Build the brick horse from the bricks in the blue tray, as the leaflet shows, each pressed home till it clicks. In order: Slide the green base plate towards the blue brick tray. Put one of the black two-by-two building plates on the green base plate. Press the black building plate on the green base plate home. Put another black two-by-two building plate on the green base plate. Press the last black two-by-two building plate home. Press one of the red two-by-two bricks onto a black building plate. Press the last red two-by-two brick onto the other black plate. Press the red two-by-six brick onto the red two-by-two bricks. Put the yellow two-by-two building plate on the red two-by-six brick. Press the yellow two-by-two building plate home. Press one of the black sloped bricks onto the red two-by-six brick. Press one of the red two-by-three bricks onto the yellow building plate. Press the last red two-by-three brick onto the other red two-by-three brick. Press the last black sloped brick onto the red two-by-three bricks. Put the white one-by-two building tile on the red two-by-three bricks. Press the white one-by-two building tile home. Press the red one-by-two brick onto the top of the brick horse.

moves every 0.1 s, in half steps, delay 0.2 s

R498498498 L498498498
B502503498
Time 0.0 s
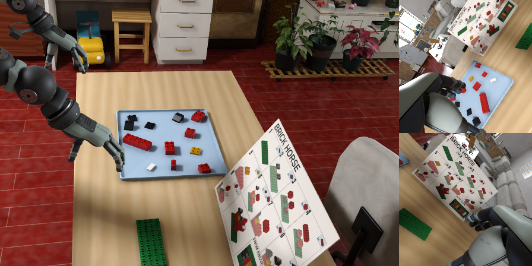C536 R462648421500600499600500502081t513490603i518589604m503590605r489590602e380590379 L424649511500600499400500498081t513510603i518411604m503411605r489410602e362585462

B509511494
B518522487
R504504508 B526531481
B532539477
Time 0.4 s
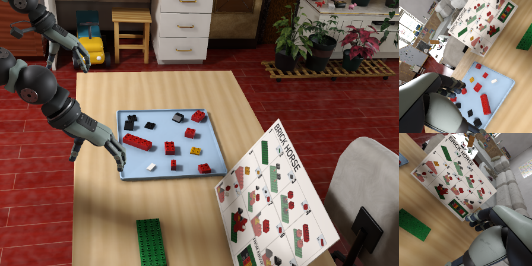C536 R464648421500600500600500500081t513490603i518589604m503590605r489590602e383590383 L428648513500600500400500500081t513510603i518411604m503411605r489410602e367585466

B536544475
B538547473
B538546472
B536543474
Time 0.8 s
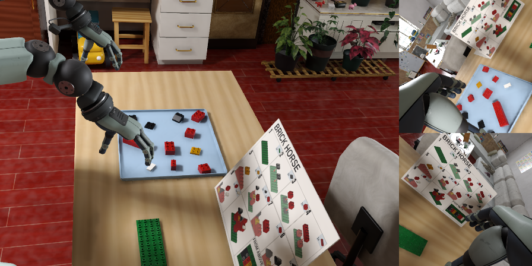C536 R480649431499600499600501493081t513490603i518589604m503590605r489590602e395590397 L451649525499600499400499508081t513510603i518411604m503411605r489410602e385585482

B531538478
B525530482
B517521487
B509511493
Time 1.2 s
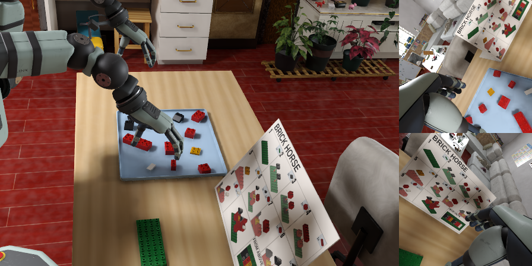C536 R494649437499600499599501486081t513490603i518589604m503590605r489590602e406590409 L472649533499600499401499515081t513510603i518411604m503411605r489410602e402585494

hold
hold
hold
hold
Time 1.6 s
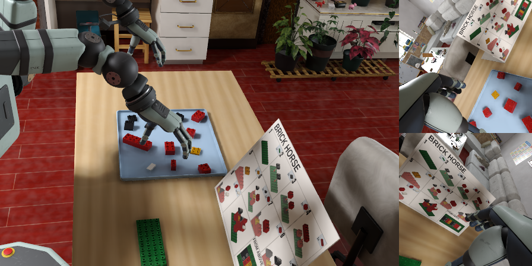C536 R495648437500600500599500484081t513490603i518589604m503590605r489590602e407590410 L474648533500600499401500516081t513510603i518411604m503411605r489410602e405585495

hold
hold
hold
hold
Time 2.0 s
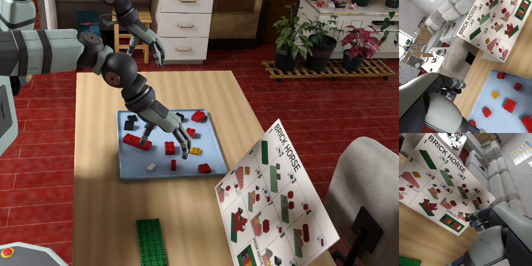C536 R496648437499600499599501484081t513490603i518589604m503590605r489590602e408590411 L475649533499600499401499516081t513510603i518411604m503411605r489410602e406585496

R496498498 L496498498
Li499500500m500507500r500502500
Li497500500m500525495r500521501
Li496500500m501544478r501546487
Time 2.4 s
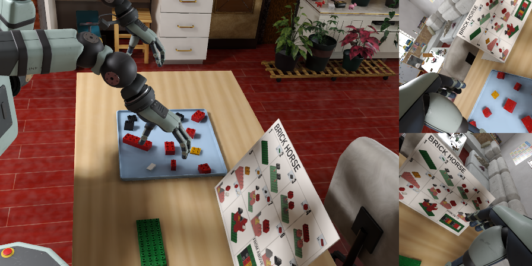C536 R496648437499600500599500484081t513490603i518589604m503590605r489590602e408590411 L475649533499600499401499516081t513510603i518411604m503412605r489410602e406585496

Li496500500m502543461r502550465
Lm501525464r502532455
Lm500508480
Lm500501493
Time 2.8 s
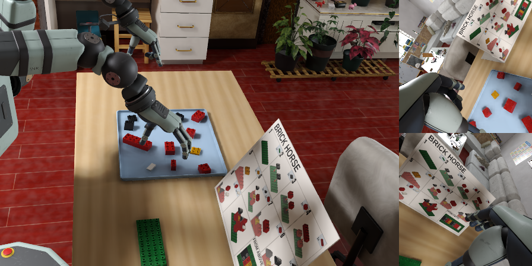C536 R496648437499600499599501484081t513490603i518589604m503590605r489590602e408590411 L475649533499600499401499516061t513510603i513412604m505462570r491465570e406585496

Lr500500496
Lr500500498
Le492494508
Le480490517
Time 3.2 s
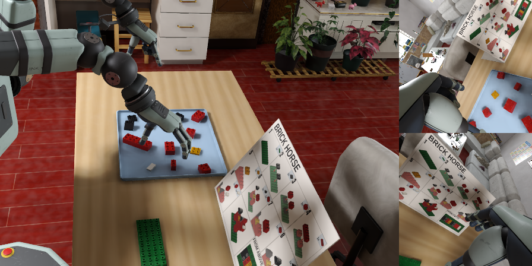C536 R496648437499600499599501484081t513490603i518589604m503590605r489590602e408590411 L475649533499600499401499516061t513511603i513412604m505463563r492466556e406585496

R494498496 L496496496t500498501i500502501e478490517
R481498479 L499484482500504500500t500495501i500505501e482494507
R467500457 L503476464500508500500t500492501i500508498
R450500435 L508508436500518500500t500491497i500510493
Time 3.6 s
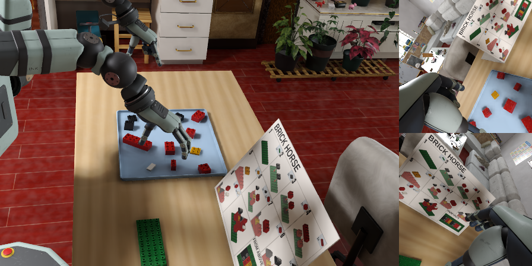C536 R495648435499600499599501484081t513490603i518589604m503590605r489590602e407589409 L475648532499600499402499518058t513509604i513415605m505463563r492466555e401583498

R440500420 L511550412500530500500t500490494i500510489e508506488
R436500416 L513572404500534500500t500493494i500509489e514506494
R434500420 L515574406500534498500i500509493e522506495
R434500422e448512413 L515574408500534498500i501509497e532510495
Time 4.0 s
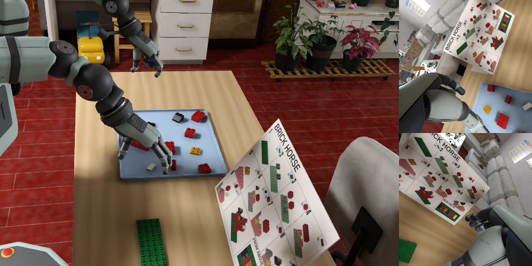C536 R483648419500600500599500484081t513490603i518589604m503590605r489590602e395586394 L478656514499600499407499536033t516492603i513429595m505463563r492466555e402584496

R440500426502500500500e459530403 L513574408500534500500t499504490i501509499e540512499
R452500439e470534421 L513576406500534500500t499501489i501505500e544510515
R465500457e483526448 L515574406500534498500t500495491i501504500e549510529
R481500483e493514476 L515572410500532498500t500492494e559516526
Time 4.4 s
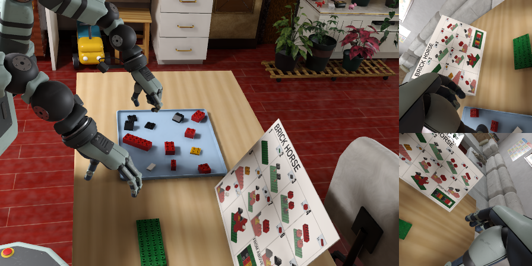C536 R470649403500600501599500484081t513490603i518589604m503590605r489590602e385591375 L481673493499600500419499559030t513494596i514440592m505463563r492466555e410586496

Re502504494 L513574410500534500500t501490497i500502500e566530510
R498498504 L513574408500534500500t501490499e572540500
L515572408500534498500t501496500e572550490
L513572408500534498500e572558488
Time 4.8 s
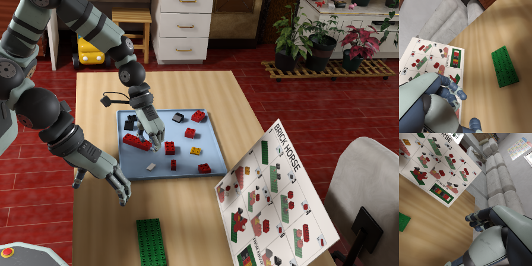C536 R468649400500600500599500484081t513490603i518589604m503590605r489590602e384593371 L485689473499600500437499578019t513484591i514442592m505463563r492466555e424592499

L511574406500534500500t500498500e569568478
L513572408498532500500t500499499i500503499e565576478
L513574408498534500500t500494498i501508497m501500498r500500498e561586476
L511574410500534498500t500498500i500499500m501500500r500500501e557592480
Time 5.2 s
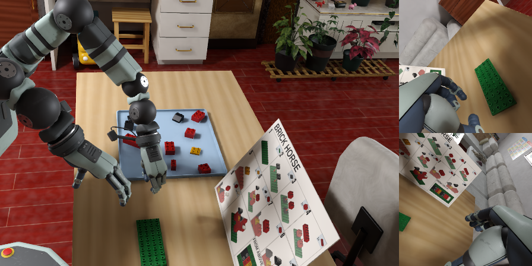C536 R468649400500600501599500484081t513490603i518589604m503590605r489590602e384593371 L489705452499600500459499591015t514481591i514442592m505463563r492466555e439606495

L510572420500530498500i499497501r500500501e547594479
L507564450498518500500i499496501m500500501r500500501
L501554478
L500530494500502498500
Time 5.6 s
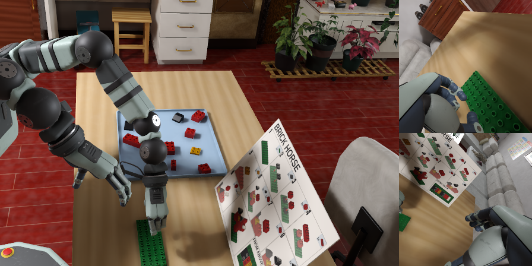C536 R469649400500600501599500484081t513490603i518589604m503590605r489590602e384593371 L491722435499600500479500598013t514478591i514442592m506463562r492466556e449625491

L498508500
hold
hold
hold
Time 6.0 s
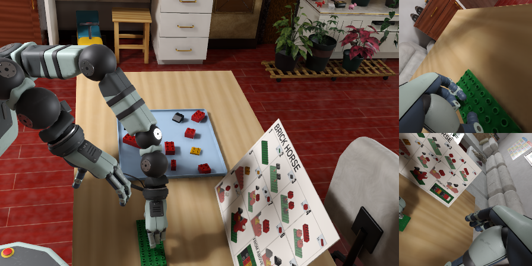C536 R468649400500600501599500484081t513490603i518589604m503590605r489590602e384593371 L491726434500600500480500598013t514478591i514442591m506463562r492466556e449629489

hold
L498498504
L498496504
R498496504 L498496504
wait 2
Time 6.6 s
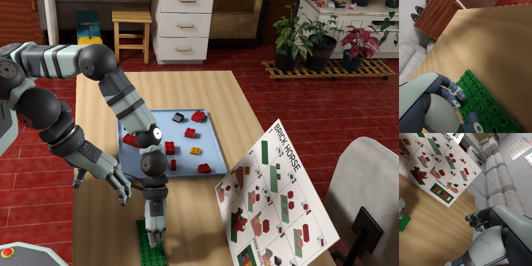C536 R468649400500600501599500484081t513490603i518589604m503590605r489590602e384593371 L491725434500600500480500598013t514478591i514442591m506463562r492466556e449628490

hold
L496506500500498500500
L496514500
L496518500
L498516502
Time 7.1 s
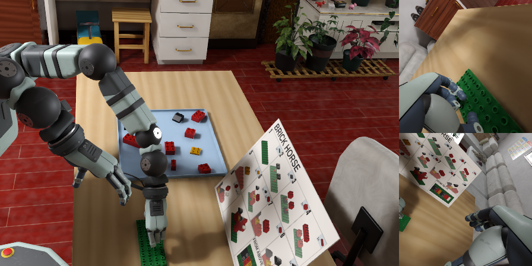C536 R468648400500600501599500484081t513490603i518589604m503590605r489590602e384593372 L491727434500600500479500598013t514478591i514442591m506463562r492466556e450630489

L498510502
L498504506498498500500
L493502518498486500500t500501500e504492516
R498500502 L487502532500472500500e501476522
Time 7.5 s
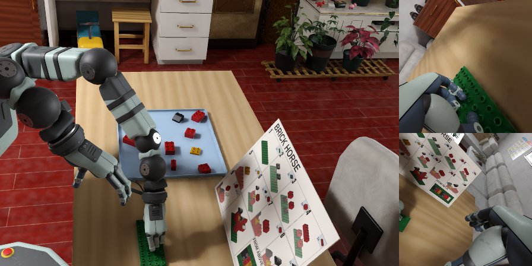C536 R468648400500600501599500484081t513490603i518589604m503590605r489590602e384593372 L491729434500600500479500598013t514478591i514443591m506463562r492466556e450631489

L481502545500460500500e495466520
L478502555500452500500t501502501e492464516
L474502559500448500500i500499501
L474502561500446500500t502503501
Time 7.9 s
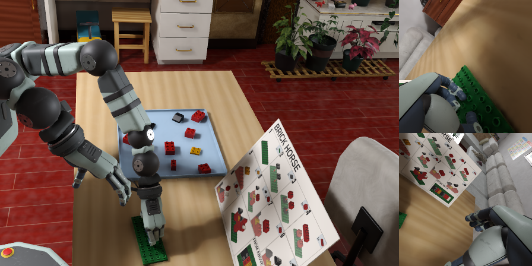C536 R468648400500600501599500484081t513490603i518589604m503590605r489590602e384593371 L488729441500600500457500590013t513478590i514443591m506463562r492466556e449624493

L476502557500448500500
L479502553500454500500
L483502540500464500500
L487502530500472500500t501503502
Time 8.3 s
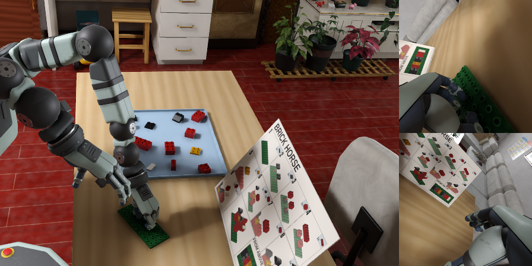C536 R468648400500600501599500484081t513490603i518589604m503590605r489590602e384593371 L483729452500600499426500567013t514479590i515443591m505463562r492466556e446617495

L490502516i499498501
L494502508
L496494504500498500500
L496482504
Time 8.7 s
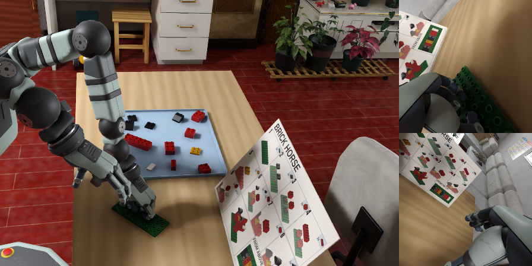C536 R468648400500600501599500484081t513490603i518589604m503590605r489590602e384593371 L481729457500600499416500555013t514478590i514443592m505463562r492466556e445616494

L498468502
L498464502t499499499i500500499
L498476500t499498499i500501499
hold
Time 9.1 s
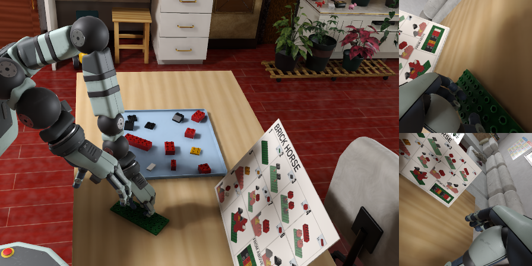C536 R468648400500600501599500484081t513490603i518589604m503590605r489590602e384593371 L481725458500600499416500554017t515481592i514441592m505463562r492466556e443611496

hold
hold
hold
hold
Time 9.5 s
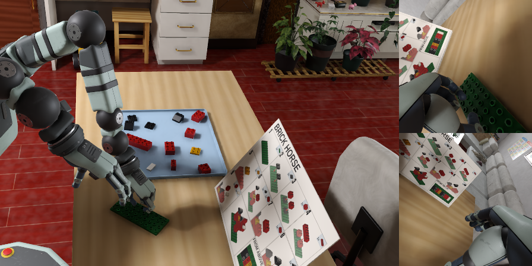C536 R468648400500600501599500484081t513490603i518589604m503590605r489590602e384593371 L481723457500600500416500554014t514479591i514442591m505463562r492466556e442611496

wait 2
L498474514500502500500t499504500i499496500
L497452532500506500500t499508500i499493500
L496460568500520500500t498510500i499490500
L495484600500534500500t498508500i499492500
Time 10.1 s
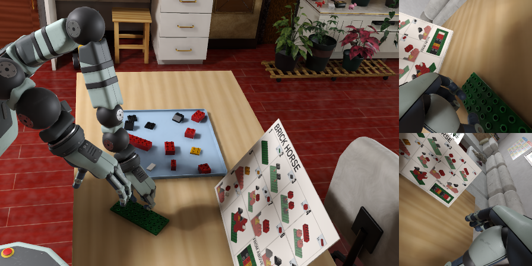C536 R468649400500600501599500484081t513490603i518589604m503590605r489590602e384593371 L481718460500600500417500556020t514483591i514438592m505463563r492466556e440606499

L497498616500542502500t499505500
L497504618500542502500
L497504616500542500500t501501500
L495502614500542500500
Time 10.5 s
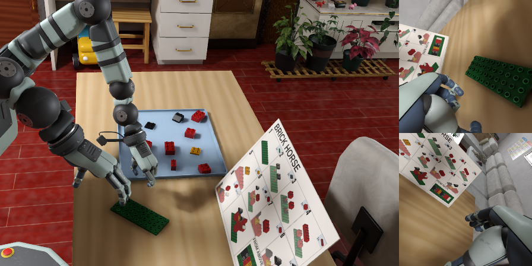C536 R469648401500600500599500484081t513490603i518589604m503590605r489590602e384593371 L481716484499600500436500577031t512491591i513431592m505463563r492466556e442605524

L495502616500542500500
L495502614502542500500
L497502614502542500500
L497502614500542500500
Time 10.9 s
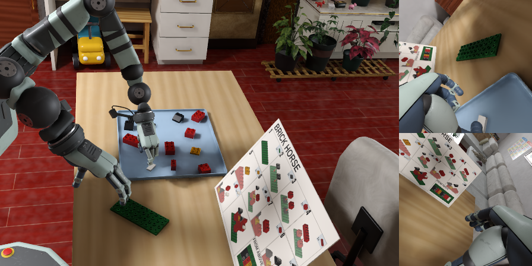C536 R468648401500600500599500484081t513490603i518589604m503590605r489590602e384593371 L480717509500600500463500593032t513491591i513431592m505463563r492466556e440609542

L495504614500542500500
L495502614502542500500
L495502614502542502500
L495502610500540502500
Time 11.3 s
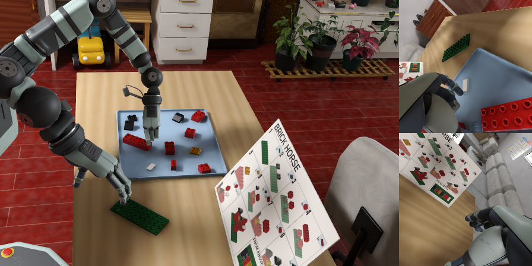C536 R468648401500600500599500484081t513490603i518589604m503590605r489590602e384593371 L479718535501600500495500600032t513491591i513431592m505463563r492466556e439616553

L497506608500540502500
L497512600500536500500
L496526568502522500500
L497534532502508500500
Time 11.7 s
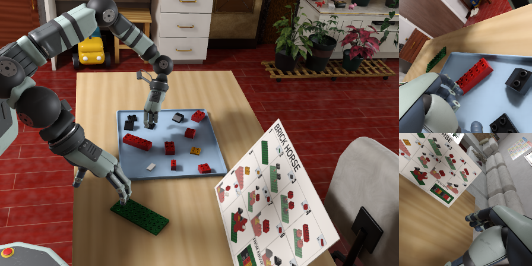C536 R468648401500600500599500484081t513490603i518589604m503590605r489590602e384593371 L479720559500600499524501597032t513491591i513431592m505463563r492466556e439628563

L498524508
hold
L498498498
hold
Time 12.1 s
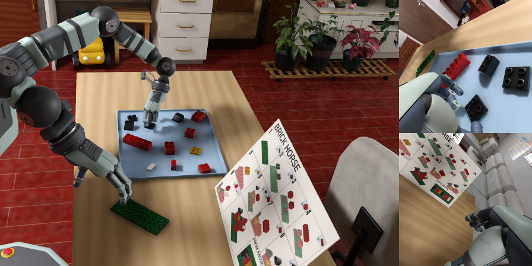C536 R468648401500600500599500484081t513490603i518589604m503590605r489590602e384593371 L479725564500600500528500596032t513491591i513431592m505463563r492466556e440635565

hold
hold
L500498496
L500496494
L498496494
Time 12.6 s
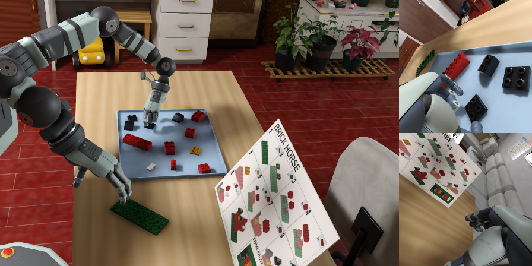C536 R468648401500600500599500484081t513490603i518589604m503590605r489590602e384593371 L479725564500600500528500596032t513491591i513431592m505463563r492466556e440635565

hold
hold
hold
L496512496t500496500i500503500
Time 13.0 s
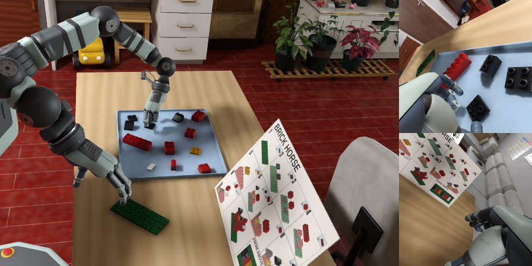C536 R468648401500600500599500484081t513490603i518589604m503590605r489590602e384593371 L479725563500600500528500596032t513491591i513431592m505463563r492466556e440634565

L496526496t500495500i500505500
L496526496i501505500
L498520498t501495500i501505500
L498510498i501505500
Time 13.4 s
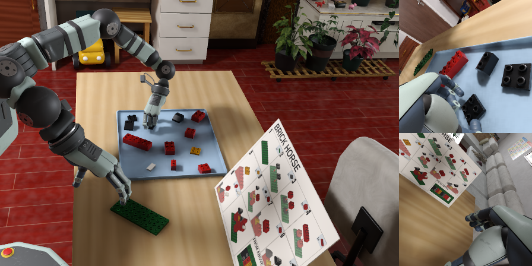C536 R468648401500600500599500484081t513490603i518589604m503590605r489590602e384593371 L478729563500600500528500596026t513487591i513435592m505463563r492466556e441637565

Li501505500
Li500505501
Lt500499500i500505501
Lt500497500i500504501
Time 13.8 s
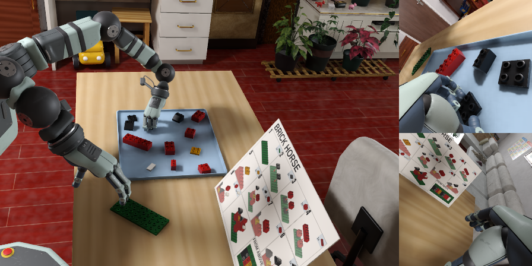C536 R468648400500600500599500484081t513490603i518589604m503590605r489590602e384593371 L479730562500600500528500596019t514484591i514440591m505463563r492466556e441638565

Lt500499499i500501499
Lt500495498i501505498m500500498r500500498
Lt501490497i502509496m500500497
Lr500500497
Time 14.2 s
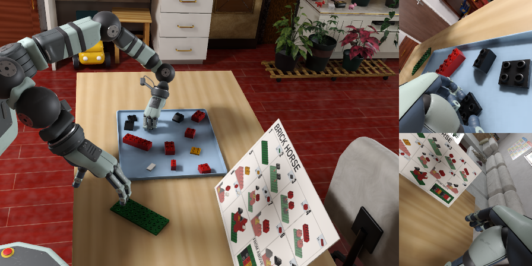C536 R468648401500600500599500484081t513490603i518589604m503590605r489590602e384593371 L479730562500600500528500596018t514483590i514442591m505463562r492466555e441638565

L496498500t501489497i502512496m500500497
L496494500r500500498
L498484498m500500497r500500498
L498462486r500500498
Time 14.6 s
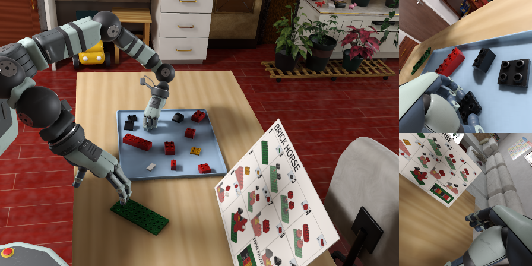C536 R468648401500600500599500484081t513490603i518589604m503590605r489590602e384593371 L478730563500600500528500596017t514482591i515442591m506463558r492466552e441638565

L497448470500502500500
L500458434500504500500m500500498r500500498
L503478400500506500500e518454445
L505490384500508500500
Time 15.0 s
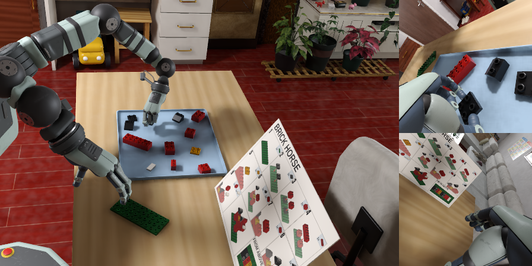C536 R468648401500600500599500484081t513490603i518589604m503590605r489590602e384593371 L479722555500600500529500596017t514481591i515442591m506463556r492466550e442629560

L505494382500508500500m500500498r500499498
L503496382500508500500
L501494382500508500500
L501494384500508500500
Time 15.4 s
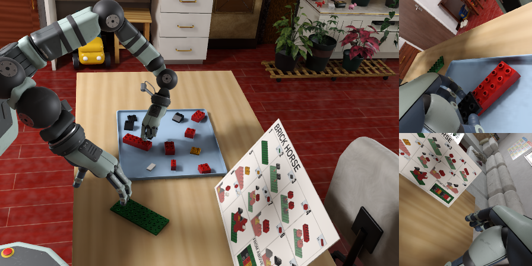C536 R469648401500600500599500484081t513490603i518589604m503590605r489590602e384593371 L480721529500600500535500594017t514481591i515442591m506463554r492465548e447622545

L503496384500508498500m500499499r500499499
L503496384500508500500
L505494384498508500500
L505494384498508498500
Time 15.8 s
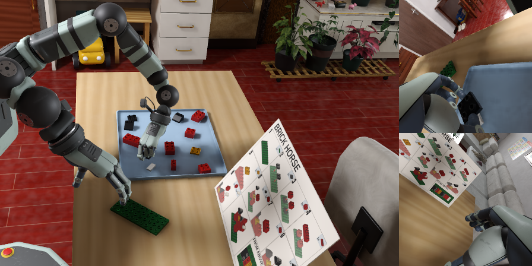C536 R468648400500600500599500484081t513490603i518589604m503590605r489590602e384593371 L481720503500600501541500591017t514481591i515442591m506462553r492464547e450619531

L503496384500508498500
L503496386500508500500
L503496384500508500500
L503498386500506500500
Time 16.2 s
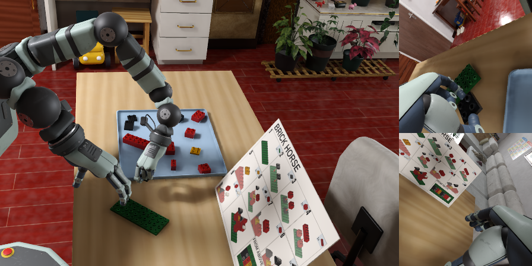C536 R468648400500600500599500484081t513490603i518589604m503590605r489590602e384593371 L483719478500600500547500588017t514481591i515442591m506462552r492464547e453622517

L503504396498506498500
L502522430498504498500
L499536468
L498526490
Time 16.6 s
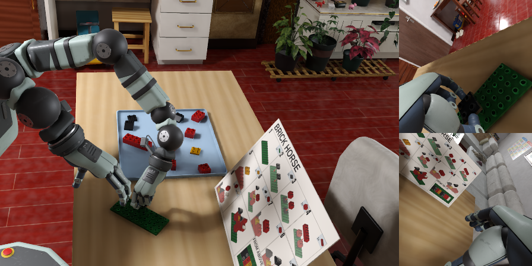C536 R468648400500600501599500484081t513490603i518589604m503590605r489590602e384593371 L484721456500600500550500586017t514481591i515442591m506462552r492464547e454629506

hold
hold
hold
hold
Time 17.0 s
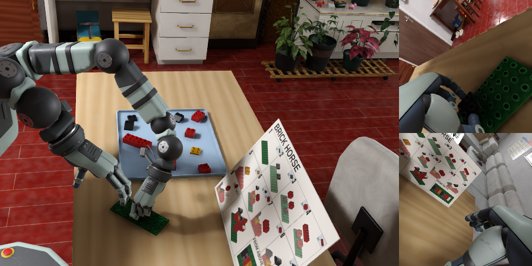C536 R468648400500600500599500484081t513490603i518589604m503590605r489590602e384593371 L484725455500600500550500586017t514481591i515442591m506462552r492464547e455631505

hold
L498498504
L498500506
hold
L498498504
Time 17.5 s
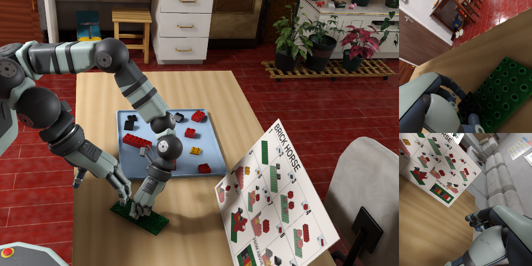C536 R468648400500600501599500484081t513490603i518589604m503590605r489590602e384593371 L484725455500600500550500586017t514481591i515442591m506462552r492464547e455631505

hold
hold
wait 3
L502504500502502504500
L504510498504502506500
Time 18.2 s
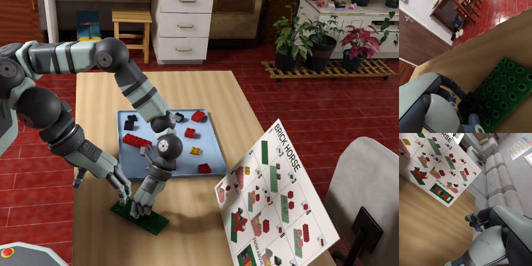C536 R468648400500600501599500484081t513490603i518589604m503590605r489590602e384593371 L484725455500600500550500586017t514481591i515442591m506462552r492464547e455631505

L504516500
L500516500
L498512502
L498506502
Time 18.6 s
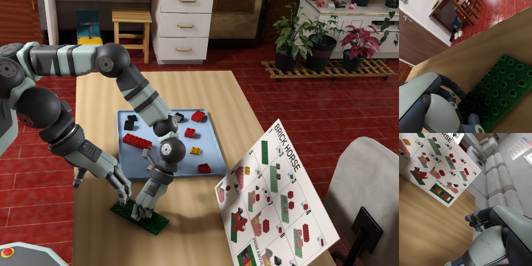C536 R468648400500600501599500484081t513490603i518589604m503590605r489590602e384593371 L485727455497600502551500586017t514481591i515442591m506462552r492464547e456636504

L498502502
L498502502
hold
hold
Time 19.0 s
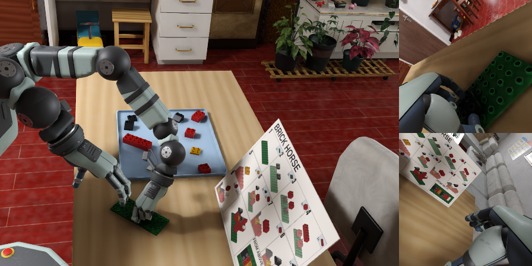C536 R468648400500600501599500484081t513490603i518589604m503590605r489590602e384593371 L485729455498600502551500586017t514481591i515442591m506462552r492464547e456637504

L498498502
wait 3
Lt501494498i501507498
Lt500499500i500501500
Lt500501500i500499500
L498500500
Lt500502500i500499500
hold
Lt499505500i500496500
Lt499505499i499494499m500501504r500501503
Lt498505499m500500505r500501504
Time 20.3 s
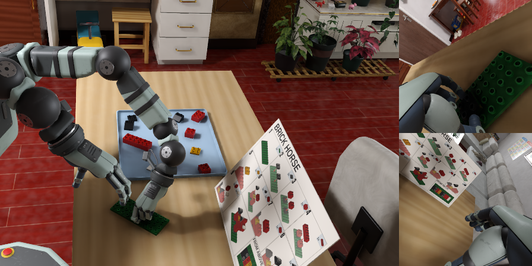C536 R468648400500600501599500484081t513490603i518589604m503590605r489590602e384593371 L485729455498600502551500586020t515484591i515440592m506462552r492464547e456637504

Lm500500505r500500506
L500492504t499501500i499499500m500501507r500501506
L502476510t500498500i500502500
L507468518498500498500t501492499i501508499m500501502r500501501
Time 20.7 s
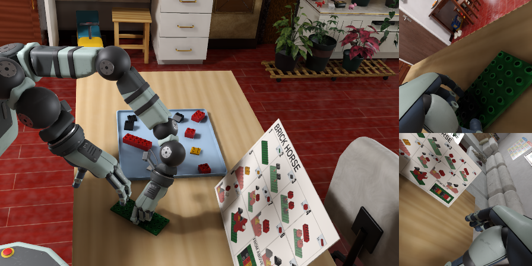C536 R468648400500600501599500484081t513490603i518589604m503590605r489590602e384593371 L485729455498600502551500586028t513489590i514435591m506462558r492465552e456636504

L515480530496500496500t501486497i502513496m500500497r500500498
L515494534t500500501i499498501m500500501r500500501
L509500522t500505501i499493502
hold
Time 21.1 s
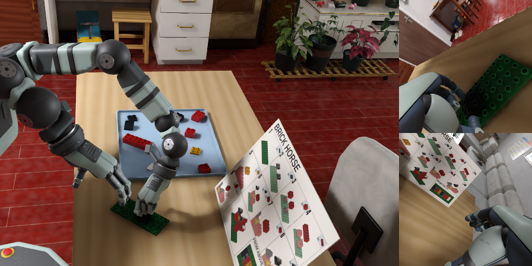C536 R468648400500600501599500484081t513490603i518589604m503590605r489590602e384593371 L487724460499600500551500586013t514479589i515444589m506464560r492466553e456633508

Lt500503500
L498498500500500498500
hold
hold
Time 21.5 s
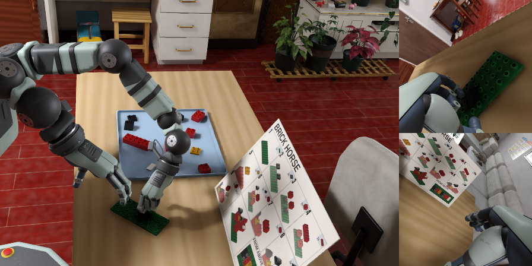C536 R468648400500600501599500484081t513490603i518589604m503590605r489590602e384593371 L488724461499600500551500586024t513486590i513435591m506464563r492466555e456633509

L498506500
L498512500
L500512500
L500510500
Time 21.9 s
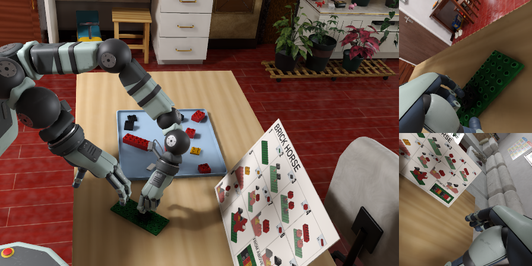C536 R468648400500600501599500484081t513490603i518589604m503590605r489590602e384593371 L488725461500600500551500586024t513486590i513435591m506464563r492466555e457634508

L498510502
L498510504
L498514504
L500516504
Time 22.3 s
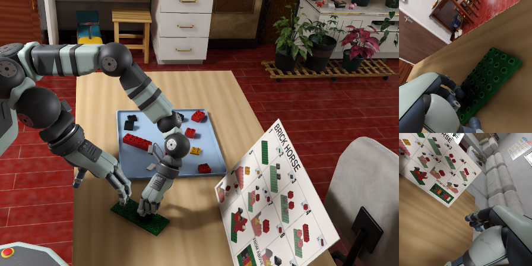C536 R468648400500600501599500484081t513490603i518589604m503590605r489590602e384593371 L489727461500600500551500586024t513486590i514435591m506464563r492466555e457636508

L500518504
L500520506i499499503
L500520506
L500516508i499498505
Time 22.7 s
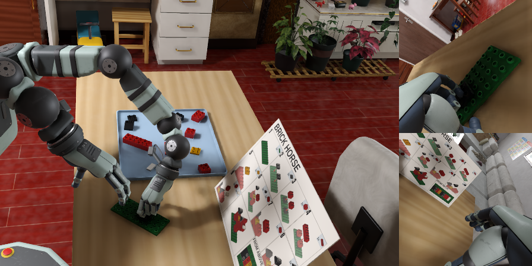C536 R468648400500600501599500484081t513490603i518589604m503590605r489590602e384593371 L488729461500600499551501586024t513486590i514436589m506464563r492466555e457638508

L500508506
L500498506i499497505
L498492504i499497505
L496486502
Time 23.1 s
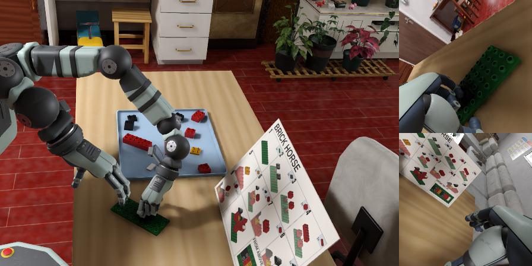C536 R468648400500600501599500484081t513490603i518589604m503590605r489590602e384593371 L488728461500600499551501586024t513486590i514436590m506464563r492466555e457637509

L496480500i499498502
L496478500i500501499
L498484500i500502497
hold
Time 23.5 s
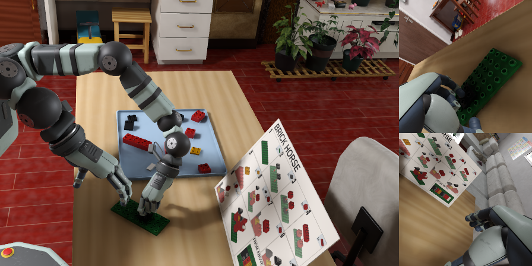C536 R469648400500600501599500484081t513490603i518589604m503590605r489590602e384593371 L488725461500600500551500586025t513486590i513433594m506464563r492466555e456634509

hold
hold
L494472516500502500500
L489448536500506500500
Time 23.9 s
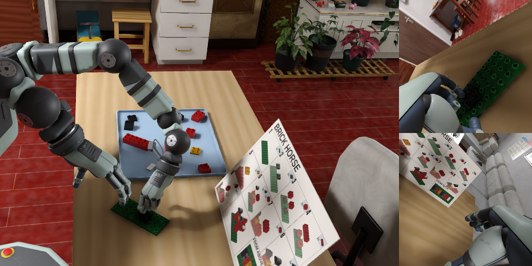C536 R468648400500600501599500484081t513490603i518589604m503590605r489590602e384593371 L489724461500600500551500586024t513486590i513435592m506464563r492466555e456633509

L480460573500512500500
L473486605500520500500
L471498621500522500500
L471502621500522502500
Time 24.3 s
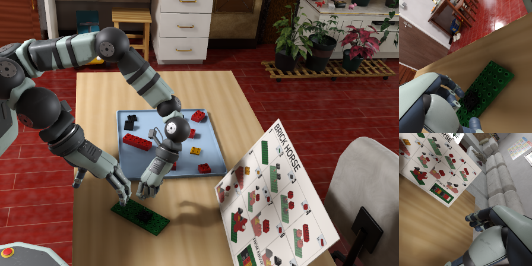C536 R468648400500600501599500484081t513490603i518589604m503590605r489590602e384593371 L486717472500600500557500582024t513486590i513435592m506464563r492466555e454624515

L471502621500524502500
L471502621500524500500
L471502621502524500500
L469502619502524500500
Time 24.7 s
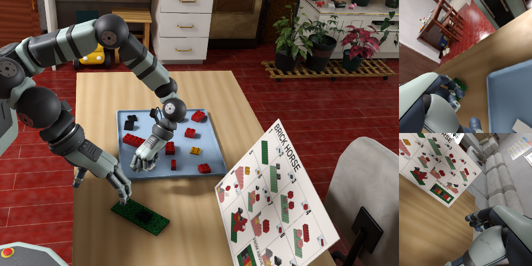C536 R468648400500600500599500484081t513490603i518589604m503590605r489590602e384593371 L480717499500600499571500571024t513486590i513435592m506464563r492466555e452621523

L471500617502522500500
L471500619500522502500
L471502621500524502500
L469502621502524500500
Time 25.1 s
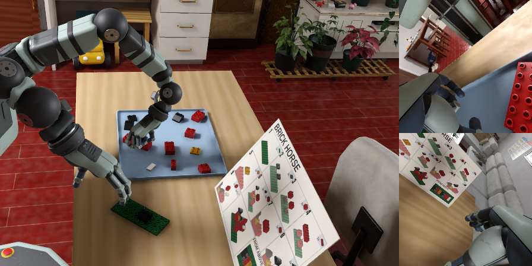C536 R468648400500600500599500484081t513490603i518589604m503590605r489590602e384593371 L473717525500600500582500557024t513486590i513435592m506464563r492466555e451621529

L471502617502524500500
L471500617500524500500
L471504615500522500500
L473508609502520500500
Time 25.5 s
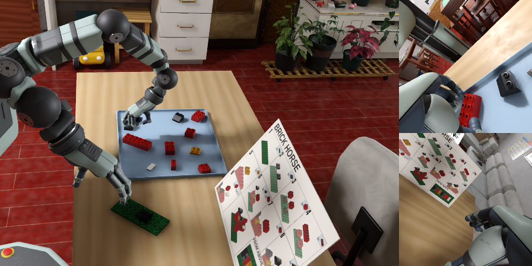C536 R468648401500600500599500484081t513490603i518589604m503590605r489590602e384593371 L467718552500600499591500542024t513486590i513435592m506464563r492466555e452625535

L482526575502514500500
L489538536
L494528512502502500500
hold
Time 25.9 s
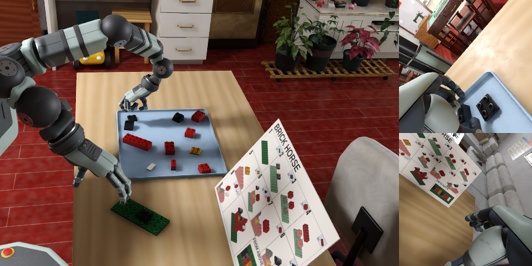C536 R468648401500600500599500484081t513490603i518589604m503590605r489590602e384593371 L462723572500600499595500530024t513486590i513435592m506464563r492466555e453633541

hold
hold
hold
hold
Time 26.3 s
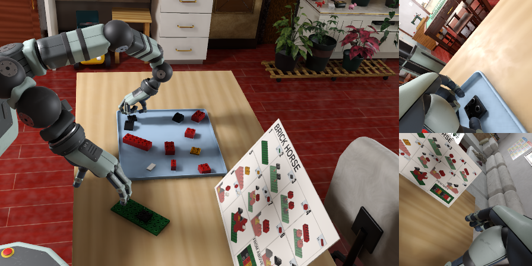C536 R468648401500600500599500484081t513490603i518589604m503590605r489590602e384593371 L462725573500600500596500529024t513486590i513435592m506464563r492466555e453634541

L498498496
L498498494
hold
hold
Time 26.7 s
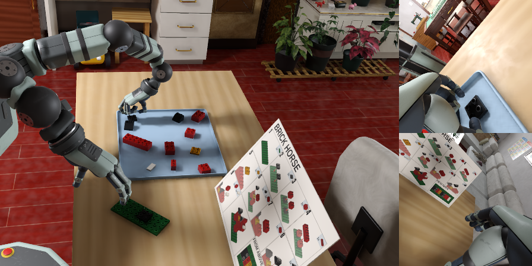C536 R468648401500600500599500484081t513490603i518589604m503590605r489590602e384593371 L462725572500600500596500529024t513486590i513435592m506464563r492466555e453634541

hold
L496502498
L494506496498498500500
L494510496
L496514498
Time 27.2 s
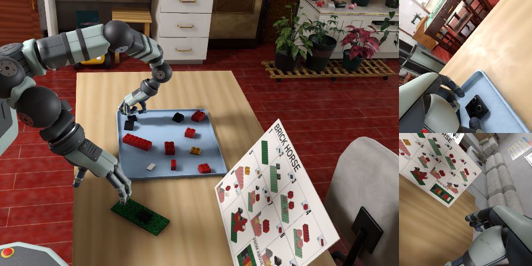C536 R468648401500600500599500484081t513490603i518589604m503590605r489590602e384593371 L462726572500600500595500530024t513486590i513435592m506464563r492466555e453634541

L498516498
L498516498
L496510500
hold
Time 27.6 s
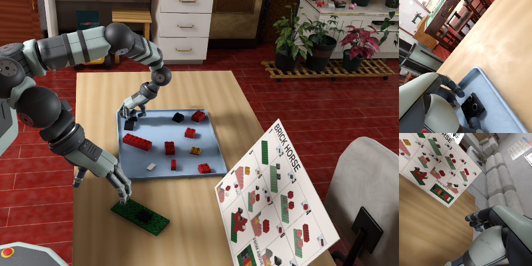C536 R468648401500600500599500484081t513490603i518589604m503590605r489590602e384593371 L461729572500600499595501530024t513486590i513435592m506464563r492466555e454637541

hold
L498498498
Lt500499500i500502500
L498502498t501496500i501505500
L498506498502500500500
Lt500496500i500505500
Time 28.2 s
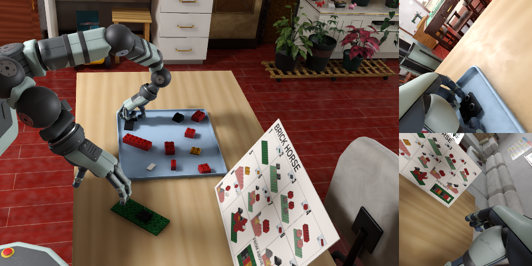C536 R468648401500600500599500484081t513490603i518589604m503590605r489590602e384593371 L461730572500600499595500530023t513486590i513436592m506464563r492466555e454638541

Li500505500
Lt500501500i500501500
Lt500499499i500503499m500500499r500500499
Lt500494498i501507497m500500497r500500497
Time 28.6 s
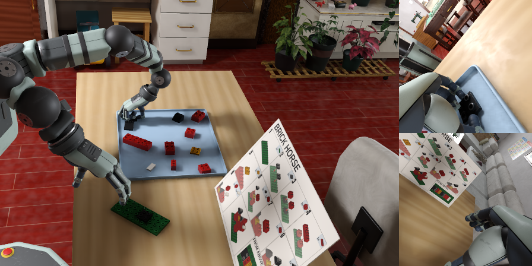C536 R468648400500600500599500484081t513490603i518589604m503590605r489590602e384593371 L461730571500600500595500530018t514482591i514441591m506464563r492466555e454638541

Lt501490497i502510496
Lm500500497
Lt501489497i502511496m500500497r500500498
L498494500r500500498
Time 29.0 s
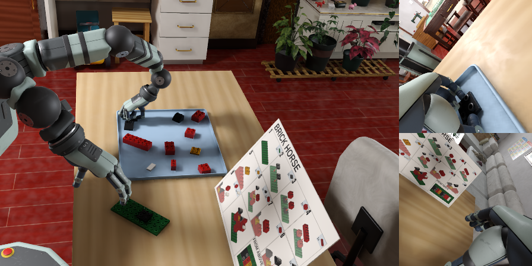C536 R468648401500600500599500484081t513490603i518589604m503590605r489590602e384593371 L461731571500600500595500530017t514482590i515442590m506464560r492466553e454638541

L498484498m500500497r500500498
L498460492r500500498e494462490
L497440478500498498500e491446480
L500444442500490498500m500500498r500500498e493446464
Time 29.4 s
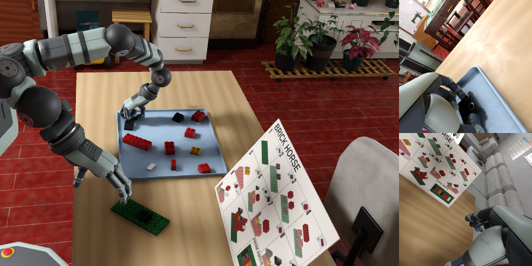C536 R469648401500600500599500484081t513490603i518589604m503590605r489590602e384593371 L461727571500600500595500530016t514481591i515442591m506464556r492466550e454634540

L505462406500482500500e493450458
R498500498 L509482386500478500500e493458458
L509494382500476500500m500499498r500499499
L507500380500476500500
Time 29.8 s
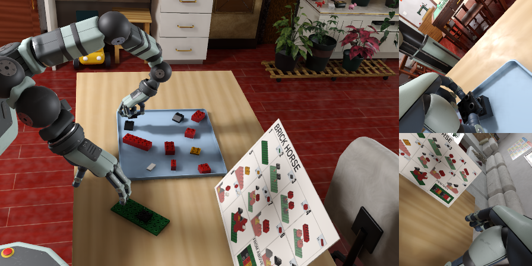C536 R468648400500600500599500484081t513490603i518589604m503590605r489590602e384593371 L463718553501600501591499541016t514481591i515442591m506464554r492466548e452623531

L507500382498476500500
L507500380498476500500
L509500380498476500500r500499499
L509500382500476500500
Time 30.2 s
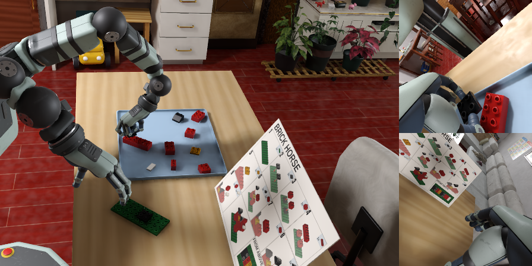C536 R468648401500600500599500484081t513490603i518589604m503590605r489590602e384593371 L465718526500600500582500557017t514481591i515442591m506463553r492465548e451618522

L509500380500476498500
L507500380498476498500
L509500382498476498500
L509498384498476500500
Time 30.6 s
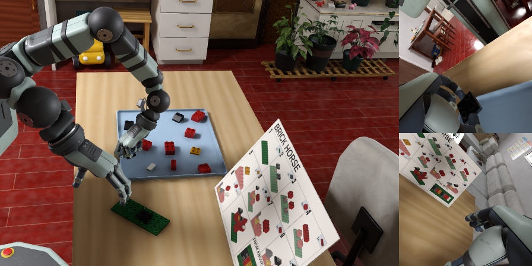C536 R468648400500600500599500484081t513490603i518589604m503590605r489590602e384593371 L468718500500600501570500571017t514481591i515442591m506463553r492464547e450616515

L509500384500476500500
L509502384500476498500
L507508392498478498500
L504524428498486500500
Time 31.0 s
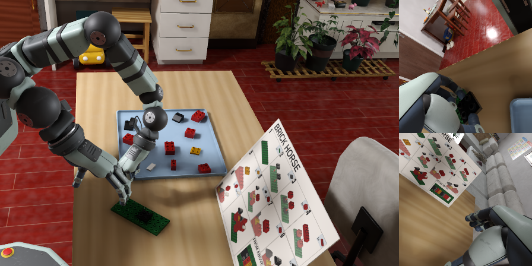C536 R468648400500600500599500484081t513490603i518589604m503590605r489590602e384593371 L470719473500600501556499583017t514481591i515442591m506463553r492464547e449616506

L501538466
L500528490
hold
hold
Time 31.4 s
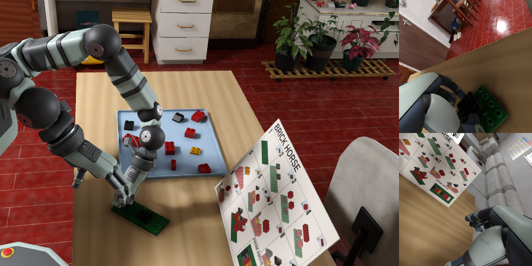C536 R468648400500600501599500484081t513490603i518589604m503590605r489590602e384593371 L471725463499600500551500586017t514481591i515442591m506463553r492464547e451622502

L496498502
hold
hold
hold
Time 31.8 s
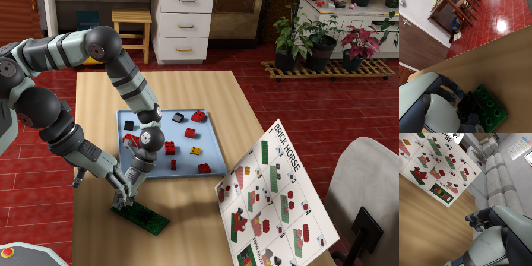C536 R468648400500600501599500484081t513490603i518589604m503590605r489590602e384593371 L471725463500600500551500586017t514481591i515442591m506463553r492464547e451622502

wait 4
L498498504
hold
hold
hold
L500504502502498502500
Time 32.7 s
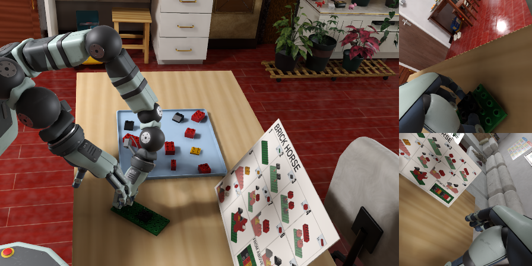C536 R468648400500600501599500484081t513490603i518589604m503590605r489590602e384593371 L471725463500600500551500586017t514481591i515442591m506463553r492464547e451622502

L502510502506498504500
L502514500
L500516500
L498512500
L498506502
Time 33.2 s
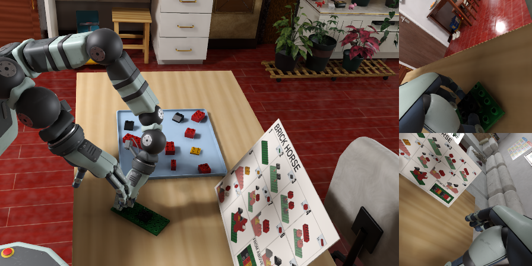C536 R468648400500600501599500484081t513490603i518589604m503590605r489590602e384593371 L471727463498600503550499586017t514481591i515442591m506463553r492464547e452625501

L498504502
hold
hold
Lt501492497i501509498
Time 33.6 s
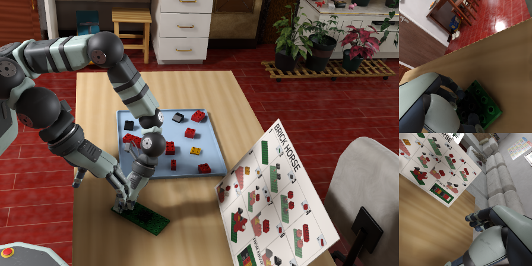C536 R468648400500600501599500484081t513490603i518589604m503590605r489590602e384593371 L471729463498600503550499586017t514481591i515442591m506463553r492464547e452626501

Lt500497499i500503499
Lt500501500i500499500
hold
Lt500502500i500499500
Li500499500
Lt499504500i499497500
Lt499505500i499495500
Lt499505500i499495500
Li500495501
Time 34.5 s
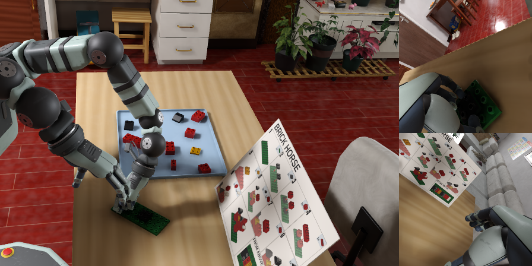C536 R468648400500600501599500484081t513490603i518589604m503590605r489590602e384593371 L471729463498600503550499586022t514485590i514439590m506463553r492464547e452626501

L500498502t501503501
L502482506t500501500i499497501m500501509r500502508
L504466514498498498500t500499500i500501500
L511472528496498496500t500493499i501508499m500500506r500501505
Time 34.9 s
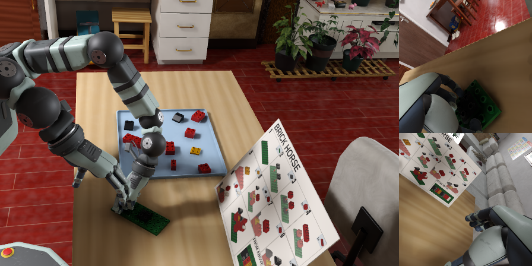C536 R468648400500600501599500484081t513490603i518589604m503590605r489590602e384593371 L472727464498600503550499586027t514489591i514434591m506463555r492465549e452625502

L517488536496500496500t501488498i502513497m500499499r500499499
L513498526t499500500i499499500m500500501r500500502
Lt500504501i499494502
L498500502
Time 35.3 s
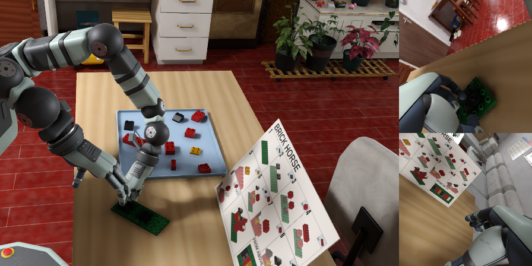C536 R468648400500600500599500484081t513490603i518589604m503590605r489590602e384593371 L475724469500600500550500587015t514481589i515443590m506463560r492466553e452622506

hold
hold
L498500502498500500500
L498502500
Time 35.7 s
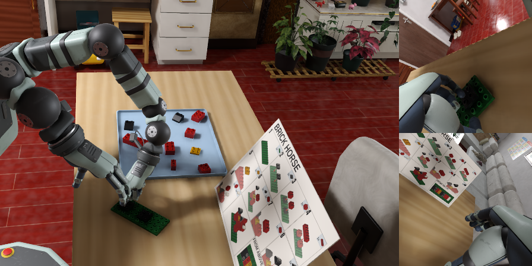C536 R468648400500600501599500484081t513490603i518589604m503590605r489590602e384593371 L475724469500600501550499587024t514486591i514436592m506464562r492466556e452622506

L498508500
L498512500
L498512500
L500510500
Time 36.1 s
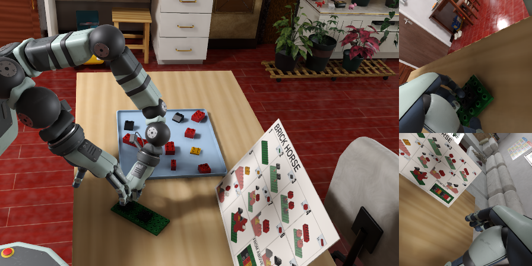C536 R468648400500600501599500484081t513490603i518589604m503590605r489590602e384593371 L475726469500600500550500587024t514486591i514436592m506464562r492466556e453624506

L500510502
L500512504i499499500
L500514504
L500516504
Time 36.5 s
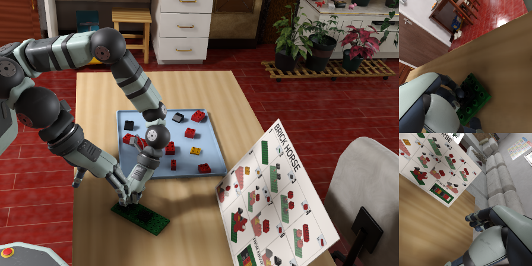C536 R468648400500600501599500484081t513490603i518589604m503590605r489590602e384593371 L475728469500600499550501587024t514486591i514436591m506464562r492466556e453626506

L502520506
L502520506i499498503
hold
L500512506i499498505
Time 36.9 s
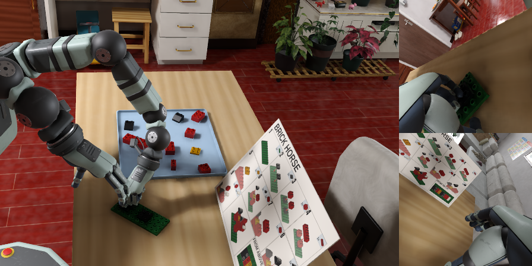C536 R468648400500600501599500484081t513490603i518589604m503590605r489590602e384593371 L475729469500600498550502586024t514486591i514436588m506464562r492466556e454627506

L500502506
L500494504i499497506
L498488502
L496484500i499498503
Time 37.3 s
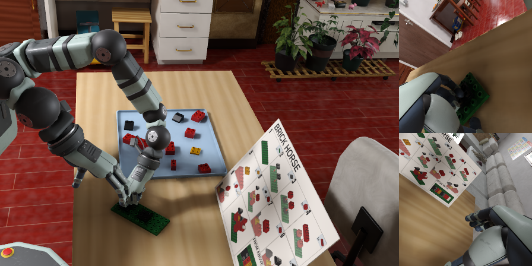C536 R468649400500600501599500484081t513490603i518589604m503590605r489590602e384593371 L475728469500600499550501587024t514486591i513435592m506464562r492466556e454626506

L496478500i499500500
L498480502i500502498
L498490502i501502497
hold
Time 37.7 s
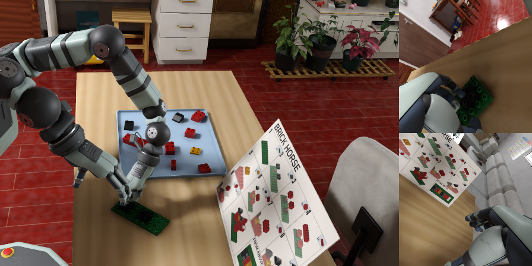C536 R468648400500600501599500484081t513490603i518589604m503590605r489590602e384593371 L475724469500600500550500587025t514486591i513434594m506464562r492466556e452622506

hold
hold
L498490500
L498482500
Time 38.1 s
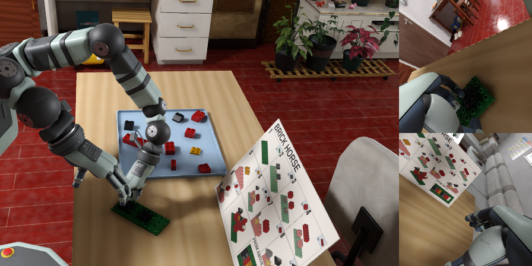C536 R468648400500600501599500484081t513490603i518589604m503590605r489590602e384593371 L475724469500600500550500587024t514486591i514435592m506464562r492466556e452622506

L498486502
L498494502
hold
hold
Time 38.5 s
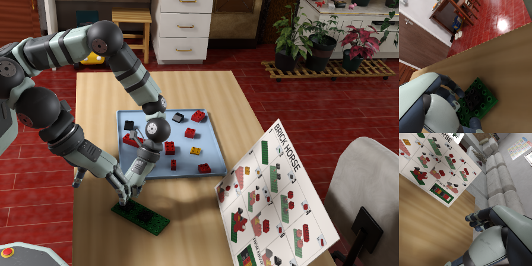C536 R468648400500600501599500484081t513490603i518589604m503590605r489590602e384593371 L475721469500600500550500587024t514486591i514435592m506464562r492466556e451621506

Li500499501m500500501
Lt500503506i500494508m499499510
Lt501511512i502485513m498488530
Lt500520512i505480510m499469539
Lt501520506i505484504m500451531
Lt499512501i505492500m501464514
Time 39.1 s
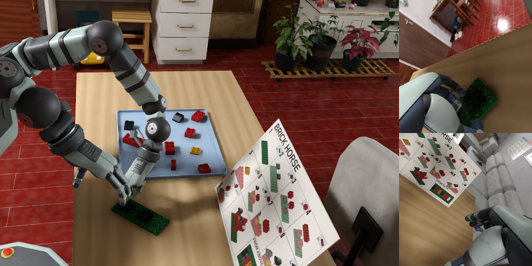C536 R468648400500600501599500484081t513490603i518589604m503590605r489590602e384593371 L475721469500600500550500587040t514493600i514423603m504459584r492466556e451621506

Lt498506499m501476502
Li501499500m501489499
hold
hold
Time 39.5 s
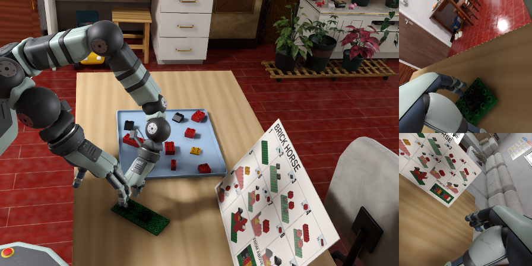C536 R468648400500600501599500484081t513490603i518589604m503590605r489590602e384593371 L475721469500600500550500587081t513510603i520412604m505414606r492466556e451621506

L502472512500496500500t500497501i500507501m500504500
L511450528500488500500t500493501i500511501m500508500
L526458561500468500500t500490501i500512500m500510500
L541480591500446500500t500489500i500510500m500511500
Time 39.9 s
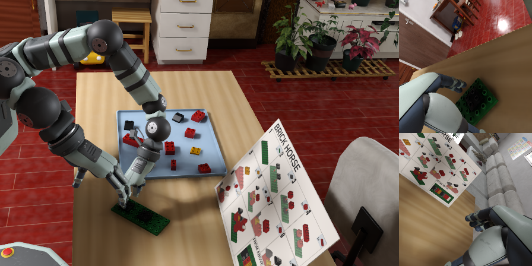C536 R468648400500600501599500484081t513490603i518589604m503590605r489590602e384593371 L476718471500600500548500588081t512509604i520415605m505413605r492466556e450617509

L549492607498434500500t500490500i500505500m500511500
L549496609498434500500t500495500i500505500m500505500
L549496605500434500500t500495500m500505500
L547496605502432500500t500494500i500503500m500502500r500500499
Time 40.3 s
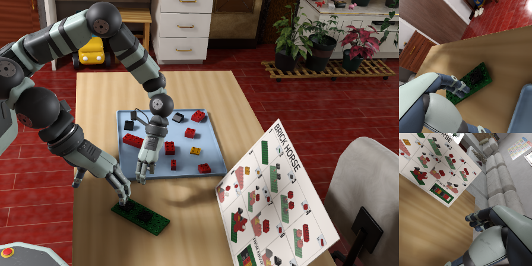C536 R468648400500600501599500484081t513490603i518589604m503590605r489590602e384593371 L485713490500600499508501600057t512496604i520427605m505426605r492466556e448613526

L547496605502434498500t501483499i500507500m500508499r500500498
L549498605500434498500t500499500i500501500m500501500r500500499
L551496607500432500500i500498500r500500501
L549496605500434500500r500500501
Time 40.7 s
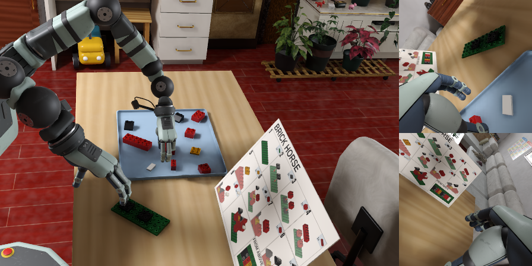C536 R468648400500600501599500484081t513490603i518589604m503590605r489590602e384593371 L496713514500600500458500591041t513485604i520433605m505432605r492466555e444612539

L549496603500434498500
L549496603502434498500
L547498601502436500500
L543504591500440500500
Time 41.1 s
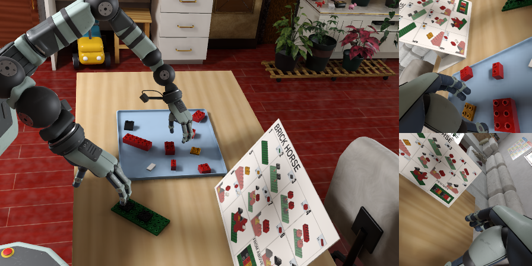C536 R468648401500600500599500484081t513490603i518589604m503590605r489590602e384593371 L507713537500600499419500558050t512491604i520429605m505430605r492466555e442614548

L528522563500462498500
L513536530502486498500
L504526510502496500500
hold
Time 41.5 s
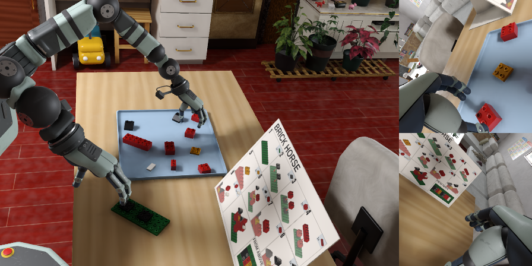C536 R468648401500600500599500484081t513490603i518589604m503590605r489590602e384593371 L515716555500600499404500527050t512492604i520429605m505430605r492466555e443620551

hold
hold
hold
hold
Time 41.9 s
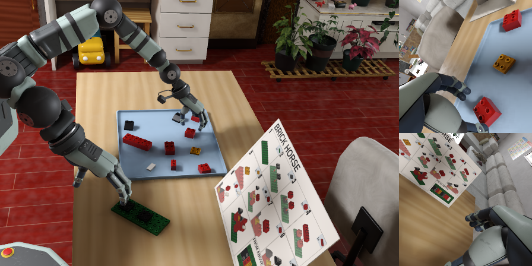C536 R468648401500600500599500484081t513490603i518589604m503590605r489590602e384593371 L515719555500600500403500526050t512492604i520429605m505430605r492466555e444621551

L498498496
hold
hold
hold
L496508496t500496500i500504500m500504500
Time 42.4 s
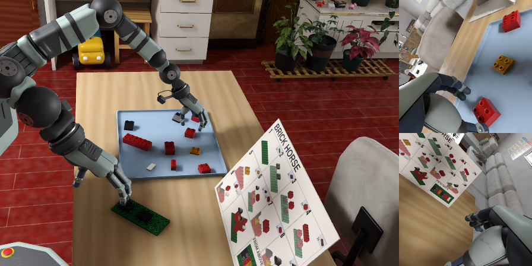C536 R468648401500600500599500484081t513490603i518589604m503590605r489590602e384593371 L515719555500600500403500526050t512492604i520429605m505430605r492466555e444621551

L496520494500498498500t500494500i500505500m500505500
L496526496i500505500m500505500
L496526500t500495500i500505500m500505500
L498516500t500496500i500505500m500505500
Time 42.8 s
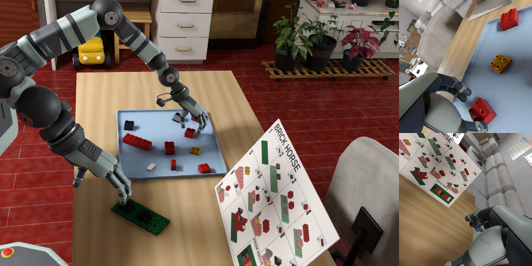C536 R468648401500600500599500484081t513490603i518589604m503590605r489590602e384593371 L515723554500600500403500525041t512487604i520434605m505434605r492466555e445623551

L498508500t500496500i500505500m500505500
Lt500496500i500505500m500505500
Lt500496500i500505500m500505500
Lt500501500i500505500m500501500
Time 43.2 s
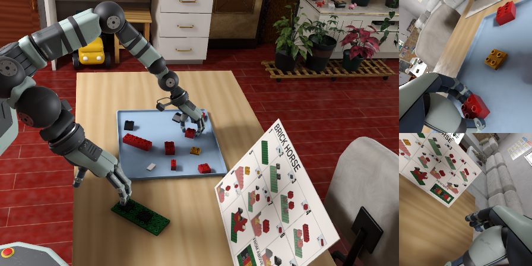C536 R468648401500600500599500484081t513490603i518589604m503590605r489590602e384593371 L515725554501600500403500525031t513483605i520440605m505440606r492466555e446625551

L496494496500502500500t500494499i500502500m500503499
L492470484500506500500t502480495i499507498m500509497r500500498
L487448466500514500500t503468489i499513496m500514494
L476454429500534500500t504467487i498516495m499516493r500500497e488464484
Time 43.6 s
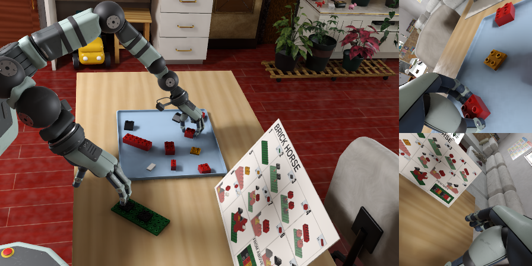C536 R469648401500600500599500484081t513490603i518589604m503590605r489590602e384593371 L514723553500600500404500527028t512482604i520442606m505442605r492466555e445623550

L465474395500556500500t504467487i498517495m499518493
L463488381500566500500i498517494r500500498
L462492377500566502500r500500498
L461494379500564502500r500500498
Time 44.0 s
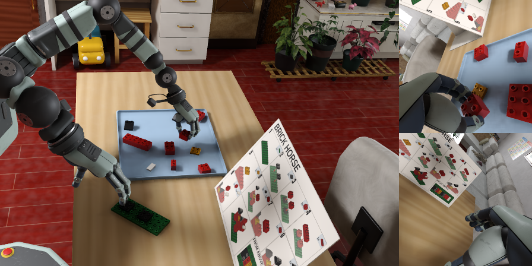C536 R468648401500600500599500484081t513490603i518589604m503590605r489590602e384593371 L508716533501600500420501560026t513480604i520442605m505442605r492466552e444616545

L461492379500566500500
L461492381500566500500t503467486i498516495r500500498
L461490381500566500500
L461490381500566500500
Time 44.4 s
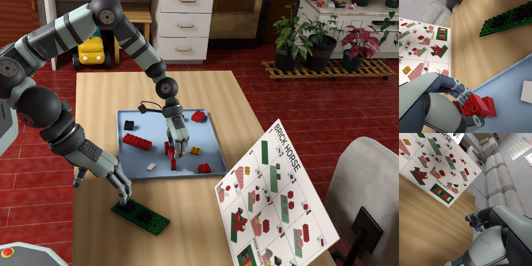C536 R468648401500600500599500484081t513490603i518589604m503590605r489590602e384593371 L500715506500600500459500591026t513481605i520443605m506443605r492466550e447615533

L461492379500566500500r500499498
L463492379500564502500
L463492381500564502500
L461494383500564500500
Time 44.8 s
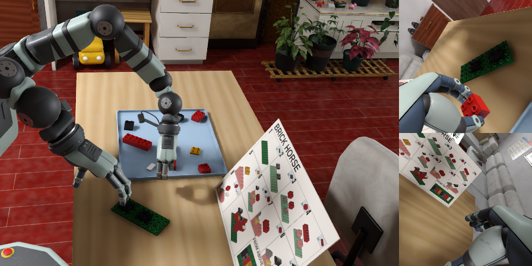C536 R468648400500600500599500484081t513490603i518589604m503590605r489590602e384593371 L492713479500600500508500600026t513480604i520442605m506442606r492465548e450617518

L463498389500560500500t504467486r500499500
L474518423500540500500
L487536460498518500500
L494528486498506500500
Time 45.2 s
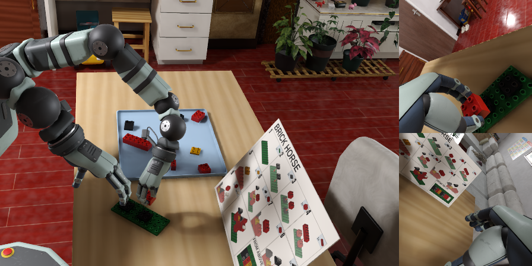C536 R468648400500600501599500484081t513490603i518589604m503590605r489590602e384593371 L485714456500600501548499588026t513480604i520442605m506442606r492464547e453625504

hold
hold
hold
hold
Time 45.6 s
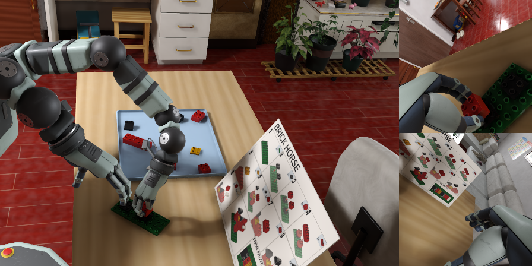C536 R468648400500600500599500484081t513490603i518589604m503590605r489590602e383593371 L485718454500600500551500586026t513480604i520442605m506442606r492464547e454628502

hold
L498500504
L498500506
hold
L498498502
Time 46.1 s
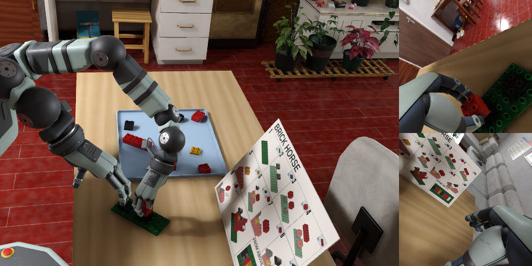C536 R468648400500600501599500484081t513490603i518589604m503590605r489590602e383593371 L485718455500600500550500586026t513480604i520442605m506442606r492464547e454628502

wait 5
L498502502
L498506502496500500500
L498508502494498500500
L498510502
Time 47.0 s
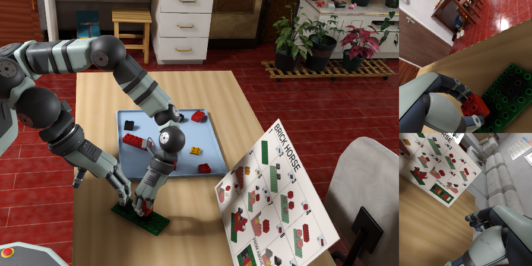C536 R468648400500600501599500484081t513490603i518589604m503590605r489590602e384593371 L485718455500600499550500586026t513480604i520442605m506442606r492464547e454629503

L498510502
L498510502
L498510502
L500510502
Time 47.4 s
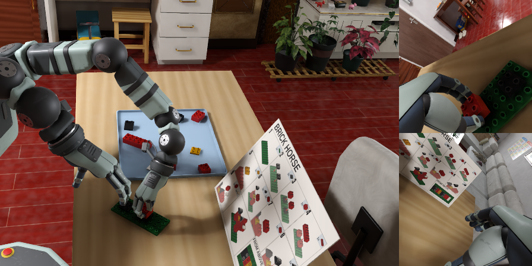C536 R468648400500600501599500484081t513490603i518589604m503590605r489590602e384593371 L485721455500600497550503587026t513480604i520442605m506442606r492464547e455631503

L500510502
L500512504
L500516504
L500520504
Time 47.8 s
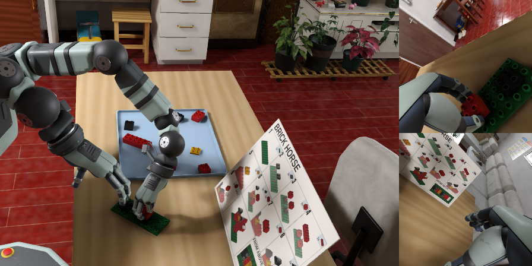C536 R468648400500600500599500484081t513490603i518589604m503590605r489590602e384593371 L485722455500600497550503587025t513480604i520442605m506442606r492464547e455632503

L500518504
L500522506
hold
L500522506
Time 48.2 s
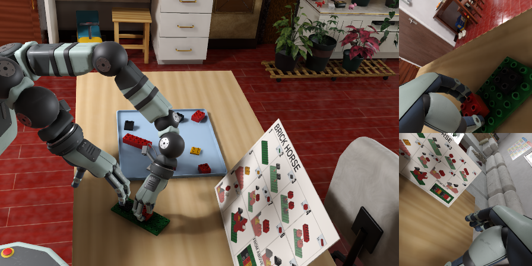C536 R468648400500600500599500484081t513490603i518589604m503590605r489590602e384593371 L485723455500600497550503587025t513480604i520442605m506442605r492464547e455633503

hold
hold
L500510504t501481495i498509498m499510497
L498502502t500498500i500501500m500501500
L498500500t500501500i501500500m501500500
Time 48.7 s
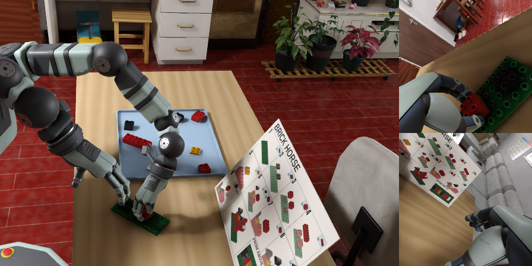C536 R468648400500600501599500484081t513490603i518589604m503590605r489590602e384593371 L485723455500600497550503587026t513480604i520442605m506442606r492464547e455633503

Li500499500m500499500
Lt500500499
Li500499500m500499500
Lt500504500i500496500m500496500
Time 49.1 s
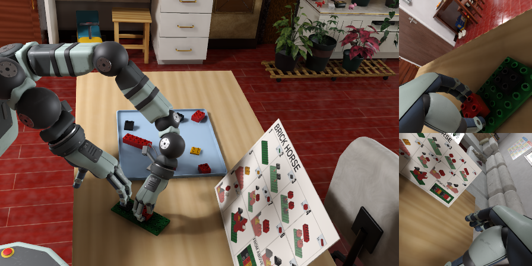C536 R468648400500600501599500484081t513490603i518589604m503590605r489590602e384593371 L485723455500600497550502587030t513483604i520440606m506440606r492464547e455633503

L498496502t500507500i500492500m500492499r500501504
L502478508t500509500i499490499m499491499r500502505
L508458516500498500500i499492500m499493500r500502505
L519450529500480500500i500496500r500501504
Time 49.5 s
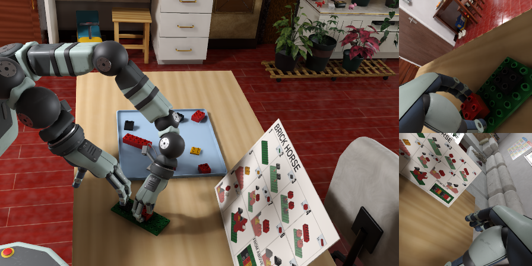C536 R468648400500600501599500484081t513490603i518589604m503590605r489590602e384593371 L485721456500600497550502587043t513489604i520433605m506433605r492465550e455631503

L529450541500458500500i500499500r500500503
L535466549500440498500t500500501
L537484551500430498500
L540494553500426500500r500500501
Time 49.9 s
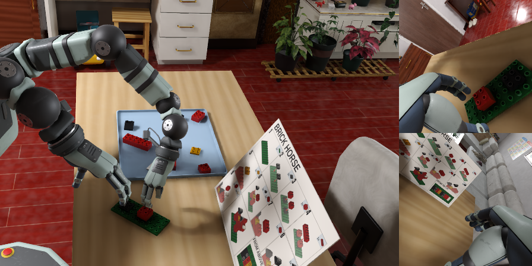C536 R468648400500600501599500484081t513490603i518589604m503590605r489590602e383593371 L492712463501600498523502597051t513492604i520429605m505430606r492466555e452621510

L539498551498426500500
L540500553500426498500
L539500551500428498500
L539498551500426498500
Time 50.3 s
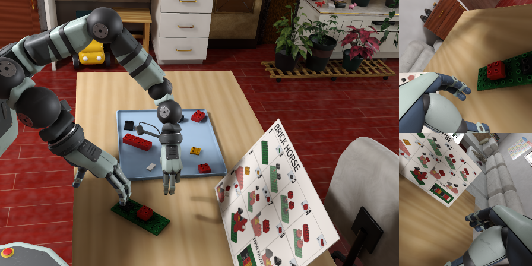C536 R468648400500600501599500484081t513490603i518589604m503590605r489590602e384593371 L501712475502600498467502594050t513492605i520429605m505430606r492466555e449614516

L539498551500426498500e492486508
L539500551500428498500
L539500551500428500500
L539498551500426500500
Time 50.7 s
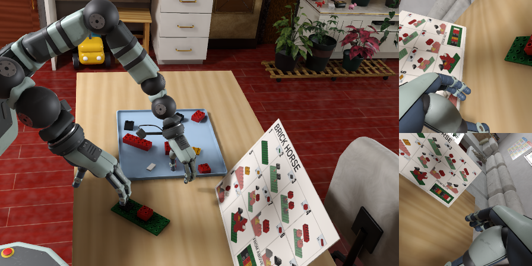C536 R468648400500600500599500484081t513490603i518589604m503590605r489590602e384593371 L510712486503600499422503562050t513492605i520429605m505430606r492466556e447611518

L539498549500426500500
L539498549500426500500
L537500551498426502500
L539502551498426502500
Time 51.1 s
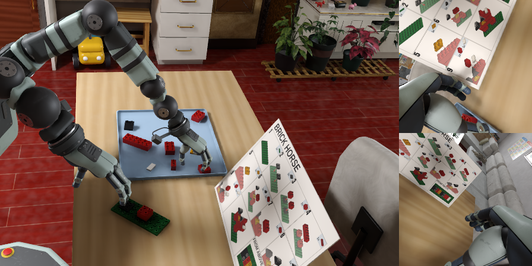C536 R468648400500600500599500484081t513490603i518589604m503590605r489590602e384593371 L519712498502600501401501511050t513492605i520429605m505430606r492466556e447611514

L537508549498430500500
L525524533500454500500
L513536520500480500500
L504526510
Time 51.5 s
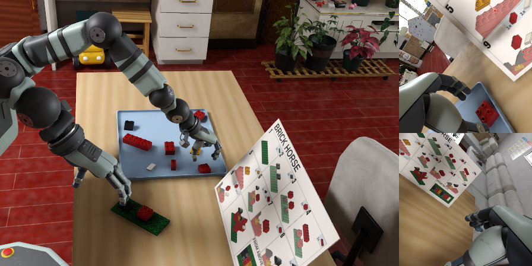C536 R468648400500600500599500484081t513490603i518589604m503590605r489590602e384593371 L527715507500600500407500464050t513492605i520429605m505430606r492466556e451619509

hold
hold
hold
hold
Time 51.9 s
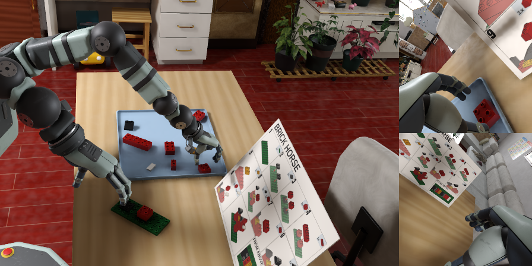C536 R468648400500600500599500484081t513490603i518589604m503590605r489590602e384593371 L527718508500600500408500461050t513492605i520429605m505430606r492466556e452622509

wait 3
L498498500
hold
hold
L496512498500498500500i500502500m500502500
L494524498t500497500i500505500m500505500
L496530498i500505500
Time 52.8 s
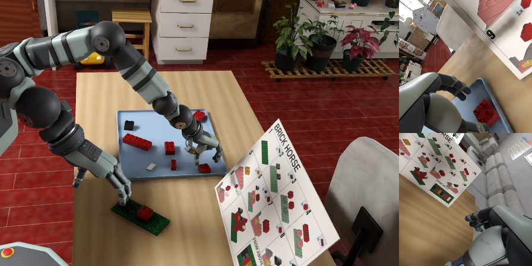C536 R468648400500600500599500484081t513490603i518589604m503590605r489590602e384593371 L528718508500600500408500461050t513492605i520429605m505430606r492466556e453623509

L498528500t500496499i500505500m500505499
L498520502t500496499i500505500m500506499
L498506502t500496500i500505500m500505500
Lt499496500i500505500m500504500
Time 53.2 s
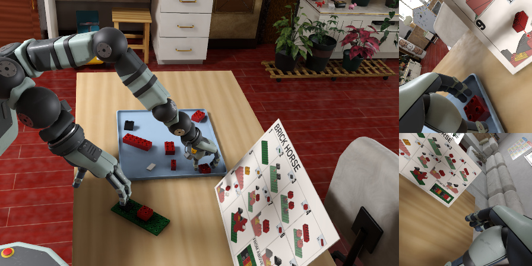C536 R468648400500600501599500484081t513490603i518589604m503590605r489590602e384593371 L527725508500600500408500461041t513488604i520435605m505435605r492466556e454627508

Lt499496500i500505500m500504500
Lt500496500i500504500m500505500
L498494500t500496500i500505500
L494468498t500499500i500501500m501500500
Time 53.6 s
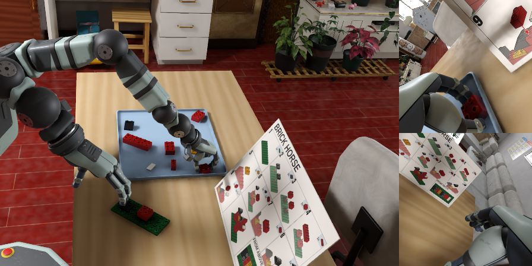C536 R468648400500600500599500484081t513490603i518589604m503590605r489590602e384593371 L527725508500600500408500461031t512484604i520441605m505441605r492466556e454627508

L488440492500502500500t501487498i499505499m500505498r500500499
L471434481500520500500t503474492i498511496m500511495r500500497
L455444469500544500500t504467487i498516494m499515493
L449466463500560500500t503469488
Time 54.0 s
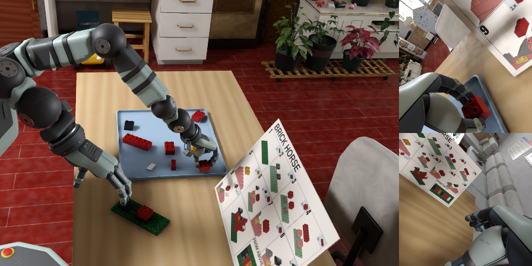C536 R468648400500600500599500484081t513490603i518589604m503590605r489590602e384593371 L525717506500600500407500463028t513482604i520443605m505442605r492466555e450618509

L447488459500570502500t503468487i498518494m499517493r500500498
L445498458500574502500t503468488r500500498
L445500460500574500500r500500498
L443502458500574500500
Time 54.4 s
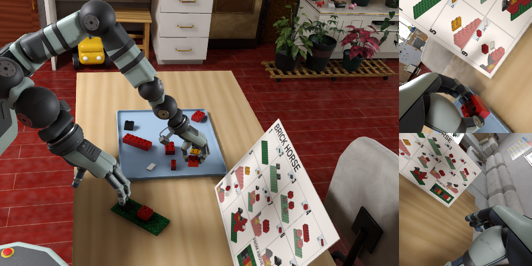C536 R468648400500600501599500484081t513490603i518589604m503590605r489590602e384593371 L514711497500600500401500510026t513481604i519443605m505443605r492466552e445608515

L443502458500574502500t503468487m499516494r500500498
L443502458500576502500
L445500458500576500500
L443502458500574502500r500499498
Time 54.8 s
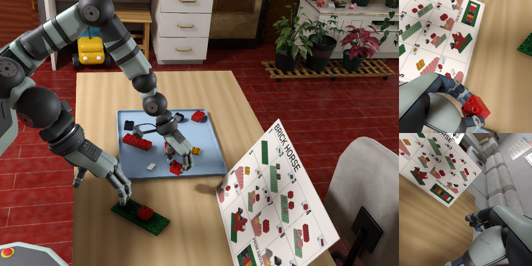C536 R468648400500600500599500484081t513490603i518589604m503590605r489590602e384593371 L502711488500600501421500562026t513481604i519443605m505443605r492466550e444607520

L443502458500574502500
L445500458500574500500
L445500458500576500500
L445502458500574502500r499499499
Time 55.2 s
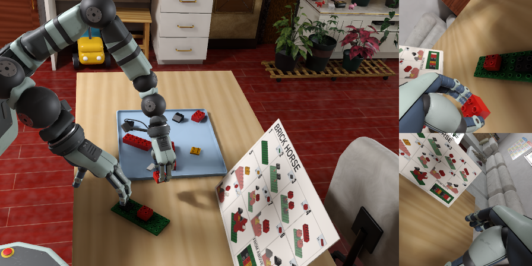C536 R468648400500600500599500484081t513490603i518589604m503590605r489590602e384593371 L490711478500600500467500594026t513481604i519443605m505443605r492465548e445609519

L445502458500574502500
L445504458500574500500
L447510459500570500500
L461524471500544502500
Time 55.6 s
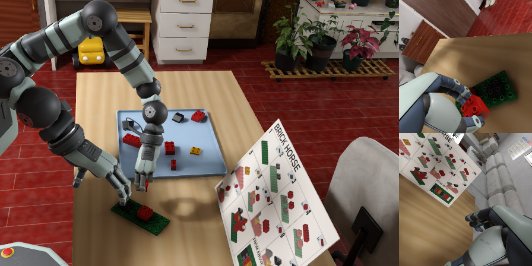C536 R468648400500600500599500484081t513490603i518589604m503590605r489590602e384593371 L478712469500600500523500597026t513481604i519443605m505443605r491464547e447612511

L478536487500518500500
L490526496500506500500
hold
hold
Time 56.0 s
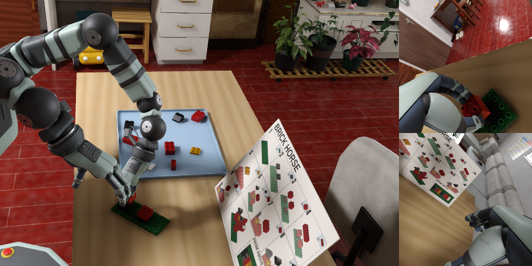C536 R468648400500600501599500484081t513490603i518589604m503590605r489590602e384593371 L471718463500600500550500586026t513481604i519443605m505443605r491464547e449617505

hold
hold
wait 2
L498502502498500500500
L496506502496502500500t502468487i499517495m500516493
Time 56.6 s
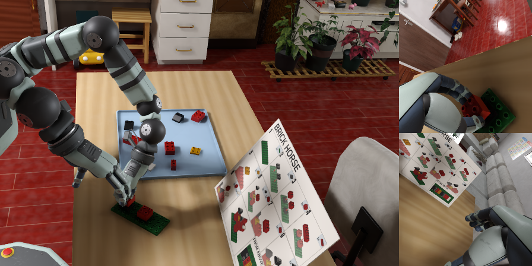C536 R468648400500600501599500484081t513490603i518589604m503590605r489590602e384593371 L471718463500600500550500586026t513481604i519443605m505443605r491464547e449617505

L496510502
L498510502
L498510502
L498510502
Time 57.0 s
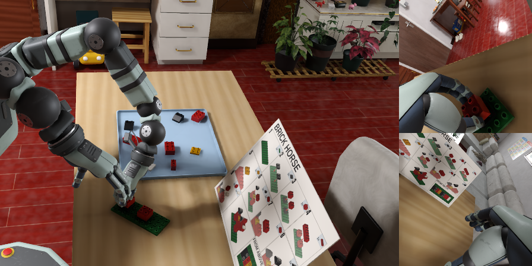C536 R468648400500600501599500484081t513490603i518589604m503590605r489590602e384593371 L471720463500600499551501586026t511481604i521444605m506443605r491464547e450619505

L498510502
L498510502
L498512504
L500516504
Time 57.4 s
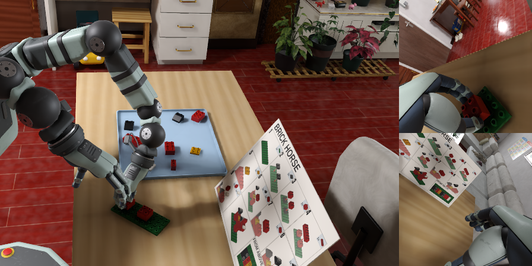C536 R468648400500600501599500484081t513490603i518589604m503590605r489590602e384593371 L471722463500600498551501586026t511482604i521444605m506443605r491464547e451620505

L500520504t505467487i497515495
L500524506
L500526506
L502528506
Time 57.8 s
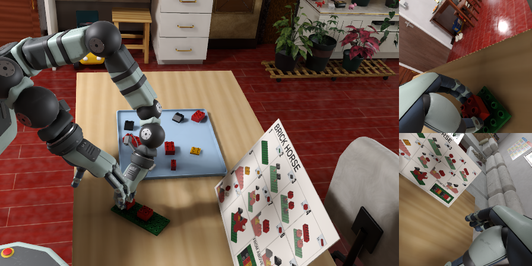C536 R468648400500600500599500484081t513490603i518589604m503590605r489590602e384593371 L471722463500600498551502586025t511482604i520444605m506443604r491464547e451621505

L500500502500500500500
hold
Li498517494
hold
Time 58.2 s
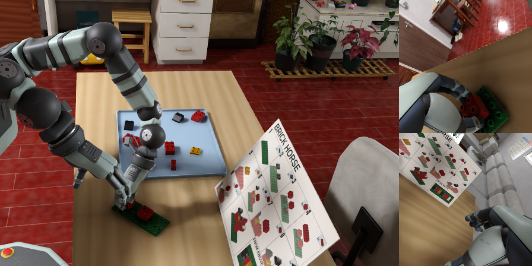C536 R469649400500600501599500484081t513490603i518589604m503590605r489590602e384593371 L472723463500600498551502586026t511482604i520444605m506443604r491464547e451621505

L496496500500500500500
hold
hold
hold
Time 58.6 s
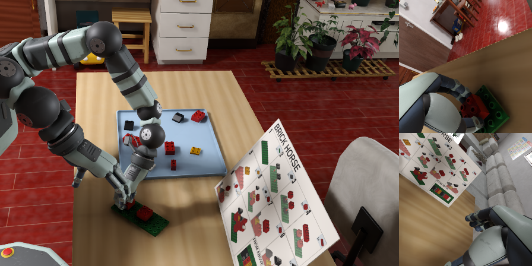C536 R468648400500600501599500484081t513490603i518589604m503590605r489590602e384593371 L471722463500600498551502586026t511482604i520444605m506443604r491464547e451621505

hold
Lt503473491i499513496m498513495
L496498502t501489498i499505499m499505499
Lt500501500i499500500m501500500
Li500499500m501500500
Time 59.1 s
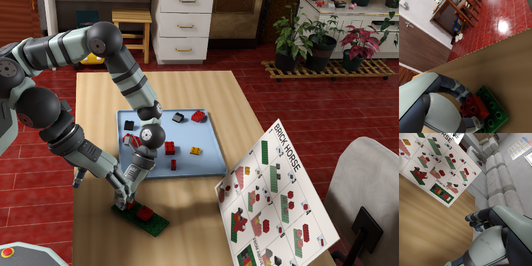C536 R468648400500600501599500484081t513490603i518589604m503590605r489590602e384593371 L471722463500600498551502586027t511482604i520444605m505443605r491464547e451621505

Lm501499500
Lt500500499i500499500
Lt500502500i500497500m500497500
Lt501505500i500494500m499493500r500501502
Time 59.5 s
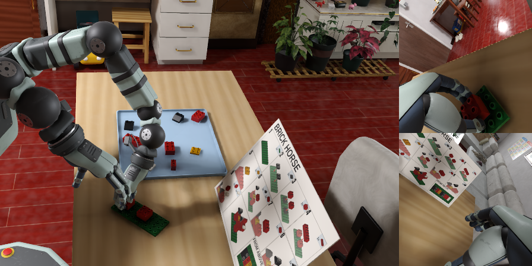C536 R468648400500600501599500484081t513490603i518589604m503590605r489590602e384593371 L471722463500600498551502586030t511484604i520442606m507441605r491464547e451621505

Lt501507500i500491500m499490500r500501504
Lt501507500i500490500m499490500r500500505
Lt501504500m499494500r501501505
Lr501501504
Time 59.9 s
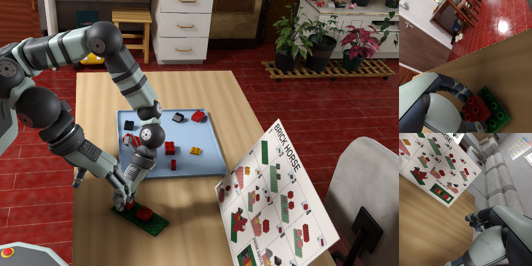C536 R468648400500600501599500484081t513490603i518589604m503590605r489590602e384593371 L471722463500600498551502586046t512491604i520433606m506432605r491465550e451621505

L498496504r500501503
L498474514r500500502
L499452530
L498456568502496500500r500500501
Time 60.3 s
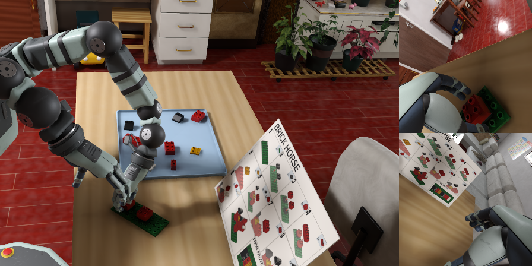C536 R468648400500600501599500484081t513490603i518589604m503590605r489590602e384593371 L471720464500600498551502586051t513493604i520429606m505429605r492466555e450619506

L497476604502494500500
L497490620500494502500
L500494624500494502500
L500494624502494500500
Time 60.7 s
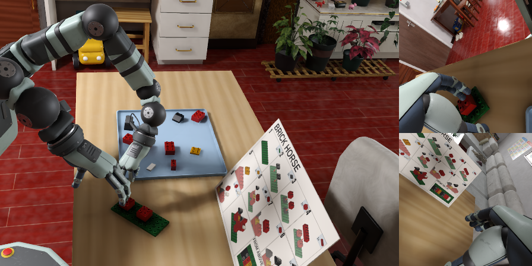C536 R468648400500600501599500484081t513490603i518589604m503590605r489590602e384593371 L471714484500600499548501588051t513493604i520429606m505429605r492466555e447612516

L497494622502492500500
L495494622502492500500
L497494620502494500500
L499498618502494500500
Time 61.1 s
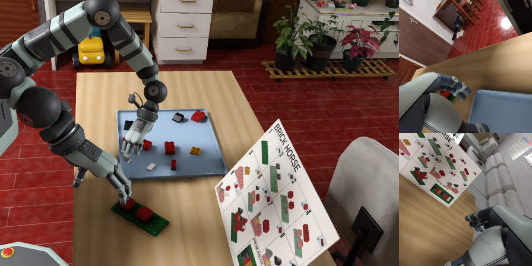C536 R468648400500600501599500484081t513490603i518589604m503590605r489590602e384593371 L471713511500600499543501590051t513493604i520429606m505429605r492466555e445610530

L499502614502494500500
L498518582
L497536542
L498528514
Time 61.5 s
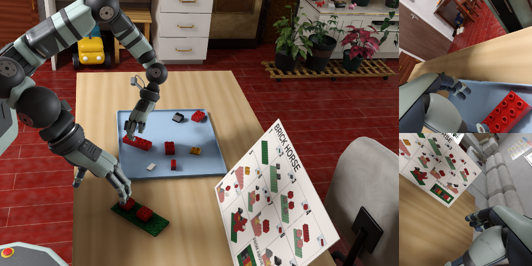C536 R468648401500600500599500484081t513490603i518589604m503590605r489590602e384593371 L470714534500600500540500592051t513493604i520429606m505429605r492466555e444614542

L498510500500498500500
L498500498
hold
Lt500497500m500501500
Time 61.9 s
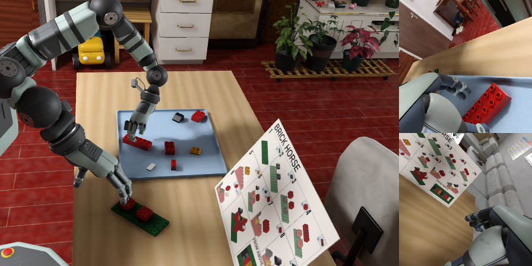C536 R468648401500600500599500484081t513490603i518589604m503590605r489590602e384593371 L470718536500600500539500592051t513493604i520429606m505429605r492466555e445617544

L498508496t500494500i500504499m500505500
L498520494t500494500
L498526496t500495500i500505500m500505500
L498526498t500496500i500505500m500505500
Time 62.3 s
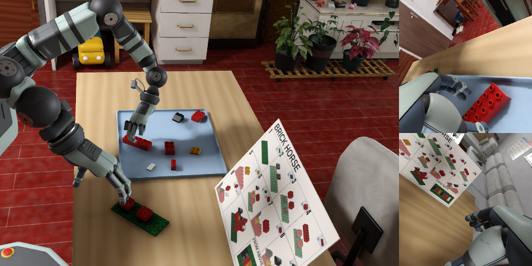C536 R468648401500600500599500484081t513490603i518589604m503590605r489590602e384593371 L470721536500600500539500592043t513488604i520432605m505433605r492466555e446619544

L496516498t500496500m500505500
L496508500t500496500i500504500m500505500
L498502500i500504500m500505500
Lt500497500i500504500m500505500
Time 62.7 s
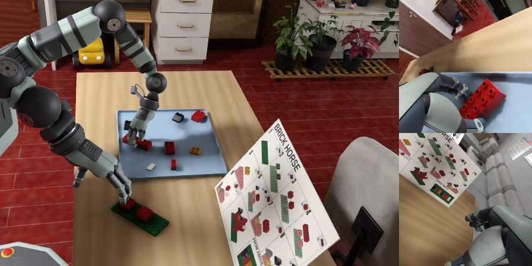C536 R468648401500600500599500484081t513490603i518589604m503590605r489590602e384593371 L470725535500600500539500592033t513483604i520437605m505439605r492466555e448621544

Lt499501500i500504500m501500500
L498496498i500504500m500499500
L498474490t500496500i500501500m500503499
L499450478t502482496i499506499m499509497r500500498
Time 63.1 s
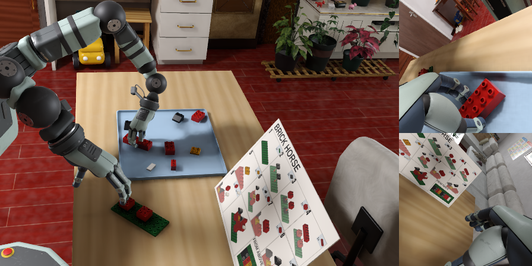C536 R468648401500600500599500484081t513490603i518589604m503590605r489590602e384593371 L470725535500600500539500592031t512484604i520442605m506440605r492466555e448621544

L502452444500504500500t503470490i499511496m499515494
L505466410500506500500t504467487i498515495m499516493r500500497
L509476392500508500500i498517494m500517493
L511480388500508500500i498517495r500500498
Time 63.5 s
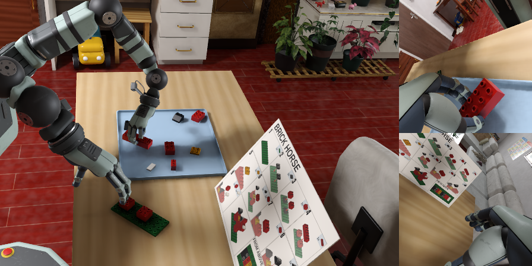C536 R468648401500600500599500484081t513490603i518589604m503590605r489590602e384593371 L471716524500600500541500591026t513480604i520442605m504442605r492466553e446614537

L509482388500508500500r500500498
L507484390500506500500t502468487r500500498
L507484392500506500500
L509484390500508500500r500500498
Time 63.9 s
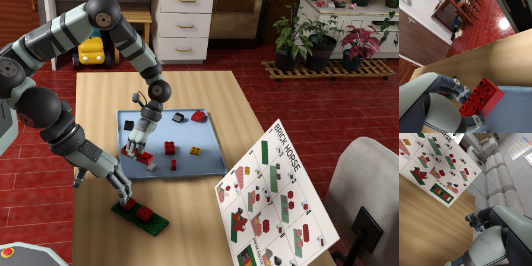C536 R468648400500600500599500484081t513490603i518589604m503590605r489590602e384593371 L474712499500600501547500589026t514480604i519442605m506442605r492466551e447611524

L509482390498508498500
L509482392498508498500
L509486394500508500500i499516495r500499498
L507494400500506500500
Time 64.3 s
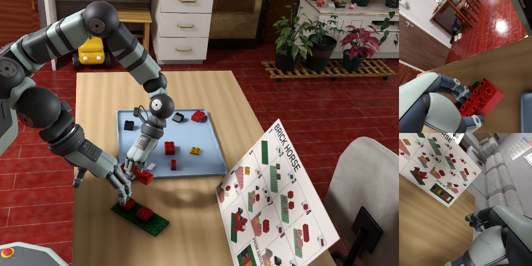C536 R468648400500600500599500484081t513490603i518589604m503590605r489590602e384593371 L476708475500600500552500585026t513480604i519442605m506442605r492466549e447612513

L504512430
L501530466
L500526490r500499499
hold
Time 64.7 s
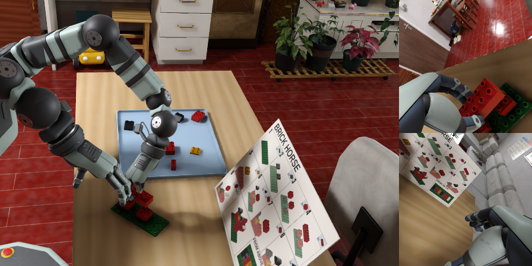C536 R468648400500600501599500484081t513490603i518589604m503590605r489590602e384593371 L478711459500600501554499584026t513480604i520442605m506442605r492465547e450618505

hold
hold
hold
hold
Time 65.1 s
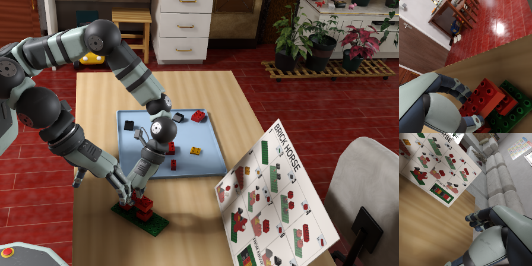C536 R468648400500600501599500484081t513490603i518589604m503590605r489590602e384593371 L478712458500600500554500584026t513480604i520442605m506442605r492464546e450619504

hold
L498498504
hold
hold
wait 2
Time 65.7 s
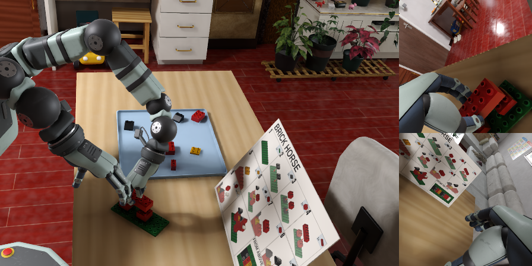C536 R468648400500600501599500484081t513490603i518589604m503590605r489590602e384593371 L478712459500600500554500584026t513480604i520442605m506442605r492464546e450619505

hold
Lt504468487
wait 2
L498502502498502498500
L496508502494502496500
L496510502490500494500
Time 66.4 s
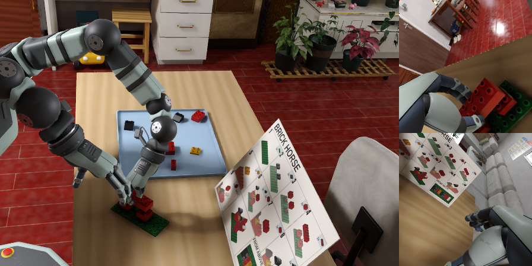C536 R468648400500600501599500484081t513490603i518589604m503590605r489590602e384593371 L478713459500600500555500584026t513480604i520442605m506442605r492464546e450619505

L498510504492498494500
L498510504
L498510502
L498510500
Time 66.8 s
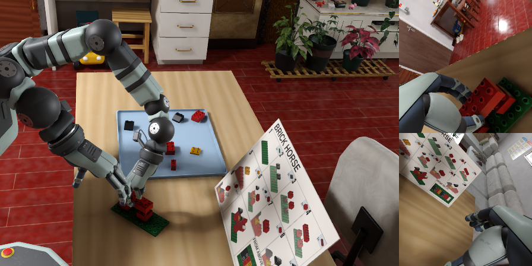C536 R468648400500600500599500484081t513490603i518589604m503590605r489590602e384593371 L478715459504600495554502584026t513480604i520442605m506442605r492464546e451620505

L498510500
L498510502
L498510504
L498514504
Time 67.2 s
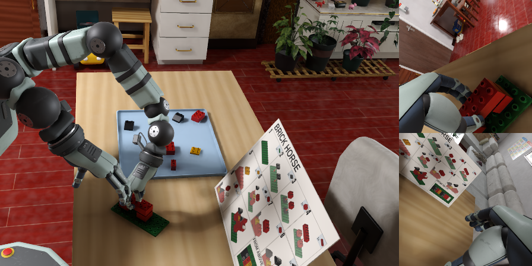C536 R468648400500600501599500484081t513490603i518589604m503590605r489590602e384593371 L478717459504600495554502584026t513480604i520442605m506442605r492464546e451621505

L500518504
L500520504
L500524506
L500524506
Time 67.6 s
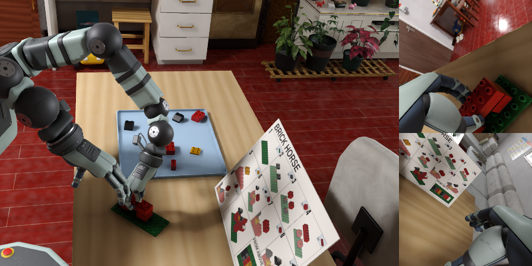C536 R468648400500600501599500484081t513490603i518589604m503590605r489590602e384593371 L478718459504600494554503584026t513480604i520442605m506442605r492464546e452622505

hold
hold
hold
L500510504t501481495i499509498m499510497
L498502502t500498500i500501500m500501500
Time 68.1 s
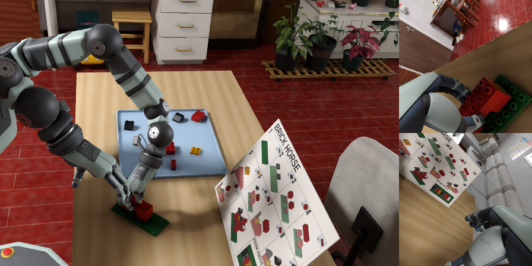C536 R468648400500600501599500484081t513490603i518589604m503590605r489590602e384593371 L478718459504600494554503584025t514480604i520442605m506442605r492464546e452623505

L498502502t500501500i500499500m501500500
L498502502m500499500
Lt500500499
Lt500501500i500499500m500499500
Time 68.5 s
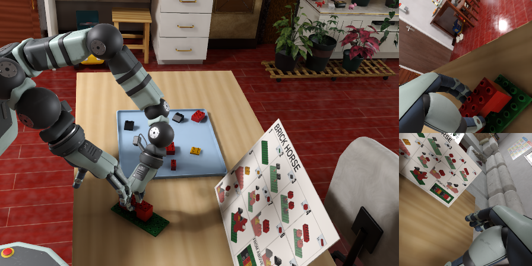C536 R469649400500600501599500484081t513490603i518589604m503590605r489590602e384593371 L478718459504600495554502584030t513482604i521440605m507440605r492464546e452622505

Lt500504500i500496500m500496500
L498496502t500508500i500491500m500492500r500501504
L498484502i499491500m499492500r500502506
L500472502t499504500i499495500m499495500r500502507
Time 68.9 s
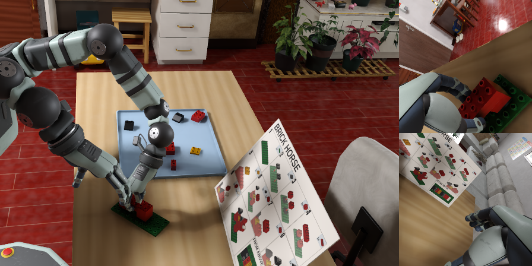C536 R468648400500600501599500484081t513490603i518589604m503590605r489590602e384593371 L478718459504600495554502584038t513486604i521436605m506436605r492465547e451622505

L498468504
L498474504r500500503
L498484502
hold
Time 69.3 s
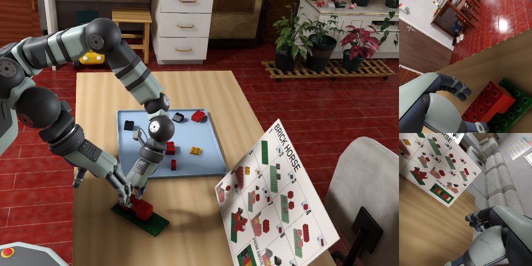C536 R468648400500600501599500484081t513490603i518589604m503590605r489590602e384593371 L478712459504600495554502584047t513490604i520431605m505431605r492467554e450618506

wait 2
Li500499500m500501500
Lt500505501i499494501m499508498
Lt500512501i496487501m499525483
Lt500517499i495484499m500529467
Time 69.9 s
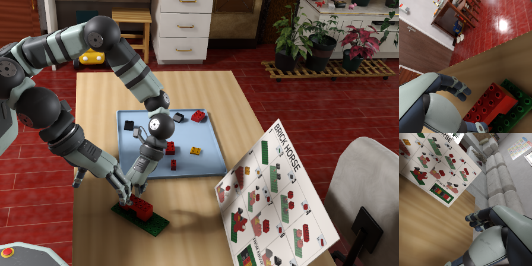C536 R468648400500600501599500484081t513490603i518589604m503590605r489590602e384593371 L478712459504600495554502584048t512491604i520429606m505434605r492466555e450617506

Lt500515498i494487497m500520464
Lm501508476
Li498497499
Lm500501496
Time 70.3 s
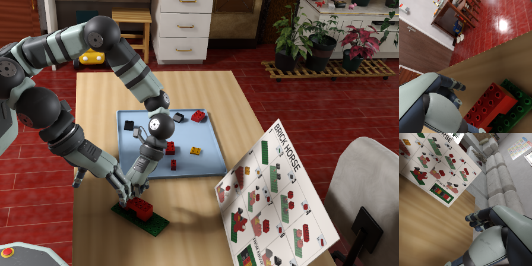C536 R468648400500600501599500484081t513490603i518589604m503590605r489590602e384593371 L478712459504600495554502584060t512510603i513412604m505463567r492466555e450617506

Lm500500498
L502486508500498500500t500497501i500508501
L509462518500492500500t500493501i500511497
L521462541500476500500t500491499i500510494
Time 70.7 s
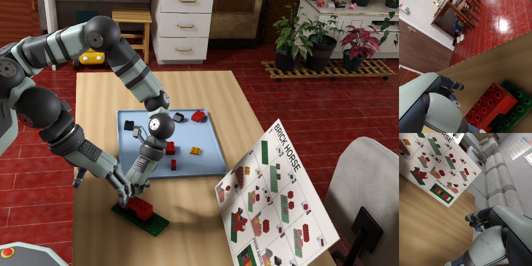C536 R468648400500600501599500484081t513490603i518589604m503590605r489590602e384593371 L478711460504600495554502584059t512510603i513413605m505464563r492466555e449617506

L536486569500452502500t500490494i500508490
L546506587498434502500t500490489i500504494
L551514591498430502500t500490488i500504494e498496570
L553516591500430502500t500496494i500504496
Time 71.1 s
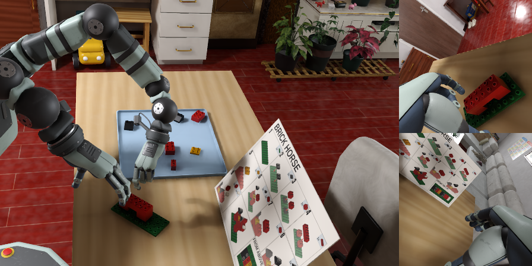C536 R468648400500600501599500484081t513490603i518589604m503590605r489590602e384593371 L486707473504600496523503597039t513497599i513427596m505463563r492466555e447612517

L551516589500430502500t500498498i500501500
L551516589500428502500t500495500i500506499m500500499
L548516587500430502500t500499498i500501498m500500499
L551516589500430502500t500496499i500503499
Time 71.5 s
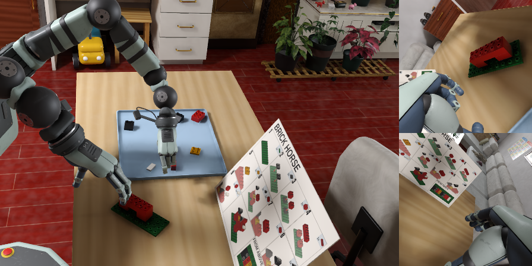C536 R468648400500600501599500484081t513490603i518589604m503590605r489590602e384593371 L498711493503600498469503595032t513491593i513431594m505463562r492466555e446612530

L553516589502430502500t501492497i501507497m500500498r500500498
L551516589502430502500t500501499i500498499m500500501r500500501
L550514587500430500500m500500501r500500501
L550516587500430500500i499494501
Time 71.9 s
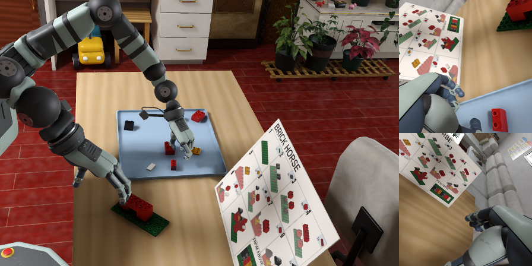C536 R468648401500600500599500484081t513490603i518589604m503590605r489590602e384593371 L509715513501600500425501566023t513485590i514436591m505463561r492466554e446614537

L548520585500432502500
L538528567500446502500t500501500
L521538535500472500500
L506534514
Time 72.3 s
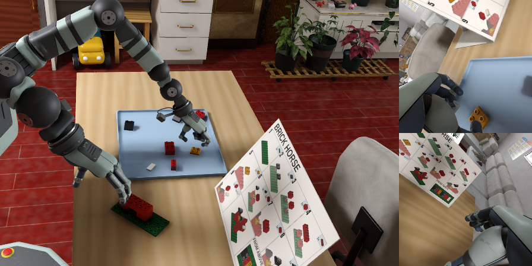C536 R468648401500600500599500484081t513490603i518589604m503590605r489590602e384593371 L519720531500600500403500523031t513490591i513430591m505463562r492466555e448619539

L500516504
L498502500
hold
hold
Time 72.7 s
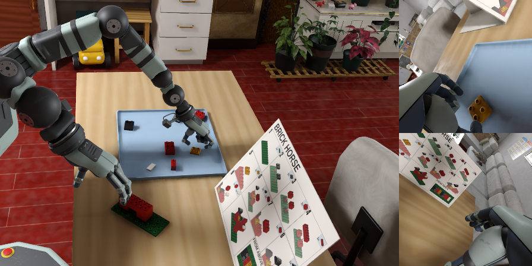C536 R468648401500600500599500484081t513490603i518589604m503590605r489590602e384593371 L521725533500600500402500519031t513491591i513430591m505463562r492466555e450623539

hold
hold
L498498498
hold
L498498498
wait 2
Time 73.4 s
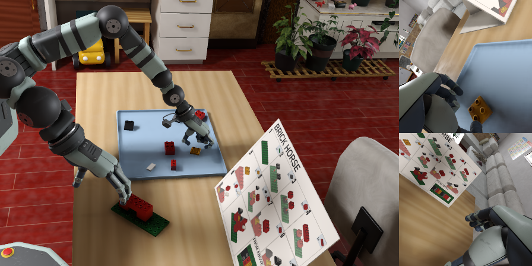C536 R468648401500600500599500484081t513490603i518589604m503590605r489590602e384593371 L521725532500600500402500519031t513491591i513430591m505463562r492466555e450623539

L496514498t500498500i500502500
L494526496502498500500t501495500i501505500
L494528498
L498518498t501495500i501505500
L498510500i500505500
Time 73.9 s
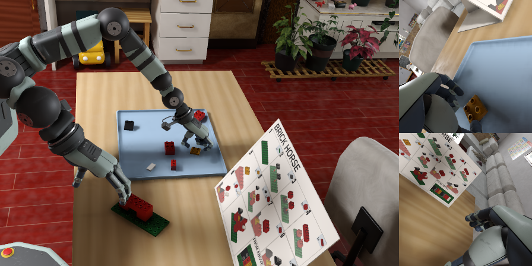C536 R468648401500600500599500484081t513490603i518589604m503590605r489590602e384593371 L520729532500600501402500518027t513488591i513433592m505463562r492466555e451626538

Li500505500
Lt500498500i500505501
Li501505501
Lt500498500i500505501
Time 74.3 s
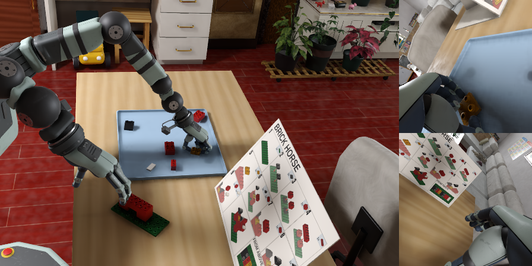C536 R468648400500600500599500484081t513490603i518589604m503590605r489590602e384593371 L520730532500600500402500518020t514484591i514439591m505463562r492466555e452627538

Lt500500499i500502499
Lt500495498i501505498m500500498r500500498
Lt501490497i502509496m500500497
Lt501489497i502510496r500500497
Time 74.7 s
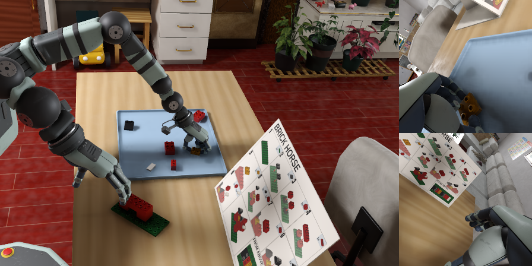C536 R468648400500600500599500484081t513490603i518589604m503590605r489590602e384593371 L520730532500600500402500518018t514483591i514442591m505463562r492466555e452627538

L496500500t501489497i502512496m500500497
L496494500r500500498
L496484498m500500497r500500498
L494462490500504500500t501489496r500500498
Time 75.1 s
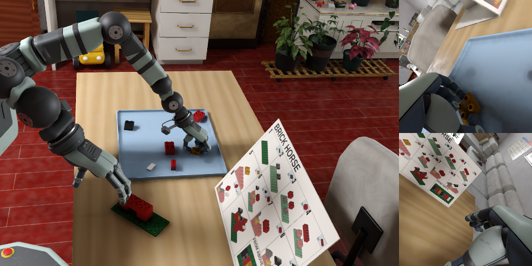C536 R468648401500600500599500484081t513490603i518589604m503590605r489590602e384593371 L520730532500600500402500518017t514482591i515442591m505463558r492466552e452627538

L485446478500512500500
L469450451500536500500m500500498r500500498
L454466425500558500500
L448478413500568500500
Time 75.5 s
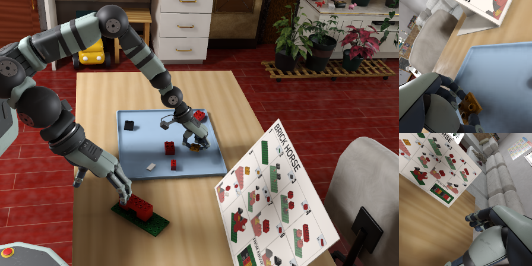C536 R468648401500600500599500484081t513490603i518589604m503590605r489590602e384593371 L518722528500600500403500526016t514482591i515442592m505463556r492466550e448619538

L447482411500572500500m500499498r500499498
L447482411500572502500
L445482412500570502500
L445480410500570502500
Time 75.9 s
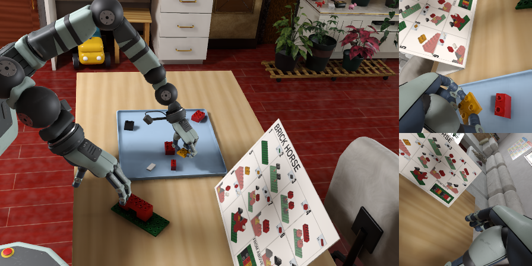C536 R468648401500600500599500484081t513490603i518589604m503590605r489590602e384593371 L507717509500600501429500571017t514481591i515442592m505463554r492466548e447615533

L447480411500570500500r500499499
L447482411498570500500
L445482410498570502500
L447482411500570502500
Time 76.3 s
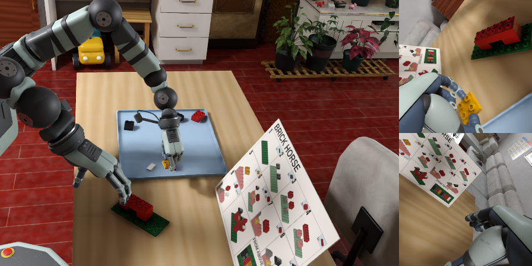C536 R468648400500600500599500484081t513490603i518589604m503590605r489590602e384593371 L496713489501600501476499597017t514481591i515442592m505462553r492465547e448613524

L445482412500570502500
L445484412500570500500
L450492417500564500500
L464514443500542500500
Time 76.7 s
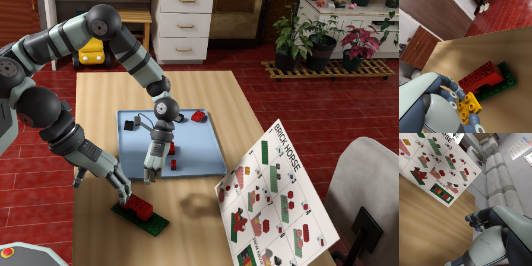C536 R468648400500600500599500484081t513490603i518589604m503590605r489590602e384593371 L484709469500600500530500595017t514481591i515442592m505462553r492464546e449615511

L481532473500518500500
L492524492
hold
hold
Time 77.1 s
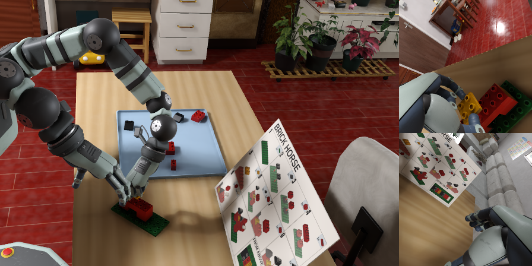C536 R468648400500600501599500484081t513490603i518589604m503590605r489590602e384593371 L478713458500600501554500584017t514481591i515442592m505462553r492464546e450620503

hold
hold
L500500502
hold
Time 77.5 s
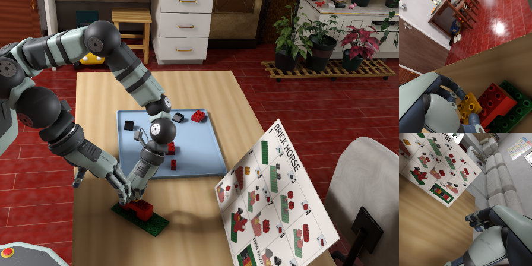C536 R468648400500600501599500484081t513490603i518589604m503590605r489590602e384593371 L478713458500600500554500584017t514481591i515442592m505462553r492464546e450620504

hold
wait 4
L498498504
hold
hold
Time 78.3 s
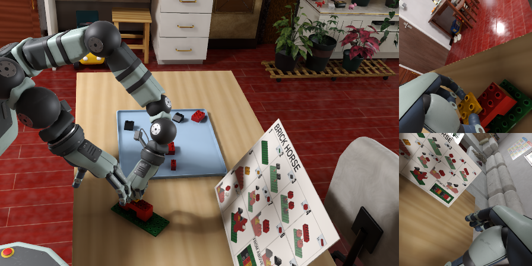C536 R468648400500600501599500484081t513490603i518589604m503590605r489590602e384593371 L478714459500600500554500584017t514481591i515442592m505462553r492464546e450620504

hold
L498504502500502502500
L498510502500504504500
L498514500500502504500
L498516500
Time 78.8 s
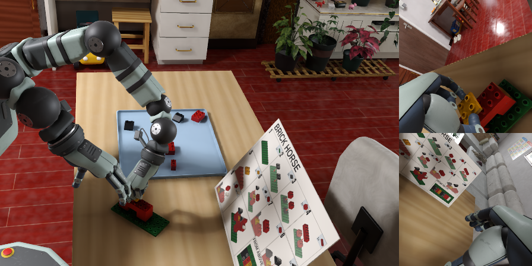C536 R468648400500600501599500484081t513490603i518589604m503590605r489590602e384593371 L478714459499600500555500584017t514481591i515442592m505462553r492464546e451621504

L498512502
L498506502
L498502502
L498504502
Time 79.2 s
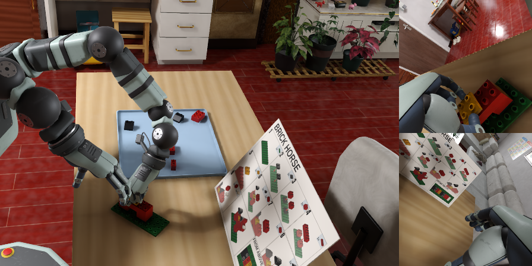C536 R468648400500600501599500484081t513490603i518589604m503590605r489590602e384593371 L478717459498600500555501584017t515481591i515442592m505462553r492464546e452624504

hold
hold
L498500502
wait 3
L498498502
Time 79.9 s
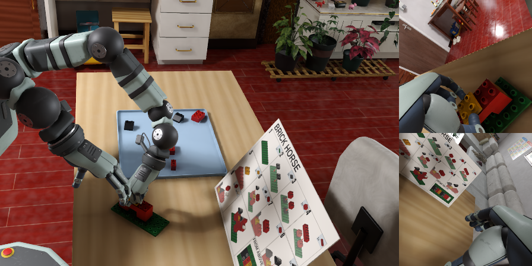C536 R468648400500600501599500484081t513490603i518589604m503590605r489590602e384593371 L478717459498600500555501584017t515481591i515442592m505462553r492464546e452624504

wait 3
Lt500490497
Lt500495498i501506498
Lt500500499i500501500
Lt500501500i500499500
hold
Lt500502500i500499500
Lt500502500i500498500
Lt499506500i499494499m500500501r500500501
Lt499504499m500501504r500501504
Lt499501500i499497500m500502506r500502506
Lm500501506r500502506
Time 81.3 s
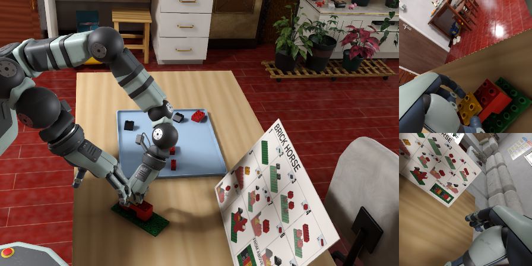C536 R468648400500600501599500484081t513490603i518589604m503590605r489590602e384593371 L478717459498600500555501584026t514487591i514436591m505463554r492465548e452624504

L500488504t500499500m500500505r500501505
L504472510
L511470520500500498500
L517486534500500496500m500500501
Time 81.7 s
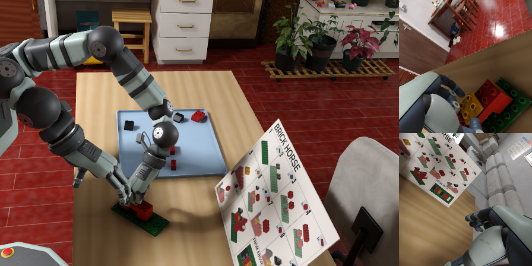C536 R468648400500600501599500484081t513490603i518589604m503590605r489590602e384593371 L479714460498600500555501583025t513487591i513435592m505464561r492467555e452622505

L517496530
L506500514
L500500504
hold
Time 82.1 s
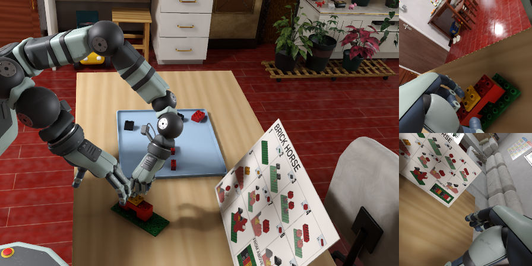C536 R468648400500600500599500484081t513490603i518589604m503590605r489590602e384593371 L482713465500600500555500583024t514486591i513435592m505464562r492467555e452621508

hold
L498502502
L498508502
L498512502
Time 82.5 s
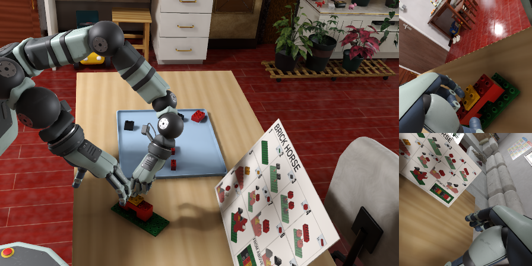C536 R468648400500600501599500484081t513490603i518589604m503590605r489590602e384593371 L482713465500600500555500583024t514486591i513435592m505464562r492467555e452621508

L500512500
L500512502
L498514502
L498516504
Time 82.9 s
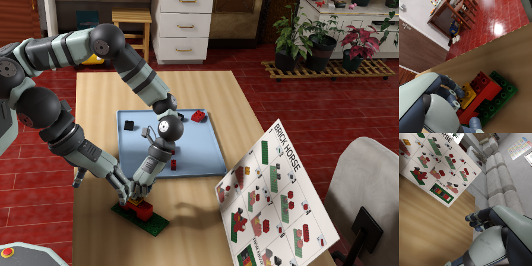C536 R468648400500600501599500484081t513490603i518589604m503590605r489590602e384593371 L482716465500600500555500583024t514486591i514435591m505464562r492467555e453623507

L500520506
L502520506500500500500
hold
L500508506i499499503
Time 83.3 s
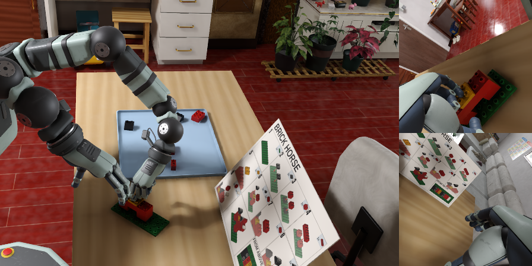C536 R468648400500600501599500484081t513490603i518589604m503590605r489590602e384593371 L482717464500600499555501583024t514486591i514436589m505464562r492467555e454625508

L500500504i499499504
L498492504
L496486502i499499503
L496482500
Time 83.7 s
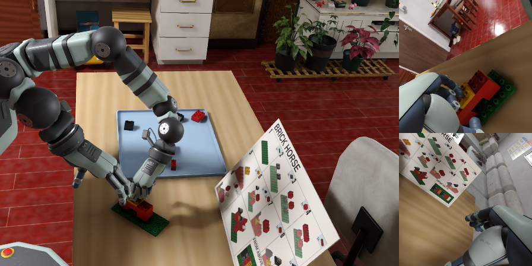C536 R468649400500600501599500484081t513490603i518589604m503590605r489590602e384593371 L482716465499600499555501583024t514486591i513435592m505464562r492467555e453624508

L496476500i500500499
L496482500i500501499
Li500501499
L500496502
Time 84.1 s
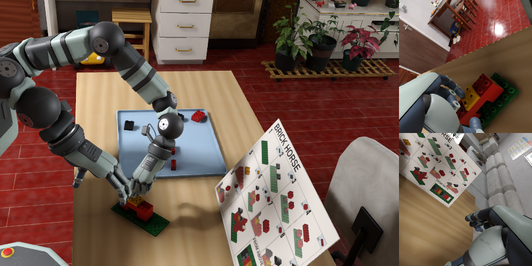C536 R468648400500600501599500484081t513490603i518589604m503590605r489590602e384593371 L482713465500600500555500583025t514486591i513435592m505464562r492467555e452621508

L500498502
hold
L498482510500498498500t499504500i500496499
L503456526500492498500t499505500i500495499
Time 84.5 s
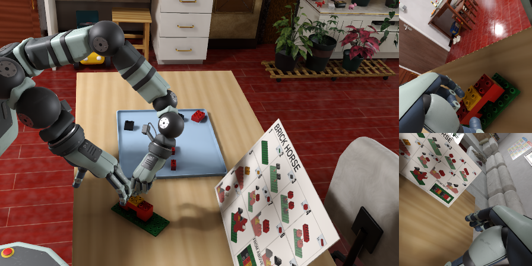C536 R468648400500600501599500484081t513490603i518589604m503590605r489590602e384593371 L482713465500600500555500583024t514486591i513435592m505464562r492467555e452621508

L510458560500480500500
L517486598500464500500
L521504621500452500500
L524510625498450500500
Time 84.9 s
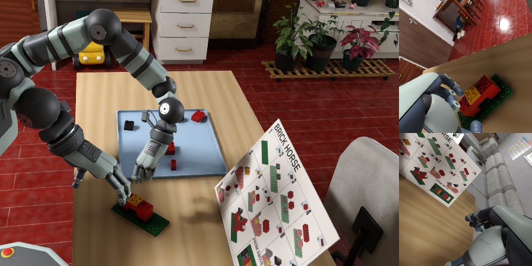C536 R468648400500600501599500484081t513490603i518589604m503590605r489590602e384593371 L484706477500600500541500591031t513491591i513431591m505464562r492467555e449614516

L524510623500450500500
L524510623500450500500
L524510623500450500500
L523510621500450500500
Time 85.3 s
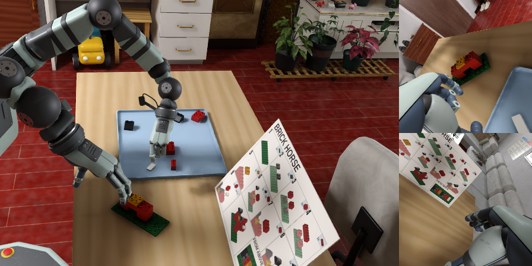C536 R468648401500600500599500484081t513490603i518589604m503590605r489590602e384593371 L490708504500600500504500600031t513491591i513430591m505464562r492467555e446612533

L523510619500450500500
L521510619500450500500
L524510623502450500500
L523508619502452498500
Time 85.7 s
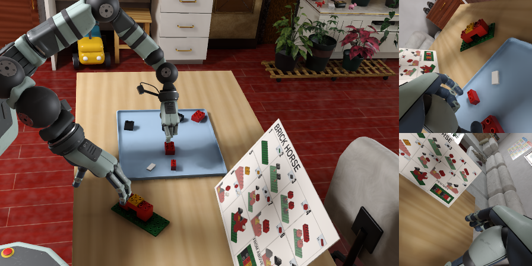C536 R468648401500600500599500484081t513490603i518589604m503590605r489590602e384593371 L495711532500600499466501594031t513491591i513430591m505464562r492467555e442615549

L523508619500450498500
L523508621500450500500
L523512621502450500500
L523512615502452500500
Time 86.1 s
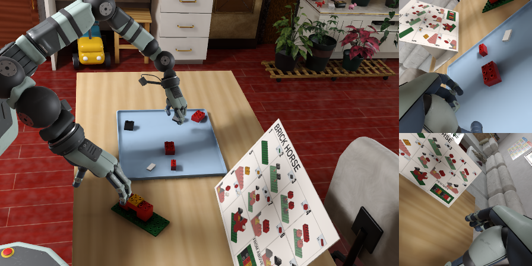C536 R468648401500600500599500484081t513490603i518589604m503590605r489590602e384593371 L501713559500600499433500574031t513491591i513430591m505464562r492467555e437621561

L516524588500464500500
L509538552500480498500
L503534520502492498500
L500514504
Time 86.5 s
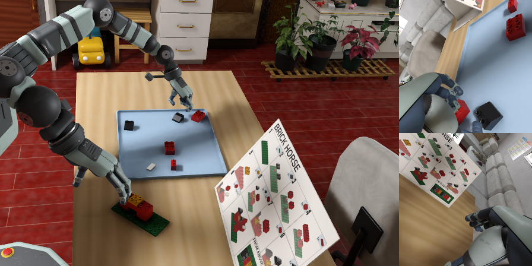C536 R468648401500600500599500484081t513490603i518589604m503590605r489590602e384593371 L505720579500600499416500554031t513491591i513430591m505464562r492467555e435631569

hold
hold
hold
hold
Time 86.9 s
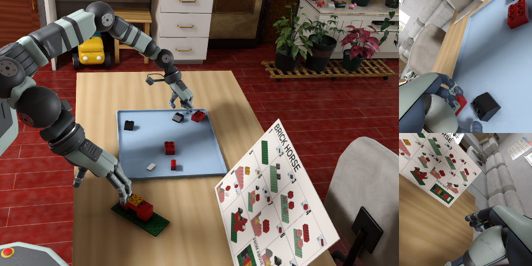C536 R468648401500600500599500484081t513490603i518589604m503590605r489590602e384593371 L505722579500600500415500553031t513491591i513430591m505464562r492467555e435633569

L498498496
L498498494
L498496494
hold
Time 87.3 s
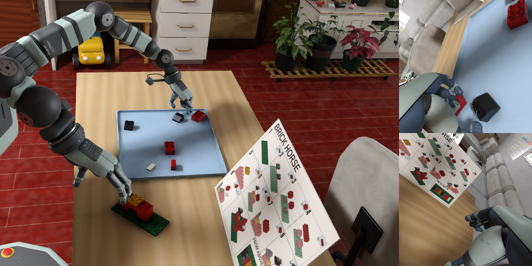C536 R468648401500600500599500484081t513490603i518589604m503590605r489590602e384593371 L505722579500600500415500553031t513491591i513430591m505464562r492467555e436632569

hold
L496500500
L494512498t500496500i500504501
L494524496500498500500t500495500i500505501
L496528496i500505500
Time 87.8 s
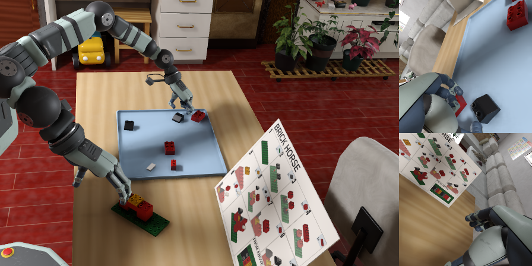C536 R468648401500600500599500484081t513490603i518589604m503590605r489590602e384593371 L505722579500600500415500553031t513491591i513431591m505464562r492467555e436633569

L498524498t501495500i501505500
L498512498i501505500
Li501505500
Li500505500
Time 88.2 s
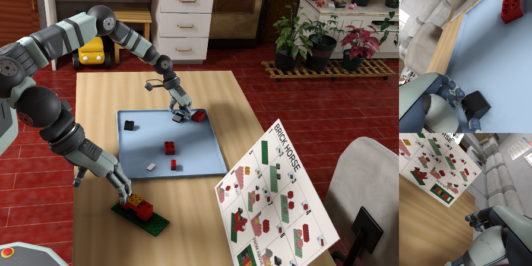C536 R468648401500600500599500484081t513490603i518589604m503590605r489590602e384593371 L504728579500600500415500552022t513485591i514437592m505464562r492467555e437636569

Lt500499500i500505500
Lt500502500i500501500
L496494498t500497499i501503499m500500499
L494470488500502500500t500493498i501506497m500500497r500500498
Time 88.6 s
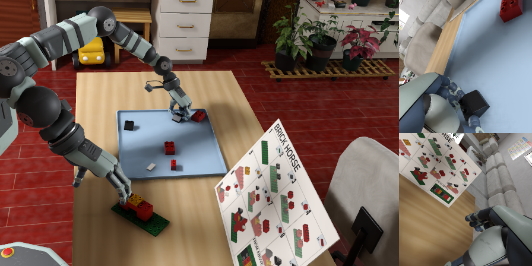C536 R468648401500600500599500484081t513490603i518589604m503590605r489590602e384593371 L504728578500600500415500552018t514484591i514442592m505464562r492467555e437636569

L489448472500508500500t500490497i501508496
L480452439500524500500m500500497r500500497
L469466407500538500500t501490497i502511496m500500497e501450472
L465478393500544500500r500500498
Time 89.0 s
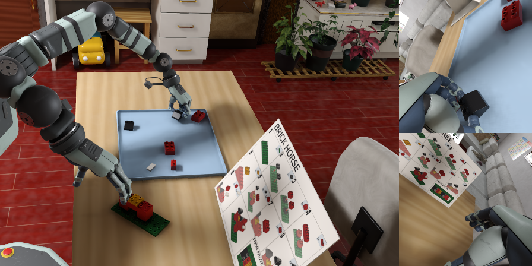C536 R468648401500600500599500484081t513490603i518589604m503590605r489590602e384593371 L503721574500600500418500557017t513482590i514442591m505464559r492466553e436628566

L463482389500544500500m500500497r500500498
L463484389500544500500r500500498
L463484389500546500500
L463484389500546500500m500500498r500499498
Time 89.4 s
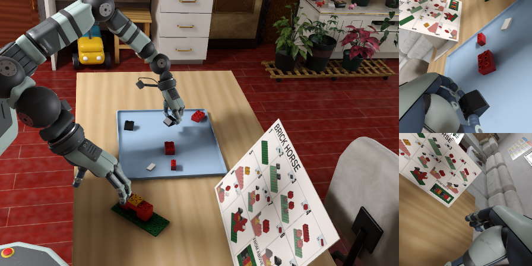C536 R468648401500600500599500484081t513490603i518589604m503590605r489590602e384593371 L496717550500600500440500580016t514482591i514442592m505464556r492466551e438618557

L465482389500544502500
L465482389500544502500
L465484391500546500500m500499499r500499499
L463484391498546500500
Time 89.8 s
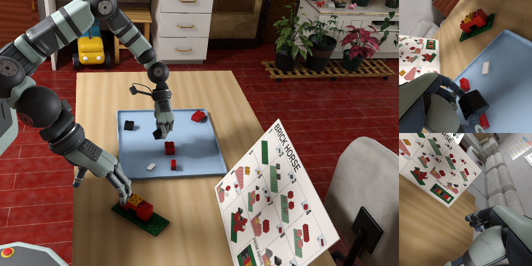C536 R468648401500600500599500484081t513490603i518589604m503590605r489590602e384593371 L488713526500600500471500596016t514481591i514442592m505464554r492466548e442611543

L463484391500544500500
L465484391500544500500
L465484391500544500500r500499499
L465484391500544500500
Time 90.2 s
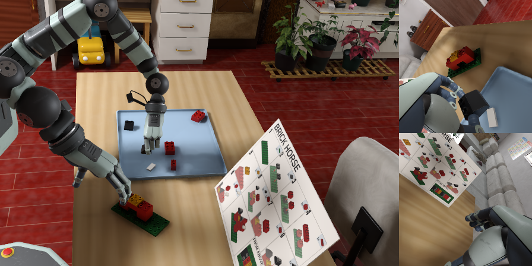C536 R468648401500600500599500484081t513490603i518589604m503590605r489590602e384593371 L481710501500600500506500600017t514481591i514442592m505463553r492465548e444608528

L465484391500544500500
L465488393500544502500
L467494401500540500500
L478514433498526500500
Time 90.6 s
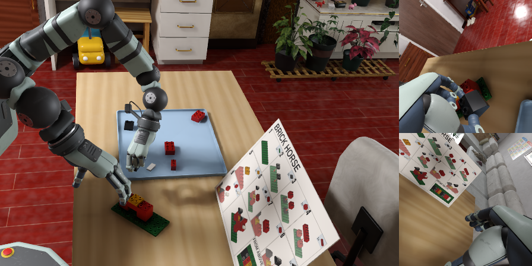C536 R468648400500600500599500484081t513490603i518589604m503590605r489590602e384593371 L473707477500600500540499592017t514481591i514442592m505463553r492464547e444608512

L487532468498510500500
L494526490
hold
L498498502500500500500
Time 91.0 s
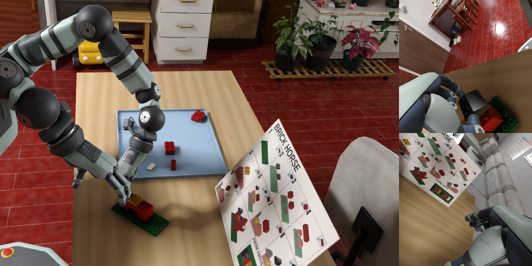C536 R468648400500600501599500484081t513490603i518589604m503590605r489590602e384593371 L469711464500600500554500584017t514481591i514442592m505463553r492464547e446612505

L498498502
hold
hold
hold
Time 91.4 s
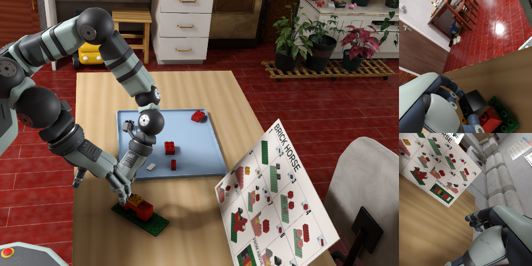C536 R468648400500600501599500484081t513490603i518589604m503590605r489590602e384593371 L469711464500600500554500584017t514481591i514442592m505463553r492464547e446612504

L500500504
L500500506
hold
hold
hold
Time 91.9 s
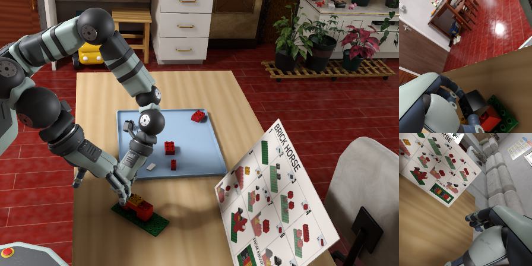C536 R468648400500600501599500484081t513490603i518589604m503590605r489590602e384593371 L470711464500600500554500584017t514481591i514442592m505463553r492464547e446612505

hold
hold
L498498502
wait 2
L498500502
L498504502500500502500
L498508500500502506500
L500510500500502506500
L500510500
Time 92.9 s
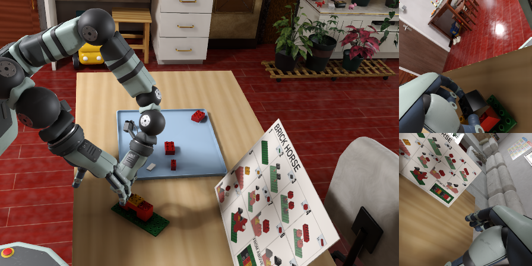C536 R468648400500600501599500484081t513490603i518589604m503590605r489590602e384593371 L469712465498600500554501584017t514481591i514442592m505463553r492464547e447614505

L498510500
L498510500
L498508502
L498508502
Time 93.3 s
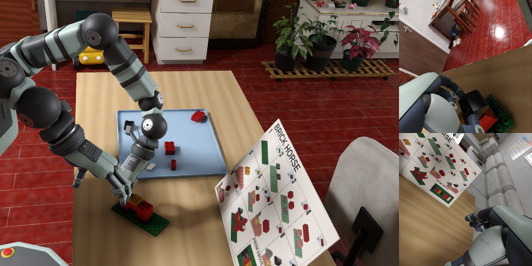C536 R468648400500600501599500484081t513490603i518589604m503590605r489590602e384593371 L470715464497600500555502584017t514481591i514442592m505463553r492464547e449616505

L498506502
L498508502
L500510502
L500512504
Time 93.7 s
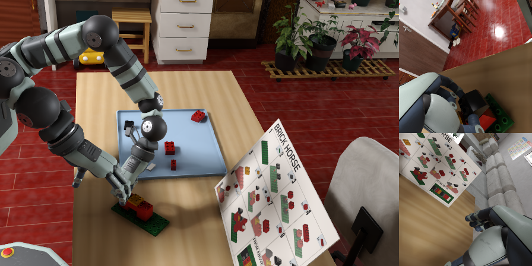C536 R468648400500600501599500484081t513490603i518589604m503590605r489590602e384593371 L470716464497600500555502584017t514481591i514442592m505463553r492464547e449617505

L500512504
L500514504
hold
hold
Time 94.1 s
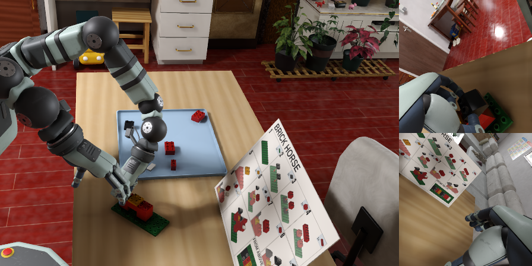C536 R468648400500600501599500484081t513490603i518589604m503590605r489590602e384593371 L470717464497600500555502584017t514481590i514442591m505463553r492464547e450618505

hold
L498504502t500495499i501508498
L498500502t500499500i500502500
L498500502t500501500i500499500
L498500502
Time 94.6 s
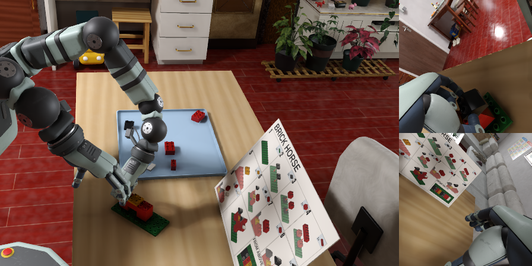C536 R468649400500600501599500484081t513490603i518589604m503590605r489590602e384593371 L470717464497600500555502584017t514481591i514442592m505463553r492464547e449618505

Lt500502500i500499500
Li500499500
Lt499505500i499496500
L498494502t499507500i499491499m500501504r500501503
L498476502t499506500m500501506r500502505
L498458502i499496500m500501506r500502506
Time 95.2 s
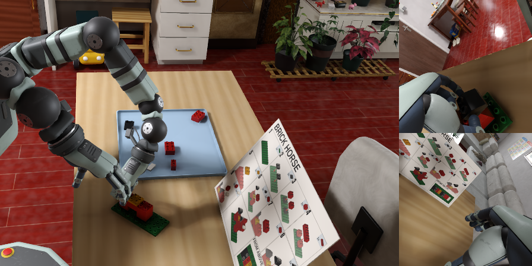C536 R468648400500600501599500484081t513490603i518589604m503590605r489590602e384593371 L470717465497600500555502584023t514486591i514437592m505463553r492464547e449617505

L498454502m500500505r500501505
L498460502
L500476502m500499502r500500502
hold
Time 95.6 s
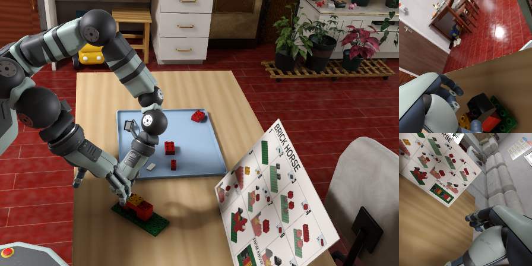C536 R468648400500600501599500484081t513490603i518589604m503590605r489590602e384593371 L470709465497600500555501584030t513490591i513432591m505464560r492466554e446612506

L500498500m500500501r500500501
hold
hold
hold
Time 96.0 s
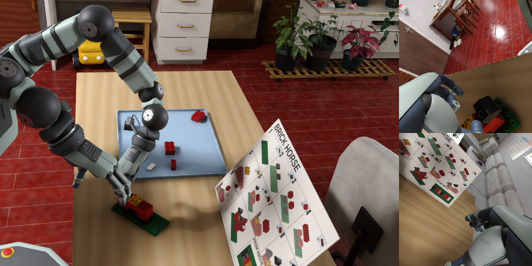C536 R468648400500600501599500484081t513490603i518589604m503590605r489590602e384593371 L470707465497600500555502584030t513490591i513432592m505463562r492466555e446611507

L496498502
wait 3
L498500500t500500501i500499502m500500501
Lt501503506i501494508m500499510
Lt502510511i502487512m499492527
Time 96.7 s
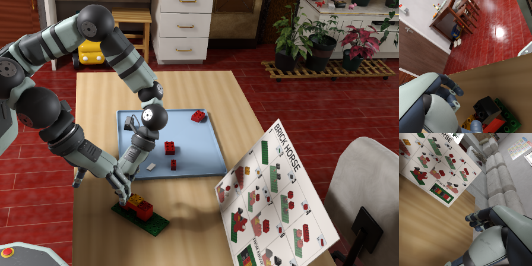C536 R468648400500600501599500484081t513490603i518589604m503590605r489590602e384593371 L470707465497600500555502584030t513490591i513431592m505464562r492466555e446611507

Lt499516511i505483510m499468539
Lt500516506i505490505m500450531
Lt499510502i505497501m501461514
Lt499504500i503498499m501476501
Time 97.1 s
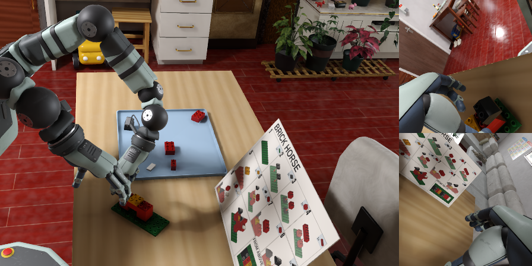C536 R468648400500600501599500484081t513490603i518589604m503590605r489590602e384593371 L470707464497600500555502584069t514505603i517412605m504435604r492466555e446611507

Lt499502500m501490499
hold
hold
hold
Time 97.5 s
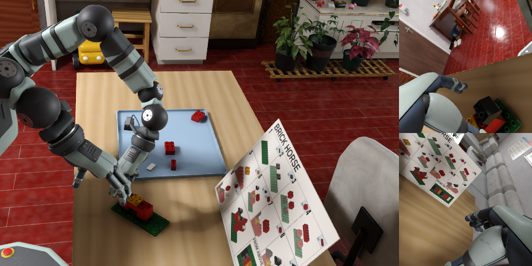C536 R468648400500600501599500484081t513490603i518589604m503590605r489590602e384593371 L470707465497600500555502584081t513510603i520414605m505411605r492466555e446611506

L502474512500494500500t500497501i500502500m500505500
L509454528500484500500t500494501i500505500m500508500
L517468548500460500500t500491501i500508499m500511500
L524496563500440500500t500489500i501506498m500511500
L528508571500430500500t500489500i501504498m500511500
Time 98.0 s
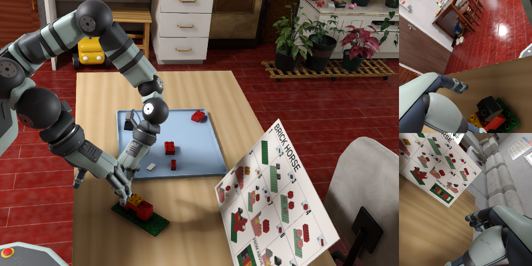C536 R468648400500600501599500484081t513490603i518589604m503590605r489590602e384593371 L471701468497600500547501588075t513506604i519420607m505417605r492466555e443606512

L530512571500428500500t500495500m500505500
L530512569500428498500t500496500i500504500m500504500
L528512569500428498500t500497500i500503500m500501500
L528512569500428500500t500491500i499505500m500503500r500500499
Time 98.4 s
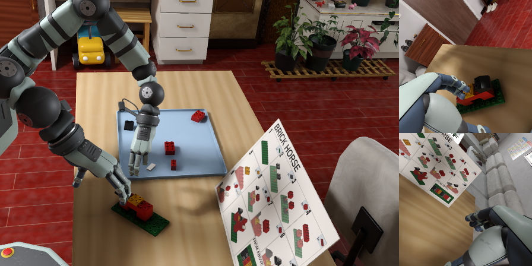C536 R468648400500600500599500484081t513490603i518589604m503590605r489590602e384593371 L478703483496600498495501600057t513496605i520425605m505428605r492466555e440602523

L530512569500428498500t500498500i500502500m500501500r500501500
L528512569500428498500t500495500i500504500m500503500r500500499
L528512569500428500500t500502500i500499500m500499500r500500501
L530512567502430500500i500499500m500499500
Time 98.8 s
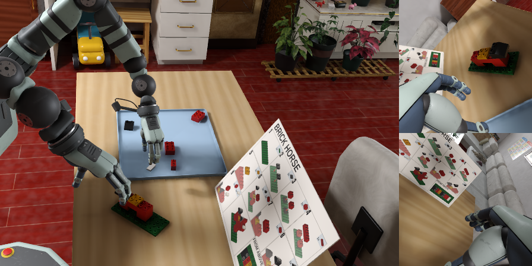C536 R468648400500600500599500484081t513490603i518589604m503590605r489590602e384593371 L485706499498600497443502582048t513490605i520430605m505430605r492466555e437600530

L530512567504430498500
L528510567504428498500
L528512565502428500500
L528514563502430500500
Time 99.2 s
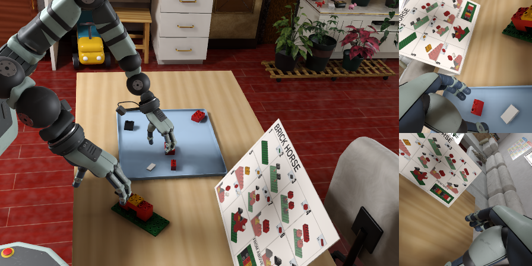C536 R468648401500600500599500484081t513490603i518589604m503590605r489590602e384593371 L492709514500600498408501540050t513491605i520429605m505429605r492466556e436600530

L526520561504434500500
L519532543504456500500
L509540522502480500500
L502526510
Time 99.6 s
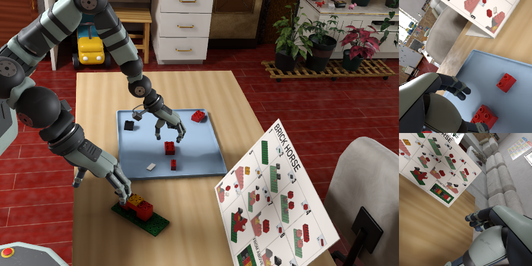C536 R468648400500600500599500484081t513490603i518589604m503590605r489590602e384593371 L498714528500600500400500491050t513492605i520429605m505429605r492466556e441604524

hold
hold
hold
hold
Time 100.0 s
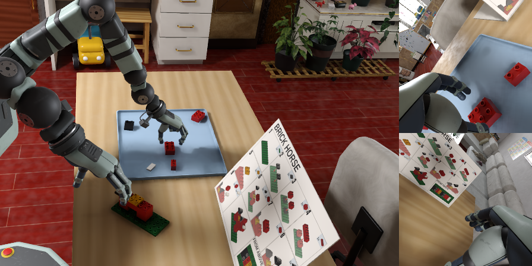C536 R468648401500600500599500484081t513490603i518589604m503590605r489590602e384593371 L499718530500600501401500486050t513492605i520429605m505429605r492466556e443606524

hold
L500500498
L500498498
hold
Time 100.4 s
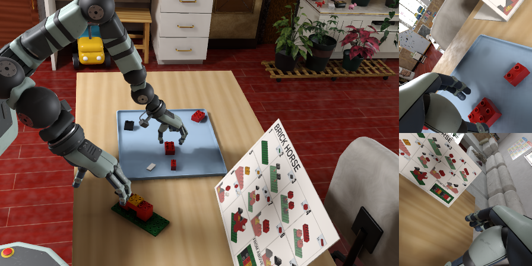C536 R468648400500600500599500484081t513490603i518589604m503590605r489590602e384593371 L499718530500600501401500486050t513492605i520429605m505429605r492466556e443607524

hold
hold
L496512498t500497500i500504500m500503500
L494524496498498498500t500495500i500505500m500505500
L496528498i500505500
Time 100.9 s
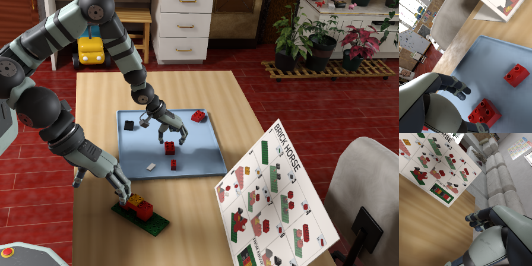C536 R468648400500600500599500484081t513490603i518589604m503590605r489590602e384593371 L499718529500600501401500486050t513492605i520430605m505429605r492466556e444607524

L496526500500500500500t500496500i500505500m500505500
L496518500t500496500i500505500m500505500
L498508500t500496500i500505500m500505500
Lt500496500i500505500m500505500
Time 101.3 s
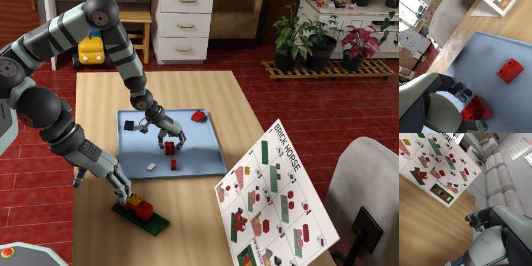C536 R468648400500600500599500484081t513490603i518589604m503590605r489590602e384593371 L498725529500600500401500485038t513486605i520436605m505435605r492466556e447611524

Lt500496500i500505500m500505500
Lt500496500i500505500m500504500
L498494498t500499500i500501500m501500500
L496472490500504500500t501487497i499505499m500505498r500500499
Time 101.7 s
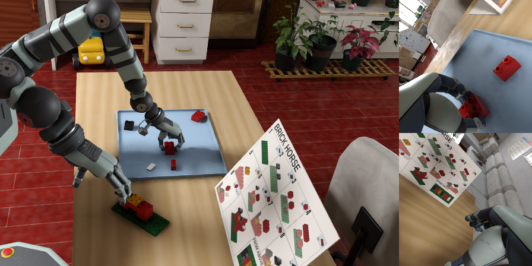C536 R468648400500600500599500484081t513490603i518589604m503590605r489590602e384593371 L498725529500600500401500486030t513483605i520441605m505441605r492466556e447612524

L493450478500512500500t502474492i499511497m499511496r500500497
L489452454500536500500t503466487i498516495m499515494
L486466432500562500500t503468488
L484478424500570500500t503468487i498518494m499517493r500500498
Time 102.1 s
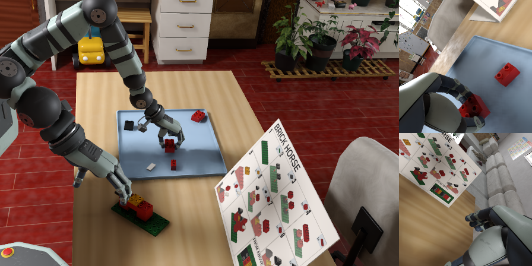C536 R468648400500600500599500484081t513490603i518589604m503590605r489590602e384593371 L498718525500600500400500494026t513481604i520442605m505442605r492466554e442605523

L486482422500572500500r500500498
L486482422500574502500r500500498
L484482420500574500500
L482482420500572500500r500500498
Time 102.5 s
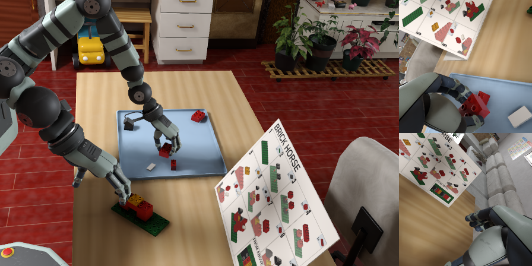C536 R468648401500600500599500484081t513490603i518589604m503590605r489590602e384593371 L495714508500600500411500545026t513480604i520442605m504442605r492466551e441604525

L484482422500572500500
L486482422500572500500
L484484420500572502500r500499498
L484484420500572502500
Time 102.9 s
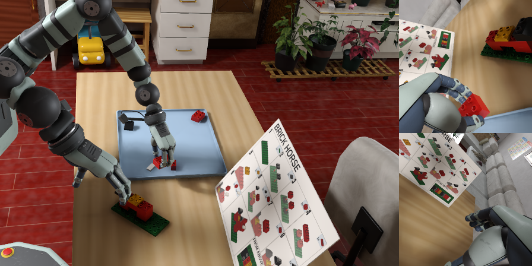C536 R468648400500600500599500484081t513490603i518589604m503590605r489590602e384593371 L491710491501600500448500586026t513480604i520442605m504442605r492466549e442605521

L484482422500572500500
L484482422500572500500
L482484422500572502500i497518494r500499499
L484486422500572502500
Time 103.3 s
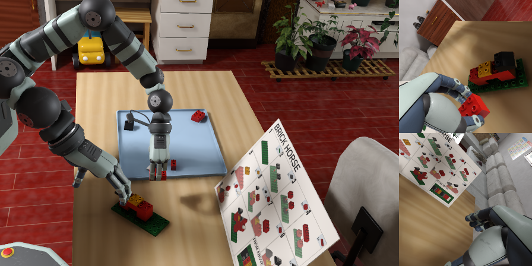C536 R468648400500600500599500484081t513490603i518589604m503590605r489590602e384593371 L489706473500600500502500600026t513480604i520442605m504442605r492465548e446610513

L484492426500566500500
L489512448500544500500
L493530472500520500500
L494524490
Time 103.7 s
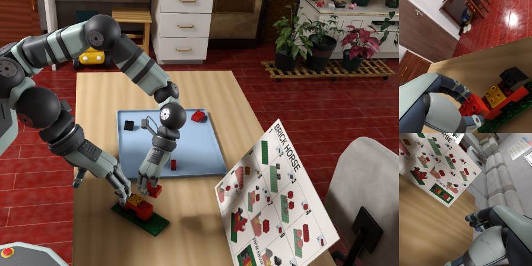C536 R468648400500600501599500484081t513490603i518589604m503590605r489590602e384593371 L486704457500600500550500586026t513480604i519442605m504442605r492464547e451621504

L496508500
hold
hold
hold
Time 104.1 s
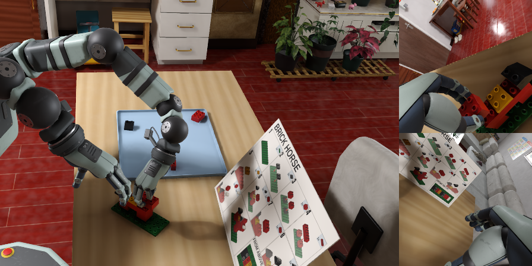C536 R468648400500600501599500484081t513490603i518589604m503590605r489590602e384593371 L485708454500600500555500584026t513480604i519442605m504442605r492464547e452624503

hold
hold
L498498504
hold
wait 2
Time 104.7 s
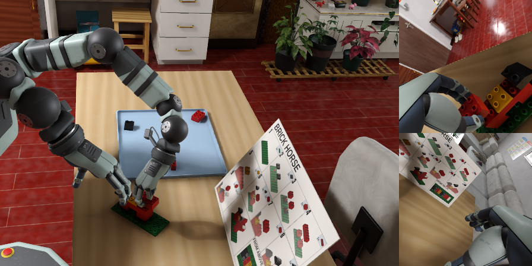C536 R468648400500600501599500484081t513490603i518589604m503590605r489590602e384593371 L485708454500600500554500584026t513480604i519442605m504442605r492464547e452624503

Lt502468487i499519494
hold
hold
L498502502498502502500
L498506502496504504500
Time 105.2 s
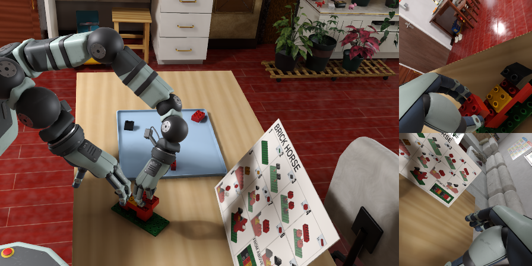C536 R468648400500600501599500484081t513490603i518589604m503590605r489590602e384593371 L485708454500600500554500584026t512480604i519442605m504442605r492464547e452624503

L498510504496504504500
L498512504
L496510502
L496510502
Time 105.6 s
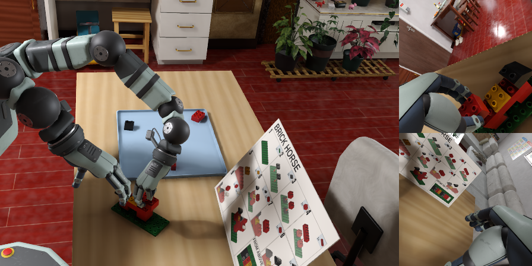C536 R468648400500600501599500484081t513490603i518589604m503590605r489590602e384593371 L485710455498600498556503583026t512480604i519442605m504442605r492464547e454627504

L496506502
L494502504
L496504504
L498506502
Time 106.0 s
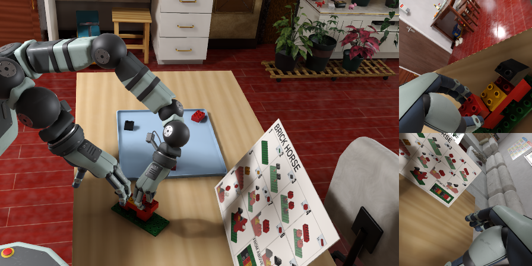C536 R468648400500600501599500484081t513490603i518589604m503590605r489590602e384593371 L485712455497600498556503583026t512480604i519442605m504442605r492464547e454628504

L498510502
L498512502
L500516504
L500520504
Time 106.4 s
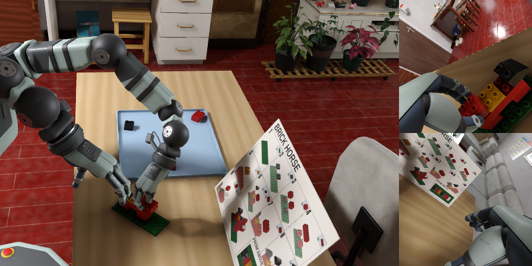C536 R468648400500600501599500484081t513490603i518589604m503590605r489590602e384593371 L485713455498600498556503583026t512480604i519442605m504442605r492464547e454628504

L500518504
L500518504
L500520504t504467486i498518494m500516494
hold
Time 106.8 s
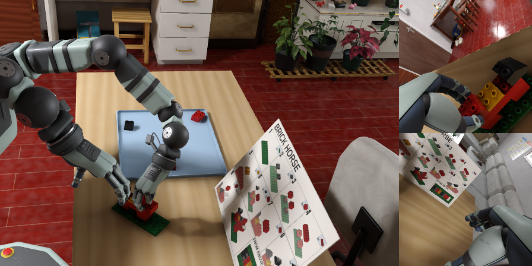C536 R468648400500600501599500484081t513490603i518589604m503590605r489590602e384593371 L485714455498600498556503582025t513480604i519442605m504442605r492464547e454629504

L500518504502500502500
hold
hold
L498510504t502473491i499514496m500513496
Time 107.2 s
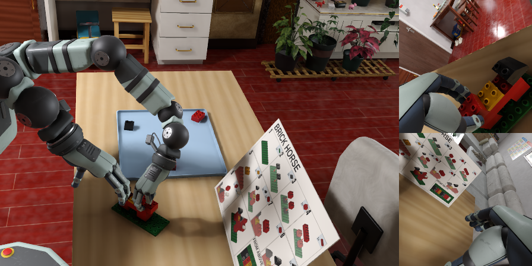C536 R468648400500600500599500484081t513490603i518589604m503590605r489590602e384593371 L485714455498600498557503582025t513480604i519442605m504442605r492464547e455630504

L498502502t501489498i500506499m500505499
L498502502t500501500i500499500m500501500
L498502502m500500499
Lm500499500
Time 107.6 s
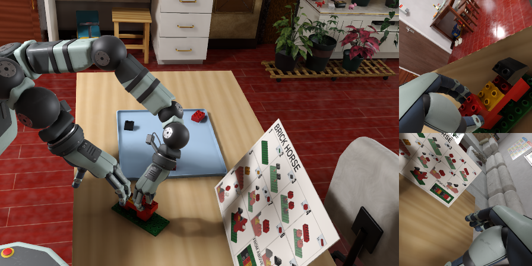C536 R468649400500600501599500484081t513490603i518589604m503590605r489590602e384593371 L485713455497600498557503582027t513481605i519442606m504442605r492464547e454629504

Lt500500499i500499500
Lt500502500i500498500m500498500
L498496502t500506500i500494500m500493500r500501502
L500478508t500509500i500491500m500489500r500501504
L503458518500498500500t500508500i501491500m501490500r500502505
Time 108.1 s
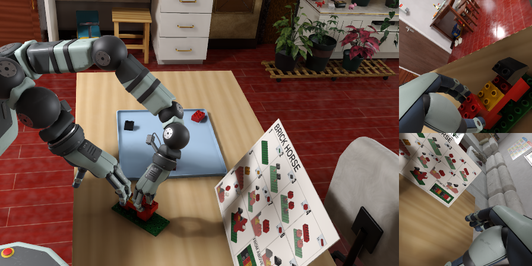C536 R468648400500600501599500484081t513490603i518589604m503590605r489590602e384593371 L485713455497600499557503582034t513485604i519438606m504438605r492465547e454629504

L511446548500486500500i501495500m501495500r500501505
L520448579500474500500m501499500r500501504
L527472601500466500500r500500503
L529496613500458500500
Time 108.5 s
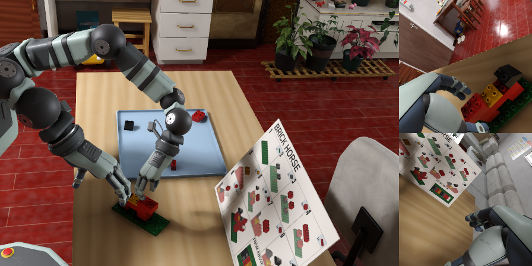C536 R468648400500600501599500484081t513490603i518589604m503590605r489590602e384593371 L488703465497600499548503588050t513492604i520430606m505429605r492466553e452620511

L531508613500456500500
L531510613500456498500
L531510613502456500500
L531508611502456500500
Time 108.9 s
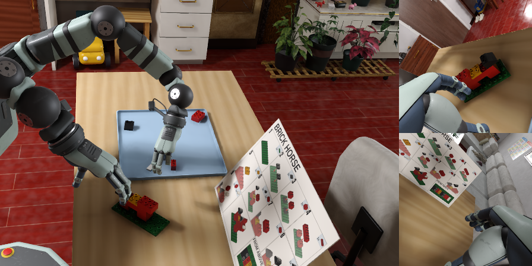C536 R468648400500600501599500484081t513490603i518589604m503590605r489590602e384593371 L495704490498600498517503599051t513493604i520430606m505429605r492466555e450616526

L531508611502456498500
L531510613502456500500
L531508611502456500500
L531510611502456498500
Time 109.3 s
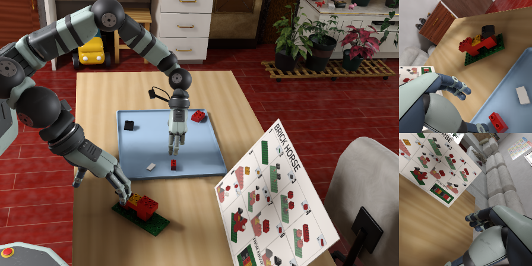C536 R468648401500600500599500484081t513490603i518589604m503590605r489590602e384593371 L502706515499600498483501599051t513493604i520430606m505429605r492466555e447618540

L531508609500456498500
L531508611500456500500
L529508609502456500500
L529508611502456500500
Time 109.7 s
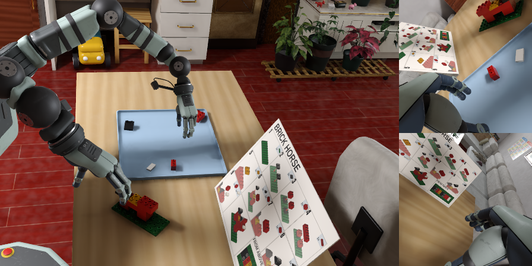C536 R468648401500600500599500484081t513490603i518589604m503590605r489590602e384593371 L509709540499600498451501587051t513493604i520430606m505429605r492466555e444623552

L531508609502456498500
L531510607502456498500
L531510605502456498500
L529516597502460500500
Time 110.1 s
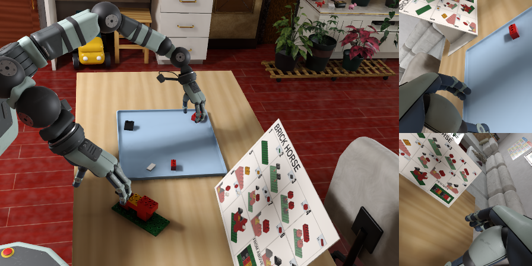C536 R468648401500600500599500484081t513490603i518589604m503590605r489590602e384593371 L517711565499600499425500566051t513493604i520430606m505429605r492466555e442631561

L518530566502474500500
L507538530
L502524508500498498500
L498506500
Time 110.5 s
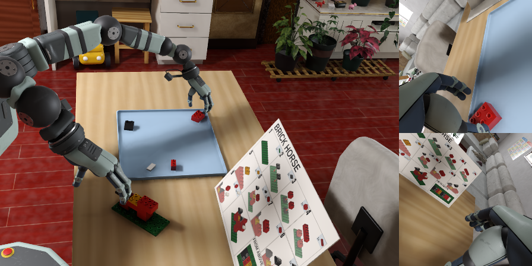C536 R468648401500600500599500484081t513490603i518589604m503590605r489590602e384593371 L521718580499600500413499549051t513493604i520430606m505429605r492466555e442645566

hold
hold
hold
hold
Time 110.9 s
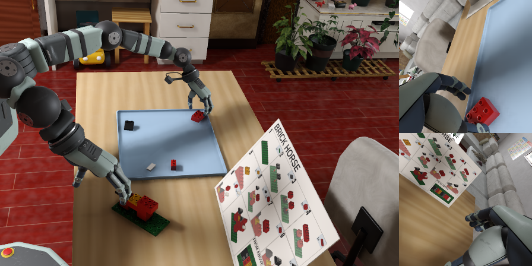C536 R468648401500600500599500484081t513490603i518589604m503590605r489590602e384593371 L521719581500600500413500549051t513493604i520430606m505429605r492466555e442646566

L498496496
L496496494
L496496494
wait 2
L494510496t500498500m500501500
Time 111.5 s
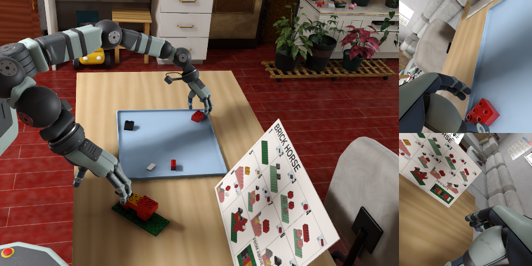C536 R468648401500600500599500484081t513490603i518589604m503590605r489590602e384593371 L521718580500600500413500549051t513493604i520430606m505429605r492466555e442645566

L492522496502498500500t500494500i500504500m500504500
L494526498m500505500
L496524498t500495500i500504500m500505500
L498516498t500496500i500505500m500505500
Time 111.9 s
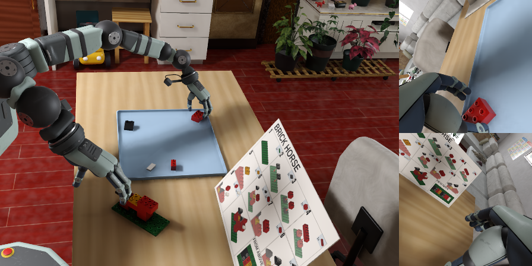C536 R468648401500600500599500484081t513490603i518589604m503590605r489590602e384593371 L520722580500600500412500548045t513489604i520432606m505431605r492466555e442647565

Lt500496500i500505500m500505500
Lt499496500i500506500m500505500
L496498498t499497500i500506500m500505500
Lt500496500i500506500m500505500
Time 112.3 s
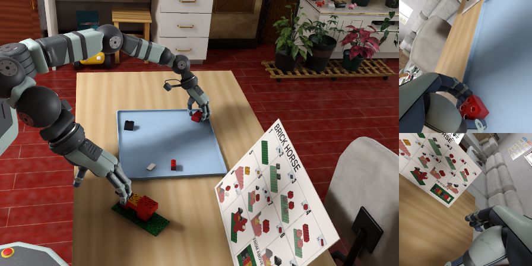C536 R468648401500600500599500484081t513490603i518589604m503590605r489590602e384593371 L520725580500600500412500548034t513484604i520437606m505438605r492466555e442649565

L496494496t500499500i500506499m500505500
L494470488500502500500t501494499i500504499m500502499
L491448472500506500500t502480495i499509497m500507497r500500498
L482448436500520500500t503468489i498513496m499512495
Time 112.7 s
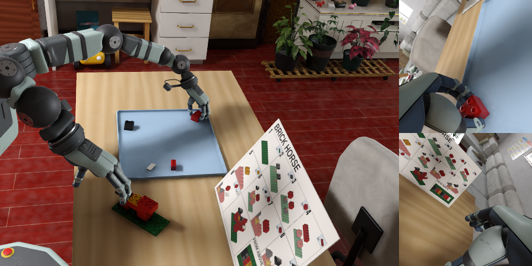C536 R468648401500600500599500484081t513490603i518589604m503590605r489590602e384593371 L520724579500600500412499548029t512484605i520443606m505442606r492466555e442646565

L471464407500536500500t504467487i498515495m499514494r500500497
L469474391500542500500t504467487i498518494m499516494e505444470
L469480389500542500500r500500498
L469480389500542500500i497518494r500500498
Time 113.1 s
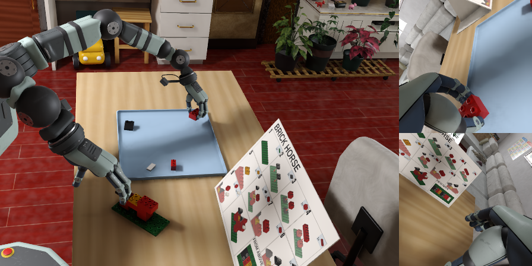C536 R468648401500600500599500484081t513490603i518589604m503590605r489590602e384593371 L516715564500600500423500564026t512481604i520443605m505442605r492466552e442631560

L467480387500542502500r500500498
L467480387500542502500
L469480387500542500500r500499498
L469482389500542500500
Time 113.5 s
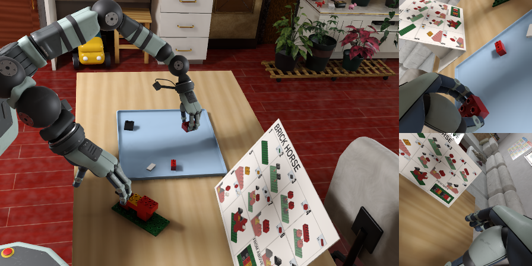C536 R468648401500600500599500484081t513490603i518589604m503590605r489590602e384593371 L510711539500600500448500585026t512481604i520443605m505443605r492466550e445621550

L469482389500542502500
L469480389500542502500r500499499
L469480389498542500500
L469482391498542500500
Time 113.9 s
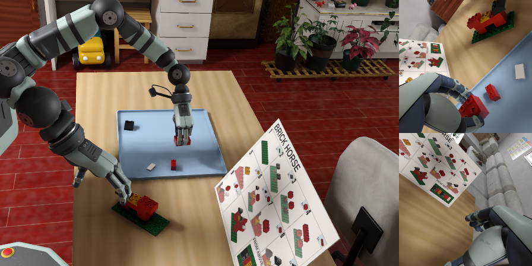C536 R468648401500600500599500484081t513490603i518589604m503590605r489590602e384593371 L504707514500600501478499597026t512481604i519443605m505443605r492465548e447616537

L469482391500542500500
L469482389500542500500
L469482389500542500500
L469482391500542500500
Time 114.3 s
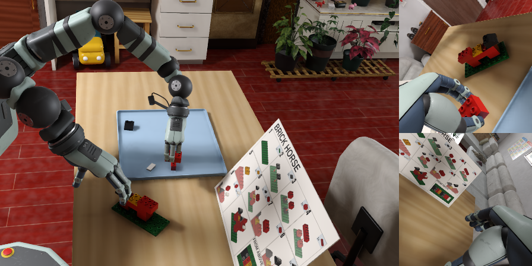C536 R468648401500600500599500484081t513490603i518589604m503590605r489590602e384593371 L497703490500600500510500599026t512481604i519443605m505443605r492464548e449615523

L469482391500542500500
L469484393500540500500
L471492401498538502500
L480514433498524500500
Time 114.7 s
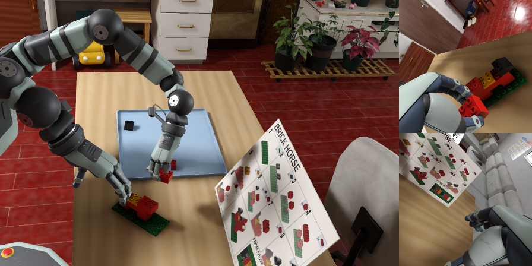C536 R468648400500600500599500484081t513490603i518589604m503590605r489590602e384593371 L491700465500600501541499591026t512481604i519443605m505443605r492464548e451618510

L489532468500508500500
L494524490500502500500
hold
hold
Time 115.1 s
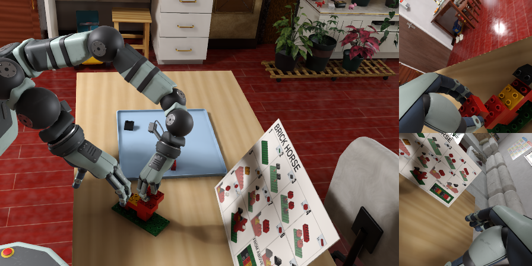C536 R468648400500600501599500484081t513490603i518589604m503590605r489590602e384593371 L488704452499600501555500584026t512481604i519443605m505443605r492464548e452625503

hold
hold
hold
L500500504t503468487m500516493r500499499
L500500506
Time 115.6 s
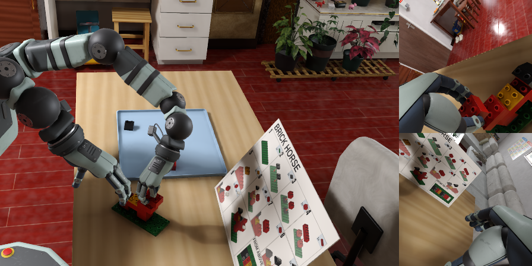C536 R468648400500600501599500484081t513490603i518589604m503590605r489590602e384593371 L488704452500600500555500584026t512481604i519443605m505443605r492464548e452625503

hold
hold
hold
hold
hold
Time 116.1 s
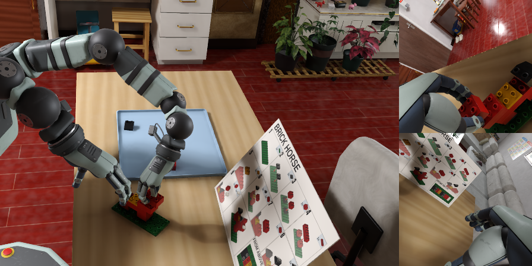C536 R468648400500600501599500484081t513490603i518589604m503590605r489590602e384593371 L488704453500600500555500584026t512481604i519443605m506443605r492463547e453625504

hold
L496502502498500498500
L496506504496498494500
L496508504496496494500
L496508502
L498508502
L498510502
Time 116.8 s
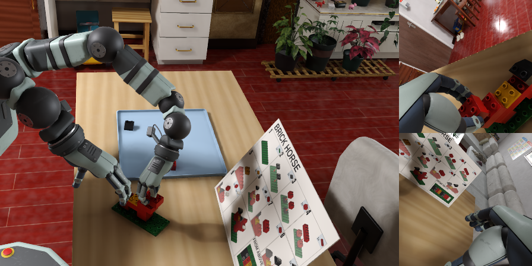C536 R468648400500600501599500484081t513490603i518589604m503590605r489590602e384593371 L488706453503600498553500585026t512481604i519443605m506443605r492463547e452623503

L498510502
L498510504
L498510504
L498514504
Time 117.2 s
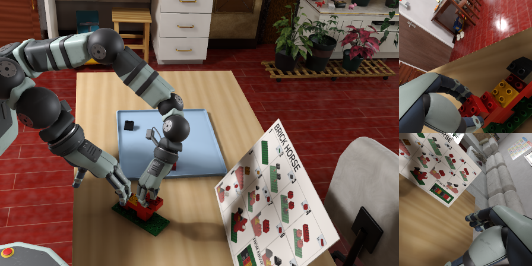C536 R468648400500600501599500484081t513490603i518589604m503590605r489590602e384593371 L488708453503600498553500585026t512481604i519443605m506443605r492463547e452624503

L498518506
L498518506
L498518506
hold
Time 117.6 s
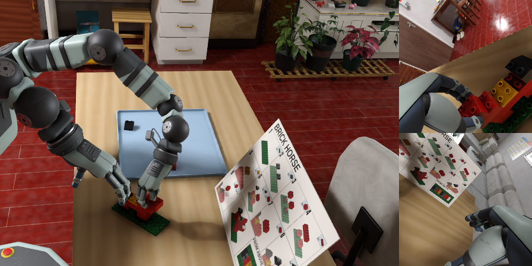C536 R468648400500600501599500484081t513490603i518589604m503590605r489590602e384593371 L488709453503600498553500585026t512481604i519443605m506443605r492463547e453625503

L498518508
hold
hold
L498510504t502479494i499511497m499510497
L498502502t500496500i500502500m500502500
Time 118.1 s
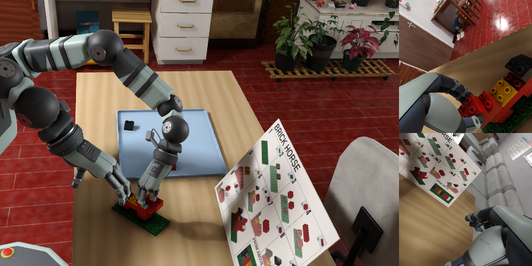C536 R468648400500600501599500484081t513490603i518589604m503590605r489590602e384593371 L488709453504600497553500585025t512481604i519443605m506443605r492463547e453625503

L498500502t500501500i500499500m500499500
hold
Li500499500
Lt500500499m500499500
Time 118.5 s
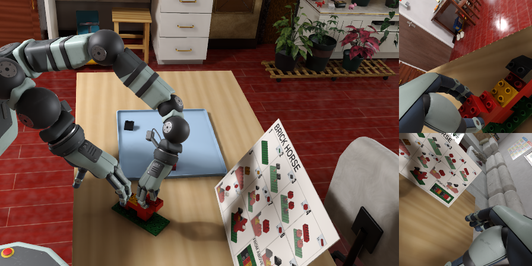C536 R468648400500600501599500484081t513490603i518589604m503590605r489590602e384593371 L488709453503600498553500585030t512483604i520441605m506441605r492463547e452625503

Lt500503500i500496500m500496500
L498498502t501507500i500492500m500492500r500502503
L498484504t501508500i500490500m500491500r500501504
L496470504t501505500i500494500m500495500r500501504
L496468504r500501505
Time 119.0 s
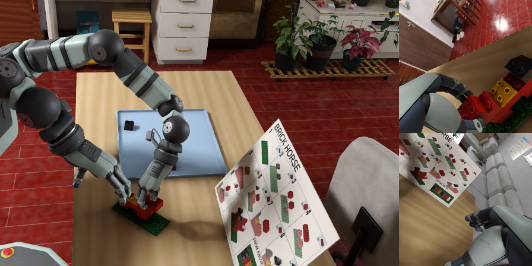C536 R468648400500600501599500484081t513490603i518589604m503590605r489590602e384593371 L488709453503600498553500585040t512487604i520435606m506435605r492465548e452624503

L496472504r500501504
L498484502t500499500r500501503
Lr500500502
L498500502
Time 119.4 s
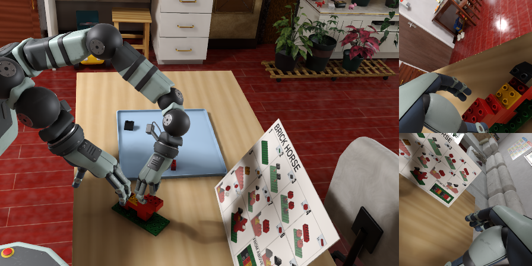C536 R468648400500600501599500484081t513490603i518589604m503590605r489590602e384593371 L487702454503600498553500585047t513491604i520431606m506432605r492466554e451621504

Lr500500501
hold
Lt500502501i500497501m499504499
Lt500508501i498490501m499515491
Lt500515500i495484499m499526477
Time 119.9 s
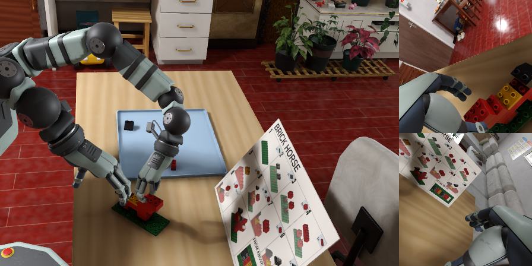C536 R468648400500600501599500484081t513490603i518589604m503590605r489590602e384593371 L488702454503600498553500585046t513490604i520431606m506432605r492466556e451621504

Lt500517499i495485498m500526467
Lt500513498i495490497m501515469
hold
Lm500501492
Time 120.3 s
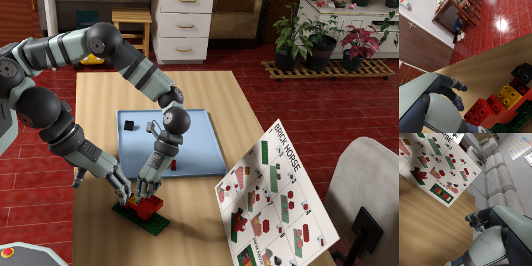C536 R468648400500600501599500484081t513490603i518589604m503590605r489590602e384593371 L488702454503600498553500585057t512507604i515414605m505461576r492466556e451621504

Lm500501497
hold
hold
hold
hold
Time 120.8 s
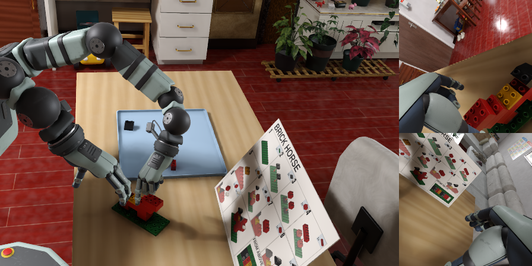C536 R468648400500600501599500484081t513490603i518589604m503590605r489590602e384593371 L488702454503600498553500585061t513510603i513411603m505464563r492466556e451621504

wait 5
L494474516498494500500t500493501i500508501
L489454536498486500500t500490499i500512497
L480472573500466500500t500488494i500513492
L473502603500444500500t500488489i500511488e459432547
L471516617500434500500t500491489i500504494e460440555
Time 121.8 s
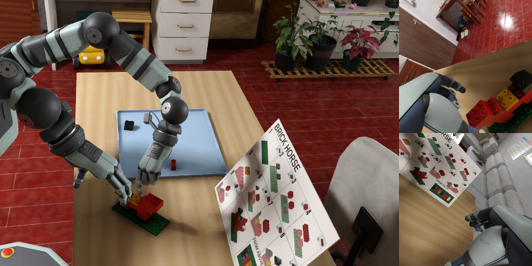C536 R468648400500600501599500484081t513490603i518589604m503590605r489590602e384593371 L486697462503600498541500591044t513500602i513424601m505464563r492466556e446611509

L469522619500434500500t500496494i500503495
L469524617500434500500t500498498i500501499
L471522615500434500500t500493500i501509498m500500498r500500498
L469522615500434500500t500499499i499500500m500499500r500501500
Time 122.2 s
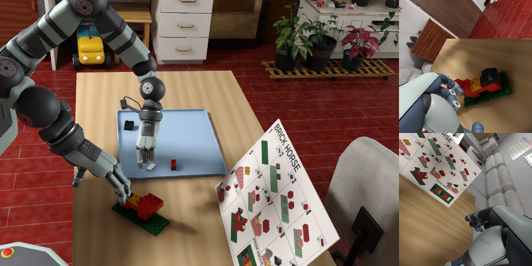C536 R468648400500600500599500484081t513490603i518589604m503590605r489590602e384593371 L479701488504600499492501600032t513492592i513430592m505464563r492466556e437600521

L469522617500432500500t500495499i500504499m500500499r500500499
L469522617500434500500t500503498i500496499m500500501r500500501
L471520615500434502500i500497499
L471520613500434502500
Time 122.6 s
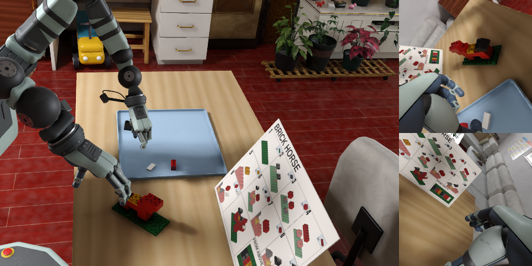C536 R468648400500600501599500484081t513490603i518589604m503590605r489590602e384593371 L473706513503600501444501583027t513488591i513434592m505464562r492466555e431597535

L471522613500436500500t500501500
L471522615498434500500
L471522615498434502500
L471524611498436502500
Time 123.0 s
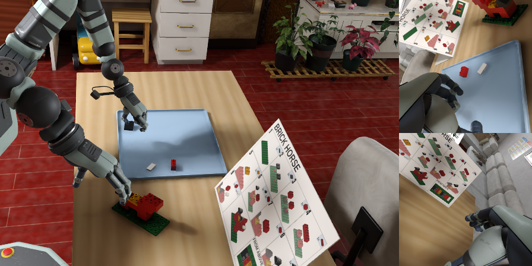C536 R468648400500600501599500484081t513490603i518589604m503590605r489590602e384593371 L467711539502600501410501544031t513491591i513430591m505464563r492466556e426598548

L473526603498440502500
L482536569500460502500
L491544532502484500500
L496530512
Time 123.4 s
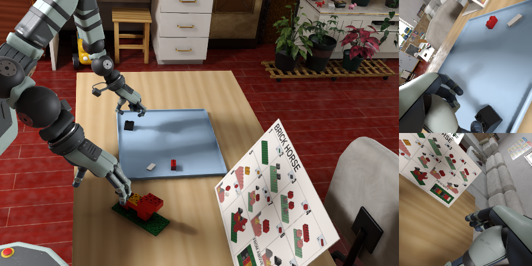C536 R468648401500600500599500484081t513490603i518589604m503590605r489590602e384593371 L461718559500600499400500504031t513491591i513430591m505464563r492466556e424603557

L498508502500500500500
hold
hold
hold
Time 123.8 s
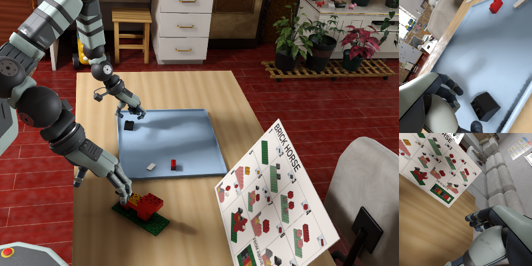C536 R468648401500600500599500484081t513490603i518589604m503590605r489590602e384593371 L461722561500600500400500502031t513491591i513430591m505464563r492466556e426607560

hold
L498498498
L500498496
L500498496
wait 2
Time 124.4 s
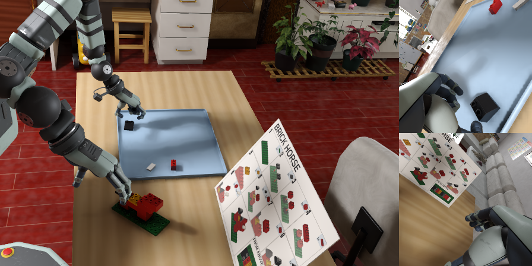C536 R468648401500600500599500484081t513490603i518589604m503590605r489590602e384593371 L461722561500600500400500502031t513491591i513430591m505464563r492466556e426607560

L496510496t500496500i500504500
L494520494500498498500t500495499i500505500
L496522496
L498520498t501496500i501505500
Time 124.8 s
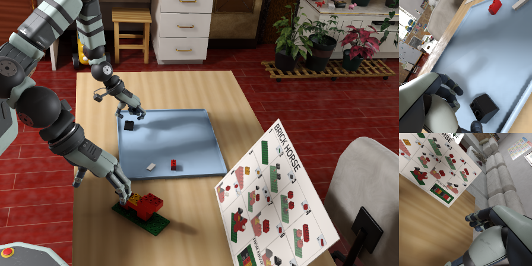C536 R468648401500600500599500484081t513490603i518589604m503590605r489590602e384593371 L461723560500600500400500502029t513489591i513432591m505464563r492466556e427609561

L498512500t501497500i501505500
Li501505500
Lt500498500i500505500
Li500505500
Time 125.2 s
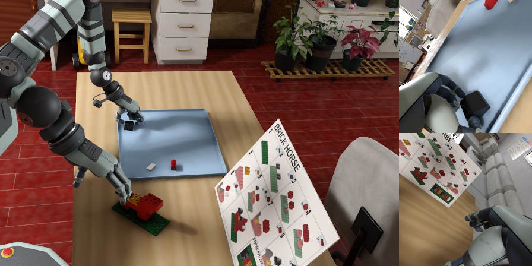C536 R468648401500600500599500484081t513490603i518589604m503590605r489590602e384593371 L461727560500600500400500501021t514484590i514438591m505464563r492466556e427612563

Li500503500
L498494498t500498500i500502499m500500499r500500499
L500470488500504500500t500494498i501505497m500500497r500500498
L503448474500510500500t501492497i502509496r500500497
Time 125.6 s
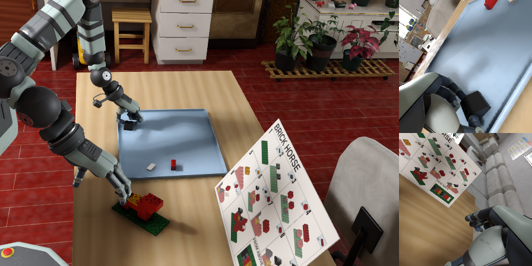C536 R468648401500600500599500484081t513490603i518589604m503590605r489590602e384593371 L461727560500600500400500501018t513483591i514442592m505464563r492466556e427611563

L508450440500532500500m500500497
L515462406500556500500t501491497i502511496m501500497r500500498
L519472391500566500500r500500498
L519476389500568500500m500500497r500500498
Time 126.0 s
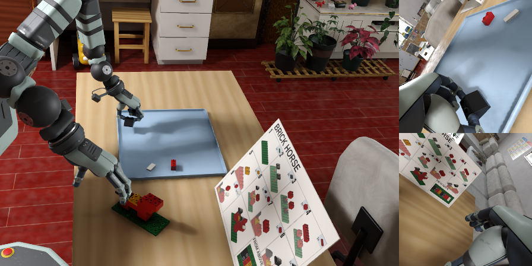C536 R468648401500600500599500484081t513490603i518589604m503590605r489590602e384593371 L463718550500600500402500519016t514481590i515442591m505464559r492466553e426603554

L519478389500568500500t500491497r500500498
L521476387500568500500
L521476389500568500500m500500498r500500498
L519478389500568500500
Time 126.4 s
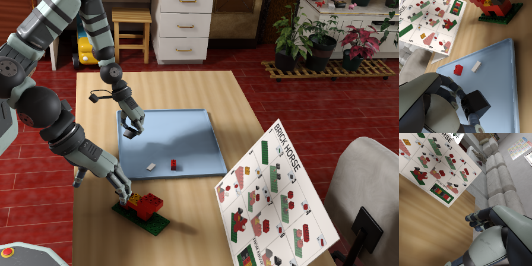C536 R468648401500600500599500484081t513490603i518589604m503590605r489590602e384593371 L467713526500600500425500566016t514481591i515442591m505464556r492466550e431600543

L519478389500566500500
L519476389500566500500m500499499r500499499
L519476389500566500500
L521476389498568500500
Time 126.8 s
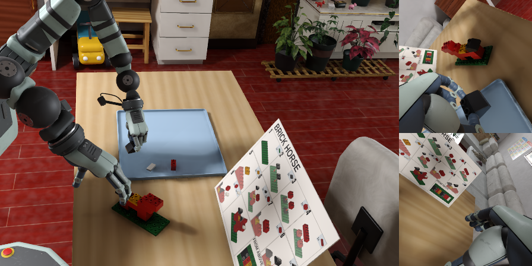C536 R468648401500600500599500484081t513490603i518589604m503590605r489590602e384593371 L472708501500600500468500595016t514481591i515442591m505463554r492466549e436600528

L521476389498568500500
L519478391500568500500m500499499r500499499
L517480391500568500500
L515488402500560500500
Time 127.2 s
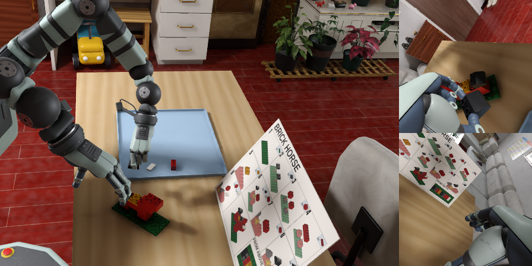C536 R468648400500600500599500484081t513490603i518589604m503590605r489590602e384593371 L477703476500600500520500598017t514481591i515442591m505463553r492465548e443606515

L512510432500538500500
L505530466500516500500
L502524490
L500508502498500498500
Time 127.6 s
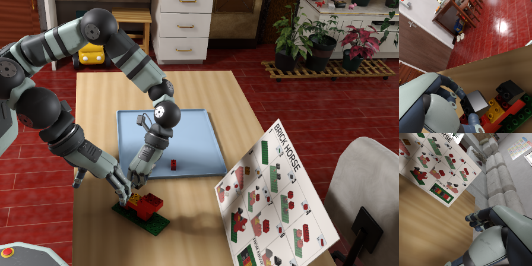C536 R468649400500600501599500484081t513490603i518589604m503590605r489590602e384593371 L481703458500600500554500584017t514481591i515442591m505462553r492464547e449617506

hold
L498498502
hold
hold
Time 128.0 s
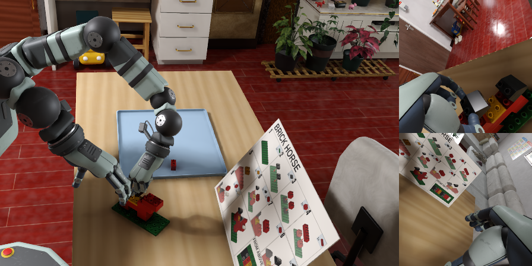C536 R468648400500600501599500484081t513490603i518589604m503590605r489590602e384593371 L481706457500600500555500584017t514481591i515442591m505462553r492464547e450618505

L498498504
hold
hold
hold
hold
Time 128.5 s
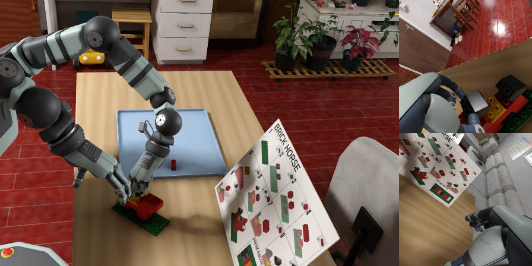C536 R468648400500600501599500484081t513490603i518589604m503590605r489590602e384593371 L481706458500600500555500584017t514481591i515442591m505462553r492464547e449617506

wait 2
L500500502
L504502500
L506504498500500502500
L506506496
L506506498
L502508498
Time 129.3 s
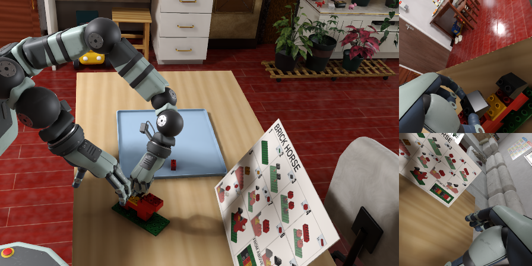C536 R468648400500600501599500484081t513490603i518589604m503590605r489590602e384593371 L482706457499600500555500584017t514481591i515442591m505462553r492464547e451620506

L500510500
L500510500
L500506500
hold
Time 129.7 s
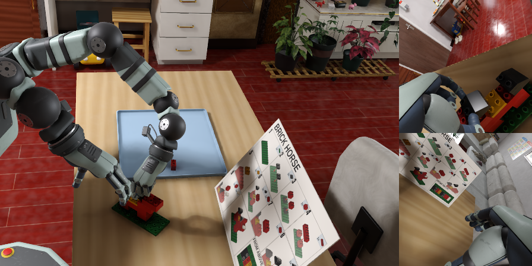C536 R468648400500600501599500484081t513490603i518589604m503590605r489590602e384593371 L483709457499600500555501584017t514481591i515442591m505462553r492464547e452622505

L498502500
L498504500
L498506502
L498508502
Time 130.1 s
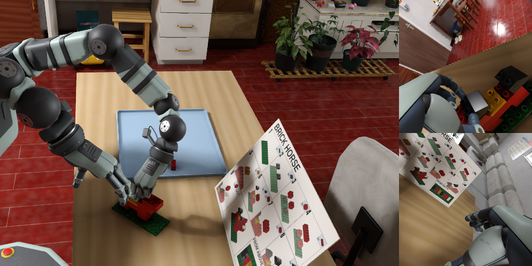C536 R468648400500600501599500484081t513490603i518589604m503590605r489590602e384593371 L483710456499600500555500584017t514481591i515442591m505462553r492464547e452623505

L498510504
L500510504
L500510504
L500514504
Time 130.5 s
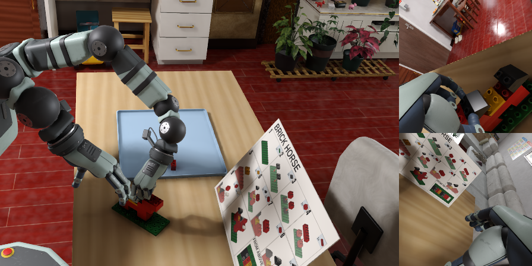C536 R468648400500600501599500484081t513490603i518589604m503590605r489590602e384593371 L484711456499600500555501584017t514481590i515442591m505462553r492464547e452624505

L500516504
hold
hold
hold
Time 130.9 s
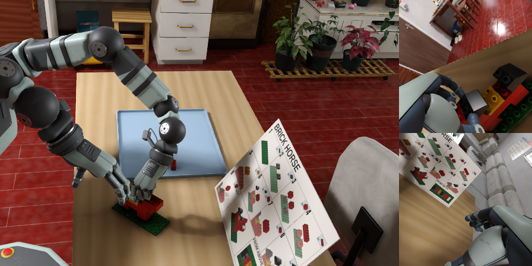C536 R468648400500600501599500484081t513490603i518589604m503590605r489590602e384593371 L484711456500600499555501584017t514481590i515441591m505462553r492464547e453624505

L498506504t500494498i500507498
L498500502t500499500i500502500
Lt500501500i501500500
L498500502i500499500
Lt500502500i500499500
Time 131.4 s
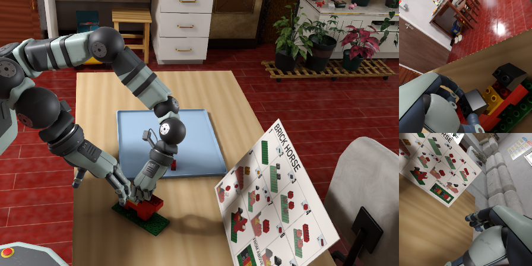C536 R468648400500600501599500484081t513490603i518589604m503590605r489590602e384593371 L484711456499600500555501584017t514481590i515441591m505462553r492464547e452624505

Lt500502500i500499500
Lt500505500i500497500
L498494504t497507501i498492500m500501504r500501503
L498472508t498506501m500500505r500502505
L498452516500496500500t499503500m500500505r500502505
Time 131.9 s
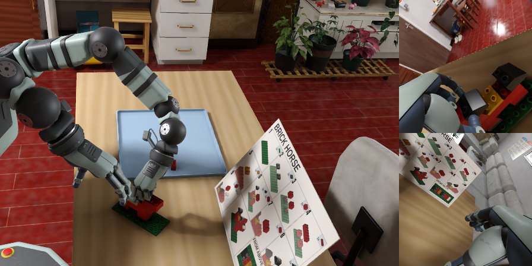C536 R468648400500600501599500484081t513490603i518589604m503590605r489590602e384593371 L484712456499600500555500584023t514485590i515438591m505462553r492464547e452624505

L499454542500474500500m500500505r500501505
L500472566500452500500m500501504
L500498576500436500500m500501503
L502520578500428500500m500501502r500500501
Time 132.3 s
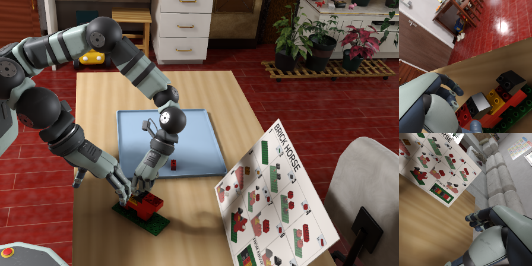C536 R468648400500600501599500484081t513490603i518589604m503590605r489590602e384593371 L484703463499600500543500590030t513490591i513431591m505462559r492467554e448613511

L502528576500426500500
L500530574502426498500
L500530574502426498500
L500528572500428498500
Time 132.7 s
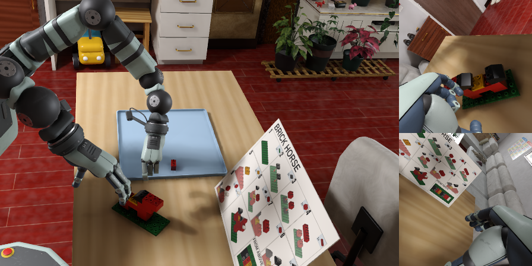C536 R468648400500600501599500484081t513490603i518589604m503590605r489590602e384593371 L484707479499600500490500599030t513490591i513431591m505464562r492467555e443606520

L500528572500428498500
L502530574500426498500
L502532572500426500500
L500536564502432500500
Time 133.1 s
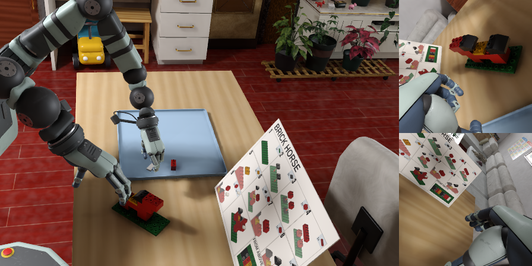C536 R468648400500600500599500484081t513490603i518589604m503590605r489590602e384593371 L485714495500600500438500579030t513490591i513431591m505464562r492467555e441605527

L499542544502456498500
L499546524500482498500
L500530510500496500500
hold
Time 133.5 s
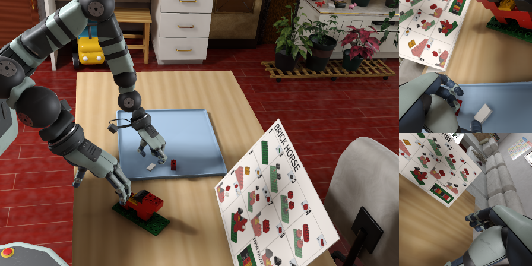C536 R468648400500600501599500484081t513490603i518589604m503590605r489590602e384593371 L485723507500600500412500547030t513490591i513431591m505464562r492467555e445610529

hold
hold
hold
hold
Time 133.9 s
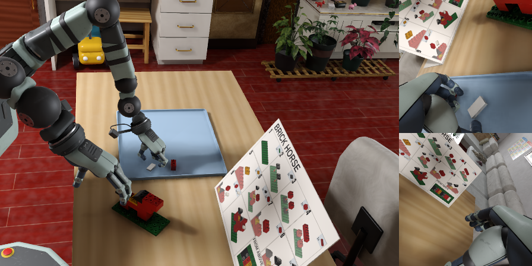C536 R468648400500600500599500484081t513490603i518589604m503590605r489590602e384593371 L485726508499600500411499546030t513490591i513431591m505464562r492467555e446611529

hold
L498500498
hold
hold
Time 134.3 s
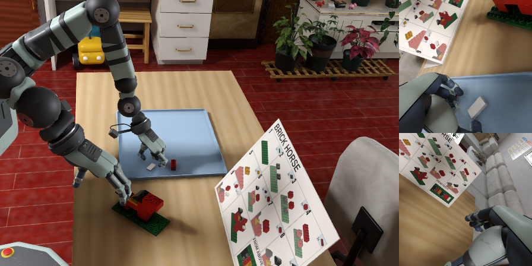C536 R468648400500600500599500484081t513490603i518589604m503590605r489590602e384593371 L485726508499600500411499546030t513490591i513431591m505464562r492467555e446611529

hold
L496500498500498500500t500497500i500503500
L496502496t501495500i501505500
L496504496
L498506500500500498500t501496500i501505500
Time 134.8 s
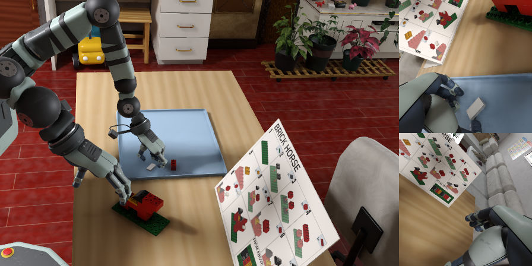C536 R468648400500600500599500484081t513490603i518589604m503590605r489590602e384593371 L485726507499600500411499545026t513487591i513434591m505464562r492467555e446611528

L498506500i500505500
L498504500i500505500
L498504500t500499500i500505500
L498504500t500498500i501505500
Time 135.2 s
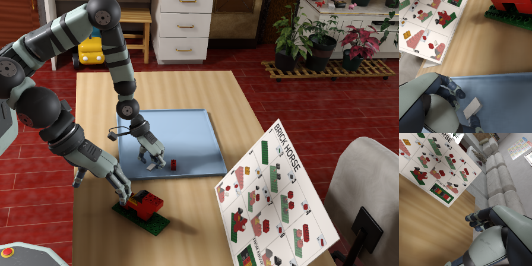C536 R468648400500600500599500484081t513490603i518589604m503590605r489590602e384593371 L484728507500600500411500545019t514483591i514440591m505464562r492467555e447612528

L498510500t500496500i500505500
L500514500t500496500i500505500
L500510502t501496500i501505500
Lt501496500i501505500
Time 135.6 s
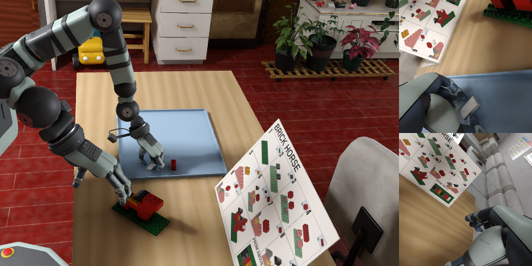C536 R468648400500600500599500484081t513490603i518589604m503590605r489590602e384593371 L485730507500600500411500545013t514480591i515446591m505464562r492467555e448614528

Lt501496500i501504501
Lt500496500i500504501
Lt500500499i499500500
Lt500498498i500503498
Lt500495497i501505497m500500497r500500498
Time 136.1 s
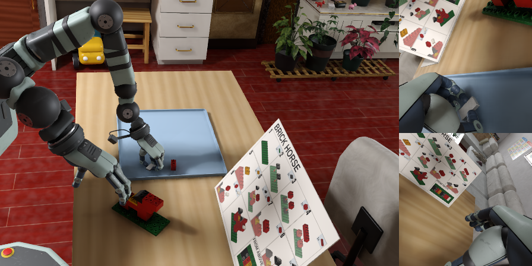C536 R468648400500600500599500484081t513490603i518589604m503590605r489590602e384593371 L485730507500600500411500545006t515476591i515451592m505464562r492467555e448615528

Lt500493497i501507496
Lr500500497
L498498500t501493497i502508496m500500497
L498494500r500500498
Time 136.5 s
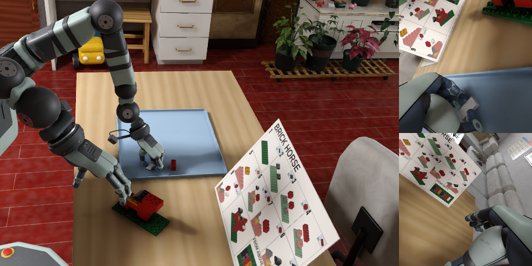C536 R468648400500600500599500484081t513490603i518589604m503590605r489590602e384593371 L485730507500600500411500545005t515475590i515451591m505464559r492467553e448615528

L498484498m500500497r500500498
L500464494
L501446482i500509496m500500497r500500498
L505442452500502500500
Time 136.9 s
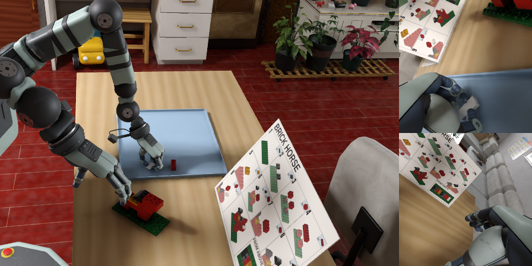C536 R468648401500600500599500484081t513490603i518589604m503590605r489590602e384593371 L485728507500600500411500545005t515475590i517451591m505464556r492467551e446611527

L510446422500504500500
L513452406500504500500t500493497m500499499r500499498
L515456400500504500500
L513458402500506500500
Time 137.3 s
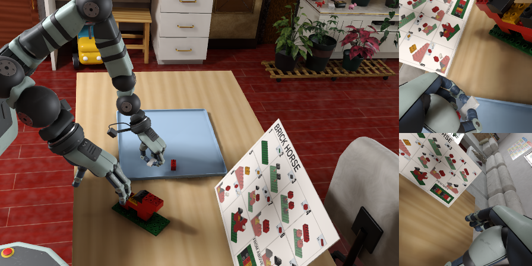C536 R468648401500600500599500484081t513490603i518589604m503590605r489590602e384593371 L487716494500600500412500547005t515475590i515451592m505463554r492467549e440602516

L513456402500506500500
L513456402500506500500m500499499r500499500
L513460404500506500500
L513462406498504498500
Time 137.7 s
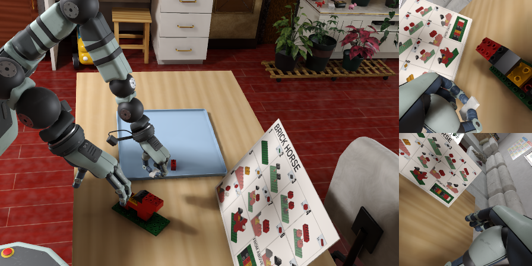C536 R468648400500600500599500484081t513490603i518589604m503590605r489590602e384593371 L490707472500600501414499551006t515475591i515451592m505463553r492466547e434599502

L511470412498504498500i502509495r500499499e495510464
L506498440e514520484
L503524472500502500500e524526491
L502522492
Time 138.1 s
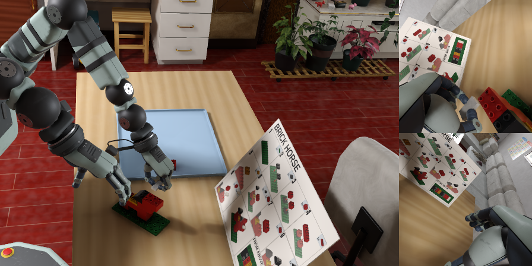C536 R468648400500600501599500484081t513490603i518589604m503590605r489590602e384593371 L493700452500600500416500554006t515475591i515451592m505462552r492464547e433601494

hold
hold
hold
hold
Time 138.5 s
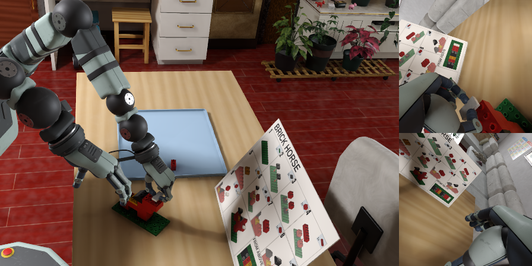C536 R468648400500600501599500484081t513490603i518589604m503590605r489590602e384593371 L494704450500600500416500554006t515475591i516451592m505462552r492464547e435603493

hold
L500500506
hold
hold
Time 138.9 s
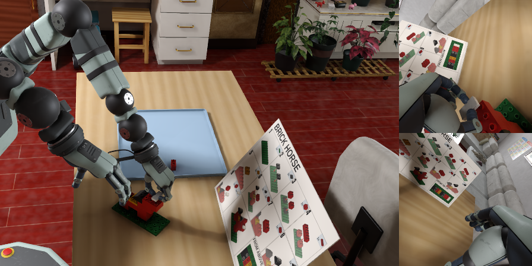C536 R468648400500600501599500484081t513490603i518589604m503590605r489590602e384593371 L494704450500600500416500554006t515475591i516451592m505462552r492464547e435603493

hold
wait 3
L498504500
L500510500498500502500
L500514500
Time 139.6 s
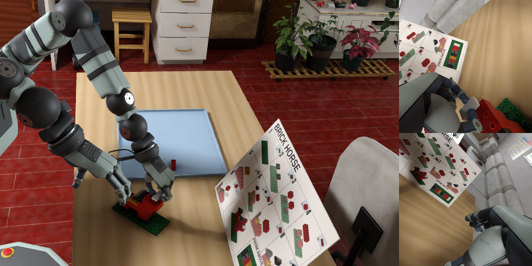C536 R468648400500600501599500484081t513490603i518589604m503590605r489590602e384593371 L494704450500600500416500554006t515475591i516451592m505462552r492464547e435603493

L500516502
L498512502
L498506502
hold
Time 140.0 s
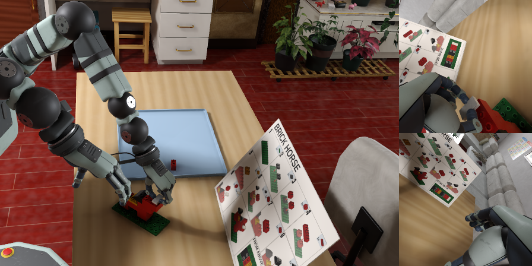C536 R468648400500600501599500484081t513490603i518589604m503590605r489590602e384593371 L494707450499600499416499554006t515475591i516451592m505462552r492464547e437606493

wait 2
Lt500497499i501505498
Lt499500500i500501500
Lt500501500i500499500
Lt500501500
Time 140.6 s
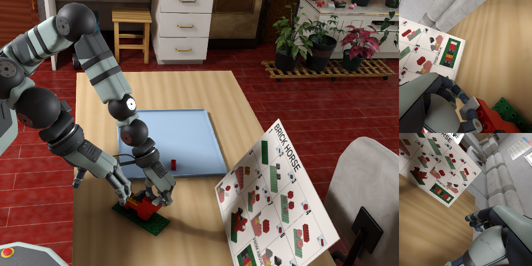C536 R468648400500600501599500484081t513490603i518589604m503590605r489590602e384593371 L494708450499600500416499554006t515475591i516451592m505462552r492464547e437606493

Lt500501500i500499500
Lt500502500i500499500
Lt499506500i499494499
Lt499508500i498490499m500501504r500501504
Lt499504500i498492500m500502506r500502506
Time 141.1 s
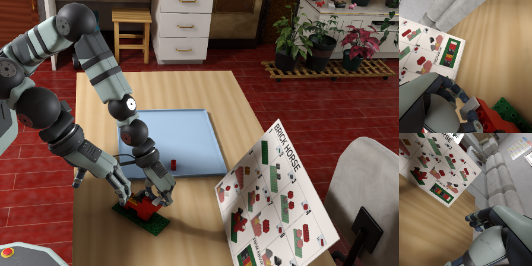C536 R468648400500600501599500484081t513490603i518589604m503590605r489590602e384593371 L494708450499600500416499554011t515478591i516448592m505462552r492464547e437606493

Li499496500m500501505r500502507
L494490504498500496500m500500505
L488474508496500492500m500500504r500500503
L482472515492500484500t500499500m500500504
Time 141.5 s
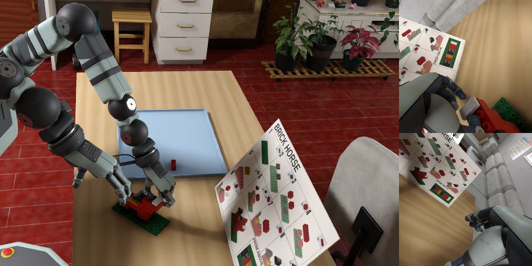C536 R468648400500600501599500484081t513490603i518589604m503590605r489590602e384593371 L494707450500600499416501554018t514483591i514440592m505463559r492466554e437605493

L475486519485502476500m500500502
L478498517487502478500t500499500
L490500508494500490500
hold
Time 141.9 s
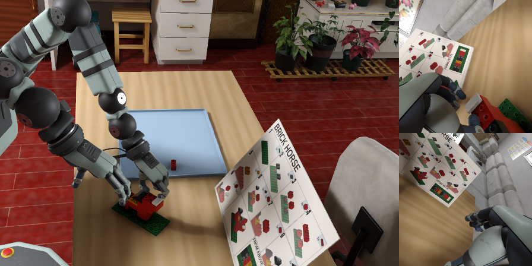C536 R468648400500600501599500484081t513490603i518589604m503590605r489590602e384593371 L490704453514599491418517554018t514482591i514440592m505463562r492466555e434601496

hold
L498498502
L496502502
L498510502
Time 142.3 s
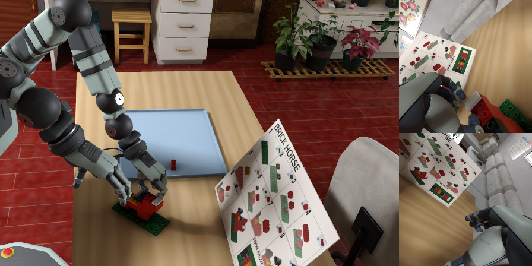C536 R468648400500600501599500484081t513490603i518589604m503590605r489590602e384593371 L490704453515598490418518554017t514482591i514440592m505463562r492466555e434601496

L498516502
L498514502
L498512502
L496512504
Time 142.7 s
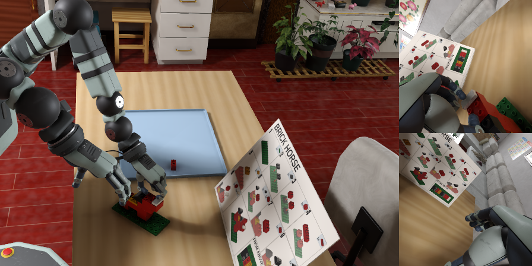C536 R468648400500600501599500484081t513490603i518589604m503590605r489590602e384593371 L490707453515598490418517554017t514482591i514440592m505463562r492466555e436603495

L494514506502500502500
L492520506504500504500
L494524506504500506500
L492528506
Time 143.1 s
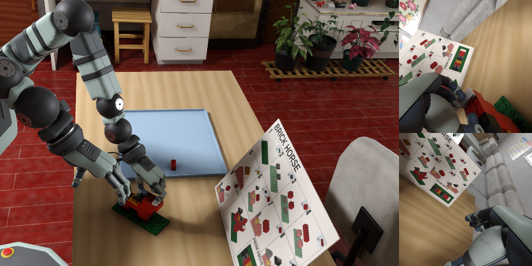C536 R468648400500600501599500484081t513490603i518589604m503590605r489590602e384593371 L489708453515599491418517554015t514480589i514440591m505463562r492466555e436604495

L492530506502500506500i500500502
L494532506
Lt501505503
Li499498503
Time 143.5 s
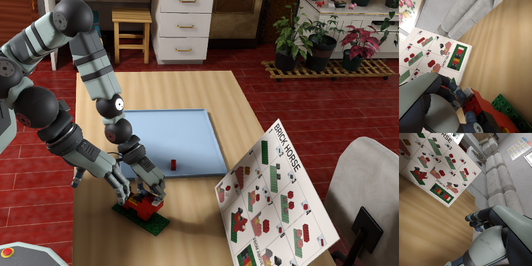C536 R468648400500600501599500484081t513490603i518589604m503590605r489590602e384593371 L489708453512599492417514554013t513478588i514442590m505463562r492466555e436604495

L494526506t501506504
L496520506t501506505i499497503
L498512504t502507505i499496503
L498504504500500500500i499496503
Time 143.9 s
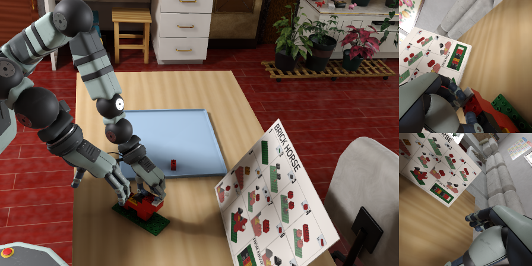C536 R468648400500600501599500484081t513490603i518589604m503590605r489590602e384593371 L489708453512599492417514554014t514479589i514442590m505463562r492466555e436604495

L498498502t501507504i499496503
L496494502i499496502
L496488502
L498482502t500502500i500499500
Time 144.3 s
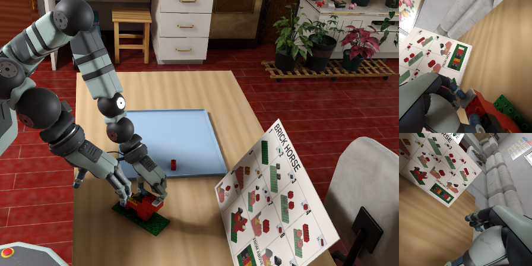C536 R469649400500600501599500484081t513490603i518589604m503590605r489590602e384593371 L490707453511599493417514554020t515484593i513439593m505463562r492466555e435603495

L498482502t499498498i500502498
Lt499496497i501503498
Lt499496498
hold
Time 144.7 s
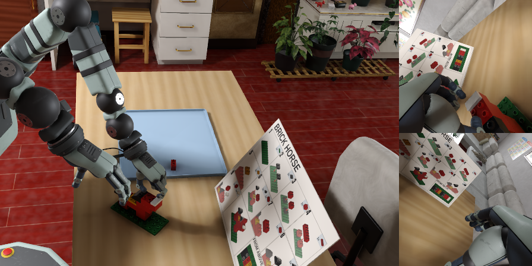C536 R468648400500600501599500484081t513490603i518589604m503590605r489590602e384593371 L489704453512599492417514554020t514484592i514439592m505463562r492466555e434601496

hold
L496504502498500496500
L494510502496502494500
L496514502
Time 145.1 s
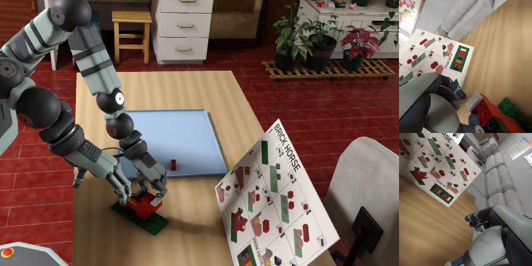C536 R468648400500600501599500484081t513490603i518589604m503590605r489590602e384593371 L489705453513599492417515554017t514481591i514440592m505463562r492466555e434601496

L498514502
L496514504
L494514504502500502500
L494520506
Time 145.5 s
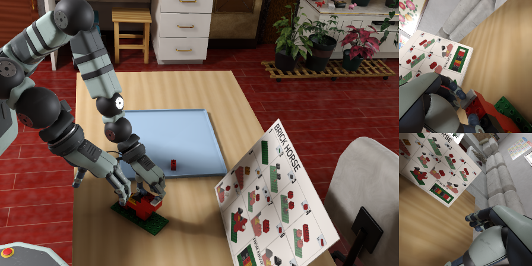C536 R468648400500600501599500484081t513490603i518589604m503590605r489590602e384593371 L489707453514599490418517554017t514481590i514440592m505463562r492466555e436603495

L494524506502500504500t501501500
L494530508502500504500t501502501
L492534508504500506500
L492536508t501503503
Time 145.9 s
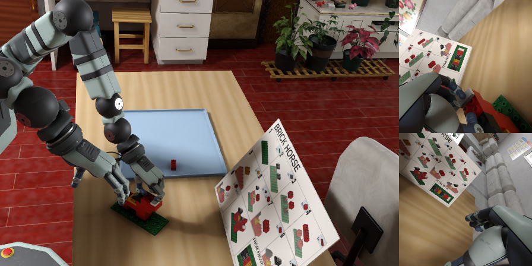C536 R468648400500600501599500484081t513490603i518589604m503590605r489590602e384593371 L488708453513599492417515554015t513479588i514440590m505463562r492466555e436604495

L492536508t501503504i499501502
L490536508502500504500
Lt501504505i499501503
L494528508
L496520506t502505505
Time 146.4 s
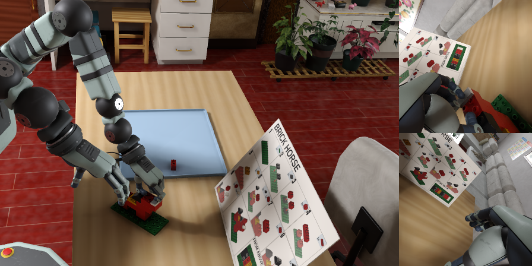C536 R468648400500600501599500484081t513490603i518589604m503590605r489590602e384593371 L488708453512599493417514554015t513479588i514439590m505463562r492466555e436604495

L498512506500500500500t502506505i499501504
L498504504t502506504
L498498504
L496492504
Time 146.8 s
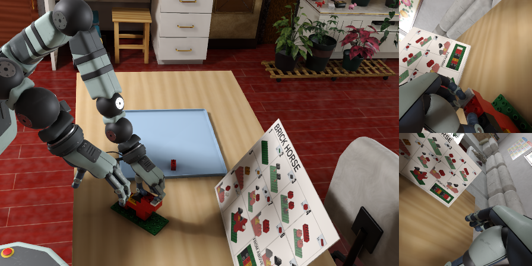C536 R468649400500600501599500484081t513490603i518589604m503590605r489590602e384593372 L489708453511599492417514554016t514480591i514442592m505463562r492466555e436603495

L496484502i499498501
L498480502t500500499i500499499
L498486502t499497498i500499498
Lt499497497i500500498
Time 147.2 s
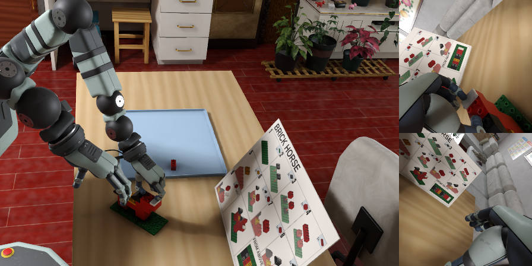C536 R468648400500600501599500484081t513490603i518589604m503590605r489590602e384593371 L489705453511599493417513554021t515485593i514440594m505463562r492466555e434601496

Lt499497498
hold
hold
hold
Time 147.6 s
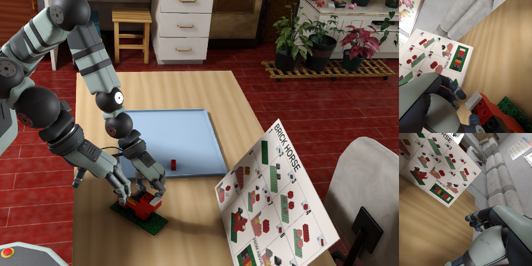C536 R468648400500600501599500484081t513490603i518589604m503590605r489590602e384593371 L489704453511599493417513554017t514481590i514440592m505463562r492466555e434601496

hold
L496500500
hold
L498500502
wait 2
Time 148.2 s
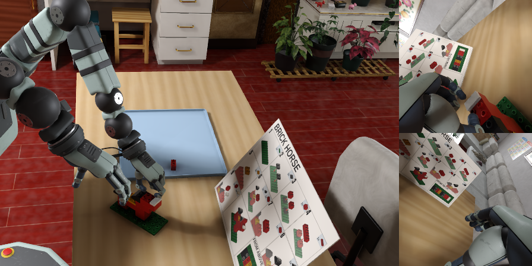C536 R468648400500600501599500484081t513490603i518589604m503590605r489590602e384593371 L488704453511599493417513554017t514481590i514440592m505463562r492466555e434601496

L498504502498500498500
L498510502498500496500
L498514502498500496500
L498514502
L496514502500500500500
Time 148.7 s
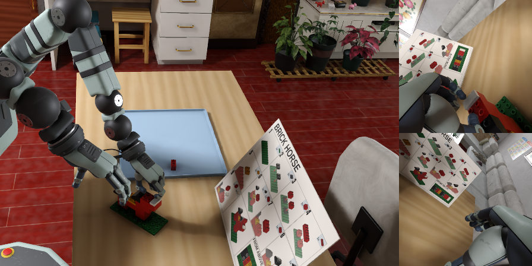C536 R468648400500600501599500484081t513490603i518589604m503590605r489590602e384593371 L488706453513599492417515554017t514481590i514440592m505463562r492466555e435602495

L494514504500500502500
L492520504502500504500
L492526506
L492532506504502506500t500502502
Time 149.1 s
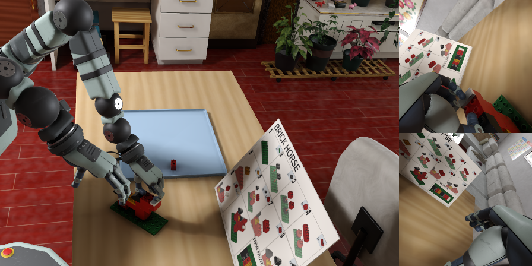C536 R468648400500600501599500484081t513490603i518589604m503590605r489590602e384593371 L488708453513599492417515554016t514480589i514440591m505463562r492466555e436603495

L490538508t501502502
L490540508504500506500t501503503
L490542508i500502502
Lt501504505
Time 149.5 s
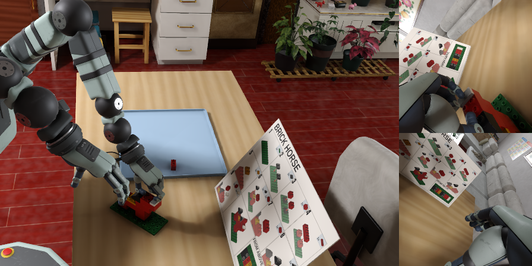C536 R468648400500600501599500484081t513490603i518589604m503590605r489590602e384593371 L488708453511599493417513554016t513479588i514439590m505463562r492466555e436604495

L490540508t501505505i500503503
L492532506
L494522506t501506505i500503504
L494514504500502502500t501506505
L496506504i500502503
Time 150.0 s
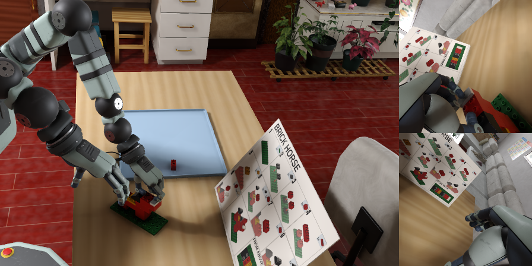C536 R468648400500600501599500484081t513490603i518589604m503590605r489590602e384593371 L488708453510599494417512554016t514480589i514440590m505463562r492466555e436603495

L494500504
L496492504
L496486504
L498480502t500500499i500499500
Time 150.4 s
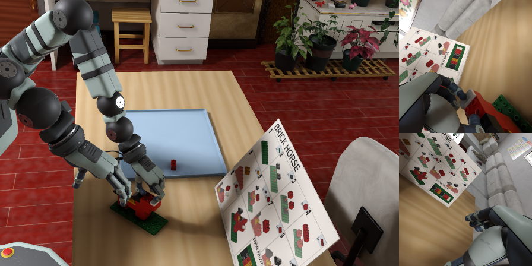C536 R468649400500600501599500484081t513490603i518589604m503590605r489590602e384593371 L488707453510599493417512555018t514483593i514442593m505463562r492466555e435602495

Lt500497497i500498498
hold
hold
hold
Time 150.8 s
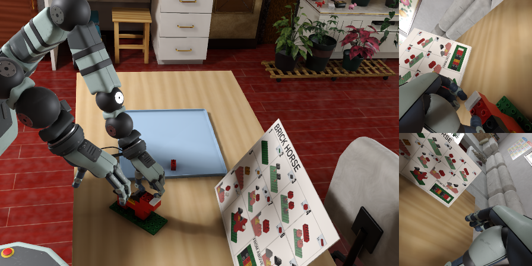C536 R468648400500600501599500484081t513490603i518589604m503590605r489590602e384593371 L488704453510599494417512555018t514482591i514441592m505463562r492466555e434601496

L503476518500504500500t499501500i499498500
L507458542502512500500t499505500i499495500
L516482576504530502500t497508500i499492500
L525518605506548504500t499508500i499492500
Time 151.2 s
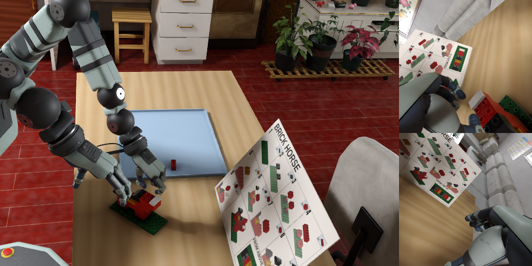C536 R468648400500600501599500484081t513490603i518589604m503590605r489590602e384593371 L489700457509599494420511558020t514483591i514438592m505463562r492466555e432598501

L531536619506556506500t499505500
L531540619506558504500t501502500
L527538615506558504500
L525534613506558504500
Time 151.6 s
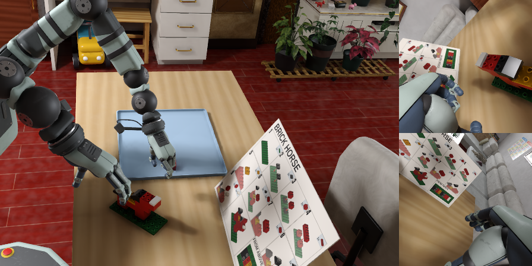C536 R469648401500600500599500484081t513490603i518589604m503590605r489590602e384593371 L495706481504600495448506585032t512491591i513430592m505463562r492466555e442605523

L527536611506558504500
L525542603506552504500
L516548572506534502500
L507548536504514502500
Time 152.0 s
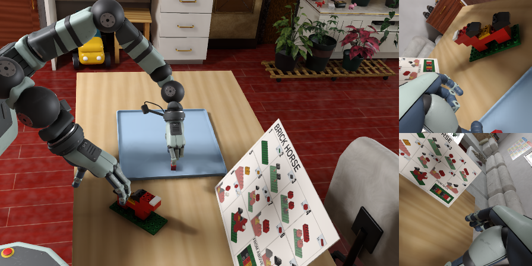C536 R468648400500600500599500484081t513490603i518589604m503590605r489590602e384593371 L501715506501600498488502599032t513491591i513430592m505463562r492466555e450621536

L500530510
hold
L496498498500500498500
hold
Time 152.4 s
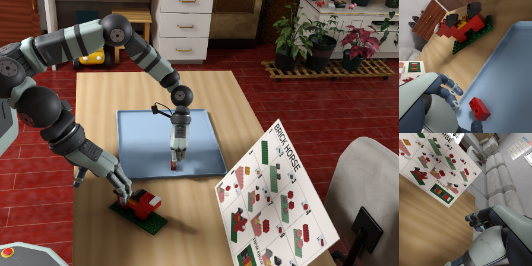C536 R468648401500600500599500484081t513490603i518589604m503590605r489590602e384593371 L502722511500600500494500600032t513491591i513430592m505463562r492466555e453628538

hold
hold
hold
L498498498
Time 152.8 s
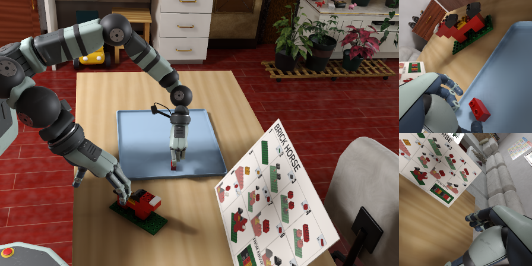C536 R468648401500600500599500484081t513490603i518589604m503590605r489590602e384593371 L502722511500600500494500600032t513491591i513430592m505463562r492466555e452628538

L498498496
hold
hold
L498498500
hold
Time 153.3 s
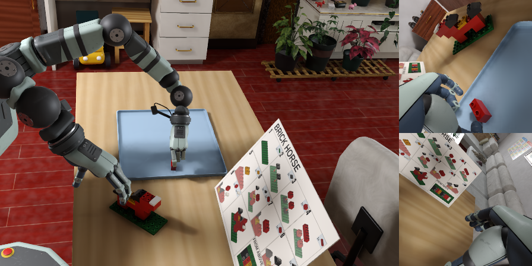C536 R468648401500600500599500484081t513490603i518589604m503590605r489590602e384593371 L502722510500600500494500600032t513491591i513430592m505463562r492466555e453628537

L498506500t500497500i500503500
L498518498500498500500t500495500i501505500
L498526496
L496528498t501496500i501505500
L496520500t501496500i501505500
L498508500i500505500
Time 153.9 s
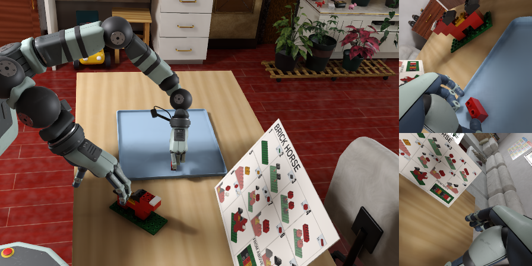C536 R468648401500600500599500484081t513490603i518589604m503590605r489590602e384593371 L502726510500600500493500600025t513487591i513435592m505463562r492466555e454632537

Li500505500
Lt500499499i500505500
Lt500498499i501505500
Lt500499499i501503499
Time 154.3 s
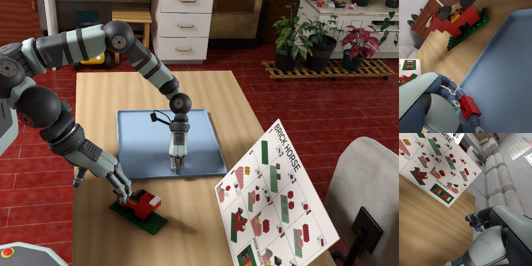C536 R468648401500600500599500484081t513490603i518589604m503590605r489590602e384593371 L502728510500600500493500600019t514483591i514441592m505463562r492466555e454633537

L496484496t500495498i501505497m500500497r500500498
L494458490t500492498i501508496
L487442468500508500500r500500498
L478442437500522500500t501490497i502511496m500500497r500500498
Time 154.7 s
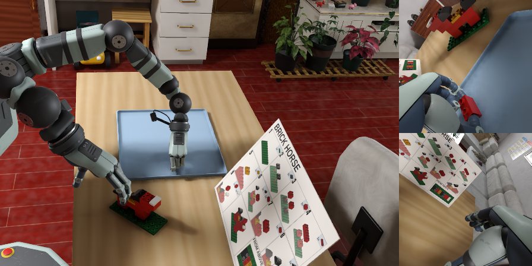C536 R468648401500600500599500484081t513490603i518589604m503590605r489590602e384593371 L502726509500600500493500600017t514482590i514442591m505463561r492466554e453629536

L472448415500532500500r500500498
L467452405500534500500m500500497r500500498
L467454405500534500500
L467456405500534500500t500491497m500500498r500500498
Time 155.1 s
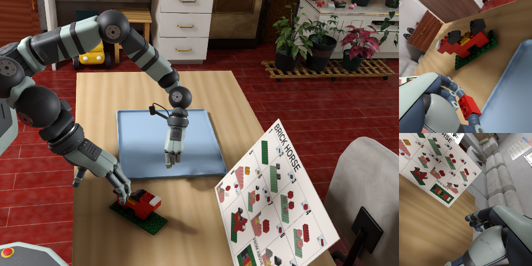C536 R468648400500600500599500484081t513490603i518589604m503590605r489590602e384593371 L498714495500600500511500599016t514481591i515442592m505463557r492466552e452620527

L467456405500534502500
L467456405500532502500m500500498r500500498
L467458407500532500500
L467462409498532500500
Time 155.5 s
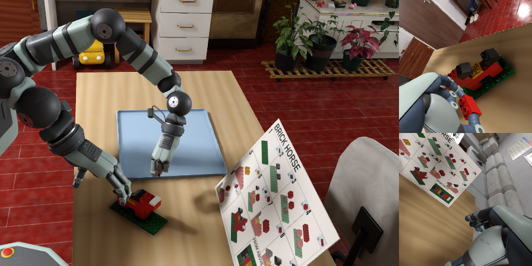C536 R468648400500600500599500484081t513490603i518589604m503590605r489590602e384593371 L491704473500600500536500593016t514481591i515442592m505463555r492466550e450617515

L474482427498524500500m500499499r500499499
L485514458500512500500
L494526484500504500500
L496514496
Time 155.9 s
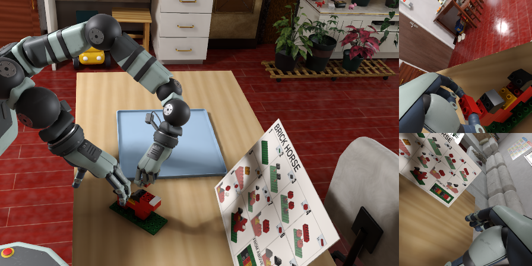C536 R468648400500600501599500484081t513490603i518589604m503590605r489590602e384593371 L485699455500600500554500584017t514481591i515442592m505463553r492465548e450619506

L498502502r500499499
hold
hold
hold
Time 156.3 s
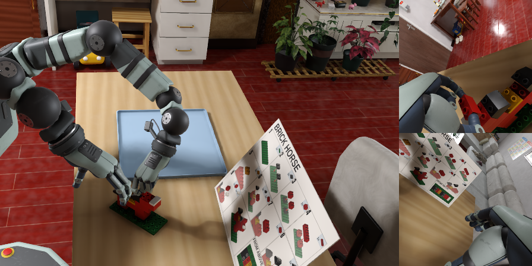C536 R468648400500600501599500484081t513490603i518589604m503590605r489590602e384593371 L485702454500600500555500584017t514481591i515442592m505462553r492464547e451620505

hold
L498500504
hold
hold
hold
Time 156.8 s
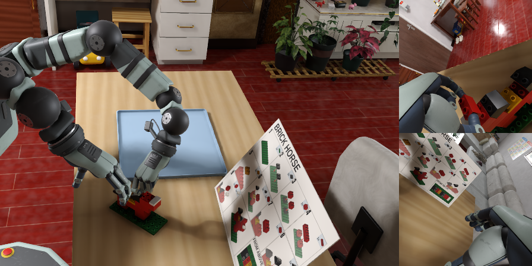C536 R468648400500600501599500484081t513490603i518589604m503590605r489590602e384593371 L485702455500600500555500584017t514481591i515442592m505462553r492464547e451620505

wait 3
L498500502
L498506504498498498500
L500510504
L500508502498498498500
L498510502
L498510502
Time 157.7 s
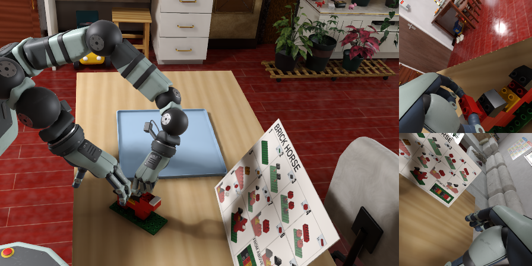C536 R468648400500600501599500484081t513490603i518589604m503590605r489590602e384593371 L485703455501600499554501584017t514481591i515442592m505462553r492464547e451620505

L498508502
L498506502
L496506502
L496508504
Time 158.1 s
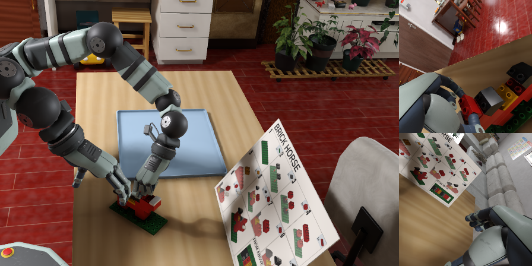C536 R468648400500600501599500484081t513490603i518589604m503590605r489590602e384593371 L485706455501600499554501584017t514481591i515442592m505462553r492464547e451621505

L496512504
L496514504
L496512504
L496514504
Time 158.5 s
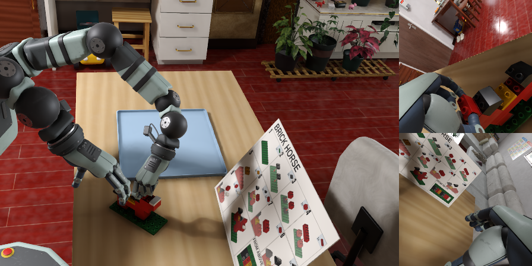C536 R468648400500600501599500484081t513490603i518589604m503590605r489590602e384593371 L485707455501600498554501584017t514481590i515442592m505462553r492464547e452622505

hold
hold
hold
hold
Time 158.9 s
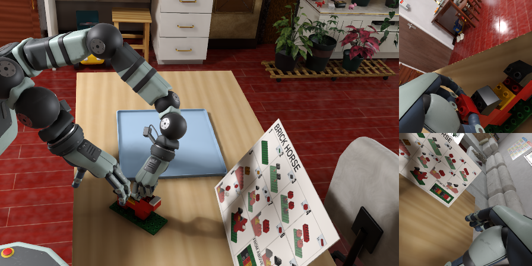C536 R468648400500600501599500484081t513490603i518589604m503590605r489590602e384593371 L485707455501600498554501584017t514481591i515442591m505462553r492464547e452622505

L496506504
L496500504
L496496504
L498492502502500502500
L498492498506502504500
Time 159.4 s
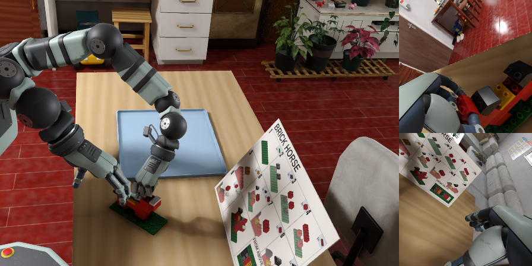C536 R468649400500600501599500484081t513490603i518589604m503590605r489590602e384593371 L485707455501600498554501584017t514481591i515442592m505462553r492464547e451621505

L498498496508504506500
L500502496
L500506500
L498506502
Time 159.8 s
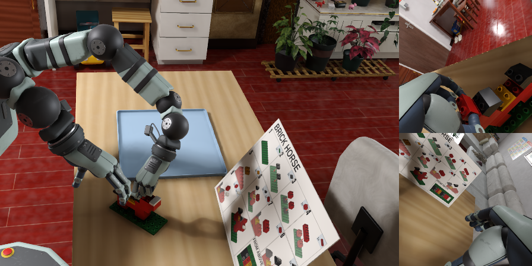C536 R468648400500600501599500484081t513490603i518589604m503590605r489590602e384593371 L485706455498600503555499583017t514481591i515442592m505462553r492464547e452624504

L496506502
L496508504
L496512504
L496512504
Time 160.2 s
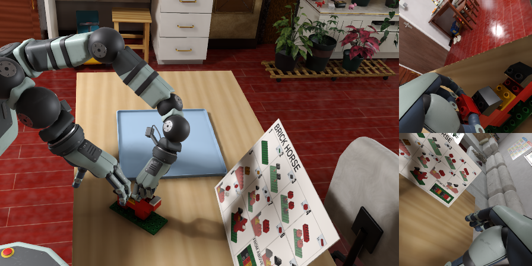C536 R468648400500600501599500484081t513490603i518589604m503590605r489590602e384593371 L485707455498600503555499583017t514481591i515442592m505462553r492464547e452624504

L496512506
L496516506
L494518506
L500500502500500500500
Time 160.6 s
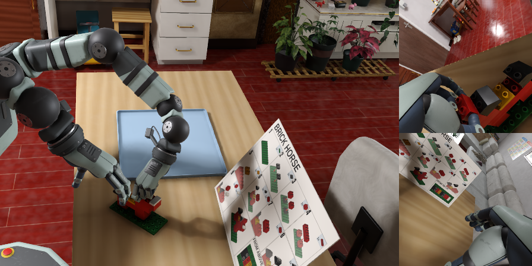C536 R468648400500600501599500484081t513490603i518589604m503590605r489590602e384593371 L485708455498600502555499583017t514481591i515442591m505462553r492464547e453625504

L498500502
hold
hold
hold
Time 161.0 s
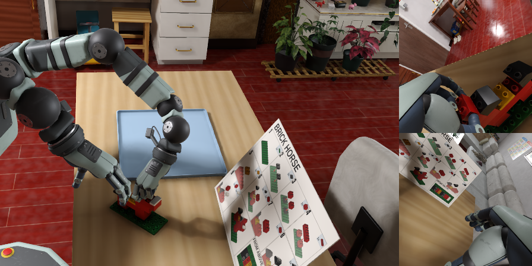C536 R469649400500600501599500484081t513490603i518589604m503590605r489590602e384593371 L485708455498600502555500583017t514481591i515442592m505462553r492464547e452624504

hold
hold
L496500502502500502500t500496499i501505499
Lt500501500i500501500
Li500499500
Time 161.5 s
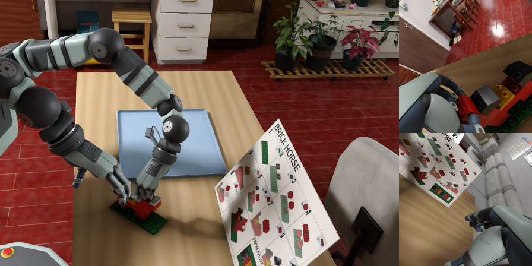C536 R468648400500600501599500484081t513490603i518589604m503590605r489590602e384593371 L485708455498600502555499583017t514481591i515442592m505462553r492464547e453625504

Lt500501500
Lt500501500i500499500
L498500502t500502500i500498500
Lt499506500i499494500m500500501r500500501
Lt498509500i498491500m500502504r500501504
Lt498510503i498489502m500503506r500502505
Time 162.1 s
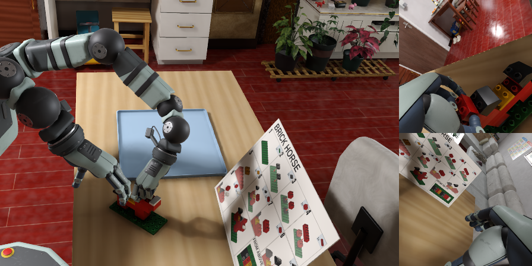C536 R468648400500600501599500484081t513490603i518589604m503590605r489590602e384593371 L485708455497600503555499583023t514485591i514438592m505462553r492464547e453625504

Lt499510507i499490506m500500507r500502506
Lt500510511i500490510m500500507
Lt501509510i500490511m500499506r500500503
Lt502508506i500491507m500499506
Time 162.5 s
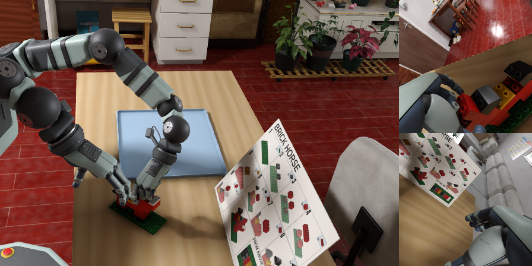C536 R468648400500600501599500484081t513490603i518589604m503590605r489590602e384593371 L485708455497600503555499583042t513498599i512424599m505464561r492466554e453625504

Lt501504502i500495502
Lt499502501
Lt498501500m499499502
L498480502t499501500
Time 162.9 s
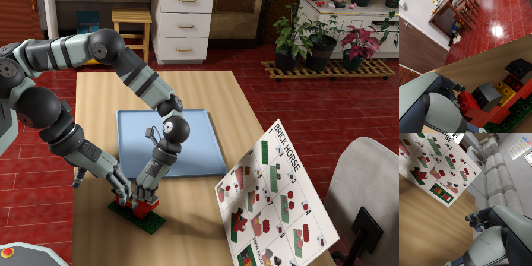C536 R468648400500600501599500484081t513490603i518589604m503590605r489590602e384593371 L485708455497600503555499583054t514506604i512416605m505463566r492466555e453625504

L496452502
L486426502m500501496
L468408505
L450408507m501501496
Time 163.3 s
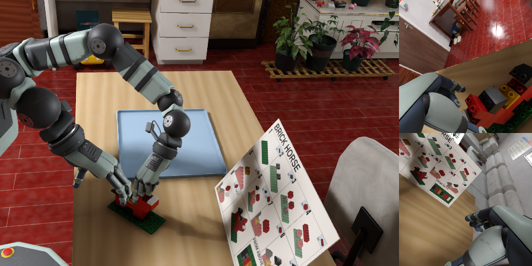C536 R468648400500600501599500484081t513490603i518589604m503590605r489590602e384593371 L484699455497600503555499583055t512507604i513416605m504463566r492466555e450619505

L432420510
L434438508
L448454507
L468474505
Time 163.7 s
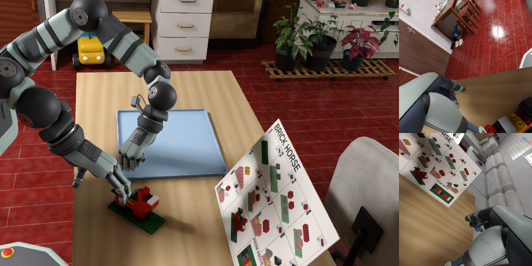C536 R468648400500600501599500484081t513490603i518589604m503590605r489590602e384593371 L472681456498600503555499583054t512507604i513416605m505464563r492466555e439602508

L488490502
hold
hold
hold
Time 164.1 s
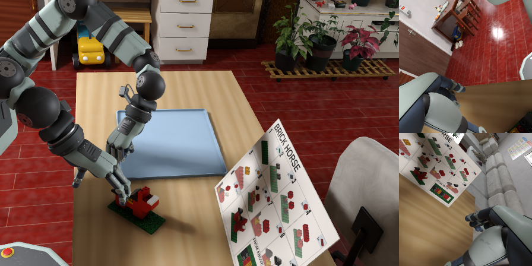C536 R468648400500600501599500484081t513490603i518589604m503590605r489590602e384593371 L468678457497600503555499583054t512507604i513416605m505464563r492466555e435598508

L496498502
hold
hold
hold
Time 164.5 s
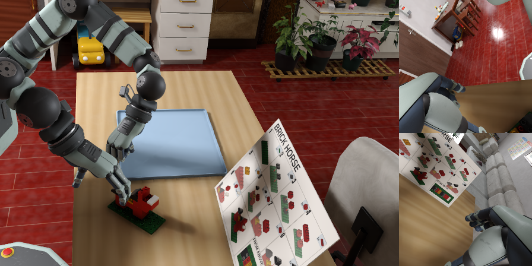C536 R468648400500600501599500484081t513490603i518589604m503590605r489590602e384593371 L467678457497600503555499583054t512507604i513416605m505464563r492466555e435598508

hold
hold
hold
hold
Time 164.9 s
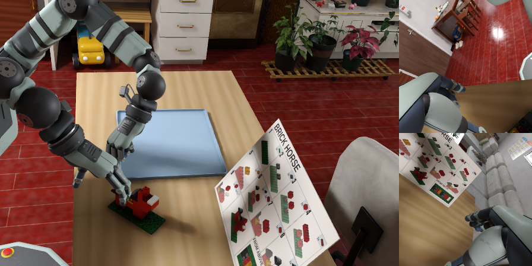C536 R468648400500600501599500484081t513490603i518589604m503590605r489590602e384593371 L468678457497600503555499583054t512507604i513416605m505464563r492466555e435598508

hold
hold
hold
hold
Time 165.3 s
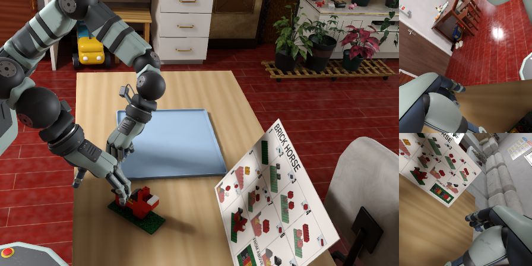C536 R468648400500600501599500484081t513490603i518589604m503590605r489590602e384593371 L468678457497600503555499583054t512507604i513416605m505464563r492466555e435598508

done
